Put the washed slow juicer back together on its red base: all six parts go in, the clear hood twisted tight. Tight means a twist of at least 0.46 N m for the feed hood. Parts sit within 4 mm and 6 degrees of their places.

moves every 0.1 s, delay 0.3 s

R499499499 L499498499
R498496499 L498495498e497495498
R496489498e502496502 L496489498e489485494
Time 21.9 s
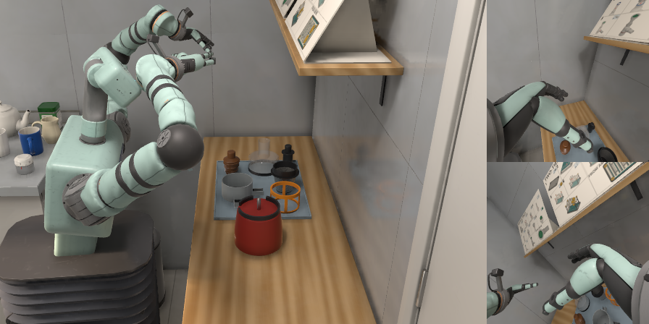C527 R465591586489510599599503510080t513490603i518589604m503590605e468605473 L471604659576565498500497400081t513510603i518411604m503411605e389614676

R495481498500500499500e502491502 L495481498501500499500e482473491
R495475498e499486502 L495474498e479464487
R496473498e498484501 L496472499e480461484
R499475498e498485501 L498475499e484464485
R501479499e498486500 L500479499e488468488
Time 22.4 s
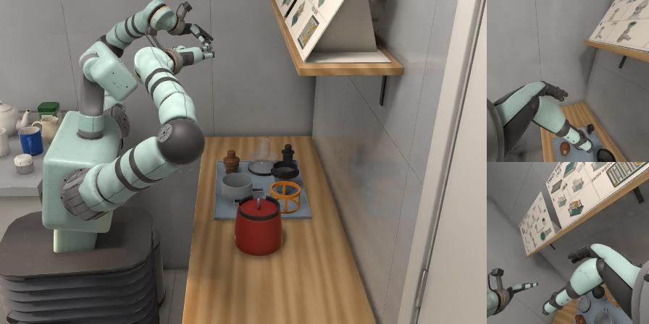C527 R464585586489510599599502510080t513490603i518589604m503590605e468603474 L471598659577564498500497400081t513510603i518411604m503411605e384608673

R502481499e498486499 L501481499e489470490
R501481499e498485499 L501481499e490470490
R500481499e498485499 L500480499e490469489
R500480499e498485500 L499480499e491469488
R500481499e499486500 L499481499e492469487
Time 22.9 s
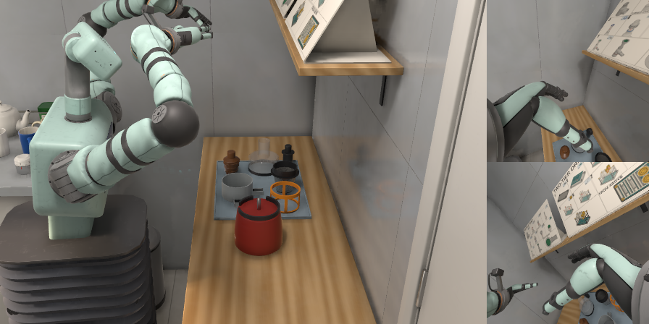C527 R464573585489510599599502510080t513490603i518589604m503590605e466593474 L470586659577564498500497400081t513510603i518411604m503411605e375588666

R501487499e500489499 L501486499e493471488
R502494499500500501500e502495500 Le495479490
L501498499
R500499499 L500499499499500500500
hold
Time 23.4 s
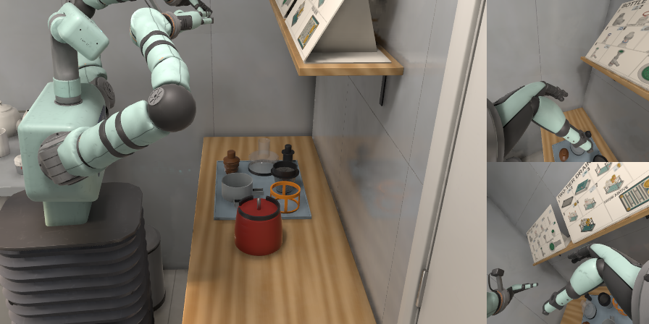C527 R464564586489510599599502511080t513490603i518589604m503590605e465585474 L471577659577564499500497400081t513510603i518411604m503411605e370571659

R498497499 L498497499500500500500
hold
B498505496
L498497499 B495512489
B494515486
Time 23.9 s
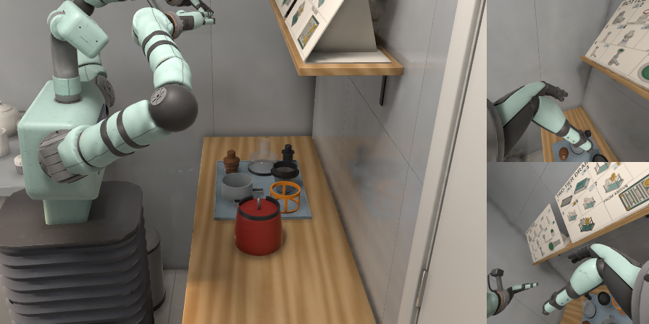C527 R465564586489510599599503511080t513490603i518589604m503590605e466585474 L472578659576565498500496400081t513510603i518411604m503411605e370569658

B496510491
hold
B500501500
B500502499
B499502497
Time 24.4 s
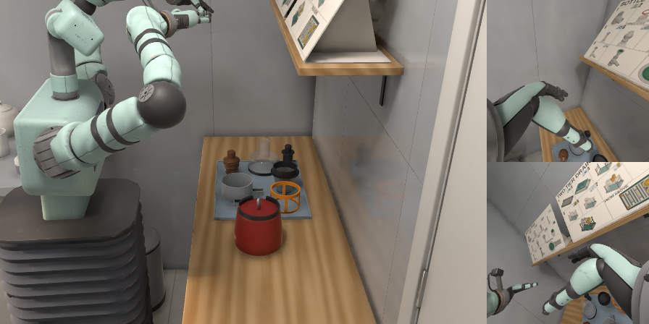C527 R463564588492510599600503507080t513490603i518589604m503590605e461585476 L472578662576564496497496400081t513510603i518411604m503411605e370569663

B498503497
B498505496
B498506495
B498506495
B497506495
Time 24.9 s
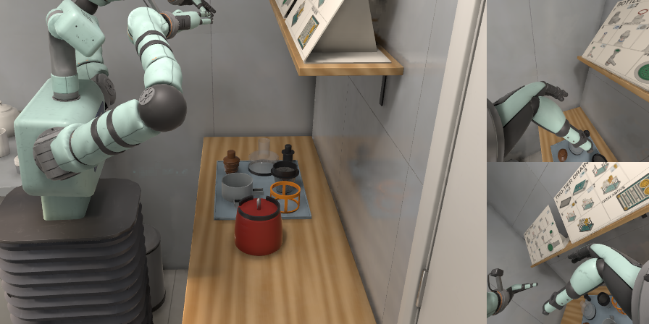C527 R464564587493510599600503507080t513490603i518589604m503590605e460585477 L473577661576565495497497400081t513510603i518411604m503411605e371569664

B497507494
B497508493
B497508492
B497508492
B497509492
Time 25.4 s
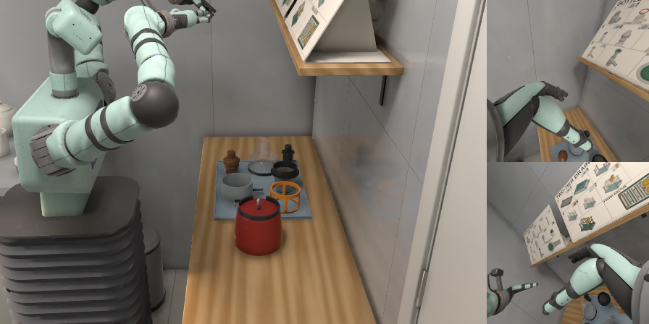C527 R462564590495510599600503504080t513490603i518589604m503590605e456585479 L473577663576565493494496400081t513510603i518411604m503411605e371569667

B496510492
B496510492
B496510492
B496510491
B496510491
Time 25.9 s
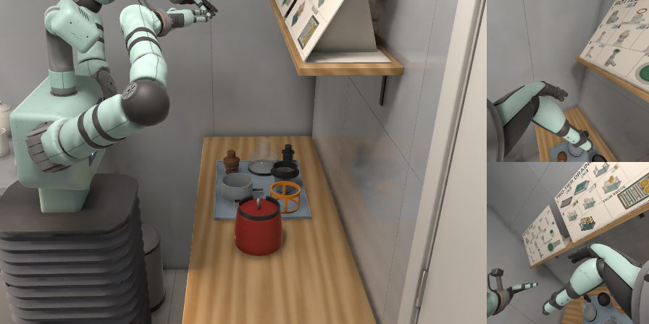C527 R461564592498510599600503501080t513490603i518589604m503590605e452585481 L474578665576565491491496400081t513510603i518411604m503411605e372569672

B496509491
B496509492
B497510492
B497510492
B496509492
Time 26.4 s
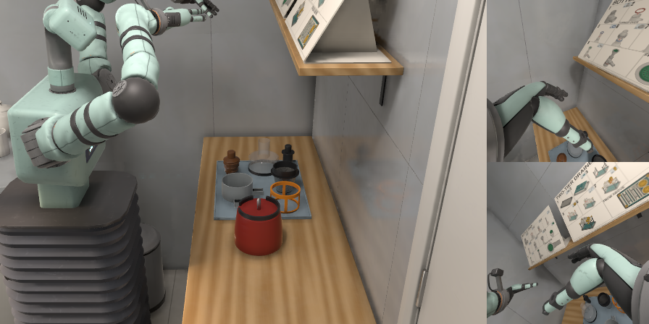C527 R459564595502510599600503498080t513490603i518589604m503590605e446585484 L475578667575565488488496401081t513510603i518411604m503411605e373569678

B496508492
B497507493
B498507494
B498507494
B497506495
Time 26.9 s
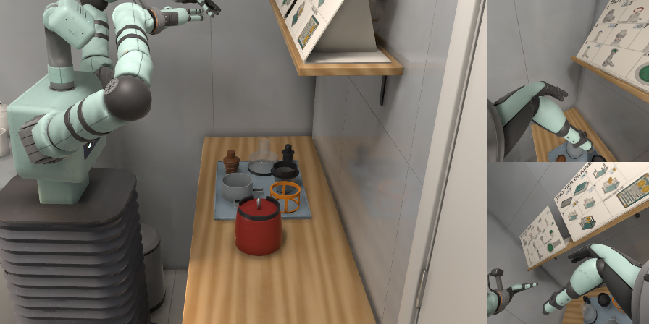C527 R458564598505510599600503495080t513490603i518589604m503590605e442585487 L476578669575565486485496401081t513510603i518411604m503411605e375569683

B498505496
B498504496
B498504496
B499503497
B500502498
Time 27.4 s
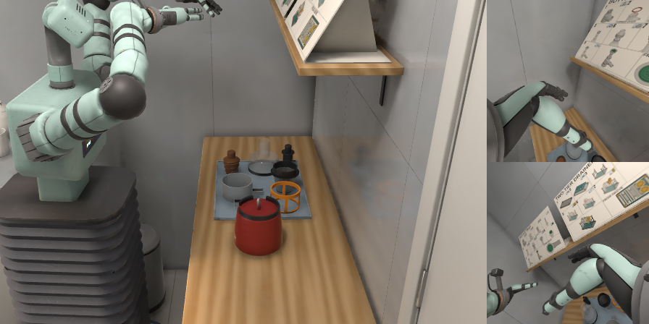C527 R457564599507510599600503493080t513490603i518589604m503590605e439585489 L476578671575565485483496402081t513510603i518411604m503411605e376569686

hold
hold
hold
hold
hold
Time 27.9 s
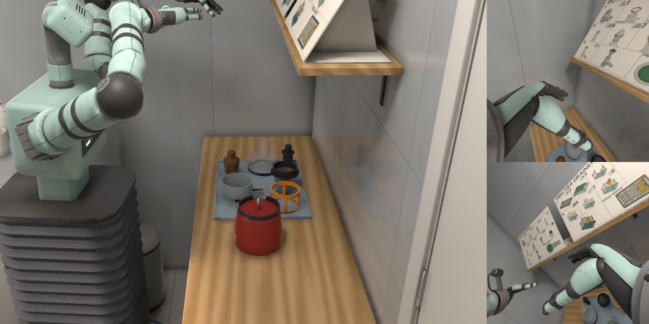C527 R457564599507510599600503492080t513490603i518589604m503590605e437585490 L477578671575565484482496402081t513510603i518411604m503411605e376569687

hold
hold
hold
hold
hold
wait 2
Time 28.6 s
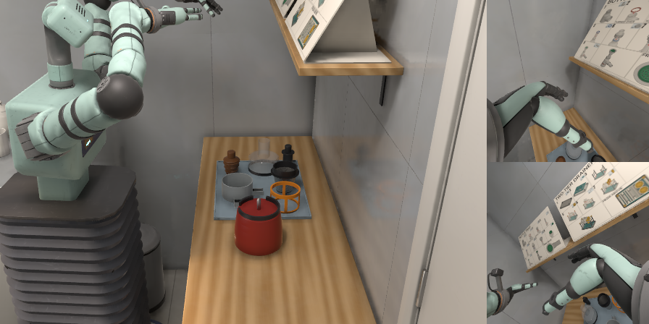C527 R457564599507510599600503492080t513490603i518589604m503590605e437585490 L477578671575565484482496402081t513510603i518411604m503411605e376569687

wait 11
Le507505507
Le515512516
Le519516519
Le519516517
Le518515514
L502503500496500500500t500496501i500504501m500504500e517515512
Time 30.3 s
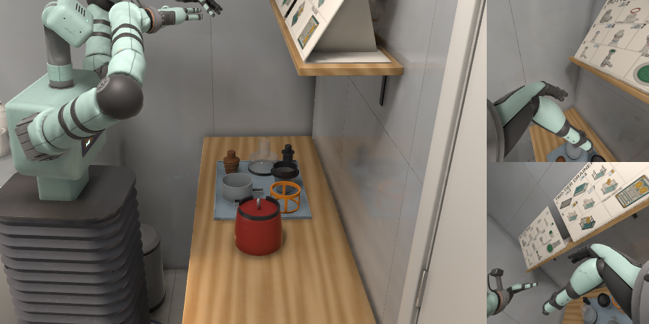C527 R457564599507510599600503492080t513490603i518589604m503590605e437585490 L477577670575565484482497402081t513510603i518411604m503411605e379572691

L509513502487500500500t500490501i500510501m500510500e515518514
L516525505478500500500t500489501i500513501m500512500
L522535506469500499500t500488500i500511500m500512500
L524541504462499499500t500489500i500511500m500512500
L524542501459497499500t500489500i500511500m500512500
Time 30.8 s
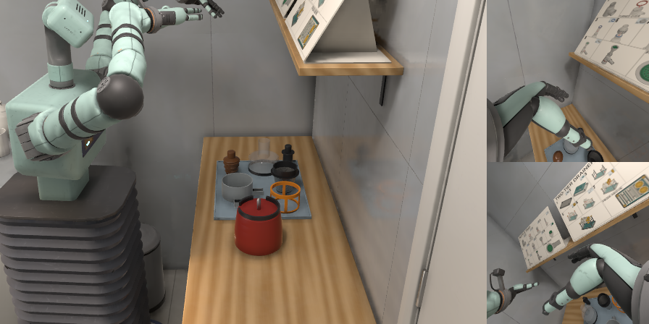C527 R457564599507510599600503492080t513490603i518589604m503590605e437585490 L479580671575563478482487402078t513506604i518416606m503415605e389581699

L522542497457495499500t500488500i500511500m500512500
L518539493457494499500t500489500i500512500m500512500
L516536491457493500500t500490500i500506500m500510500
L515533490457491501500t500497500i500506500m500505500
L514531490457490501500t500496500m500503500
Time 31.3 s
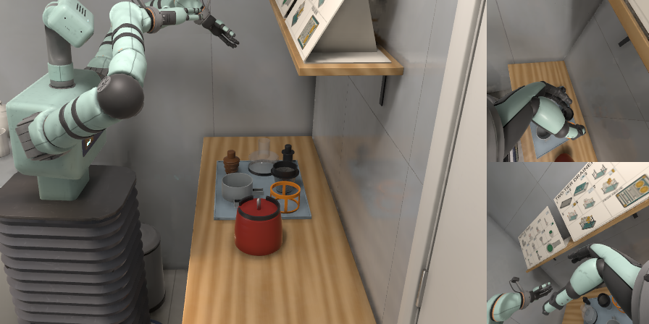C527 R457564600507510599600503492080t513490603i518589604m503590605e437585490 L492602672577533446485427433041t513488605i518435606m503434605e393597709

L512529491458489502500t500498499i500503499
L511527491459487503500t501490498i500507498m500504499
L510526491459486504500t500499500i500501500m500501500e505503500
L509524493461487505500t500495499i500503499m500502499e506506501
L506521495467488505500t499502501i500497501m500499500
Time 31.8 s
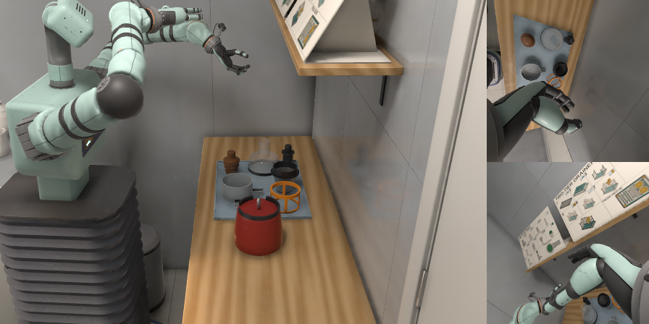C527 R457564599508510599600503492080t513490603i518589604m503590605e437585489 L502620668587490452492400506022t513479605i518444605m504444605e393608713

L505518496473489505500
L504516496476491505500
L503513496480492504500t500501500e510494498
L502511497483492504500e510493497
L502511499484492504500e508501499
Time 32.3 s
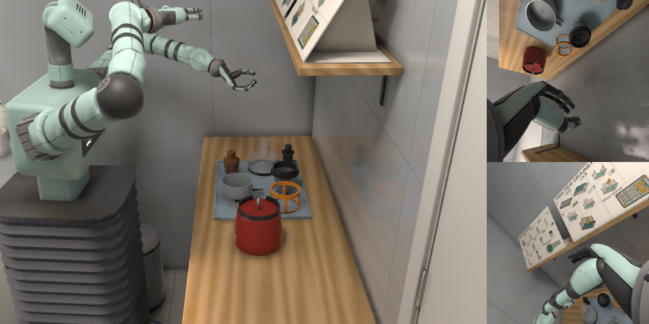C527 R457564599508510599600503492080t513490603i518589604m503590605e437585489 L507632666596477484491422562017t513475604i518446605m504446605e396611713

L502512499484493504500
L502516498480490506500
L503525497472486509500
L504532496466482511500
L503536495464480512500
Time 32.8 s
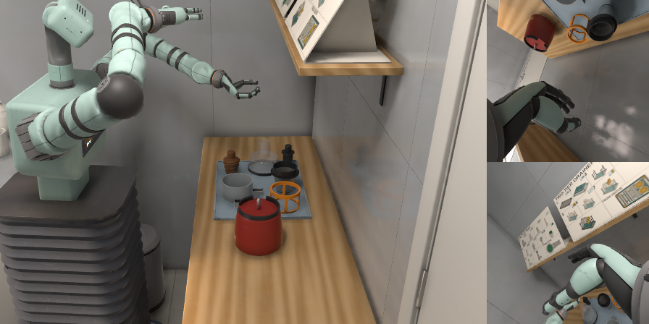C527 R457564599508510599600503492080t513490603i518589604m503590605e437585490 L510639666598482507485449585019t513477604i518445606m504445605e401611712

L501537493465478513500
L500539492466477514500
L498540491467477514500
L497541489468475515500
L496541487469473516500
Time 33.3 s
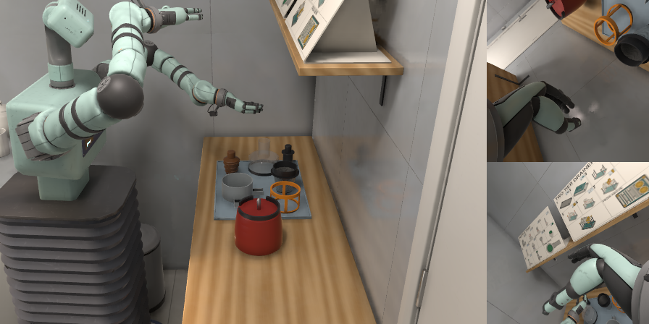C527 R457564599508510599600503492080t513490603i518589604m503590605e437585490 L512660665589520542457503590019t513477604i518445606m504445605e410624711

L496540486471472517500
L495537485474471517500e523534477
L495534485477470517500
L496531485479468518500
L497527486481466518500
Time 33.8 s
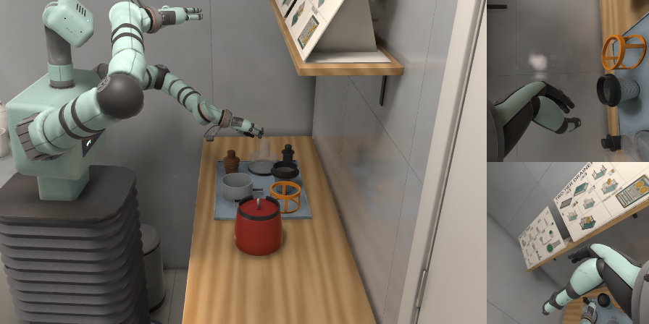C527 R457564599508510599600503492080t513490603i518589604m503590605e437585490 L510683660556567550420528552019t513477604i518445606m504445605e421645704

L498522488485467517500
L499516491489470515500e522513468
L500510493492475512500
L499506496494482509500
L499503498497489506500
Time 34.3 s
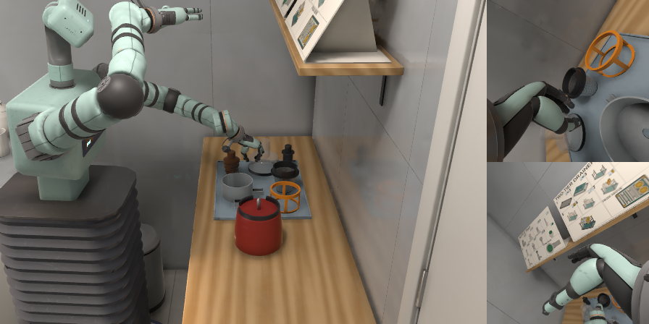C527 R457564599508510599600503492080t513490603i518589604m503590605e437585490 L507704651496595529402502480019t513477604i518445606m504445605e433662688

L499500499499495502500
hold
hold
hold
L499498500
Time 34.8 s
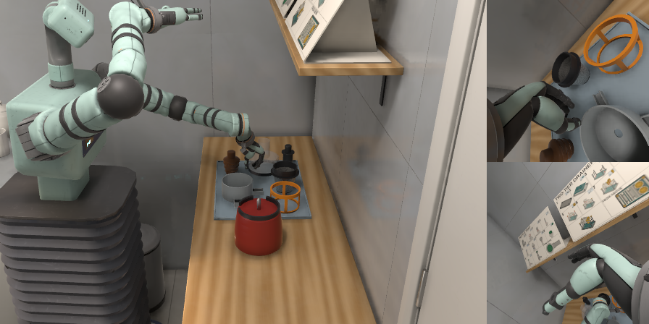C527 R457564599507510599600503492080t513490603i518589604m503590605e437585490 L506708649475595515413485452019t513477604i518445606m504445605e439664679

L498497500
hold
L499497500
hold
hold
L499507499
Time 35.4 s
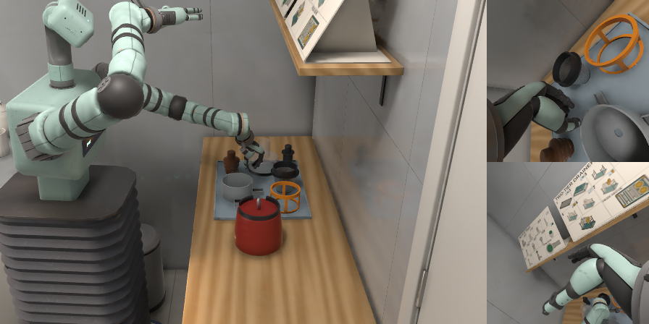C527 R457564599507510599600503492080t513490603i518589604m503590605e437585490 L506707649475596515413485453019t513477604i518445606m504445605e439664679

L499516499
L500520499
L500521499500500500500t500497500i500504500m500502500
L499520499t500495500i500506500m500504500
L498518500t500495500i500506500m500504500
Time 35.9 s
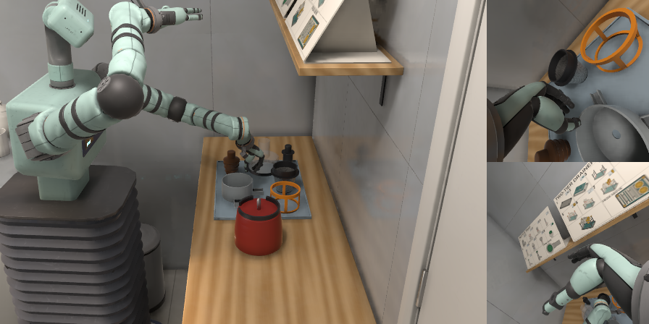C527 R457564599507510599600503492080t513490603i518589604m503590605e437585490 L506712649475596516413485453019t513477604i518445606m504445605e438665678

L498515500t500495500i500506500m500504500
L499512499t500496500i500506500m500504500
L499506499t500496500i500507499m500504500
L499501500t500496500m500505500
Lt500495500i500501499m500505500
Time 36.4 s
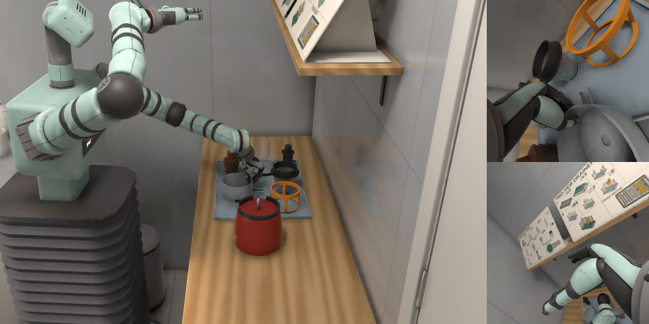C527 R457564599507510599600503492080t513490603i518589604m503590605e437585490 L506723649474595515413485453007t513471604i518452606m504450605e437669676

Lt500500499m500505500
Lt500497499i500503499m500500499
Lt501492497i499507498m500500499
L499496499t501491497i499508498
L499487499498500503500m500501499
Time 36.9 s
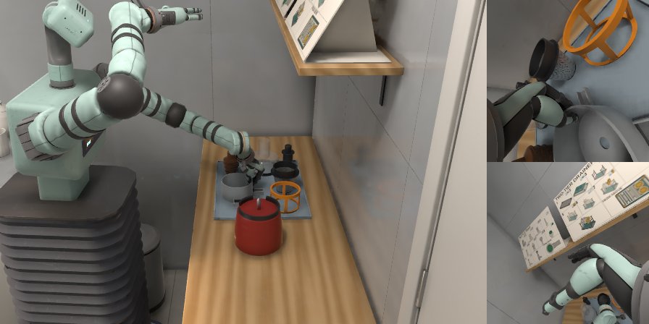C527 R457564599507510599600503492080t513490603i518589604m503590605e437585490 L506724649475595516413485453000t513468605i518455605m503456606e437669675

L499477498496501507500
L499471494497506507500t501491497i499508497
L499471488498512506500t501490496i499509496m500502499
L498478485498516504500t501489496
L497486483499518502500t501488496i500509496
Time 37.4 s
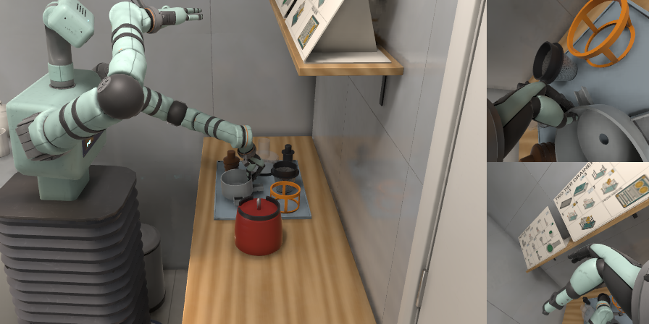C527 R457564599507510599600503492080t513490603i518589604m503590605e437585490 L506718648469594513414478455000t513467604i518456606m503456604e438668676

L497490483500518501500
L497490484500518500500
L497490484500519500500
L497490483500519501500
L496490483500518501500
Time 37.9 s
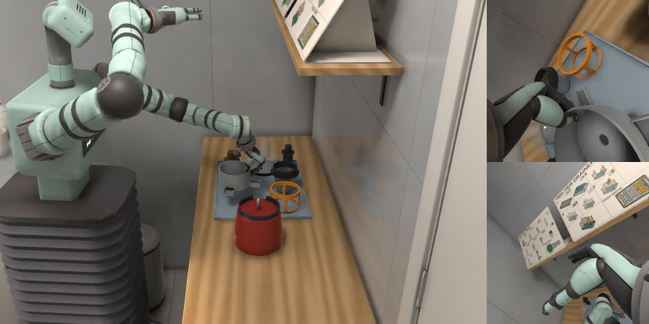C527 R457564599507510599600503492080t513490603i518589604m503590605e437585490 L505710640470593522405473484000t513467604i519457605m503456604e440664676

L496490483500518500500
L497490483500519500500
L497490484500519500500
L496490484500518501500
L496490484499518501500
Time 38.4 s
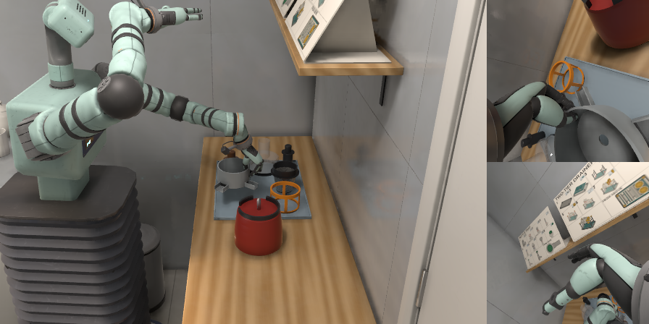C527 R457564599507510599600503492080t513490603i518589604m503590605e437585490 L504706632478593530405473516000t513467604i519456605m503456604e441663676

L496490484499518500500
L496490484500518500500
L496490483500519500500
L496490484500519500500
L496490484500518501500
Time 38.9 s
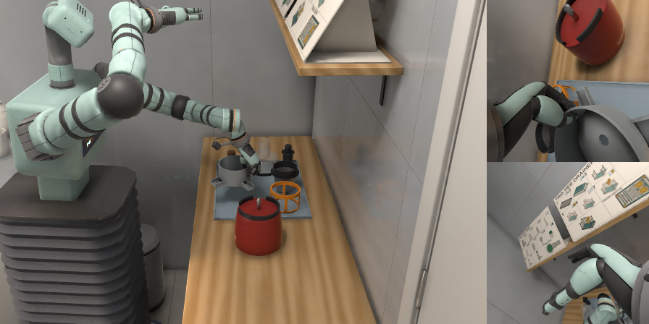C527 R457564599507510599600503492080t513490603i518589604m503590605e437585490 L503701623492593536418473551000t513467604i519456605m503456604e442662676

L497490484500518501500
L497490484500518500500
L496490484500519500500
L496490484500519500500
L496490485500518500500
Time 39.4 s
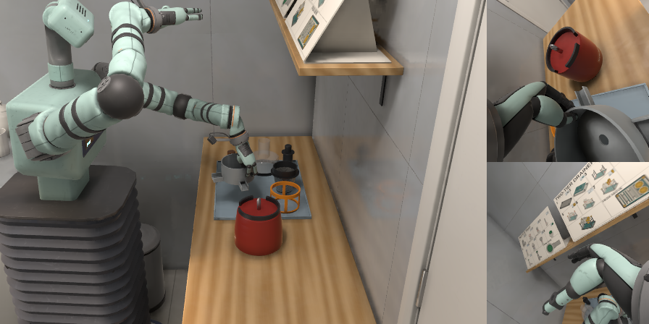C527 R457564599507510599600503492080t513490603i518589604m503590605e437585490 L502696614505593537442473576000t513467604i519456605m503456604e444660674

L496490485500518500500
L496490484501518500500
L496490484501519500500
L496491485500519501500
L497490485500518501500
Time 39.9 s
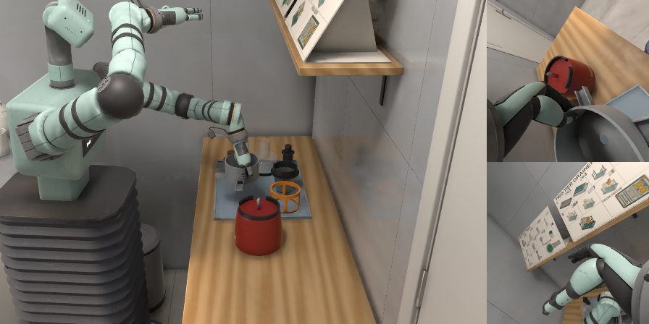C527 R457564599507510599600503492080t513490603i518589604m503590605e437585490 L501692605518593533472473592000t513467604i519456605m503456604e447659670

L497490485500518500500
L496490485500518500500
L496490485500518500500
L496490485501519500500
L497490485500519500500
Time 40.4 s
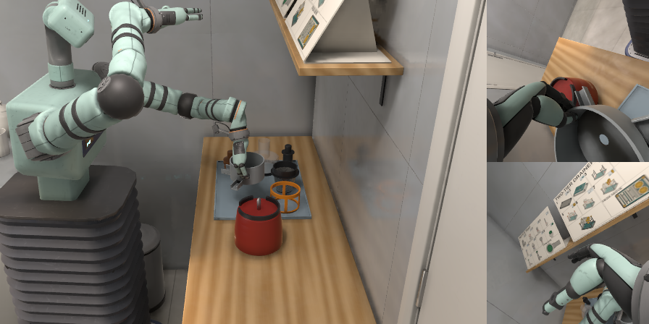C527 R457564599507510599600503492080t513490603i518589604m503590605e437585490 L500688597527593526503472596000t513467604i519456605m503456604e450656665

L497490485500518500500
L497490485500518500500
L496491485501518500500t500489496i498510496m500502499
L496490485500518499500
L497490486500519499500
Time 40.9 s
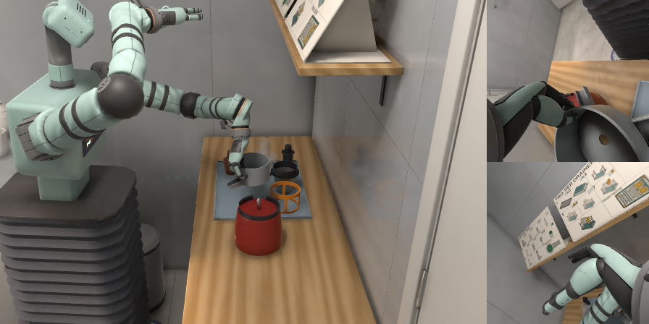C527 R457564599507510599600503492080t513490603i518589604m503590605e437585490 L499683588534593514540472587000t513467604i519456605m503456604e454653658

L497490486500519500500e505495479
L497490485500518500500
L497490485501518500500
L497490486501518499500
L497491486500518499500
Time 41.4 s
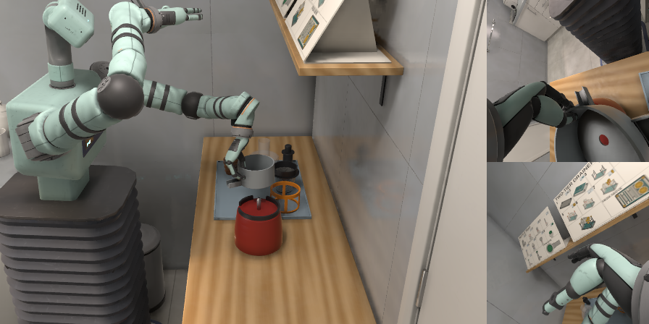C527 R457564599508510599600503492080t513490603i518589604m503590605e437585490 L498679580537593502566472570000t513467604i518456606m503456604e457650649

L497493486500518500500
L497497487500516500500
L498508492500511499500
L498517496500506499500
L498512499
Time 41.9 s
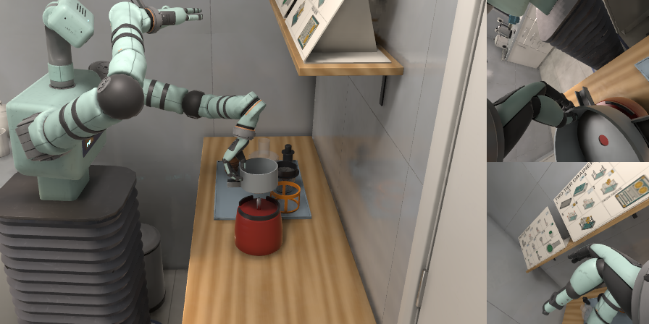C527 R457564599508510599600503492080t513490603i518589604m503590605e437585490 L497675570535593488587473540000t513467604i518456606m503456604e459645638

hold
hold
L499498501
hold
hold
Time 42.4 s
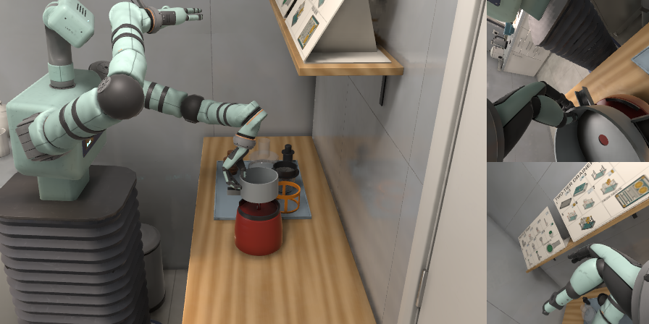C527 R457564599507510599600503492080t513490603i518589604m503590605e437585490 L497681568534593485590472533000t513467604i518456606m503456604e458647633

L499502502501501501500
L499505504502501502500
L499505504502500502500
L498505503502500501500
L498506502
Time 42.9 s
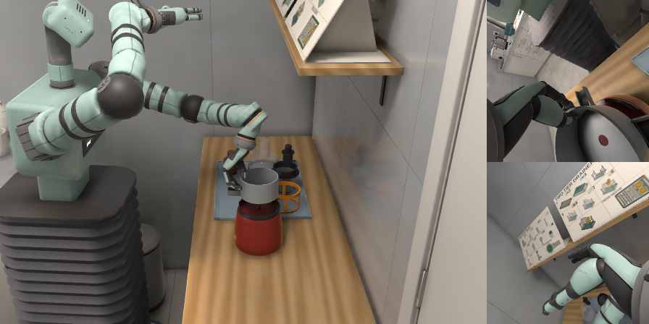C527 R457564599507510599600503492080t513490603i518589604m503590605e437585490 L497682569533593486591473532000t513467604i518456606m503456604e458647633

L499507501
L499506501
L498504501
L498501500
L499499500
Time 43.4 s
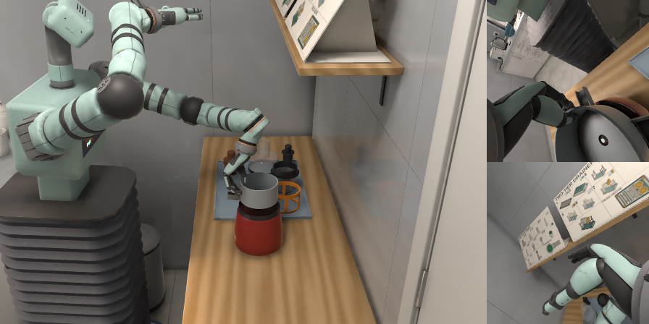C527 R457564599507510599600503492080t513490603i518589604m503590605e437585490 L497686570531594488591474531000t513467604i518456606m503456604e458648632

hold
hold
L498501500
L498504500
L498505500
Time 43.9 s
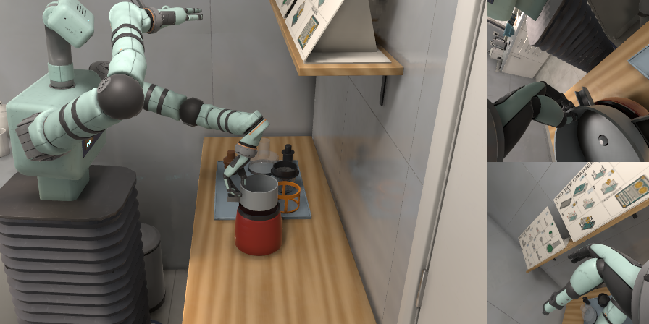C527 R457564599507510599600503492080t513490603i518589604m503590605e437585490 L497688570531594488591474531000t513467604i518456606m503456604e458649632

L498505500
L499506501
L499507501
L498506501
L498504501
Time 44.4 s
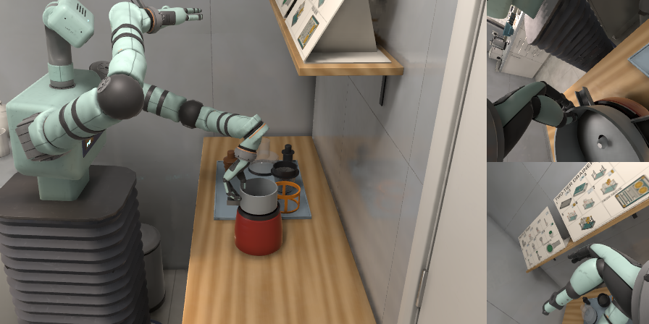C527 R457564599507510599600503492080t513490603i518589604m503590605e437585490 L497691569531594487591474531000t513467604i518456606m503456604e457651632

hold
hold
L499498500
hold
Lt500490496i498511495
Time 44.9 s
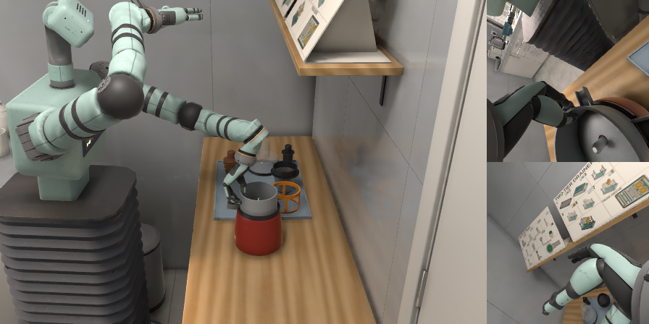C527 R457564599507510599600503492080t513490603i518589604m503590605e437585490 L497694570531594488591474531000t513467604i518457606m503456604e456653632

Lt500492497i499508496
Lt500497499i500503499m500501500
L498499501t501500500i501499500m500499500
Lt500501500i500498500m500498500
Lt500501500i500498500m500497500
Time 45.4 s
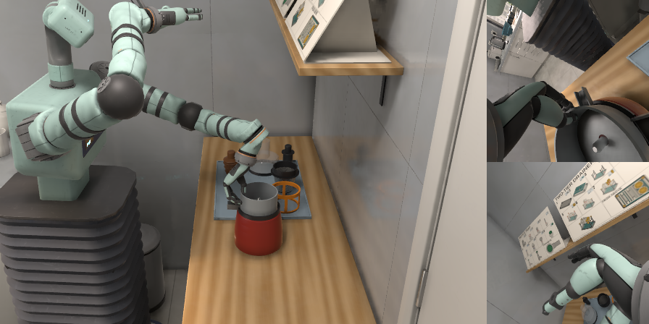C527 R457564599507510599600503492080t513490603i518589604m503590605e437585490 L497694570531594488591474531000t513467604i517457605m503457604e456653631

Lt500502500i500498500m500497500
Lt500504500i500494500m500495501
Lt500504500i500494500
L499498500t500501500i500498500m500498501
L499489501t500504500i500495500m500495501
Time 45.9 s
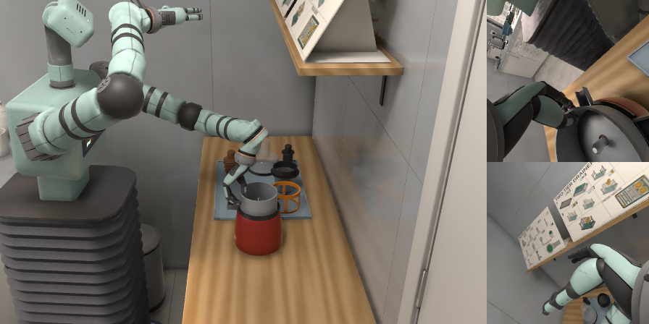C527 R457564599507510599600503492080t513490603i518589604m503590605e437585490 L497695570531594488591474531004t513470605i518453606m503453604e456653632

L499477502500499500500
L502465506499496501500m500496500
L504457511498492501500t500501500i499500500m500499500
L507465517498487502500t500502500i500498500m500497500
L510481522498484503500i500498500
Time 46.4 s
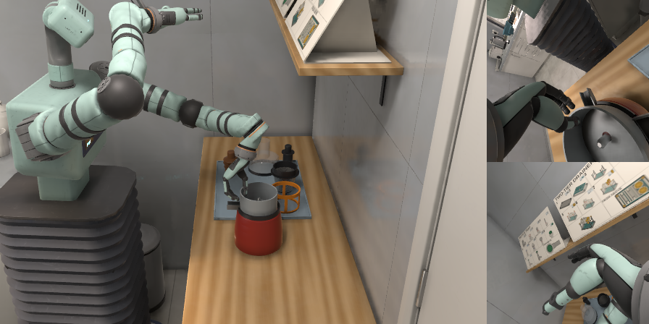C527 R457564599507510599600503492080t513490603i518589604m503590605e437585490 L497690570531594488591474532015t513475605i518447605m503447605e457651632

L511493524497483503500t500502500
L511501525496482503500
L511504525496482502500
L511504525496482502500
L510503524496482502500
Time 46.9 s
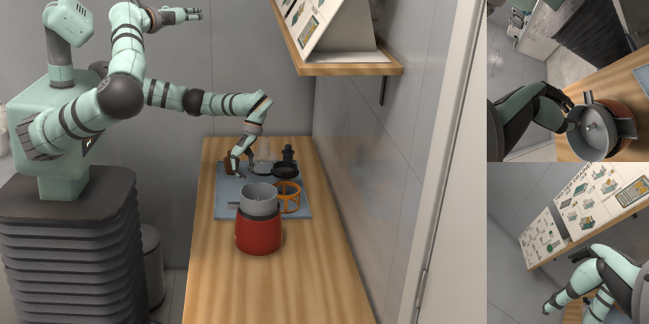C527 R457564599507510599600503492080t513490603i518589604m503590605e437585490 L502677581530595492579480557021t513477605i518444605m503443605e459645643

L510504524496482501500
L511504525496482501500
L511504525496482501500
L511504524496482500500
L510504524496482500500
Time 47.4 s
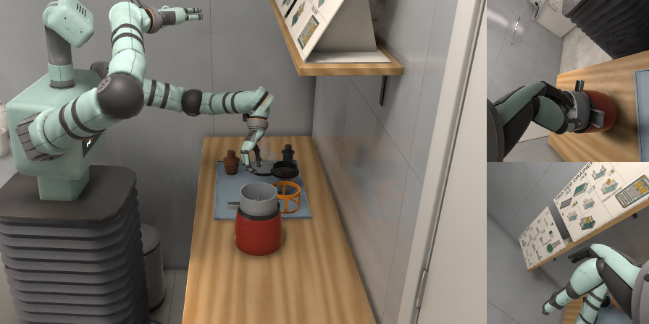C527 R457564599507510599600503492080t513490603i518589604m503590605e437585490 L509680594529596494555488583022t513478605i518444605m503443605e456650656

L510504524496482500500
L511504524496482500500
L510504524496482499500e489512513
L510504524495482498500
L511504524496482498500
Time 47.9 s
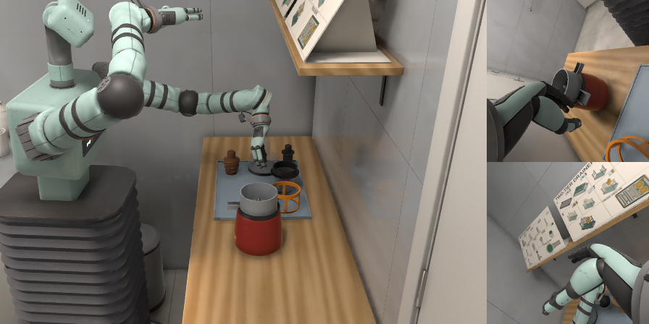C527 R457564599507510599600503492080t513490603i518589604m503590605e437585490 L516683608529596497523496597022t513478605i518444605m503443605e451654666

L511503524496482498500
L510504523496482498500
L510505524496481498500
L510512523497482497500
L510521523497482497500
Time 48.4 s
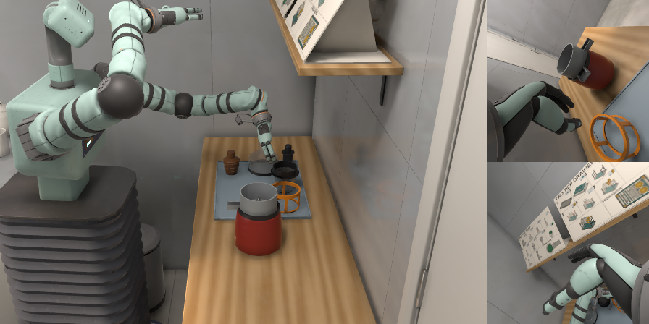C527 R457564599507510599600503492080t513490603i518589604m503590605e437585490 L522685621532595499492504600022t513478605i518444605m503443605e444659674

L508533518498486497500
L505541512499490498500
L502538506499494499500
L500530502500498499500
L499517500
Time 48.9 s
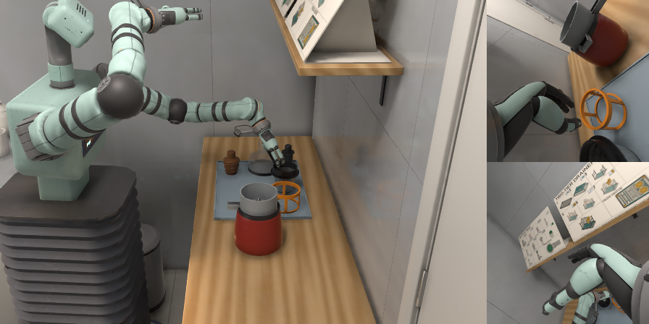C527 R457564599507510599600503492080t513490603i518589604m503590605e437585490 L528698634535593504459511591022t513478605i518444605m503443605e438666678

L499504499
hold
hold
hold
hold
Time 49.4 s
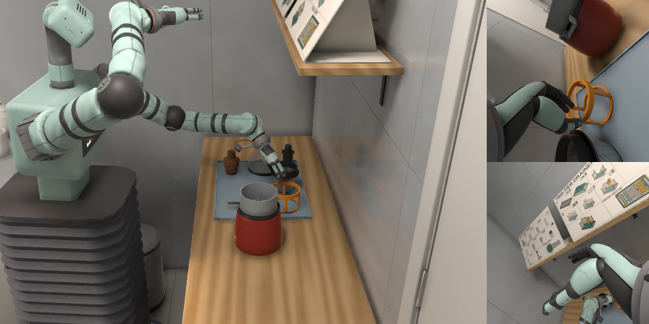C527 R457564599507510599600503492080t513490603i518589604m503590605e437585490 L529710635536593505456512589022t513478605i518444605m503443605e435672675

L499498499
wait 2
L499505499t500498500i500502500m500502500
L498513499t500494500i500505500m500505500
L498514500i500506500m500505500
L499512500t500495500i500506500m500505500
L499507499t500495500i500506500m500506500
Lt500495500i500506500m500506500
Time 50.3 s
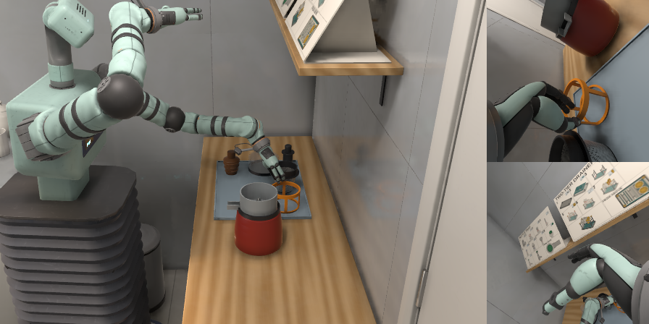C527 R457564599507510599600503492080t513490603i518589604m503590605e437585490 L529714635536593505456512589016t513474605i518447606m503446605e435673674

Lt500495500i500506500m500506500
Li500506500m500506500
Lt500496498i499504498m500501499
Lt501490496i499506497m501502498
Lt502484494i499507496m501503497
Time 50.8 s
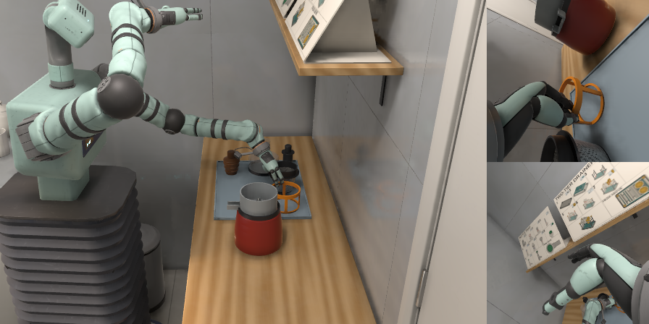C527 R457564599507510599600503492080t513490603i518589604m503590605e437585490 L529717635536593505456512589003t513469605i518454606m503454606e435674673

Li500505497
L499492500i500505497
L499482500i499505497
L499471499i499505497
L498460499
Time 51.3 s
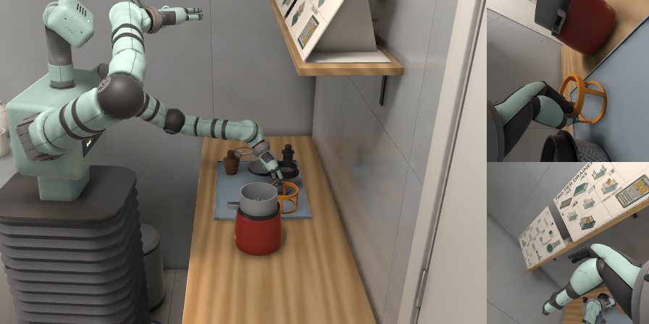C527 R457564599507510599600503492080t513490603i518589604m503590605e437585490 L529717635536593505456512589000t512469605i518458605m504455605e435674673

L498453498
L497450494
L495449490501501501500
L493450485502502501500
L491453479502502501500
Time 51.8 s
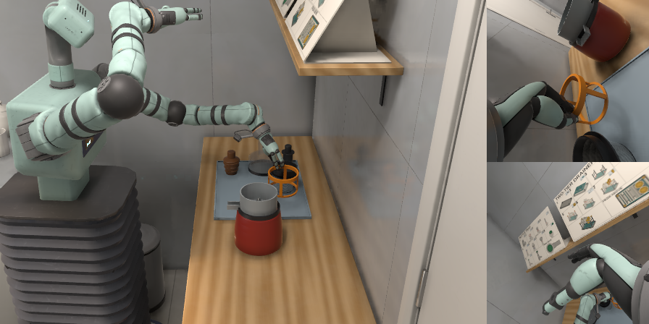C527 R457564599507510599600503492080t513490603i518589604m503590605e437585490 L529700635536593505456512589000t511469605i517458605m504454605e436668678

L489458472502502502500t504485494i500504497
L486462467503503502500
L484468462504504502500
L483474458504504502500t503488496i499509496e517487481
L482479456504504502500
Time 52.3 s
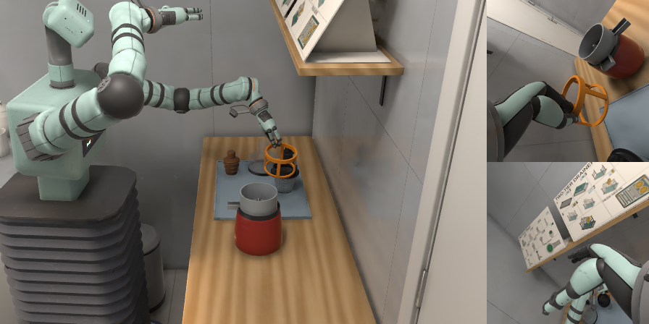C527 R457564599507510599600503492080t513490603i518589604m503590605e437585490 L525675625534594508458508591001t512469604i518457606m504454605e443657679

L481482455504505502500
L480485453505505502500
L481488454505504502500
L482489456504504501500
L484495465503504501500
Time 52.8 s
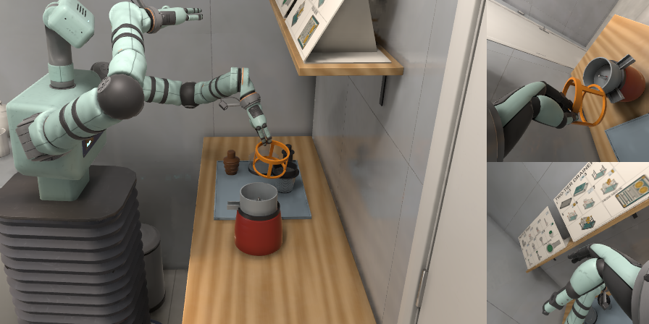C527 R457564599507510599600503492080t513490603i518589604m503590605e437585490 L515661600531594514466498594000t514467604i518454606m504454605e452648670

L489506478502502501500
L495510489
L498505497500501500500
hold
hold
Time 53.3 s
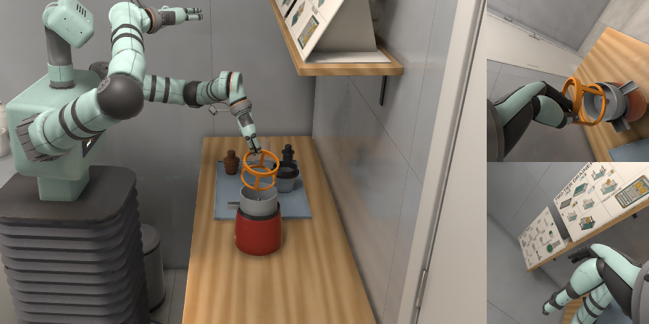C527 R457564599507510599600503492080t513490603i518589604m503590605e437585490 L508660582530593519471490595000t514467604i518454606m504454605e458643656

hold
hold
hold
hold
L498499501
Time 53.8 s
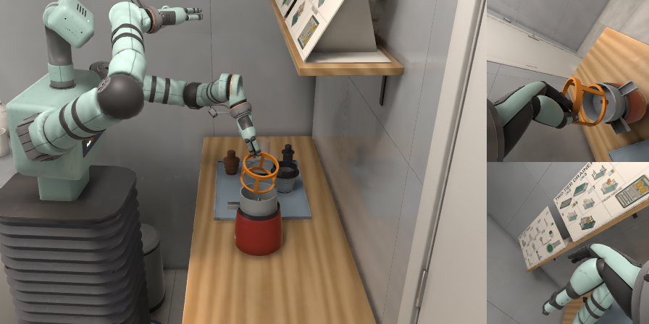C527 R457564599507510599600503492080t513490603i518589604m503590605e437585490 L507661581530593518472490596000t514467604i518454606m504454605e458643656

hold
L499499501
hold
Lt501489496
L498499500499500500500
L497503501497500497500
L497508502494500495500
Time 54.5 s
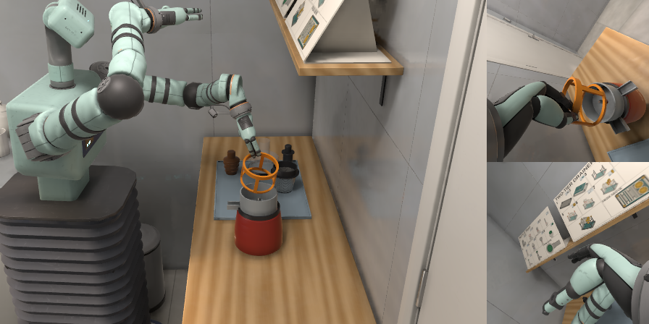C527 R457564599507510599600503492080t513490603i518589604m503590605e437585490 L507662582530593518472490596000t514467604i518454606m504454605e458644656

L497511502494500495500e491523506
L498511501496500496500
L498510500
L499508499499501499500
L499506498498500499500
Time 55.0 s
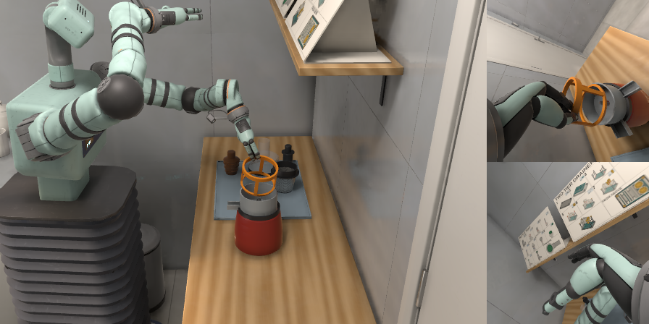C527 R457564599507510599600503492080t513490603i518589604m503590605e437585490 L507665582536593512472498596000t513467604i518454606m504454605e455650659

L499505498496500499500
L498507502493500498500
L497509506490500497500
L497510508490500497500
L497511508491500497500
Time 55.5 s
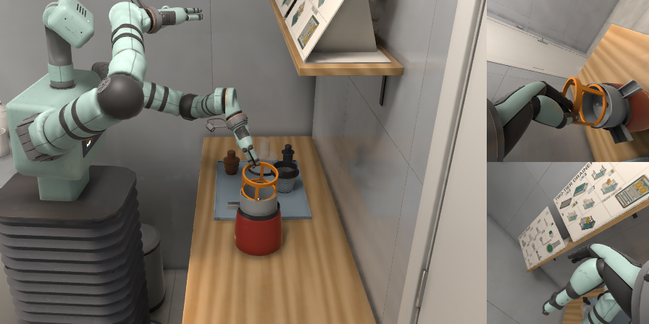C527 R457564599507510599600503492080t513490603i518589604m503590605e437585490 L507670581538592507472504596000t513467604i518454606m504454605e452656660

L498512506494500498500
L498513503497500499500
L498514501
L499514500
L499512500
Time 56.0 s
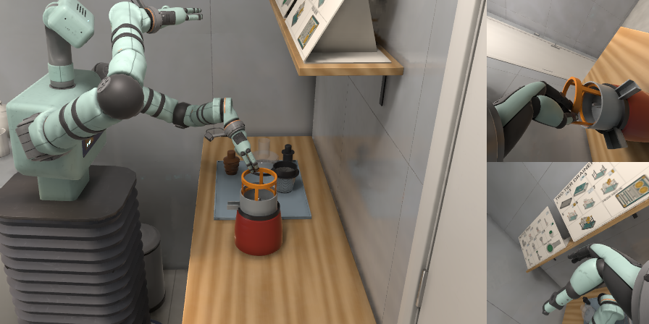C527 R457564599507510599600503492080t513490603i518589604m503590605e437585490 L506677584542590493473520594000t513467604i518454606m504454605e445666666

L499510500
L499508500
L498505500
hold
L499499499
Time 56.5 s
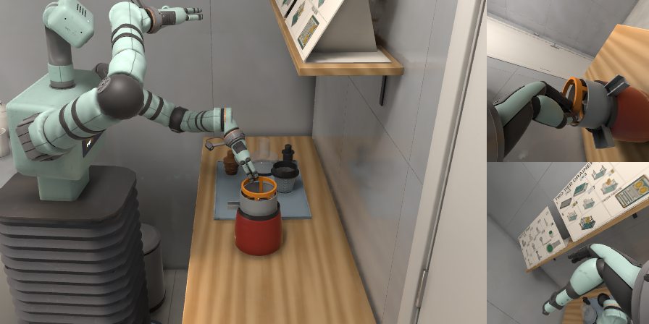C527 R457564599507510599600503492080t513490603i518589604m503590605e437585490 L506684585543590492473521594000t513467604i518454606m504454605e441670666

hold
hold
L499499500t501492497i499508497m500504498
Lt500497499i500503499m500501499
Lt500501500i500499500m500499500
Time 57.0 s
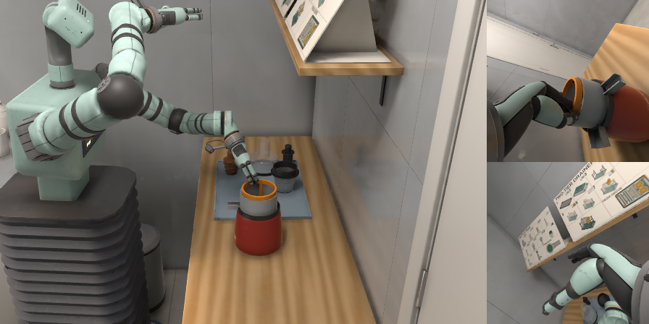C527 R457564599507510599600503492080t513490603i518589604m503590605e437585490 L506686585543590492473521594000t513467604i518454606m504454605e441671666

Lt500501500i500498500m500498500
Lt500502500i500498500m500498500
Lt500502500i500498500m500498500
Lt500505500i500495500m500496500
Lt500502500i500497500m500499500
L499492502t500505500i500495500m500495500
L500481504t500502500i500497500m500497500
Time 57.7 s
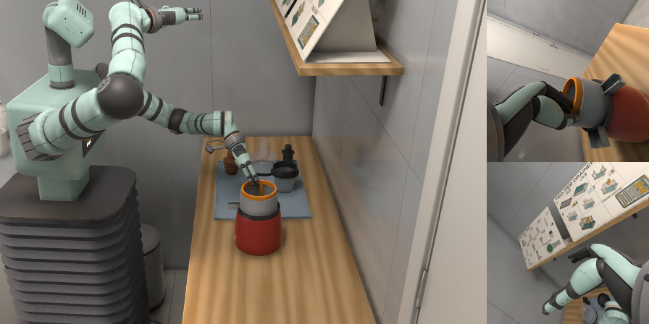C527 R457564599507510599600503492080t513490603i518589604m503590605e437585490 L506686585543590492473521594005t513469604i518452606m504451605e441671666

L504481516499499501500t500504500i500497500m500496500
L509490532499498501500e495493517
L513499543500498501500e490497521
L515507548500497501500
L515512549499497501500
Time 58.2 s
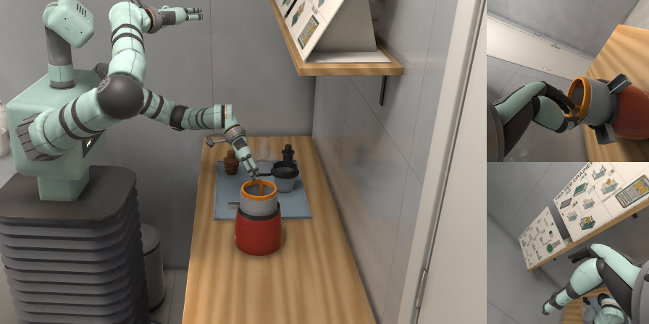C527 R457564599507510599600503492080t513490603i518589604m503590605e437585490 L507682586543590492473521594015t513474604i518446606m504446605e442668669

L515512548499497501500
L515513548500497501500
L514513548500497501500
L514512548500497501500
L515512548500497501500
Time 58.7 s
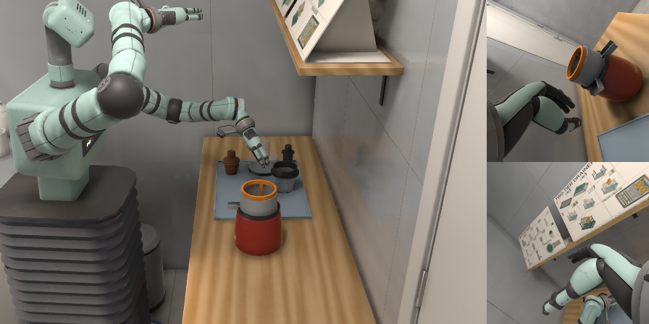C527 R457564599507510599600503492080t513490603i518589604m503590605e437585490 L515685611541591492468522592019t513476604i518445606m504445605e435667681

L515512548500497501500
L515512548500497501500
L514512546500498501500
L514511544500498501500
L510512535501497501500
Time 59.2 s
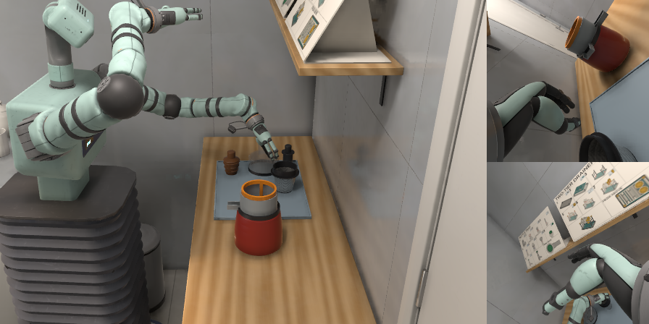C527 R457564599507510599600503492080t513490603i518589604m503590605e437585490 L523693638539592493463523590019t513477604i518445606m504445605e431665686

L506515521501498500500
L502512509
L500505502
hold
hold
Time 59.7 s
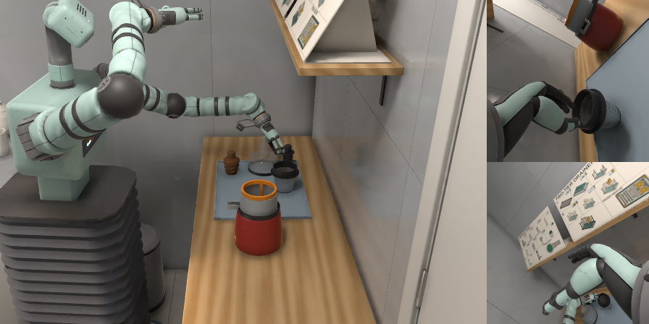C527 R457564599508510599600503492080t513490603i518589604m503590605e437585490 L531702662537593494458523588019t513477604i518445606m504445605e435664684

hold
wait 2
L499497498
hold
hold
L498499499i500502500m500501500
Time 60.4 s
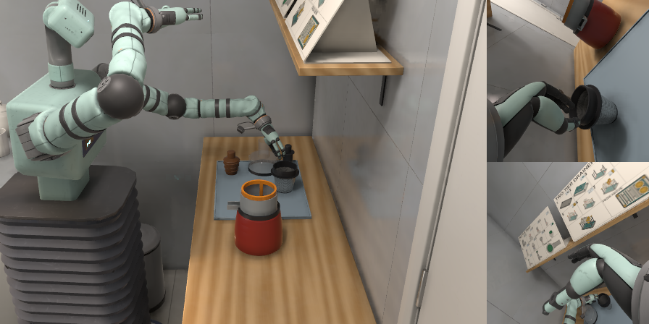C527 R457564599507510599600503492080t513490603i518589604m503590605e437585490 L531703663538592495458522588019t513477604i518445606m504445605e435664683

L498506499t500495500i500506500m500505500
L498514499i500506500
L499516499i499507499m500505500
L499514499t500496500i499507499m500505500
L498507498t500496500i500506500m500505500
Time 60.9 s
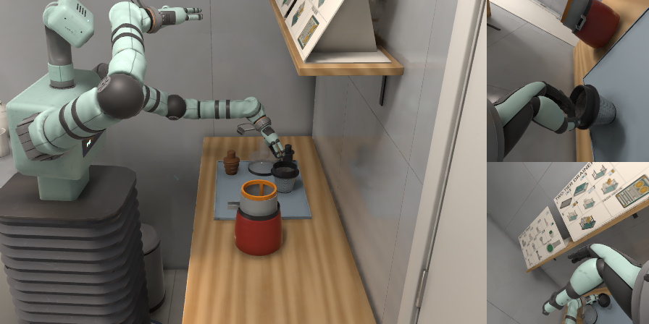C527 R457564599507510599600503492080t513490603i518589604m503590605e437585490 L531706663538592495458522588014t513474604i518449606m504447605e435665683

L498501499i500505500m500505500
Lt500496501m500505500
Lt500499500m500501500
Lt501495498i500505498m500501499
Lt501489496i499508497m500502498
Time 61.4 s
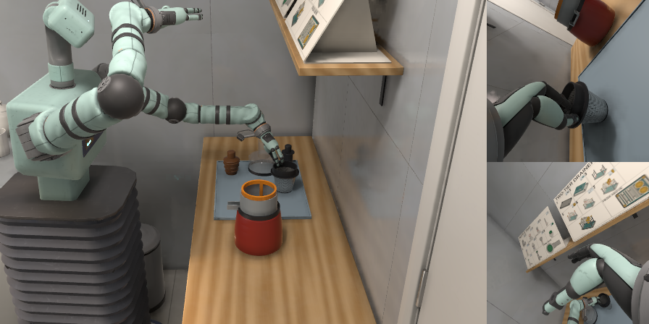C527 R457564599507510599600503492080t513490603i518589604m503590605e437585490 L531711662538592494458522588001t513469604i518456606m504455606e435667680

L499496499t502486494i499509496m500504497
L499487499t502487495
L498477498t502487495i499510496m500505498
L497465496
L497456493
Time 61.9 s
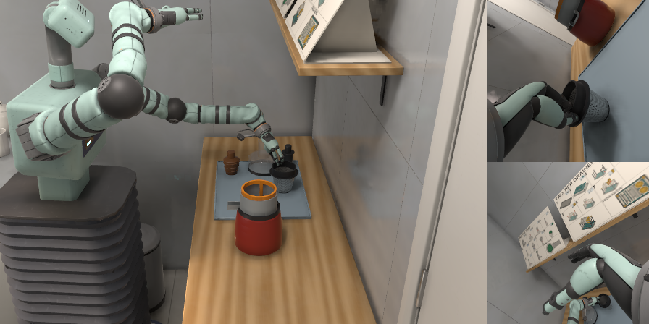C527 R457564599507510599600503492080t513490603i518589604m503590605e437585490 L531711662538593495458522588000t512468604i518458605m504455605e435667681

L496452488
L494451484500501500500
L493453478500502500500
L492456473
L490460468499502500500
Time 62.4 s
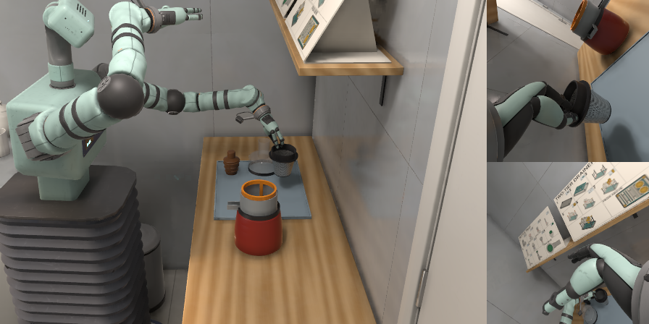C527 R457564599507510599600503492080t513490603i518589604m503590605e437585490 L530690659538593495458522588000t512468604i518458605m503455605e434661687

L488464464499503500500
L487469460500503500500
L487473457500503501500
L486478455500503501500
L485482454500503500500
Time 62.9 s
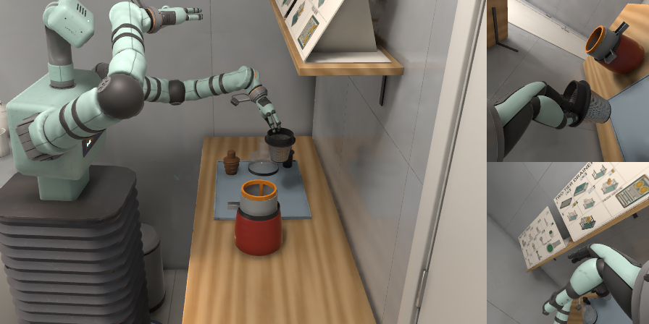C527 R457564599507510599600503492080t513490603i518589604m503590605e437585490 L525668642537593494462522590000t512468604i518458605m503455605e436653690

L485484452499504500500
L485486452499504500500
L485487453500503500500
L485486453500503500500
L485486452500503500500
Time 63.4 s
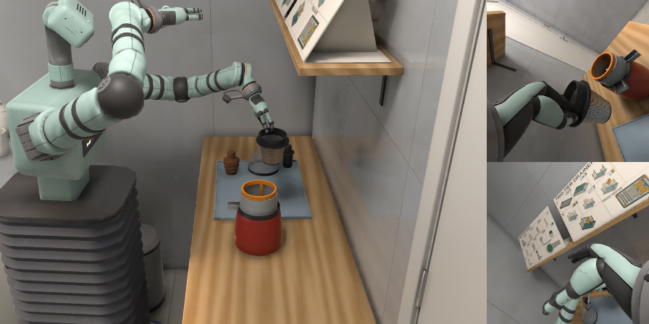C527 R457564599507510599600503492080t513490603i518589604m503590605e437585490 L518659617536593492467521592000t512468604i518458605m503456605e442648685

L485488453500503500500
L486498457500503500500e512504473
L488508463499503500500e508511476
L492516477
L496519491
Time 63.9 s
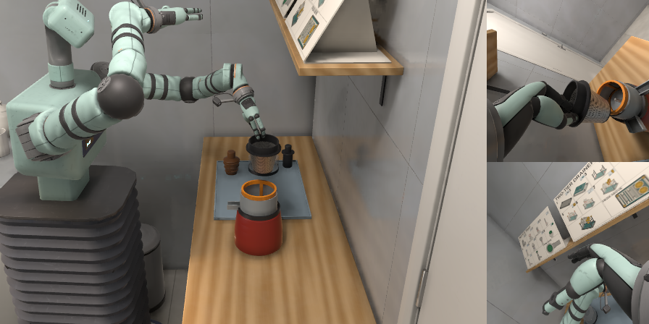C527 R457564599507510599600503492080t513490603i518589604m503590605e437585490 L510653591536593491472520594000t512468604i518458605m503456605e451644674

L498512498
hold
hold
hold
hold
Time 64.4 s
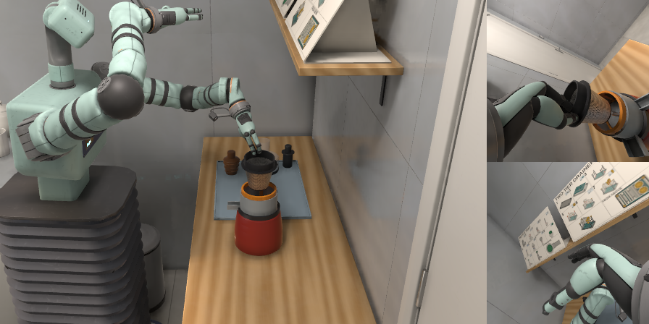C527 R457564599507510599600503492080t513490603i518589604m503590605e437585490 L508661582535593490473521594000t512468604i518458605m503456605e452650667

hold
hold
hold
hold
L498498501
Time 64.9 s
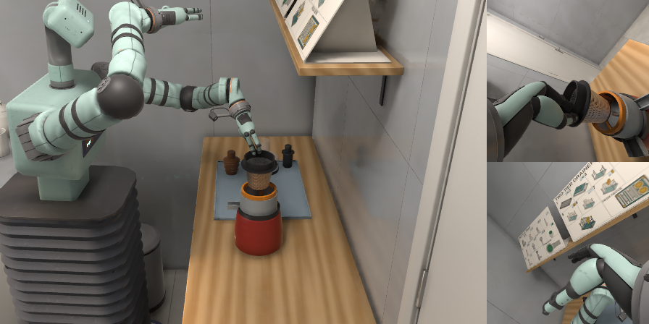C527 R457564599507510599600503492080t513490603i518589604m503590605e437585490 L508661582535593489473521594000t512468604i518458605m503456605e452650667

hold
hold
hold
L499503500499500499500
L499507501498500499500
L499510501497500499500
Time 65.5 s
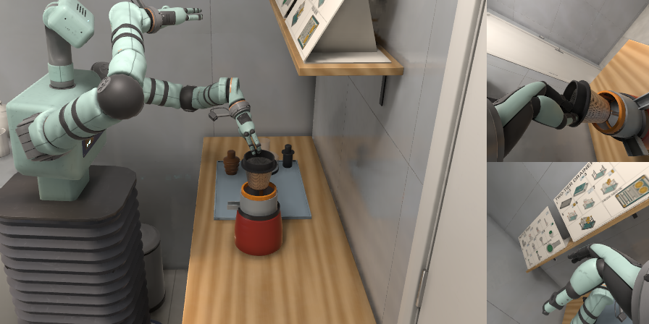C527 R457564599507510599600503492080t513490603i518589604m503590605e437585490 L508661583535593489473521594000t512468604i518458605m503456605e452650667

L499512501496500499500
L499513501497500499500
L500513501
L499513500499500499500
L499511500
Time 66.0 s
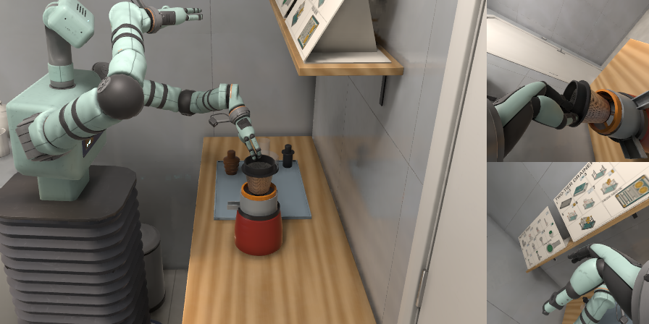C527 R457564599507510599600503492080t513490603i518589604m503590605e437585490 L508666583536592485474525593000t512468604i518458605m503456605e450655668

L498510500
L498510500
L499510500
L499510500
L499509500
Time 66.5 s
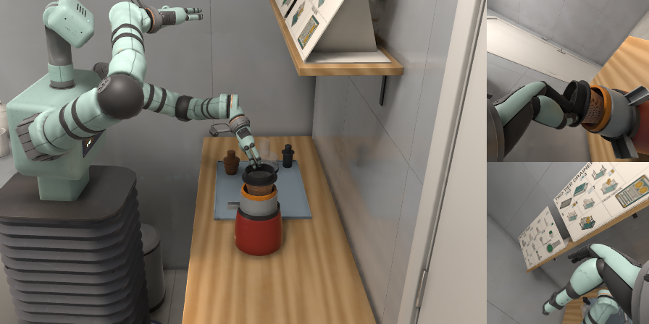C527 R457564599507510599600503492080t513490603i518589604m503590605e437585490 L508673583538591484474527593000t512468604i518458605m503456605e447660669

L499507500
L499505500
L499503499
L498501499
hold
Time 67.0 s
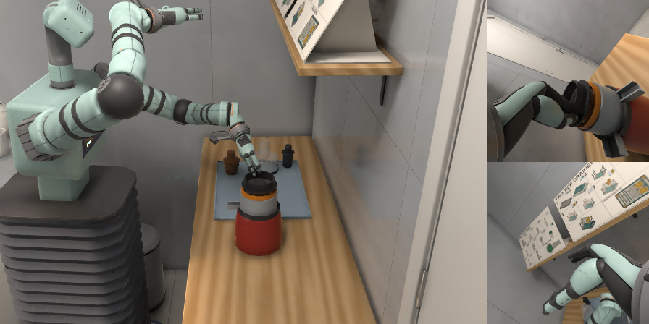C527 R457564599507510599600503492080t513490603i518589604m503590605e437585490 L508679583538591484474527593000t512468604i518458605m503456605e445664668

L499498500
hold
Lt502490497i499507498m500504498
L499499500t501497499i500502499m500501499
Lt500501500i500499500m500499500
Li500498501m500498500
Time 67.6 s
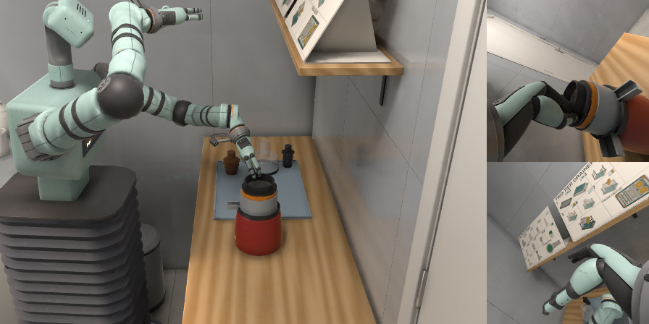C527 R457564599507510599600503492080t513490603i518589604m503590605e437585490 L508681583538591484474527593000t512468604i518458605m503456605e445664668

Lt500500499i500496501m500498500
Lt501501499i500494501m500497500
Lt501505500i500491500m500494500
Lt501506500i500487499m500495500
Lt500501501i500494499m500499500
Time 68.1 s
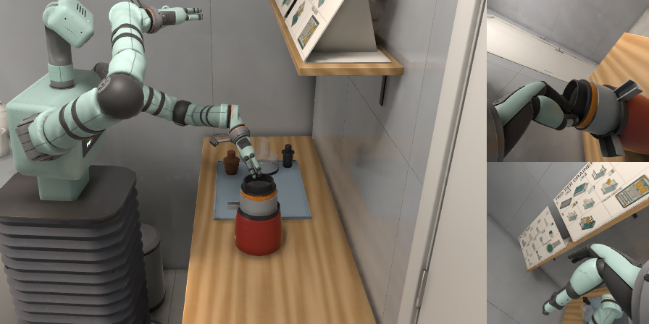C527 R457564599507510599600503492080t513490603i518589604m503590605e437585490 L508681583538591484474527593002t512470604i518458605m503454605e445664668

L498490503t500504500i500493499m500496500
L497481507501500500500t500501500i500497500m500497500
L494486521502500501500t500507500i500493500m500491500
L491497536503500501500t500512500i500489500m500488500e487497526
L490505546503500501500t500513500i500487500m500487500
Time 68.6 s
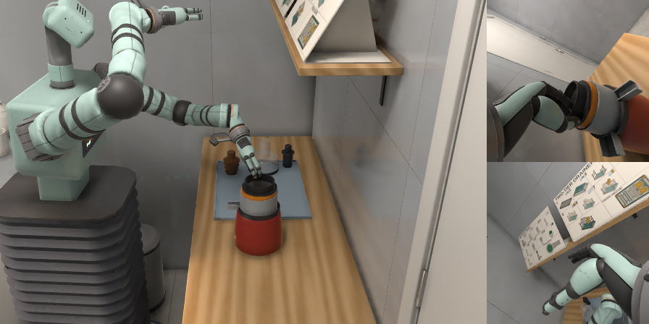C527 R457564599507510599600503492080t513490603i518589604m503590605e437585490 L508679584538591484474527593015t513475605i518447605m503449605e445664669

L489510549503499502500
L489512549504499502500t500504500
L489512549504500501500
L489512549504500501500
L489512549504499502500
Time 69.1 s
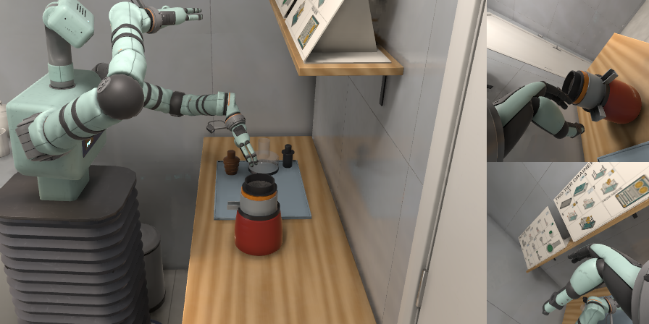C527 R457564599507510599600503492080t513490603i518589604m503590605e437585490 L505678601536592488473523594041t513487604i518434605m503434605e437661683

L489511548504499502500e473494522
L489511548504500501500
L489512548504500501500
L489512549504499502500
L489511548504499502500
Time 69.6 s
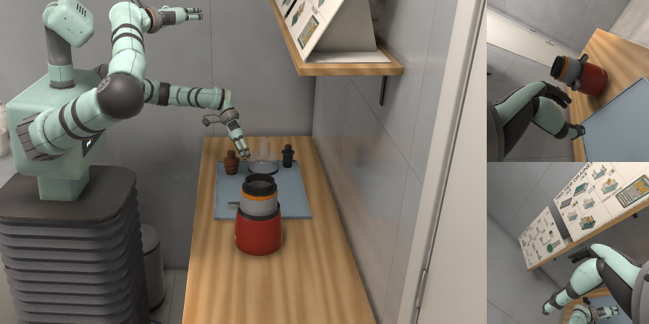C527 R457564599507510599600503492080t513490603i518589604m503590605e437585490 L498686631534594495472515595046t512490604i518431605m503432605e421657699

L489512548505499501500
L489512548505499501500
L488511548504499502500
L489511546504500501500
L490511543504500501500
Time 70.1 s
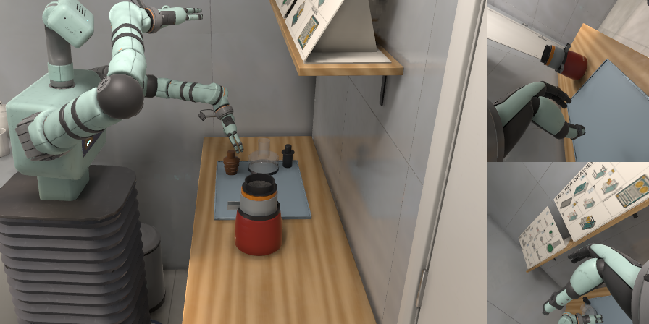C527 R457564599507510599600503492080t513490603i518589604m503590605e437585490 L492693659532595502471507595046t512490604i518431605m503432605e407652708

L492513532503499501500
L495516518
L497511508
L499502502501500500500
L499499499
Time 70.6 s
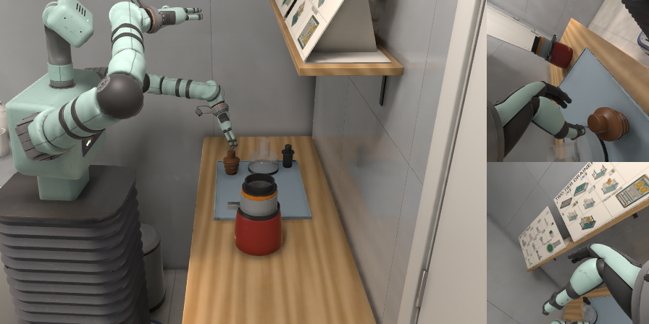C527 R457564599507510599600503492080t513490603i518589604m503590605e437585489 L487701683530595508470501595046t512490604i518431605m503432605e398650711

L499498498
hold
hold
hold
hold
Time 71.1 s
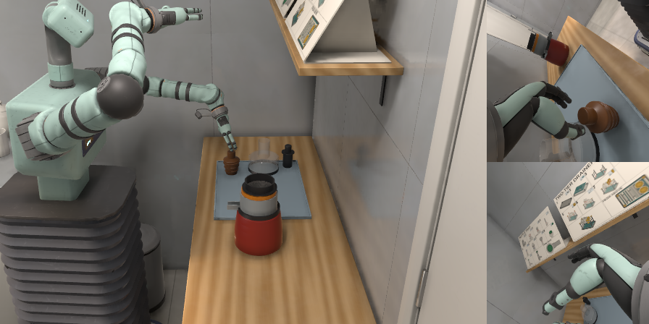C527 R457564599507510599600503492080t513490603i518589604m503590605e437585489 L487704685530595509470500595046t512490604i518431605m503432605e398652711

hold
L499498498
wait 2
L499507499t500497500i500502500m500502500
L499516500t500494500i500505500m500505500
L499517500t500494500
L498514499t500495500i500505500m500505500
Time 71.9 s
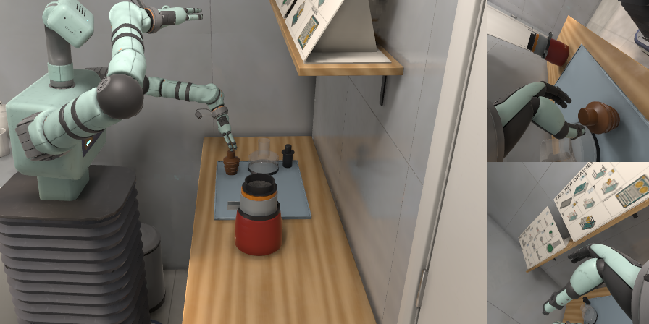C527 R457564599507510599600503492080t513490603i518589604m503590605e437585489 L487704685530595509470500595046t512490604i518431605m503432605e398652711

L499508499t500496500i500504500m500505500
L499501499t500496500i500504500m500505500
Lt500501500i500504500m500505500
Li500504500m500505500
L499498499i500504500m500505500
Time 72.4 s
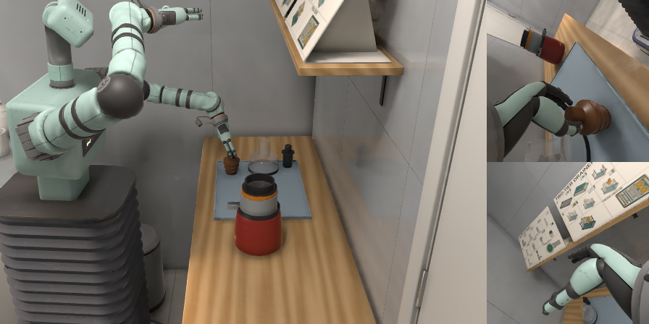C527 R457564599507510599600503492080t513490603i518589604m503590605e437585489 L487713685530595509470500595033t513483605i518438605m503438605e398657709

Li500504500m501500500
Li500504501m500499500
Li500504500
Lt500493499i500502499m500503499
Lt501488498i500504498m500505499
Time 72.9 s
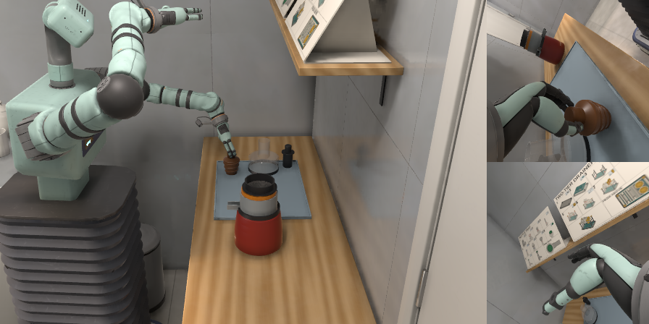C527 R457564599507510599600503492080t513490603i518589604m503590605e437585489 L487712685530595509470500595028t513485605i518444605m503444606e398657709

L499496499t501491499i500502499m500504499
L499487498t501491499i500504499
L499477497t500491498i500505498m500504498
L500465494t500490498i499506498
L501456488500501500500t500489497
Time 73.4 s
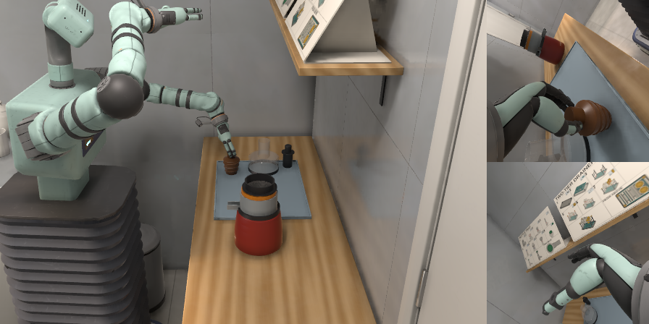C527 R457564599507510599600503492080t513490603i518589604m503590605e437585489 L487712685530595509470500595026t513483604i518445605m503444606e398657709

L503454480500502500500t500488497i499507498m501505498
L504455473500503500500t500486497i500508498
L506460466500503500500
L508467460500504500500m500506498
L508473456500504500500
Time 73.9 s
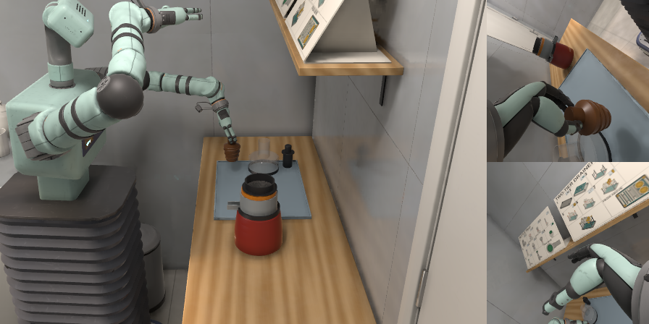C527 R457564599507510599600503492080t513490603i518589604m503590605e437585489 L487696681530595509471500596025t513482604i517445605m503444605e399646712

L508477454500504500500
L509479453499505500500
L509479452499505500500
L508479451500504500500
L508480451500504499500
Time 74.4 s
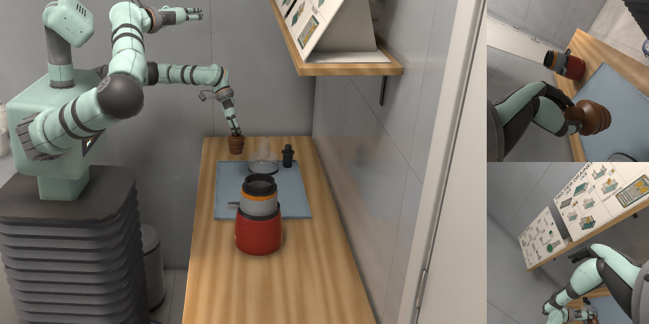C527 R457564599508510599600503492080t513490603i518589604m503590605e437585489 L492677658530595508478499597025t513482604i518445605m503444605e412641710

L509480452499504499500
L509480452499504500500
L508480452500505500500
L508480452500505499500
L508479452500504499500
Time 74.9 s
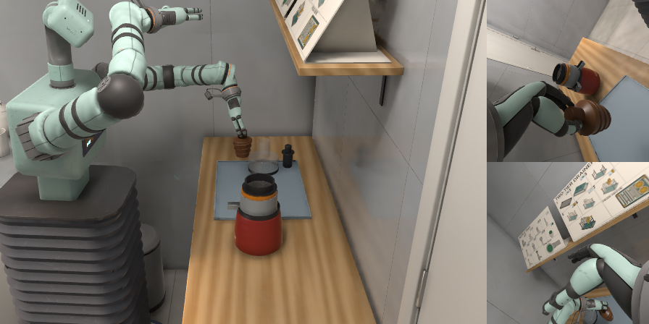C527 R457564599508510599600503492080t513490603i518589604m503590605e437585490 L498667632530595505486499599025t513482604i518445605m503444605e430641699

L508479452500504500500
L508480452499504500500
L508480452499504499500
L509480453500504499500e522492456
L509481454500504499500
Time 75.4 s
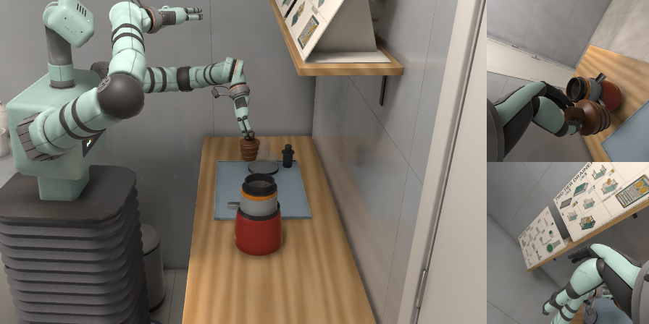C527 R457564599508510599600503492080t513490603i518589604m503590605e437585490 L504657605530595503494498600025t513482604i518445605m503444605e448637681

L508491456499504499500
L507502461499504499500
L504512475
L501517490
L499512499
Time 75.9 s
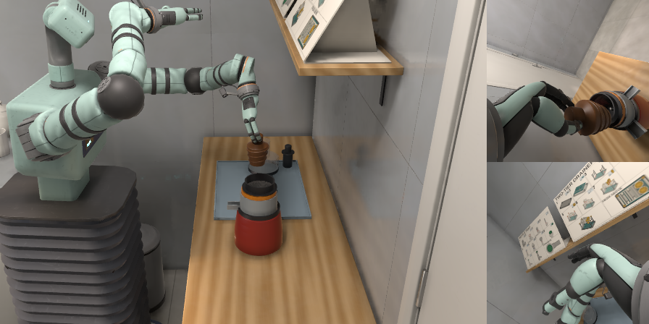C527 R457564599508510599600503492080t513490603i518589604m503590605e437585490 L509649579531595501502498600025t513482604i518445605m503444605e459632658

hold
hold
hold
hold
hold
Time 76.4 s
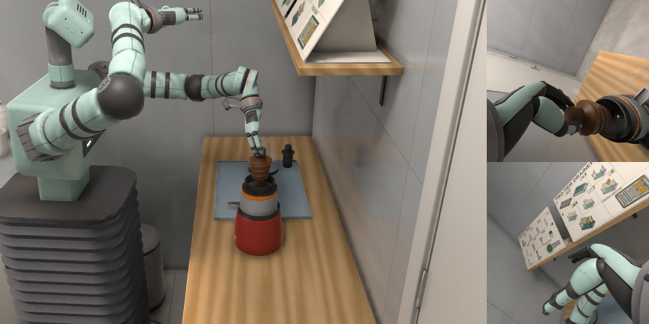C527 R457564599507510599600503492080t513490603i518589604m503590605e437585490 L510655572531595500504499600025t513482604i518445605m503444605e460635652

hold
L498499501
L498499502
hold
L499498500
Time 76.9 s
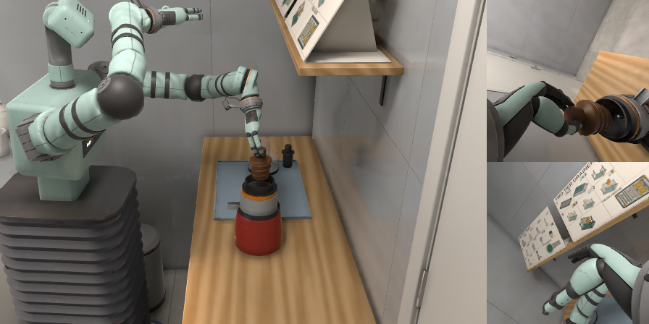C527 R457564599507510599600503492080t513490603i518589604m503590605e437585490 L511655572531595500504499600025t513482604i518445605m503444605e460635652

hold
L499499500
L498504500501500500500
L498510499
L498517499501500499500
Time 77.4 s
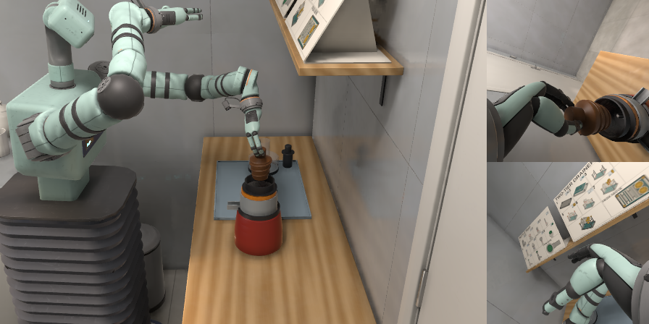C527 R457564599507510599600503492080t513490603i518589604m503590605e437585490 L511655573531595500504499600025t513482604i518445605m503444605e460635652

L498521499
L499522499501500499500
L499522500
L498518500
L498515500
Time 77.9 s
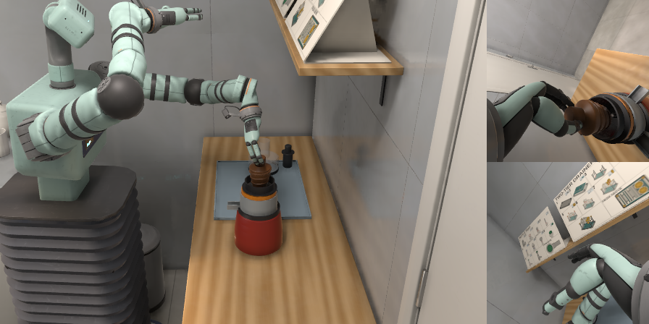C527 R457564599507510599600503492080t513490603i518589604m503590605e437585490 L510662572532595501504498600025t513482604i518445605m503444605e459640652

L499513500
L499512500
L498510500
L498510501
L499509500
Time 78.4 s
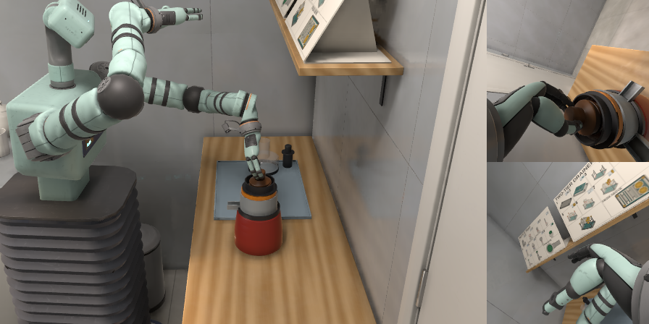C527 R457564599507510599600503492080t513490603i518589604m503590605e437585490 L510674572532595502504497600025t513482604i518445605m503444605e458646652

L499506500
L499504500
L498502500
hold
hold
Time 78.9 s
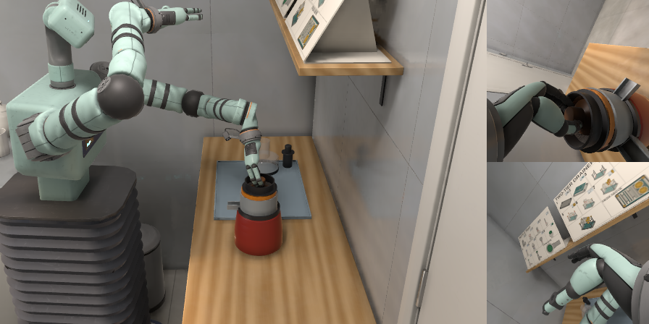C527 R457564599507510599600503492080t513490603i518589604m503590605e437585490 L510680572532595502504497600025t513482604i518445605m503444605e457649652

hold
L499499500t500493499i500504499m500503499
Lt499500500i500501500m500501500
Lt500501500i500499500m500499500
Lt500501500i500498500m500498500
L499499501t500501500i500497500m500497500
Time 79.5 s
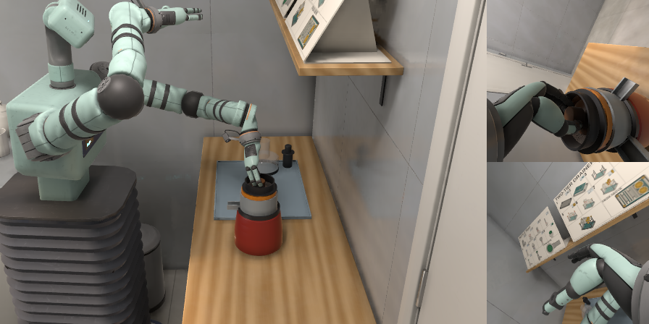C527 R457564599507510599600503492080t513490603i518589604m503590605e437585490 L510681572532595502504497600025t513482604i518445605m503444605e457650652

Lt500502500
Lm500498500
L499497500i500499500m500497500
L499488500t500502500i500494500m500492500
L499478503t500499500i500496500
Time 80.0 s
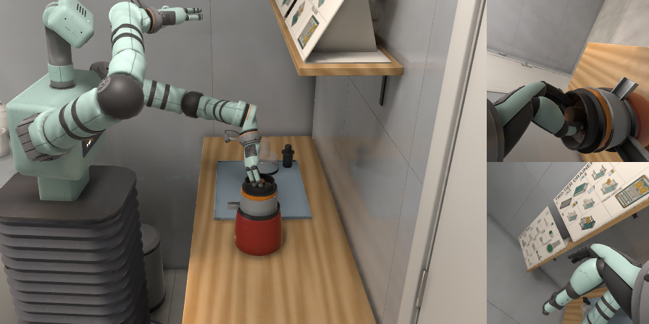C527 R457564599507510599600503492080t513490603i518589604m503590605e437585490 L510681572532595502504497600030t513485605i518442605m503442605e457650652

L499471513500498500500t500504500i500492500m500491500
L500468525500496501500t500509500i500488500m500490500
L502479537500494502500t500512500i500487500m500489500
L503494547500492502500
L503505551499492502500
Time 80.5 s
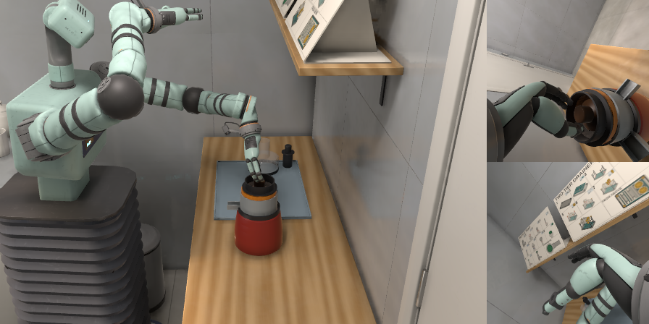C527 R457564599507510599600503492080t513490603i518589604m503590605e437585490 L511673575532595502503497600040t513487605i518436605m503433605e458646654

L503509551499492502500
L503510550500491501500
L502510549500491501500
L502510549500492502500
L503510549500492502500
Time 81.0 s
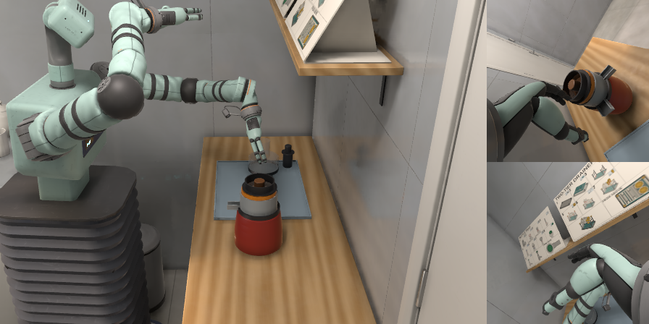C527 R457564599507510599600503492080t513490603i518589604m503590605e437585490 L512671600529596505489498599063t513499605i518424605m503422605e452645672

L503510550500491502500
L503510550500492502500
L503510549499492501500
L503510549499491501500
L502510549500491502500
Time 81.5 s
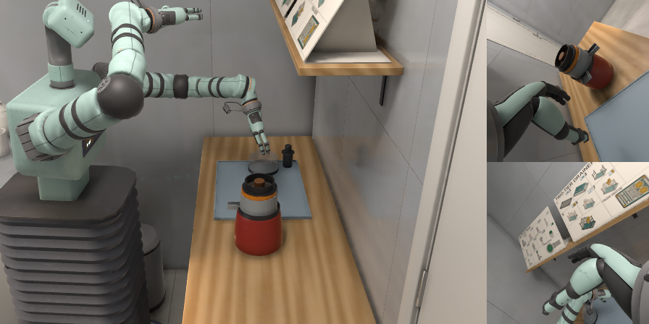C527 R457564599507510599600503492080t513490603i518589604m503590605e437585490 L514677628524597509472498596063t513499605i518423605m503422605e441646688

L502510549500492502500
L503510549499492501500
L503509549499491501500
L503509549500491501500
L502510548500492501500
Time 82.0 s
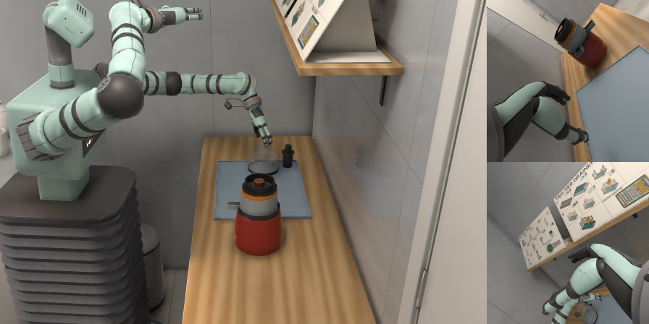C527 R457564599507510599600503492080t513490603i518589604m503590605e437585490 L516684656520597510458499591063t513499605i518423605m503422605e431646697

L502509546499492501500
L502509543500492501500
L502512531500494500500
L500515517500497500500
L499509507
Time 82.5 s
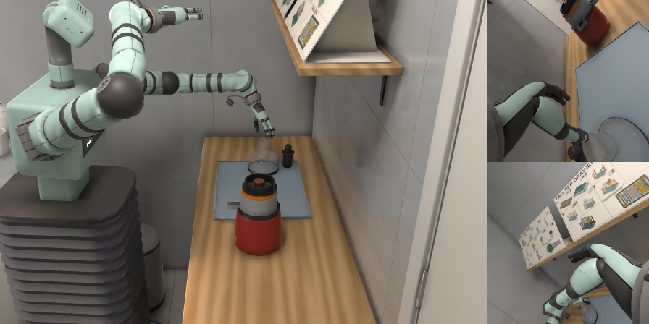C527 R457564599507510599600503492080t513490603i518589604m503590605e437585490 L518690683516598510444500583063t513499605i518423605m503422605e427647699

hold
L499498498
L499498498
hold
hold
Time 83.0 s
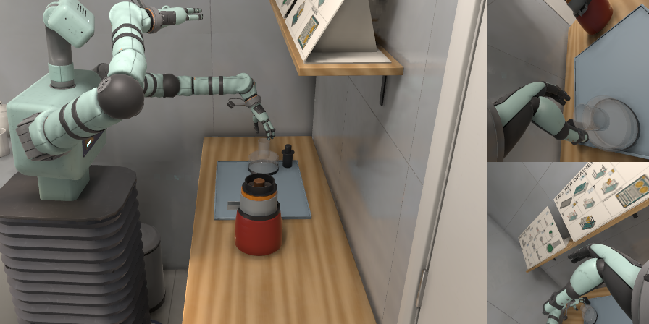C527 R457564599507510599600503492080t513490603i518589604m503590605e437585489 L519696693515598511439500579063t513499605i518423605m503422605e428649698

hold
hold
L499497498
hold
L499497498
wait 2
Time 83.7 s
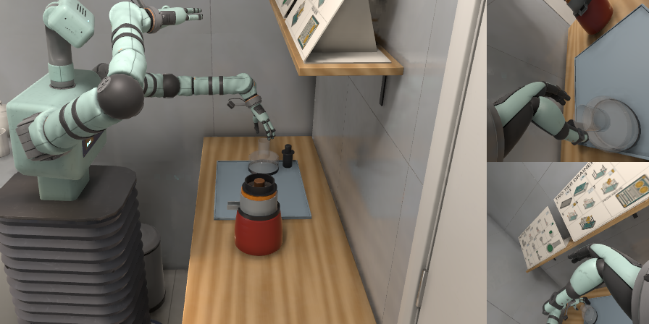C527 R457564599507510599600503492080t513490603i518589604m503590605e437585490 L519696693515598511439500579063t513499605i518423605m503422605e428649698

L498506499
L498514500
L499516500
L499516499t500497500i500504500m500503500
L498516499t500495500i500506500m500505500
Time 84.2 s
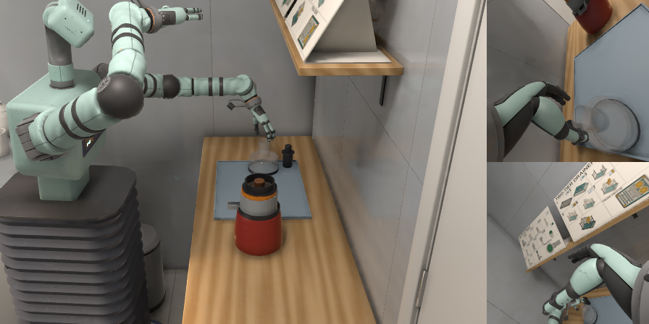C527 R457564599507510599600503492080t513490603i518589604m503590605e437585490 L519698693515598511439500579063t513499605i518423605m503422605e428650698

L498515499t500495500i500506500
L499513499t500495500i500506500m500505500
L499511499t500495500i500506500m500505500
L499506499t500496500i500505500m500505500
Lt500496500i500505500m500505500
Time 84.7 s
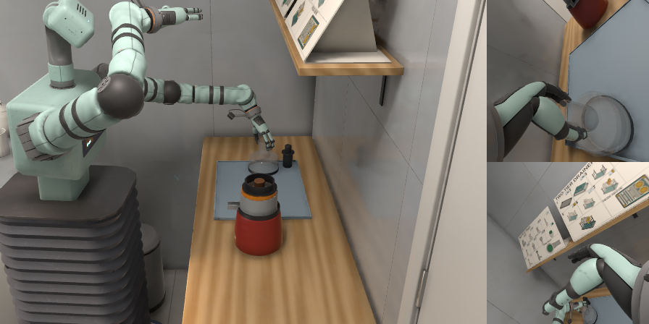C527 R457564599507510599600503492080t513490603i518589604m503590605e437585490 L519708693515598511439500580054t513494605i518429605m503427605e429655695

Lt500501500i499500500m500505500
Lt500501500m500505500
Lt500499500i499500500m501500500
Lt501491499i500506499m500501499
Lt501482498i500511499m500504499
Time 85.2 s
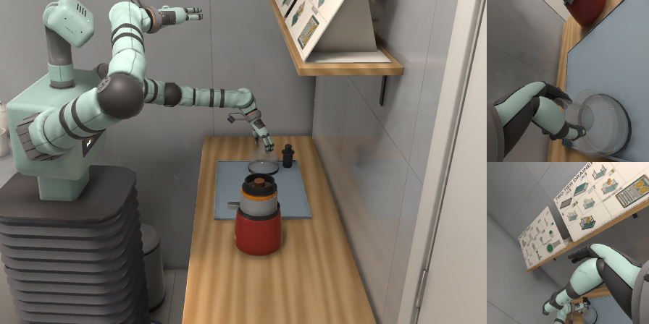C527 R457564599507510599600503492080t513490603i518589604m503590605e437585490 L519711693515598511439500579045t513492605i517434605m503435605e430656694

Lt501478497i500513498m500507499
L499495499i500513498m500507499
L498486498t501479496i500515497m500509498
L498474497500499500500
L498462494500498500500
L498452490500498500500
L498448483500497500500
L498449476500494500500
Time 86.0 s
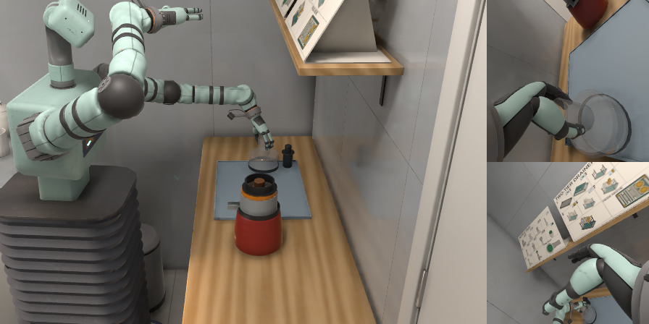C527 R457564599507510599600503492080t513490603i518589604m503590605e437585490 L519706693514598511439500579041t513489605i518436605m503435605e429654696

L497454468500492500500
L497459462500491500500
L497465457499490500500
L496470452499489500500
L496476449500488500500
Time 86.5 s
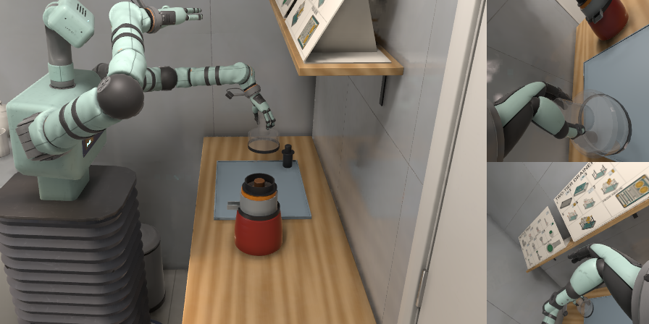C527 R457564599507510599600503492080t513490603i518589604m503590605e437585489 L518682684514598513433499574041t513489604i518436605m503435605e426642702

L496481447499487500500
L496482446499486500500
L496483446499487500500
L496483446499487500500
L496484446499487500500
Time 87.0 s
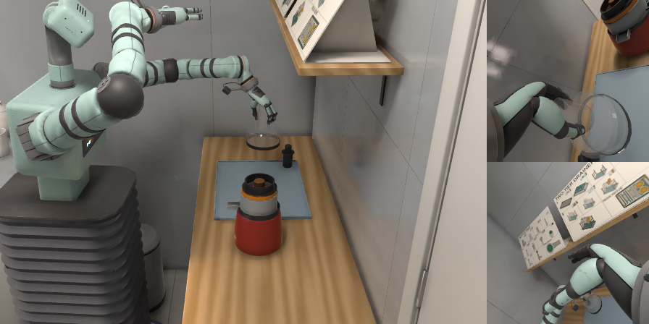C527 R457564599507510599600503492080t513490603i518589604m503590605e437585490 L517666656510598516417499556041t513489604i518436605m503435605e431635700

L496484446499487500500
L496483447500487501500
L495483446500487500500
L495484446499487500500
L496484447499487500500
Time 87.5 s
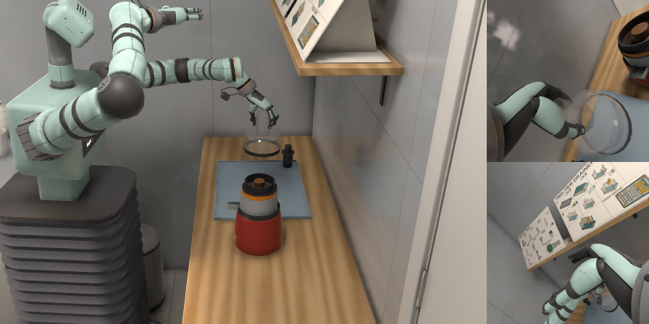C527 R457564599508510599600503492080t513490603i518589604m503590605e437585490 L515658627506598517406500534041t513489604i518436605m503435605e446630685

L496483447500486500500
L495483447500486500500
L495485448500487499500
L496494450499488499500
L496504456499489500500
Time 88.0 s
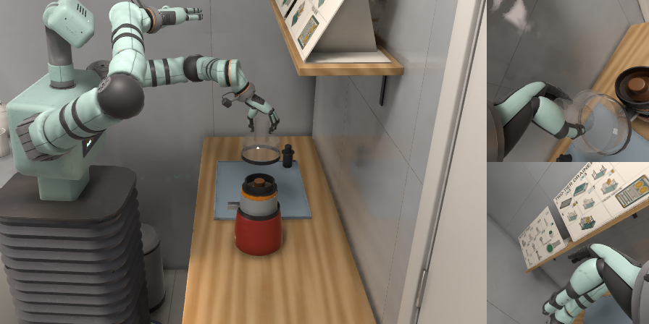C527 R457564599508510599600503492080t513490603i518589604m503590605e437585490 L513650597500598518400499509041t513489604i518436605m503435605e460620659

L497513473499493500500
L498519489
L499513499
L499503502
L498499502
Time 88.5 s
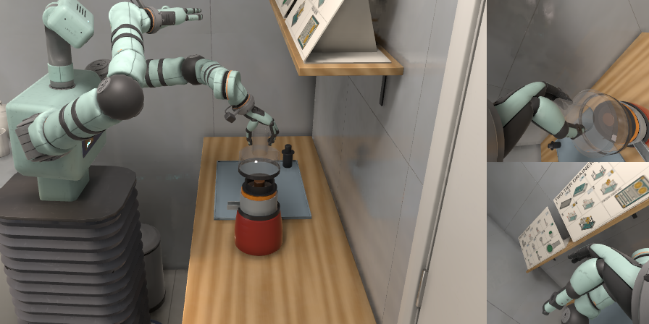C527 R457564598507510599600503492080t513490603i518589604m503590605e437585490 L512650573496598518401498487041t513489604i518436605m503435605e461614632

hold
hold
hold
L499498501500499500500
hold
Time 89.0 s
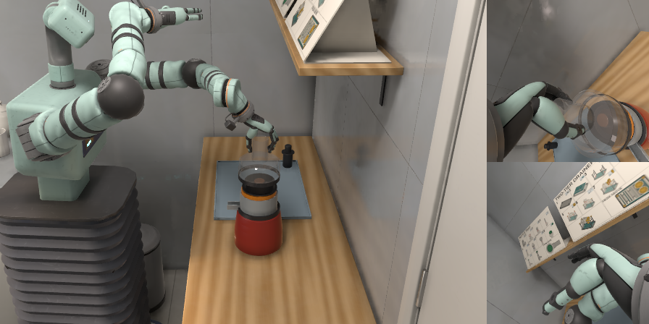C527 R457564599507510599600503492080t513490603i518589604m503590605e437585490 L512654572496598517401499487041t513489604i518436605m503435605e462617631

L499500501
L501504501
L502508501500500502500
L503512501500500503500
L503514501500500503500t502478496i498514497m501508498
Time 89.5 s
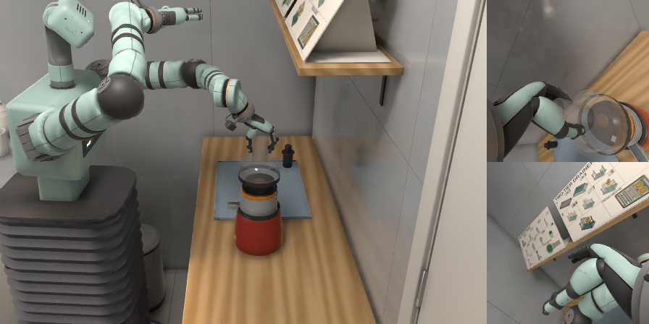C527 R457564599507510599600503492080t513490603i518589604m503590605e437585490 L512654572496598517401499487041t513489604i518436605m503435605e461617631

L502513501
L501510502500500501500
L499506501
L499503500
L498502500
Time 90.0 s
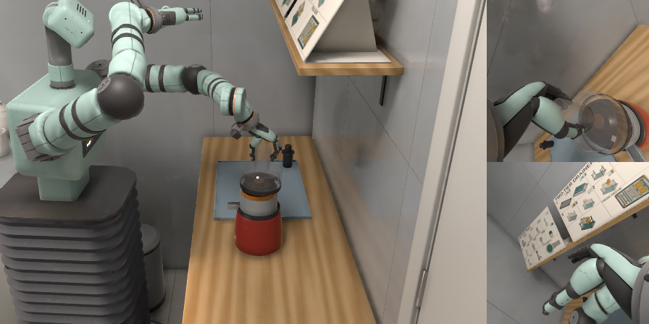C527 R457564599507510599600503492080t513490603i518589604m503590605e437585490 L514661573492598518401494486041t513489604i517436605m503435605e462621630

L496501501
L494499501
L493498500500500499500
L493499500500500496500
L495500500500500496500
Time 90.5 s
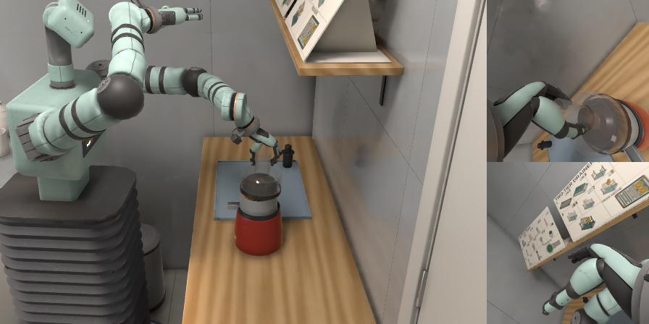C527 R457564599507510599600503492080t513490603i518589604m503590605e437585490 L514664573491598518401494487041t513489605i517436605m503435605e462623630

L498500501500500498500
L499501501500500498500
L499502500501500498500
L498504500
L498505501500500499500t500478496i500514497
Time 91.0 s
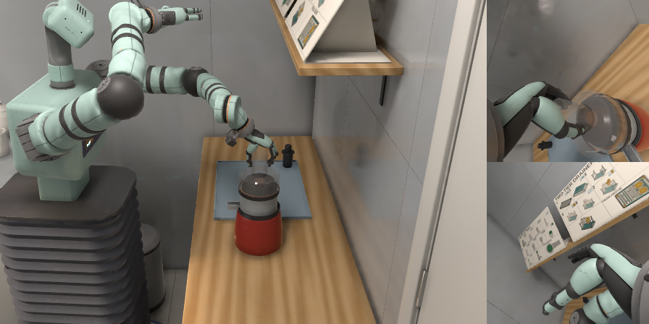C527 R457564599507510599600503492080t513490603i518589604m503590605e437585490 L512665572496598518401498487041t513489605i517436605m503435605e462623631

L498505501
hold
L499499501
hold
hold
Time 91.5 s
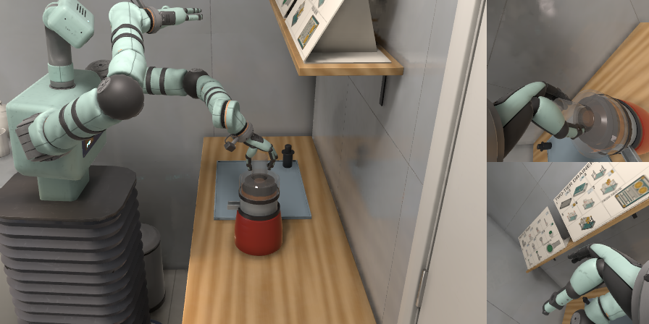C527 R457564599507510599600503492080t513490603i518589604m503590605e437585490 L512668572498598518401501487041t513489605i517436605m503435605e462625632

L499501501t502469492i500520495m501511497
L499503501500501500500t502466490i500522494m501512496
L499502501500507500500t502465490i500522494
L498502501500514500500
L498502500500523500500
L498502500500530500500
L498502501500533500500
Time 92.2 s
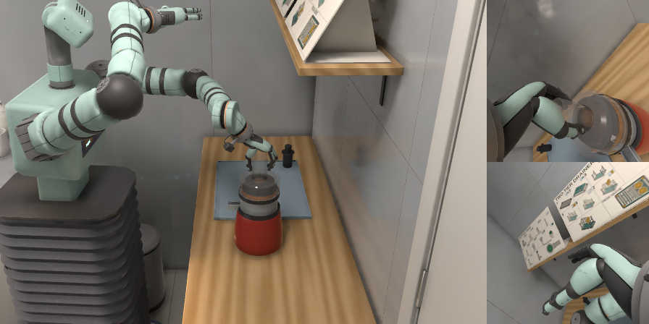C527 R457564599507510599600503492080t513490603i518589604m503590605e437585490 L512668572499598518401501489040t513489604i517436605m504435605e462625632

L498502501500534501500
L498502501500535501500
L498502501499534500500
L498501501499528500500
L499501501500522500500
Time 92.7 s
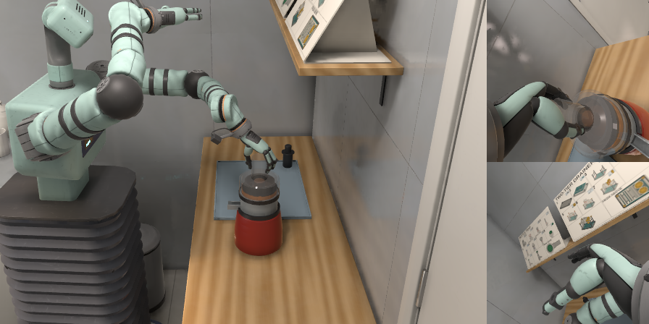C527 R457564599507510599600503492080t513490603i518589604m503590605e437585490 L511669572507598517407500537040t512489605i518437605m504435605e462630645

L499501501500519500500
L499501501500518500500
L499501500499519500500
L498501501499519500500
L498501501500519500500
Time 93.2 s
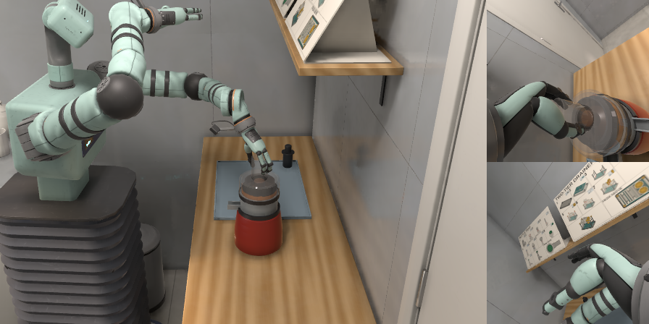C527 R457564599507510599600503492080t513490603i518589604m503590605e437585490 L511669572515598511438500579040t512489605i518437605m504436605e460634653

L499501500500519500500
L498501500500519500500
L498501501500519500500
L499501501500519500500
L498501501499520500500
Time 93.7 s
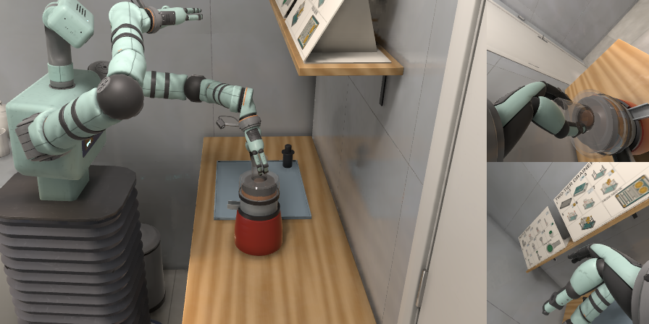C527 R457564599507510599600503492080t513490603i518589604m503590605e437585490 L510669572518598505472500596040t516489605i517437605m503436605e460637654

L498501501499520500500t494466489i500523493m501510497
L498501501500519500500
L497501501500519500500t491467490
L498501501500518500500
L498501501499516500500
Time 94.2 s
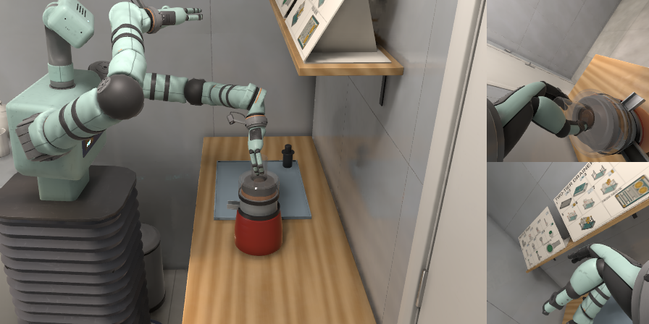C527 R457564599507510599600503492080t513490603i518589604m503590605e437585490 L510669573518598499506500600039t520488604i517436605m503437605e460638650

L498501501499513499500t488468490m502511497
L499501501500509499500
Lt486468490
hold
Lt484469490m502512497
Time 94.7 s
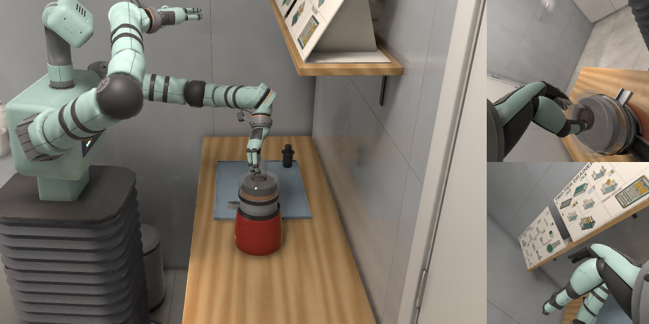C527 R456564599507510599600503492080t513490603i518589604m503590605e437585490 L510669573517598494532500595038t522487604i516436605m502436605e461638645

L500501500499503500500
L500501501499508500500t483468489
L501501501500514500500
L501501500500517500500t483469489m503513496
L501501500500518500500
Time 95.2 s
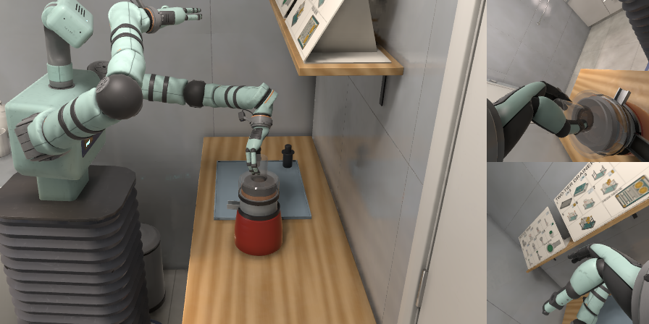C527 R456564599507510599600503492080t513490603i518589604m503590605e437585490 L509669573517598493535500594037t521486604i517437605m502436605e461638645

L501502500500518500500t487472490i500515495m502514495
L501503499500516500500t499478493i500511497m500520494
L500502498500510500500t513479493i500505499m498517495
Lt513481494i500503500m497515496
Lt510482493
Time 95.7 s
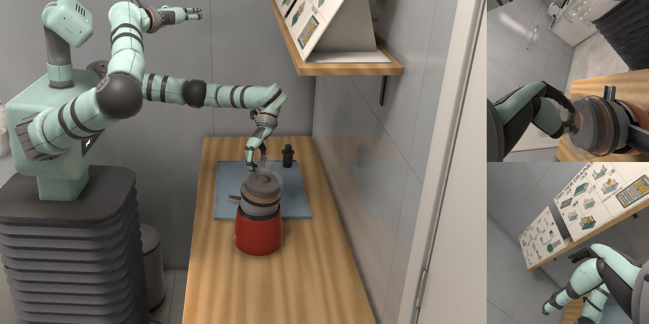C527 R457564600507510599600503492080t513490603i518589604m503590605e437585490 L510669574514598489561500579012t501471600i517457599m507437605e461635636

Lt505491496m499505499
L499499499
hold
hold
hold
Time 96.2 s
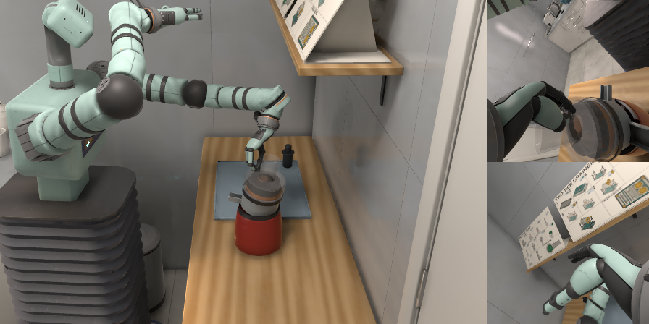C527 R457564599508510599600503492080t513490603i518589604m503590605e437585490 L510669573513598488566500575000t510459598i517458600m504451601e461634633

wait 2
Lt504500500i499500500m500499501
Lt504507503i500495502m500496502
Lt503514505i501490504m500494503
Lt502518505i501487504m499493503
L499499500t500503502i500501501m499504501
Lt500487496i499513496m500509498
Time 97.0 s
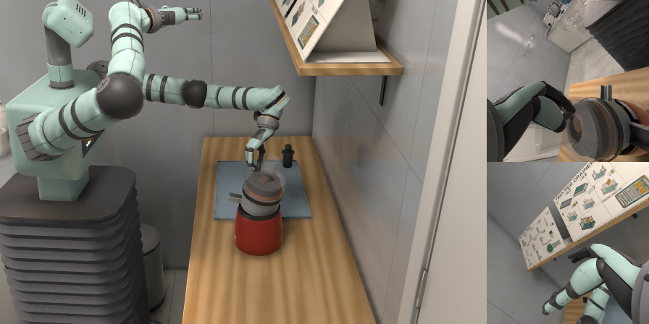C527 R457564599507510599600503492080t513490603i518589604m503590605e437585490 L510669573513598488566500575000t510461598i517457601m504451602e461634633

Lt502474489i499521492m501513496
Lt502480491i499514494
Lt503483491i500513494m500509496
Li502514493
Lt503486492
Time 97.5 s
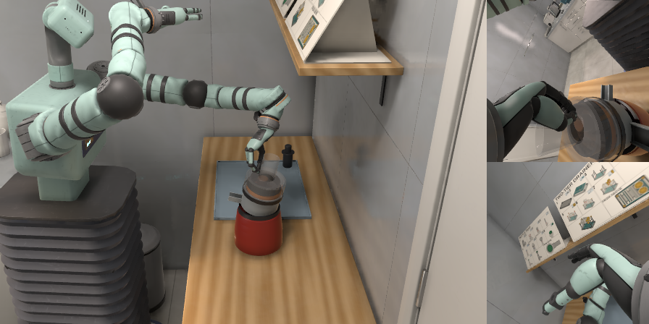C527 R457564599507510599600503492080t513490603i518589604m503590605e437585490 L510670573513598488566500575000t513463600i516456603m504450604e461634633

Lt503489494i497511494
hold
Lt504491495i498510495m500505497
Lt503498499i500505498m500503499
Lt503506501i502500500m501500500
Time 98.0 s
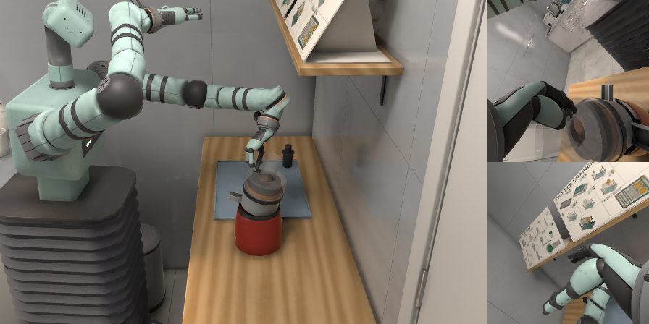C527 R457564599507510599600503492080t513490603i518589604m503590605e437585490 L510670573513598488566500575000t512457598i518458602m503453603e461634633

Lt502513503i502495502m500498501
Lt501515504i501493503m500497501
Lt501509503i500496502
Lt501492498i499508497m500505499
L497500501t502479490i498518491m500510496
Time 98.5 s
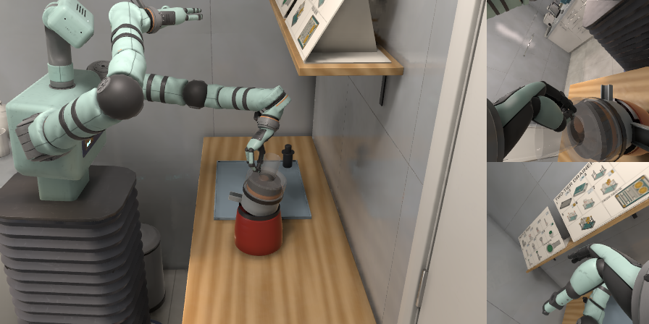C527 R457564599507510599600503492080t513490603i518589604m503590605e437585490 L510670573513598488566500575000t511463599i518456603m504452604e461634633

L496500502t502478489i499516491
L495501504t503485493i499512494
L495501505t504486494i499513493m501506497
L495500504
Lt506486493
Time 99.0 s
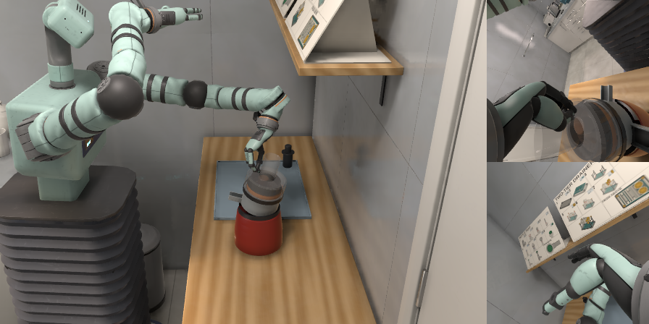C527 R457564599507510599600503492080t513490603i518589604m503590605e437585490 L509670573513598488566500575000t511459598i517458603m503454603e461635634

Lt502508506i501498503m500497502
Lt501508505m500497502
Lt501513504i501494502m500495502
L498496500501497500500t501515502i501487501m500489501
L497493499501494500500t501518501i500483500m500485500
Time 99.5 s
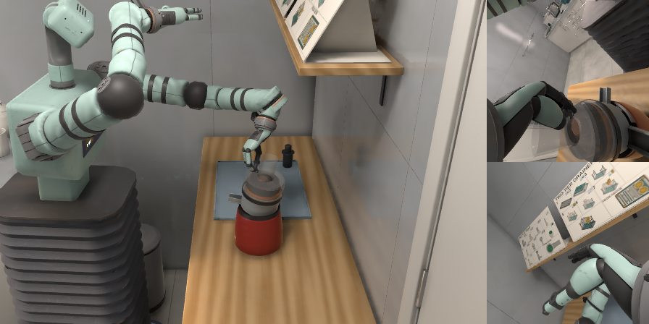C527 R457564599507510599600503492080t513490603i518589604m503590605e437585490 L508671575513598488566500575000t511459599i518458603m503455603e461636637

L497492498502491501500t501518500i499483499m500480498
L497493498503489501500t500518500i499483499m500477497
L497494498503488501500t500516500i500485499m500476496
L497495498502487501500m500491500
L497495498502487501500t500505500m500501502
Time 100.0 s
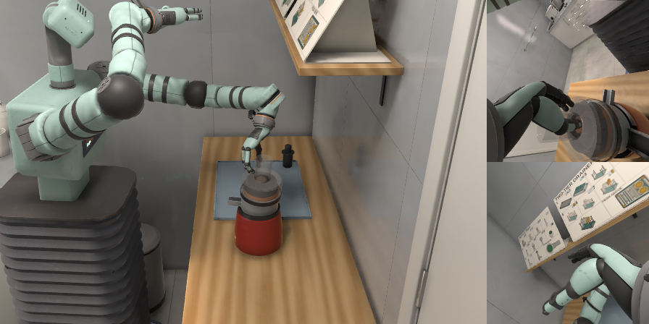C527 R457564599507510599600503492080t513490603i518589604m503590605e437585490 L508669574514599490561499579026t513479605i518441606m504440605e461636639

L498496498503487502500m500506503
L498497497503488502500
L499497497502489502500
L499498498501490501500m500501500
L499498499501492501500t500503500i500497500m500498500
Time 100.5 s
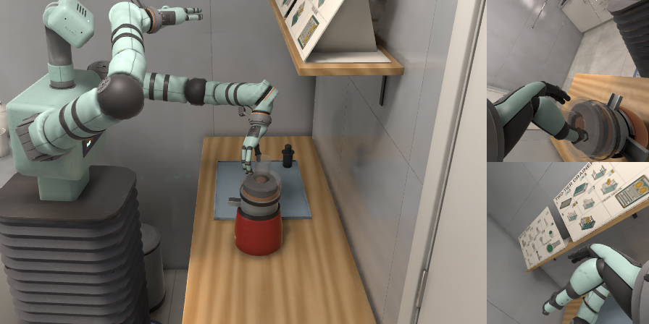C527 R457564599507510599600503492080t513490603i518589604m503590605e437585490 L507667573513599499540496591063t512498605i518424605m504420604e461635643

L499498500501495501500
hold
L498499500
hold
hold
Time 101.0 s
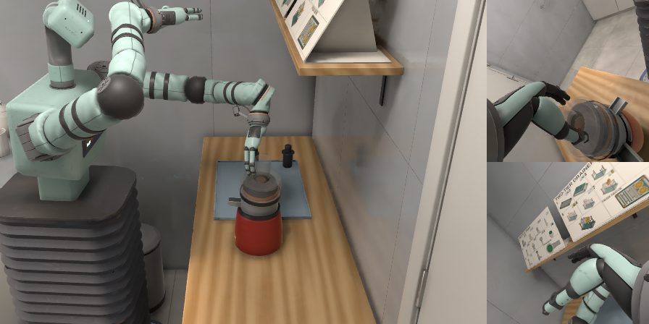C527 R457564599507510599600503492080t513490603i518589604m503590605e437585490 L507666572509599504523494597064t512499605i518422605m504422605e461634644

hold
hold
hold
L498499502
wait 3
L505499499
L511499497
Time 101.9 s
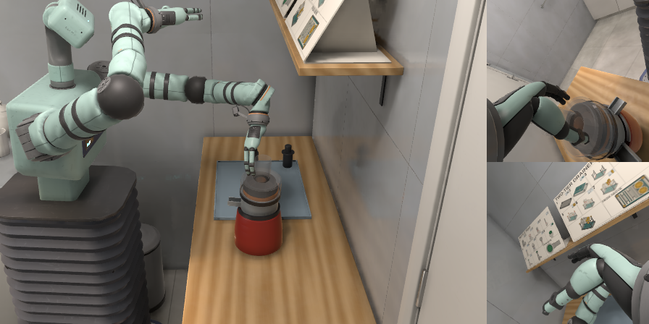C527 R457564599507510599600503492080t513490603i518589604m503590605e437585490 L506667572509599505522493597067t512501605i518421605m504421605e461634644

L513499496
L513499496
L513499497
L512499498
L506499499
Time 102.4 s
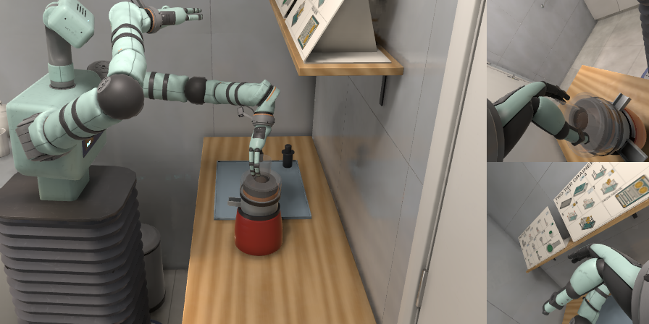C527 R457564599508510599600503492080t513490603i518589604m503590605e437585490 L511667571509600505522494597067t512501605i518421605m504421605e462633639

hold
hold
hold
L495498501500500498500t500498500i500502500m500502500
L492498500501500496500t500497501i500503501m500501500
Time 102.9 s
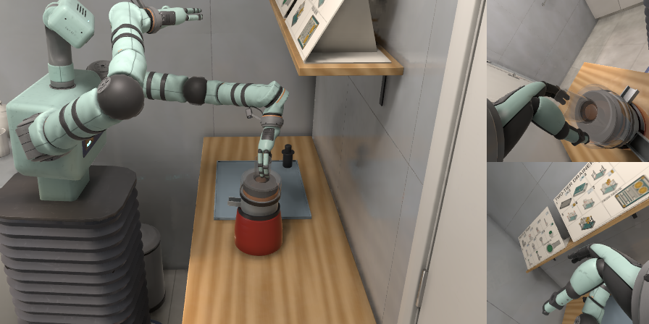C527 R457564599507510599600503492080t513490603i518589604m503590605e437585490 L516667570509600505522493597067t512501605i518421605m504421605e462631632

L491499499501500495500t501489501i500508501m500504500
L491499499501500496500t500497500i500505500m500504500
L493499499500500497500t500500499i500502499m500505500
L495499500t500501499i500503500m500505500
Lt500498500i500505500m500505500
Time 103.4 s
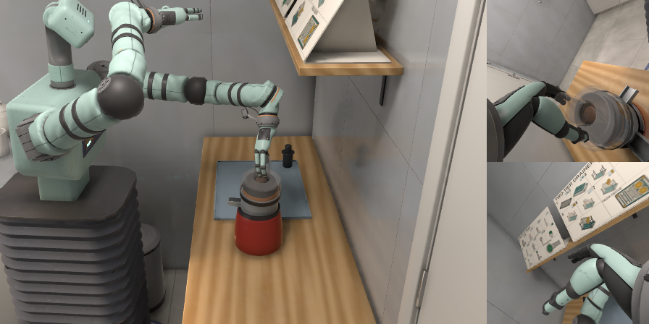C527 R457564599507510599600503492080t513490603i518589604m503590605e437585490 L514667570513599506522492597063t512499605i518423606m504422605e462632636

Lt500496500m500505500
L499498500t500496500i500505500m500505500
Li500501500m500505500
Lt500496500i500499500m500501500
Lt500496500i500499500
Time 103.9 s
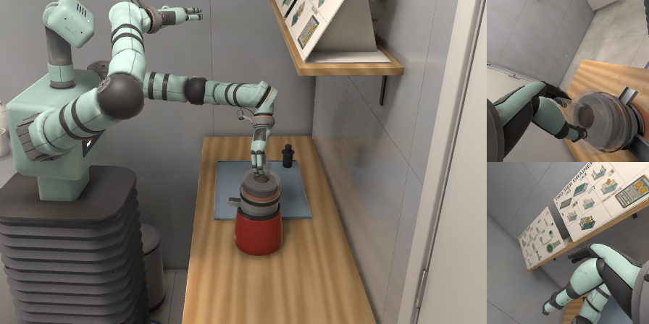C527 R457564599507510599600503492080t513490603i518589604m503590605e437585490 L512667569517598506522491597050t513494605i518432605m504431606e462633639

Lt500496500
Lt500494499i500505499m500504499
Lt501485498i499511498m500508498
Lt501477495i499517497m500511497
hold
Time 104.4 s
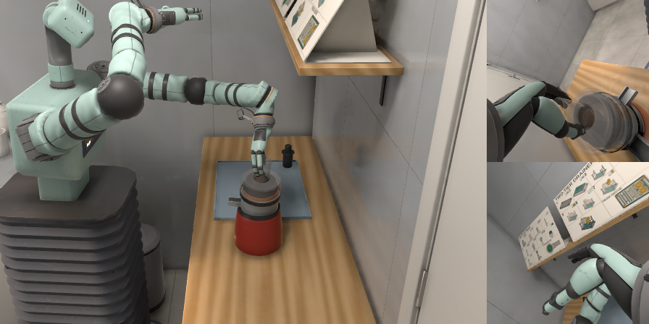C527 R457564599507510599600503492080t513490603i518589604m503590605e437585490 L512667569516598506522491597045t513490605i518432606m504432606e462633639

L498497502t501475494i500516497m500512497
L498496503499499499500
L497496504497499498500
L496496505495498498500
L496497507495498498500
L495499508495499498500
L496500507495500498500
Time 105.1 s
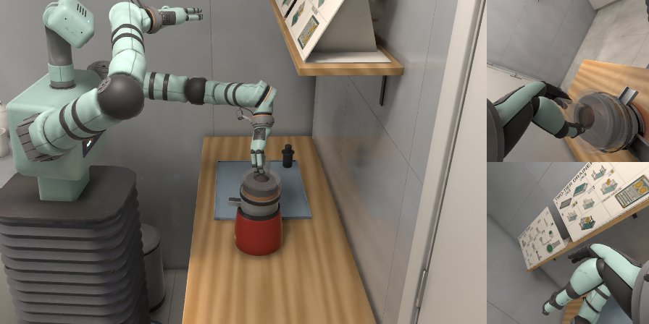C527 R457564599507510599600503492080t513490603i518589604m503590605e437585490 L512667570518598504521492598041t513488604i518434605m503434605e461634641

L497502506496500499500
L498504504
L500505503
L501506502
L501507502
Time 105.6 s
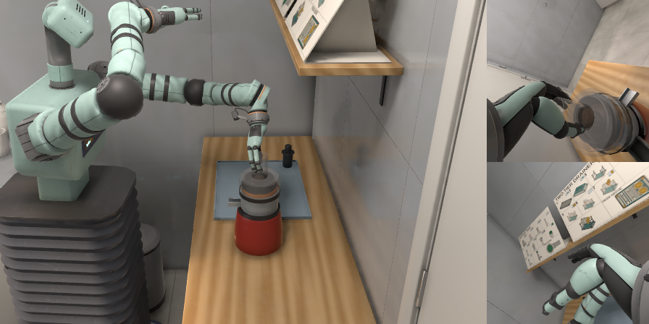C527 R456564599507510599600503492080t513490603i518589604m503590605e437585490 L510667573521598496519500598041t513487604i518434605m503434605e460639649

hold
L501506504500501500500t503478495i499518497
hold
hold
L500502503
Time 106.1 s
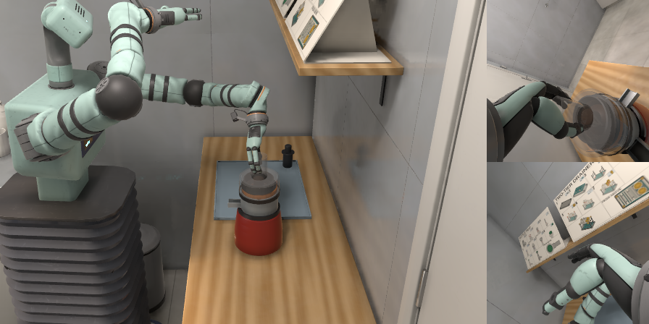C527 R456564598507510599600503492080t513490603i518589604m503590605e437585490 L510667572521598495519501598041t512486604i518433605m503433605e460639649

L499499501
L499498500
L498497500
L497497500
L496497499
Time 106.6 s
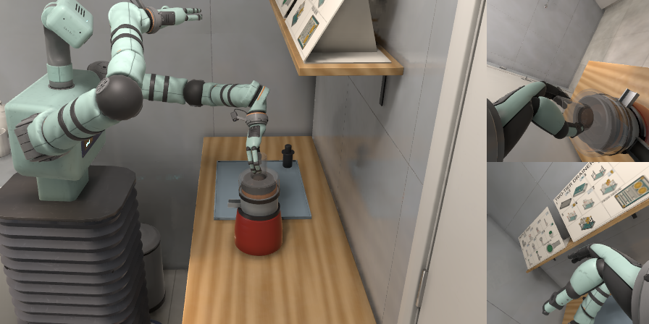C527 R457564599507510599600503492080t513490603i518589604m503590605e437585490 L510667572521598495519500598041t513486604i518433605m503433605e460639649

L497499499
L498501500t501475495i499516497
L499502500
L500503501
L501504503
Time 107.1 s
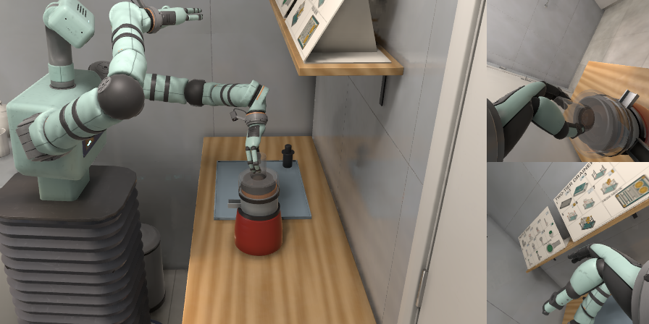C527 R457564599507510599600503492080t513490603i518589604m503590605e437585490 L509667572521598496519500598041t513488604i518435605m503434605e460639649

L503504504
L504505505
L503506505
hold
L503506505
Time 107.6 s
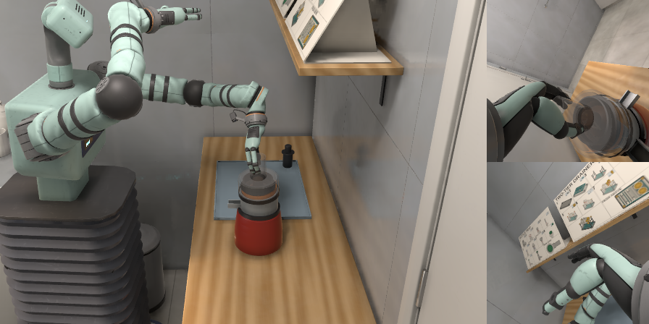C527 R456564599508510599600503492080t513490603i518589604m503590605e437585490 L509667572521598495519500598041t513487604i518434606m503434605e460639649

hold
Lt502478495i499518496m501513497
hold
L502506504
hold
L501503503
L500499503
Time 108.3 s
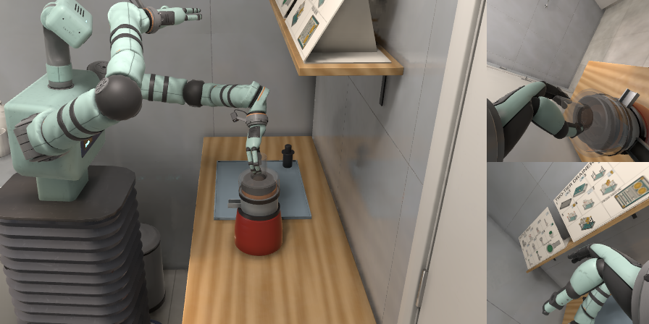C527 R456564598507510599600503492080t513490603i518589604m503590605e437585490 L510667572522598495520501598041t513486604i518433605m503432605e460639649

L499497502
L498495500
L497494500
L497494499
L497495499
hold
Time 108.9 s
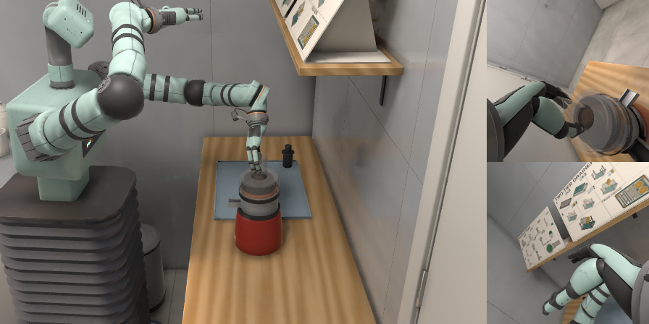C527 R457564599507510599600503492080t513490603i518589604m503590605e437585490 L510667572521598496519500598041t513487604i518434605m503433605e460639649

hold
hold
L499496501499500501500
L500496502
L500496503499500501500
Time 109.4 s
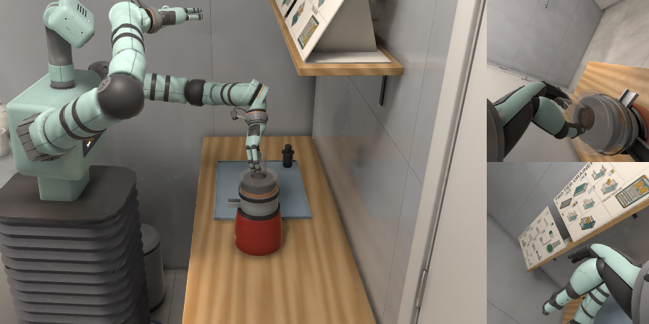C527 R457564599507510599600503492080t513490603i518589604m503590605e437585490 L509666572521598495519500598041t513488604i518435605m503434605e460638649

L499497502499500501500
L498498501499500501500
L498499501t500475495i499516497
L498500501
L498501500
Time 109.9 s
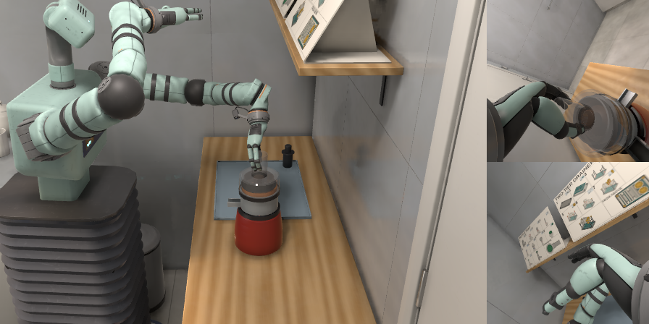C527 R457564599507510599600503492080t513490603i518589604m503590605e437585490 L510666573519598494519502598041t513488604i518435605m503435605e460638649

hold
Lt501474494i500514497m501510498
hold
hold
L499498500
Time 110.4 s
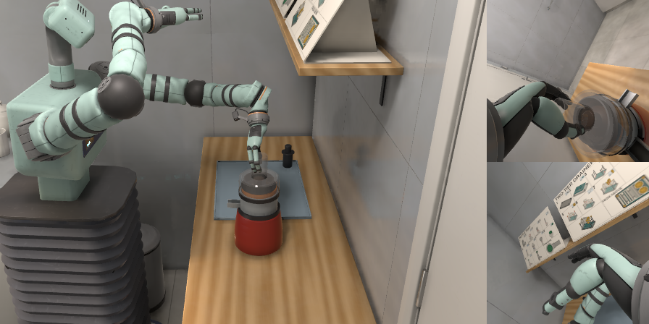C527 R457564599507510599600503492080t513490603i518589604m503590605e437585490 L510667573519598494519503598041t512489605i517436605m504435605e460639650

L499500500
L498501500
L498501501
L498501501
hold
hold
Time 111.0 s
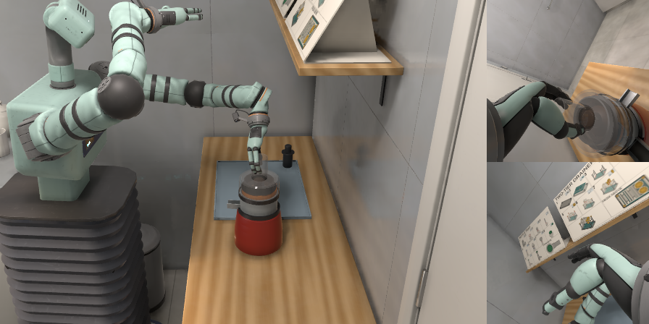C527 R457564599507510599600503492080t513490603i518589604m503590605e437585490 L510668573519598494519503598041t512489604i518436605m504435606e460640649

L499500501
Lt503475495i499515497
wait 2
Lt504468491i499519495m500513496
L499500501t504466490i499521495
L499500501500505500500m500514496
L499500501500510500500
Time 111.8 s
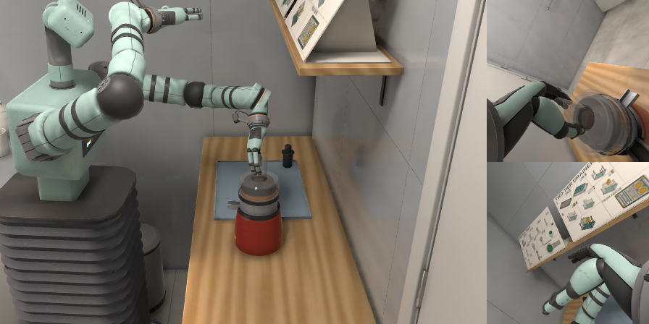C527 R457564599507510599600503492080t513490603i518589604m503590605e437585490 L510669573519598494519503598041t512488604i518435605m504435606e460640650

L499500501500512500500
L499500501500513500500
L498500501500513500500
L498500501500511500500t498467490i500522494
L498501501500509500500
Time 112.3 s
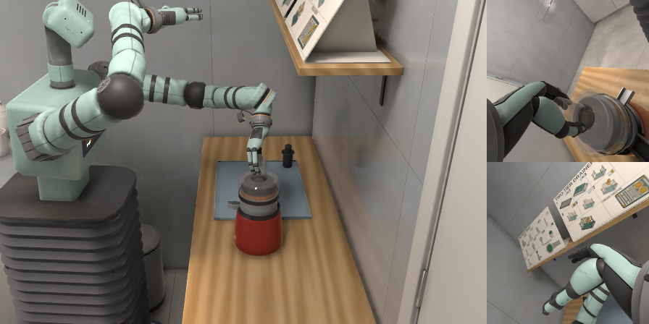C527 R457564599507510599600503492080t513490603i518589604m503590605e437585490 L510669573518598491533503594040t516488604i517435606m503435606e460640647

L497501501500507500500t494467490
L497500501499505500500
Lt492467490
hold
Lt490467490
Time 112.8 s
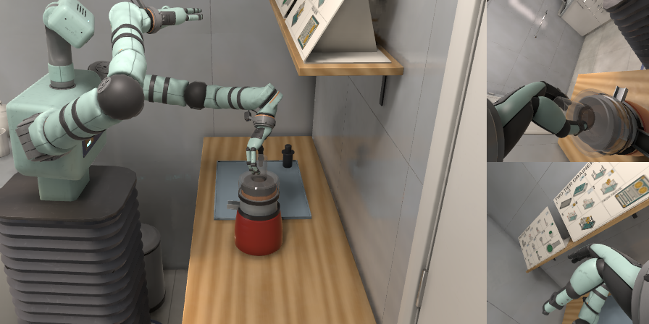C527 R457564599507510599600503492080t513490603i518589604m503590605e437585490 L510669573516598489546503588039t520487604i516435605m502436606e461638642

L498502501t497475494i501517496m502509497
L498503501500502500500t497491499i501506499m501503499
Lt500501500i500499500m500499500
Li500499500m500499500
Lt500502500i500498500m500498500
Lt500502500i500498500m500498500
Lt499505500i500495500m500494500
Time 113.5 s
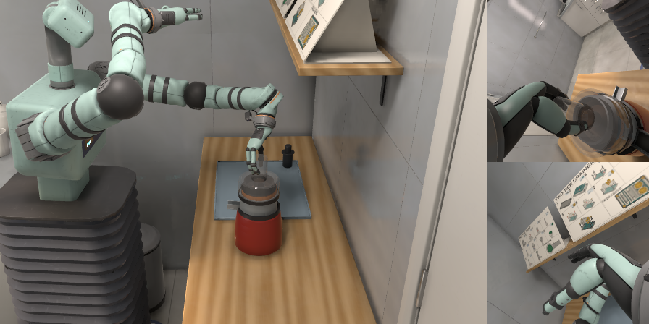C527 R457564599507510599600503492080t513490603i518589604m503590605e437585490 L510669573516598489547502588041t520488604i516434605m502435606e461638642

Lt496506500i501494500m501493499
L498498500t495501500i501499500m502498500
L498489500t495504500i501496500m502495500
L499477501
L500465504500498500500t498503500
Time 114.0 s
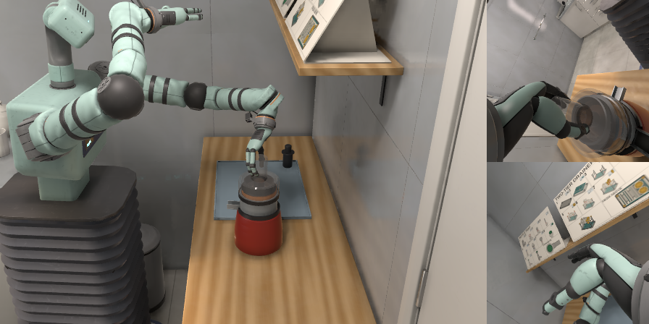C527 R457564599507510599600503492080t513490603i518589604m503590605e437585490 L510670573516598488548503588052t519493604i516428605m502429606e461639642

L500456508500496500500t498497500i501501500m500502500e503474506
L502454517499493500500t499494500i501504500m500505500e501474515
L505458527498488500500t499494500
L507473534498485499500t500495500i500504500m500505500
L508489538498483499500t500496500i500505500m500505500
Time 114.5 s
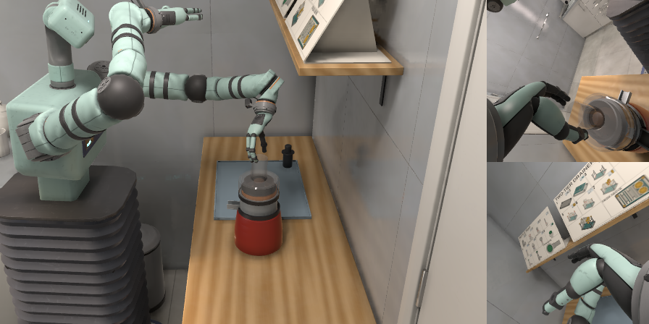C527 R457564599507510599600503492080t513490603i518589604m503590605e437585490 L511656575516598489546503589059t513496604i517425605m504424606e462631643

L509502540498482500500i500505500
L509511540498482500500t500494500
L509516540498482499500t500500501i500501500m500501500
L509518539498482499500t500501500i500501500
L509519539498482499500t500501500
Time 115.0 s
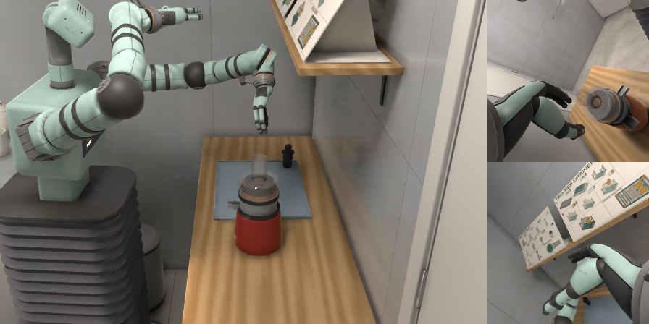C527 R457564599507510599600503492080t513490603i518589604m503590605e437585490 L515644591520597490522506597045t513489604i518431605m504432606e459627661

L509520539498482498500
L509520539498482498500
L509520539499482498500
L508520538499482499500
L509520539499481498500
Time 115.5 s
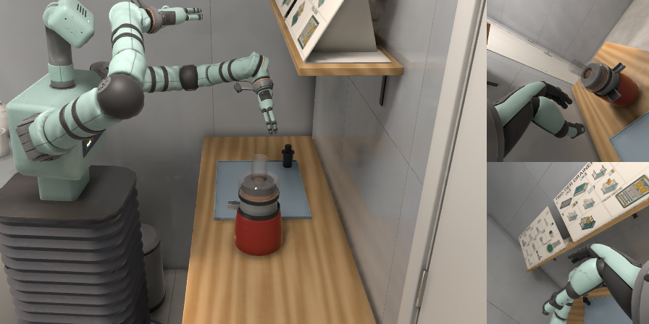C527 R457564599507510599600503492080t513490603i518589604m503590605e437585490 L521656616525597494484510598042t513488605i518434605m504433606e450636679

L509520539499481498500
L509519538499482498500
L509519538500482498500
L509519538500482498500
L509519537500482497500
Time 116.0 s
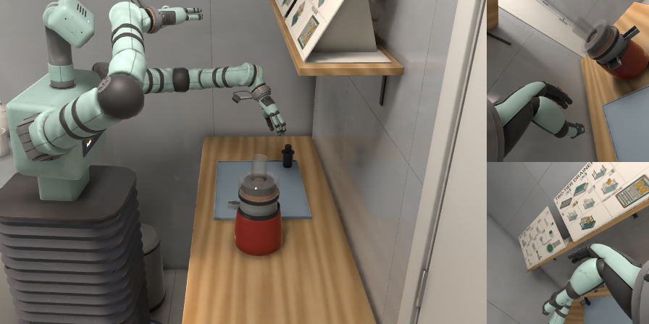C527 R457564599507510599600503492080t513490603i518589604m503590605e437585490 L527668638529596501451514586042t513488605i518434605m504433606e440641690

L509520538500481497500
L509520538500481497500
L509519538500482497500
L509519538500482498500
L509519537501481498500
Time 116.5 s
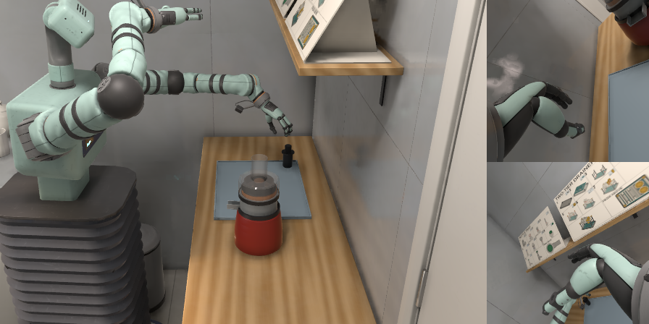C527 R457564599507510599600503492080t513490603i518589604m503590605e437585490 L532679658530595509427517566042t513488605i518434605m504433606e434645695

L510519537501481497500
L510519537501482497500
L509519537501482498500
L509518534501483498500
L507518525502487498500
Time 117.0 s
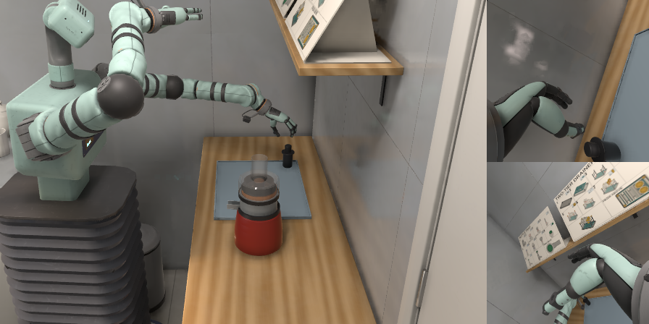C527 R457564599507510599600503492080t513490603i518589604m503590605e437585490 L538690680529594520409521537042t513488605i518434605m504433606e432650694

L504519515502492499500
L501512506501496500500
L499503500
hold
hold
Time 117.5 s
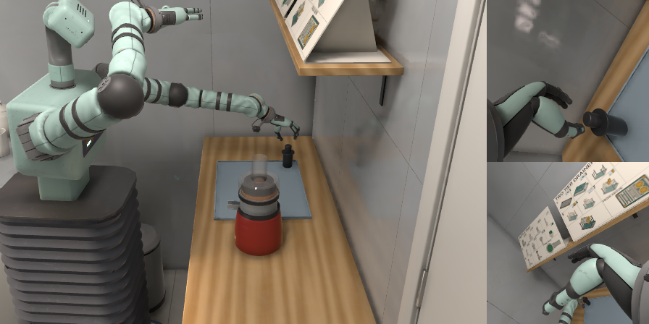C527 R457564599508510599600503492080t513490603i518589604m503590605e437585490 L543703699525592529403524509042t513488605i518434605m504433606e437655688

hold
hold
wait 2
L499497497
hold
L499497498
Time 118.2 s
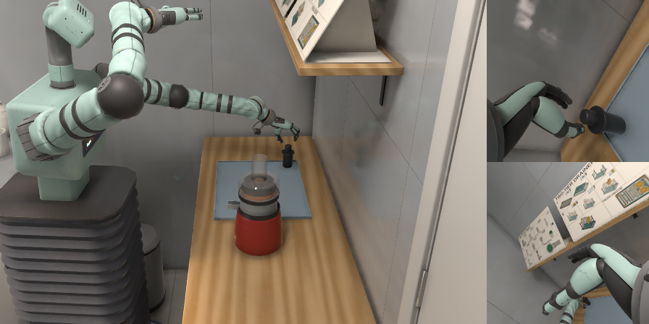C527 R457564599507510599600503492080t513490603i518589604m503590605e437585490 L543705699525592530403523508042t513488605i518434605m504433606e437656687

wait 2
L499504498
L499511498t500497500i500503500m500503500
L499513499t500495500i500505500m500506500
L499513499i500505500
L498511498t500495500i500506500m500506500
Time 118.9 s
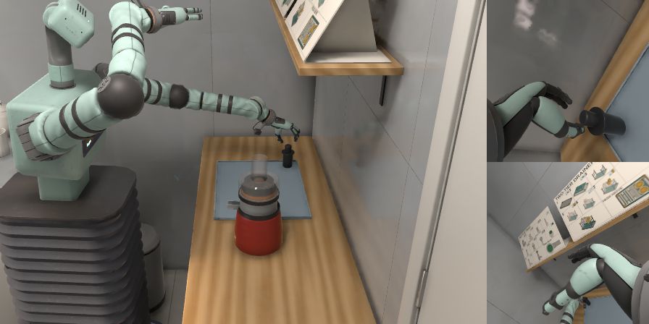C527 R457564599507510599600503492080t513490603i518589604m503590605e437585490 L543705699525592530403523508042t513488605i518434605m504433606e437656686

L498509499t500496500i500506500m500506500
L498504499t500496500i500506500m500506500
Lt500495500i500506500m500506500
L498498499t500500499i500506500m500501500
Lt500498499i500502499m500502499
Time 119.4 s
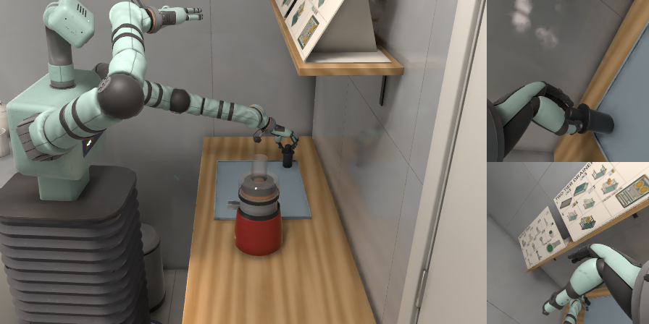C527 R457564599507510599600503492080t513490603i518589604m503590605e437585490 L543713699525592530403523508027t513481605i518442606m504441606e439659683

Lt500492498i500503498m500503498
Lt501486497i499506498m500505498
L499496499t501484496i499508498m500505498
L498487497
L497476494500501499500m500506498
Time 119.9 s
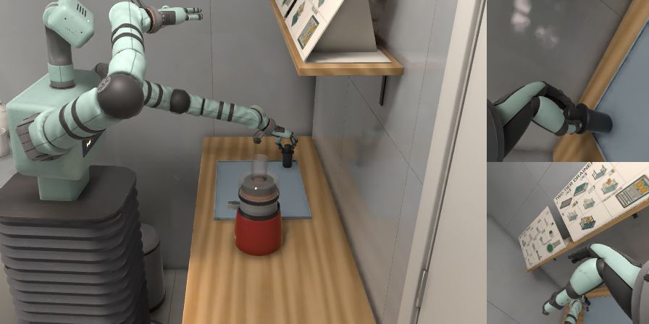C527 R457564599507510599600503492080t513490603i518589604m503590605e437585490 L543714699525592530403523508023t513481604i518446605m504444605e439659683

L495466485500503499500t501486497e492488517
L492461475500506500500e490486518
L488464465500509500500
L487469458500510500500
L487470455500510500500
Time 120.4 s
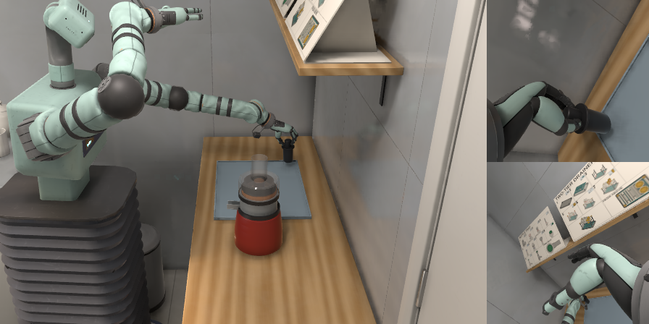C527 R457564599507510599600503492080t513490603i518589604m503590605e437585490 L543707697526592529403524509021t513479604i517447605m503445605e436656688

L486471454500511500500
L486471454499511501500
L487471454499511501500
L487471455500511500500
L487471455500511500500
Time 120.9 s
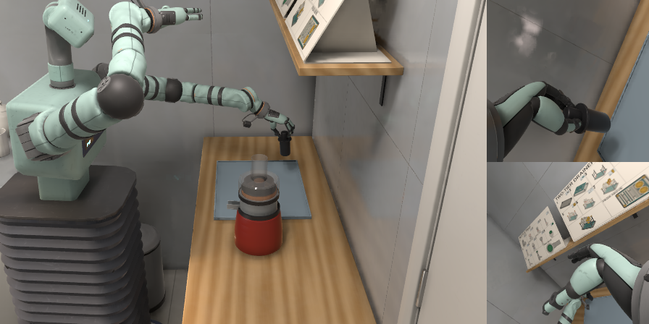C527 R457564599507510599600503492080t513490603i518589604m503590605e437585490 L536688674531592525407524528021t513479604i517447605m503445605e432652694

L486471454500512500500
L486471454500512500500
L487471454500511500500
L487471455499511500500
L487471455499511500500
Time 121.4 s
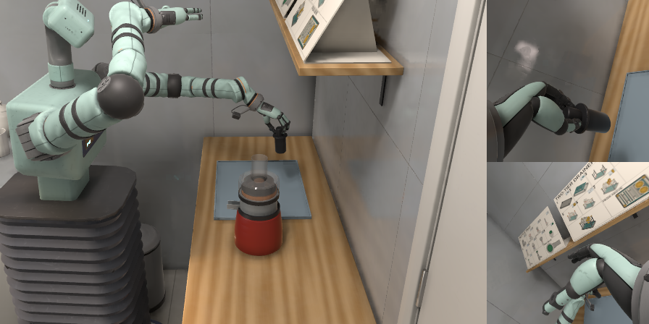C527 R457564599507510599600503492080t513490603i518589604m503590605e437585490 L530673649536592518415524546021t513479604i517447605m503445605e434647694

L487471455500511500500
L487471456500511500500
L487471455500511500500
L487471455500510500500
L486471456500510500500
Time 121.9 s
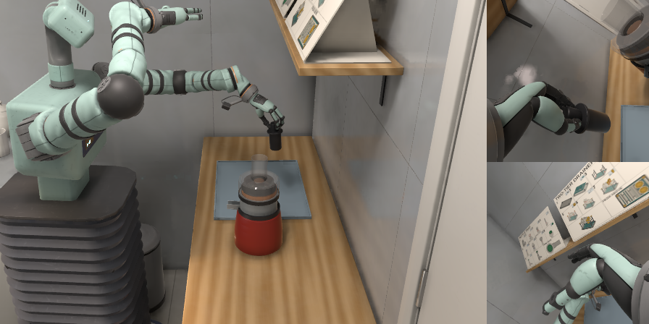C527 R457564599507510599600503492080t513490603i518589604m503590605e437585490 L524659626539592511425524561021t513479604i517447605m503445605e442642688

L486471456500511500500
L487471456499511500500
L487471456499511500500
L487473456500511500500
L487481457500510500500
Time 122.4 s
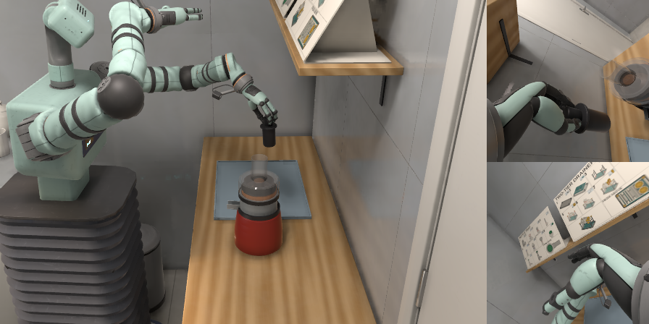C527 R457564599507510599600503492080t513490603i518589604m503590605e437585490 L517643599540592503440524577021t513479604i517447605m503445605e452634676

L488491460499510500500
L492505474499507499500t500486496i500508497m501505498
L496516490
L497512498500501500500
L498503501
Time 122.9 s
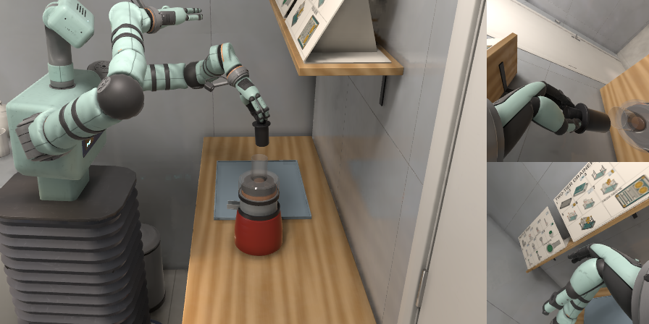C527 R457564599507510599600503492080t513490603i518589604m503590605e437585490 L510632575539592494457524587021t513479604i517447605m503445605e459627660

hold
hold
hold
L499499500
hold
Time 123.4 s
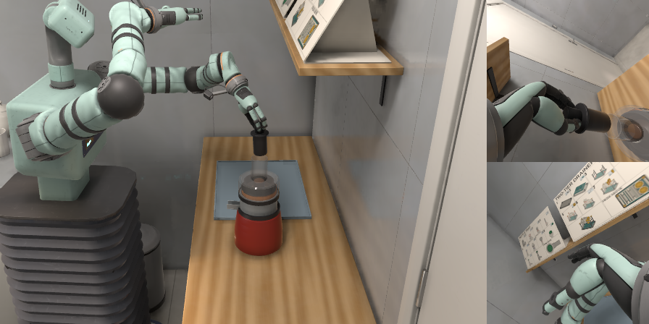C527 R457564599507510599600503492080t513490603i518589604m503590605e437585490 L509637572539592493459524588021t512479604i518447605m504445605e459630659

L499500501
hold
hold
hold
L499500501501500502500
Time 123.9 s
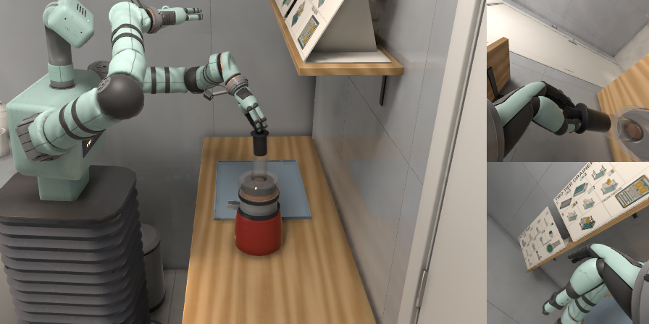C527 R457564599507510599600503492080t513490603i518589604m503590605e437585490 L509637572539592493459524588021t512479604i518447605m504445605e459631659

L500503501503500503500
L500505500503500503500
L499507499502500503500
L499509500
L499511500501500500500
L499514500
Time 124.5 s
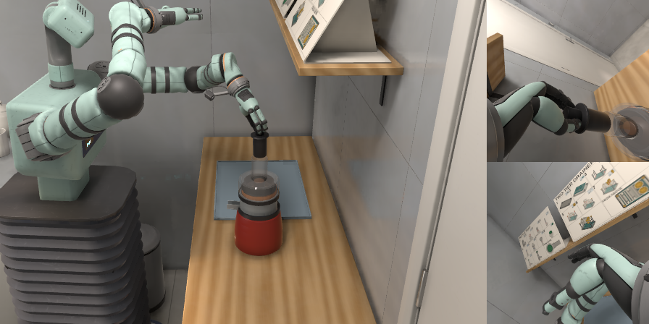C527 R457564599507510599600503492080t513490603i518589604m503590605e437585490 L510639573536593496458520589021t512479604i518447605m504445605e460630658

L499517501
L499518501t502486496m500505499
L498517500
L498513500
L499511500
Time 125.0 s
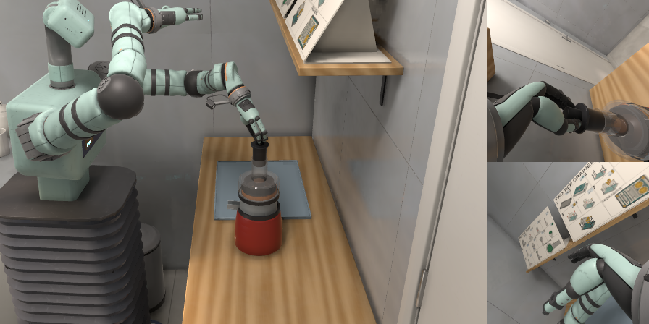C527 R457564599507510599600503492080t513490603i518589604m503590605e437585490 L510646573535594497458518589021t512479604i518447605m504445605e459634658

L499507500
L498504500
hold
L499499500
hold
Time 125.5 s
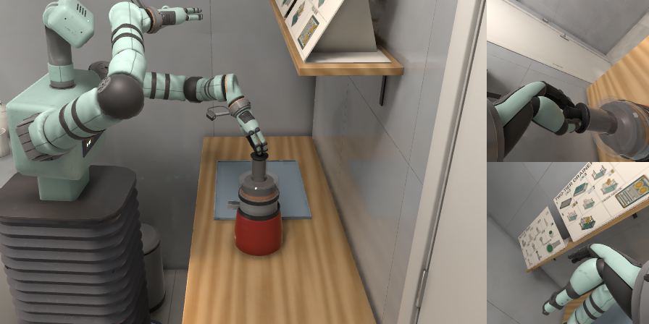C527 R457564599507510599600503492080t513490603i518589604m503590605e437585490 L510655573535594497458518589021t513479604i518447605m504444606e458639659

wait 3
L498498500
hold
hold
Lt501489498i500506499m500504499
Lt500496500i500502500m500501500
Lt500501500i500499500m500499500
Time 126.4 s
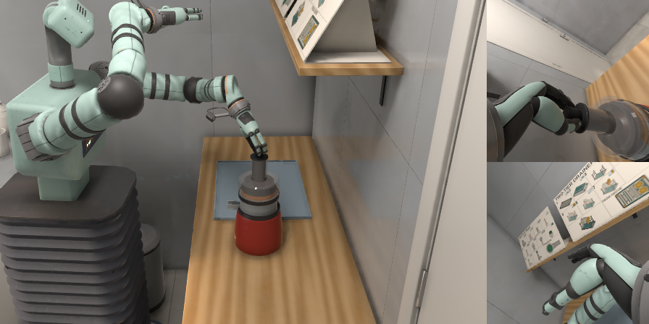C527 R457564599507510599600503492080t513490603i518589604m503590605e437585490 L510656573535594497458518589021t513479604i518447605m504444606e458640659

Lt500501500m500499500
Lt500501499i500498499m500498499
Lt500502500i500498500m500497500
Lt500504500i500495500m500494500
Lt500503500i500495500m500496500
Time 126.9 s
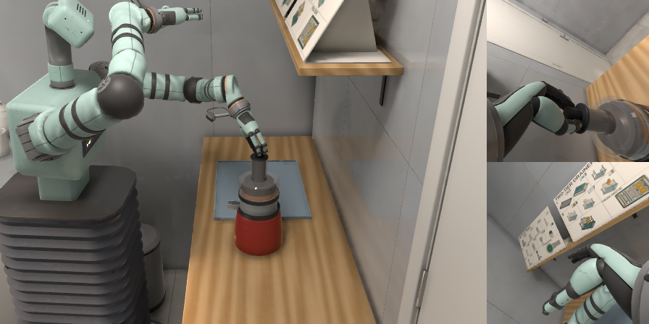C527 R457564599507510599600503492080t513490603i518589604m503590605e437585490 L510656573535594497458518589024t513481605i518445605m504443606e458640659

Lt500499500i500497500m500500499
L498493500t500503500i500494501m500496500
L498484500t500509500i500489500m500490500
L497478492t500510500i500489500m500490500
L494477481
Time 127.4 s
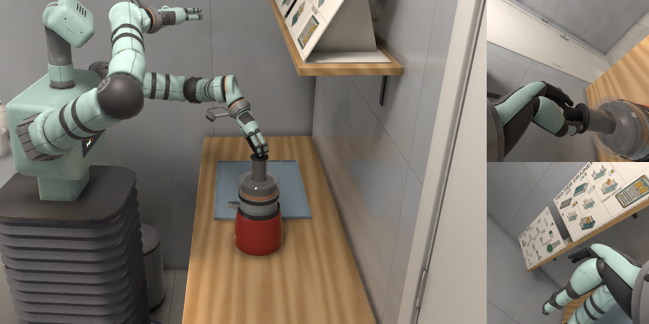C527 R457564599507510599600503492080t513490603i518589604m503590605e437585490 L510656573535594497458518589032t513484604i518440605m503438605e458640659

L491483470
L490492461
L489498459
L489499463
L491498471
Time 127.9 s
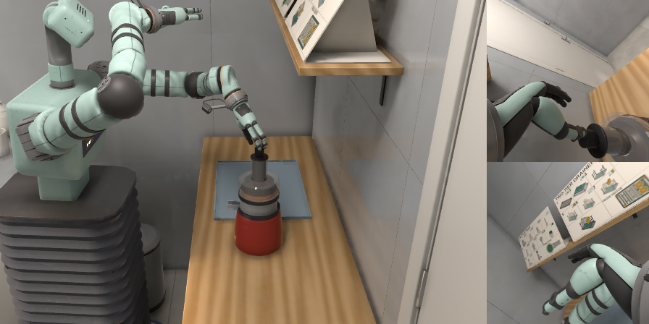C527 R457564599507510599600503492080t513490603i518589604m503590605e437585490 L507646563534594497458518589053t513493605i518428605m503428605e461633652

L494498480
L496499490
hold
hold
L499498501
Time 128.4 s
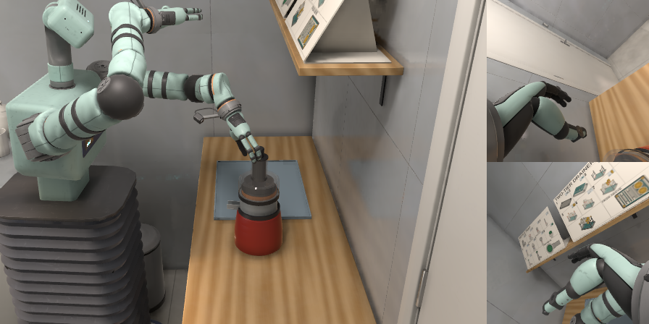C527 R457564599507510599600503492080t513490603i518589604m503590605e437585490 L503646546534594498458518589053t513493605i518428605m503428605e462631637

hold
hold
hold
hold
hold
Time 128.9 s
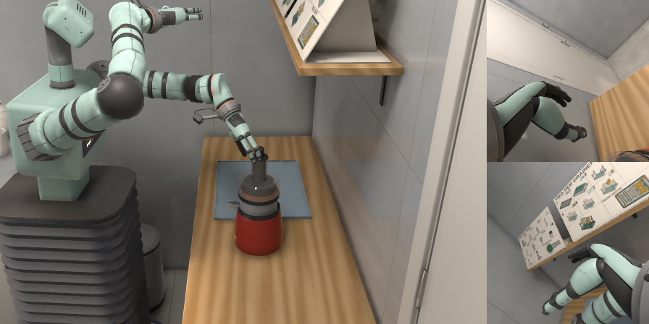C527 R457564599507510599600503492080t513490603i518589604m503590605e437585490 L503646546535594497458518589053t513493605i518428605m503428605e462631636

hold
hold
hold
hold
hold
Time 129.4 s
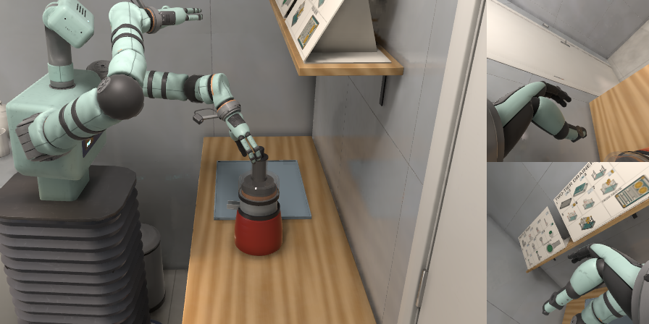C527 R457564599507510599600503492080t513490603i518589604m503590605e437585490 L503646546535594497458518589053t513493605i518428605m503428605e462631636

done
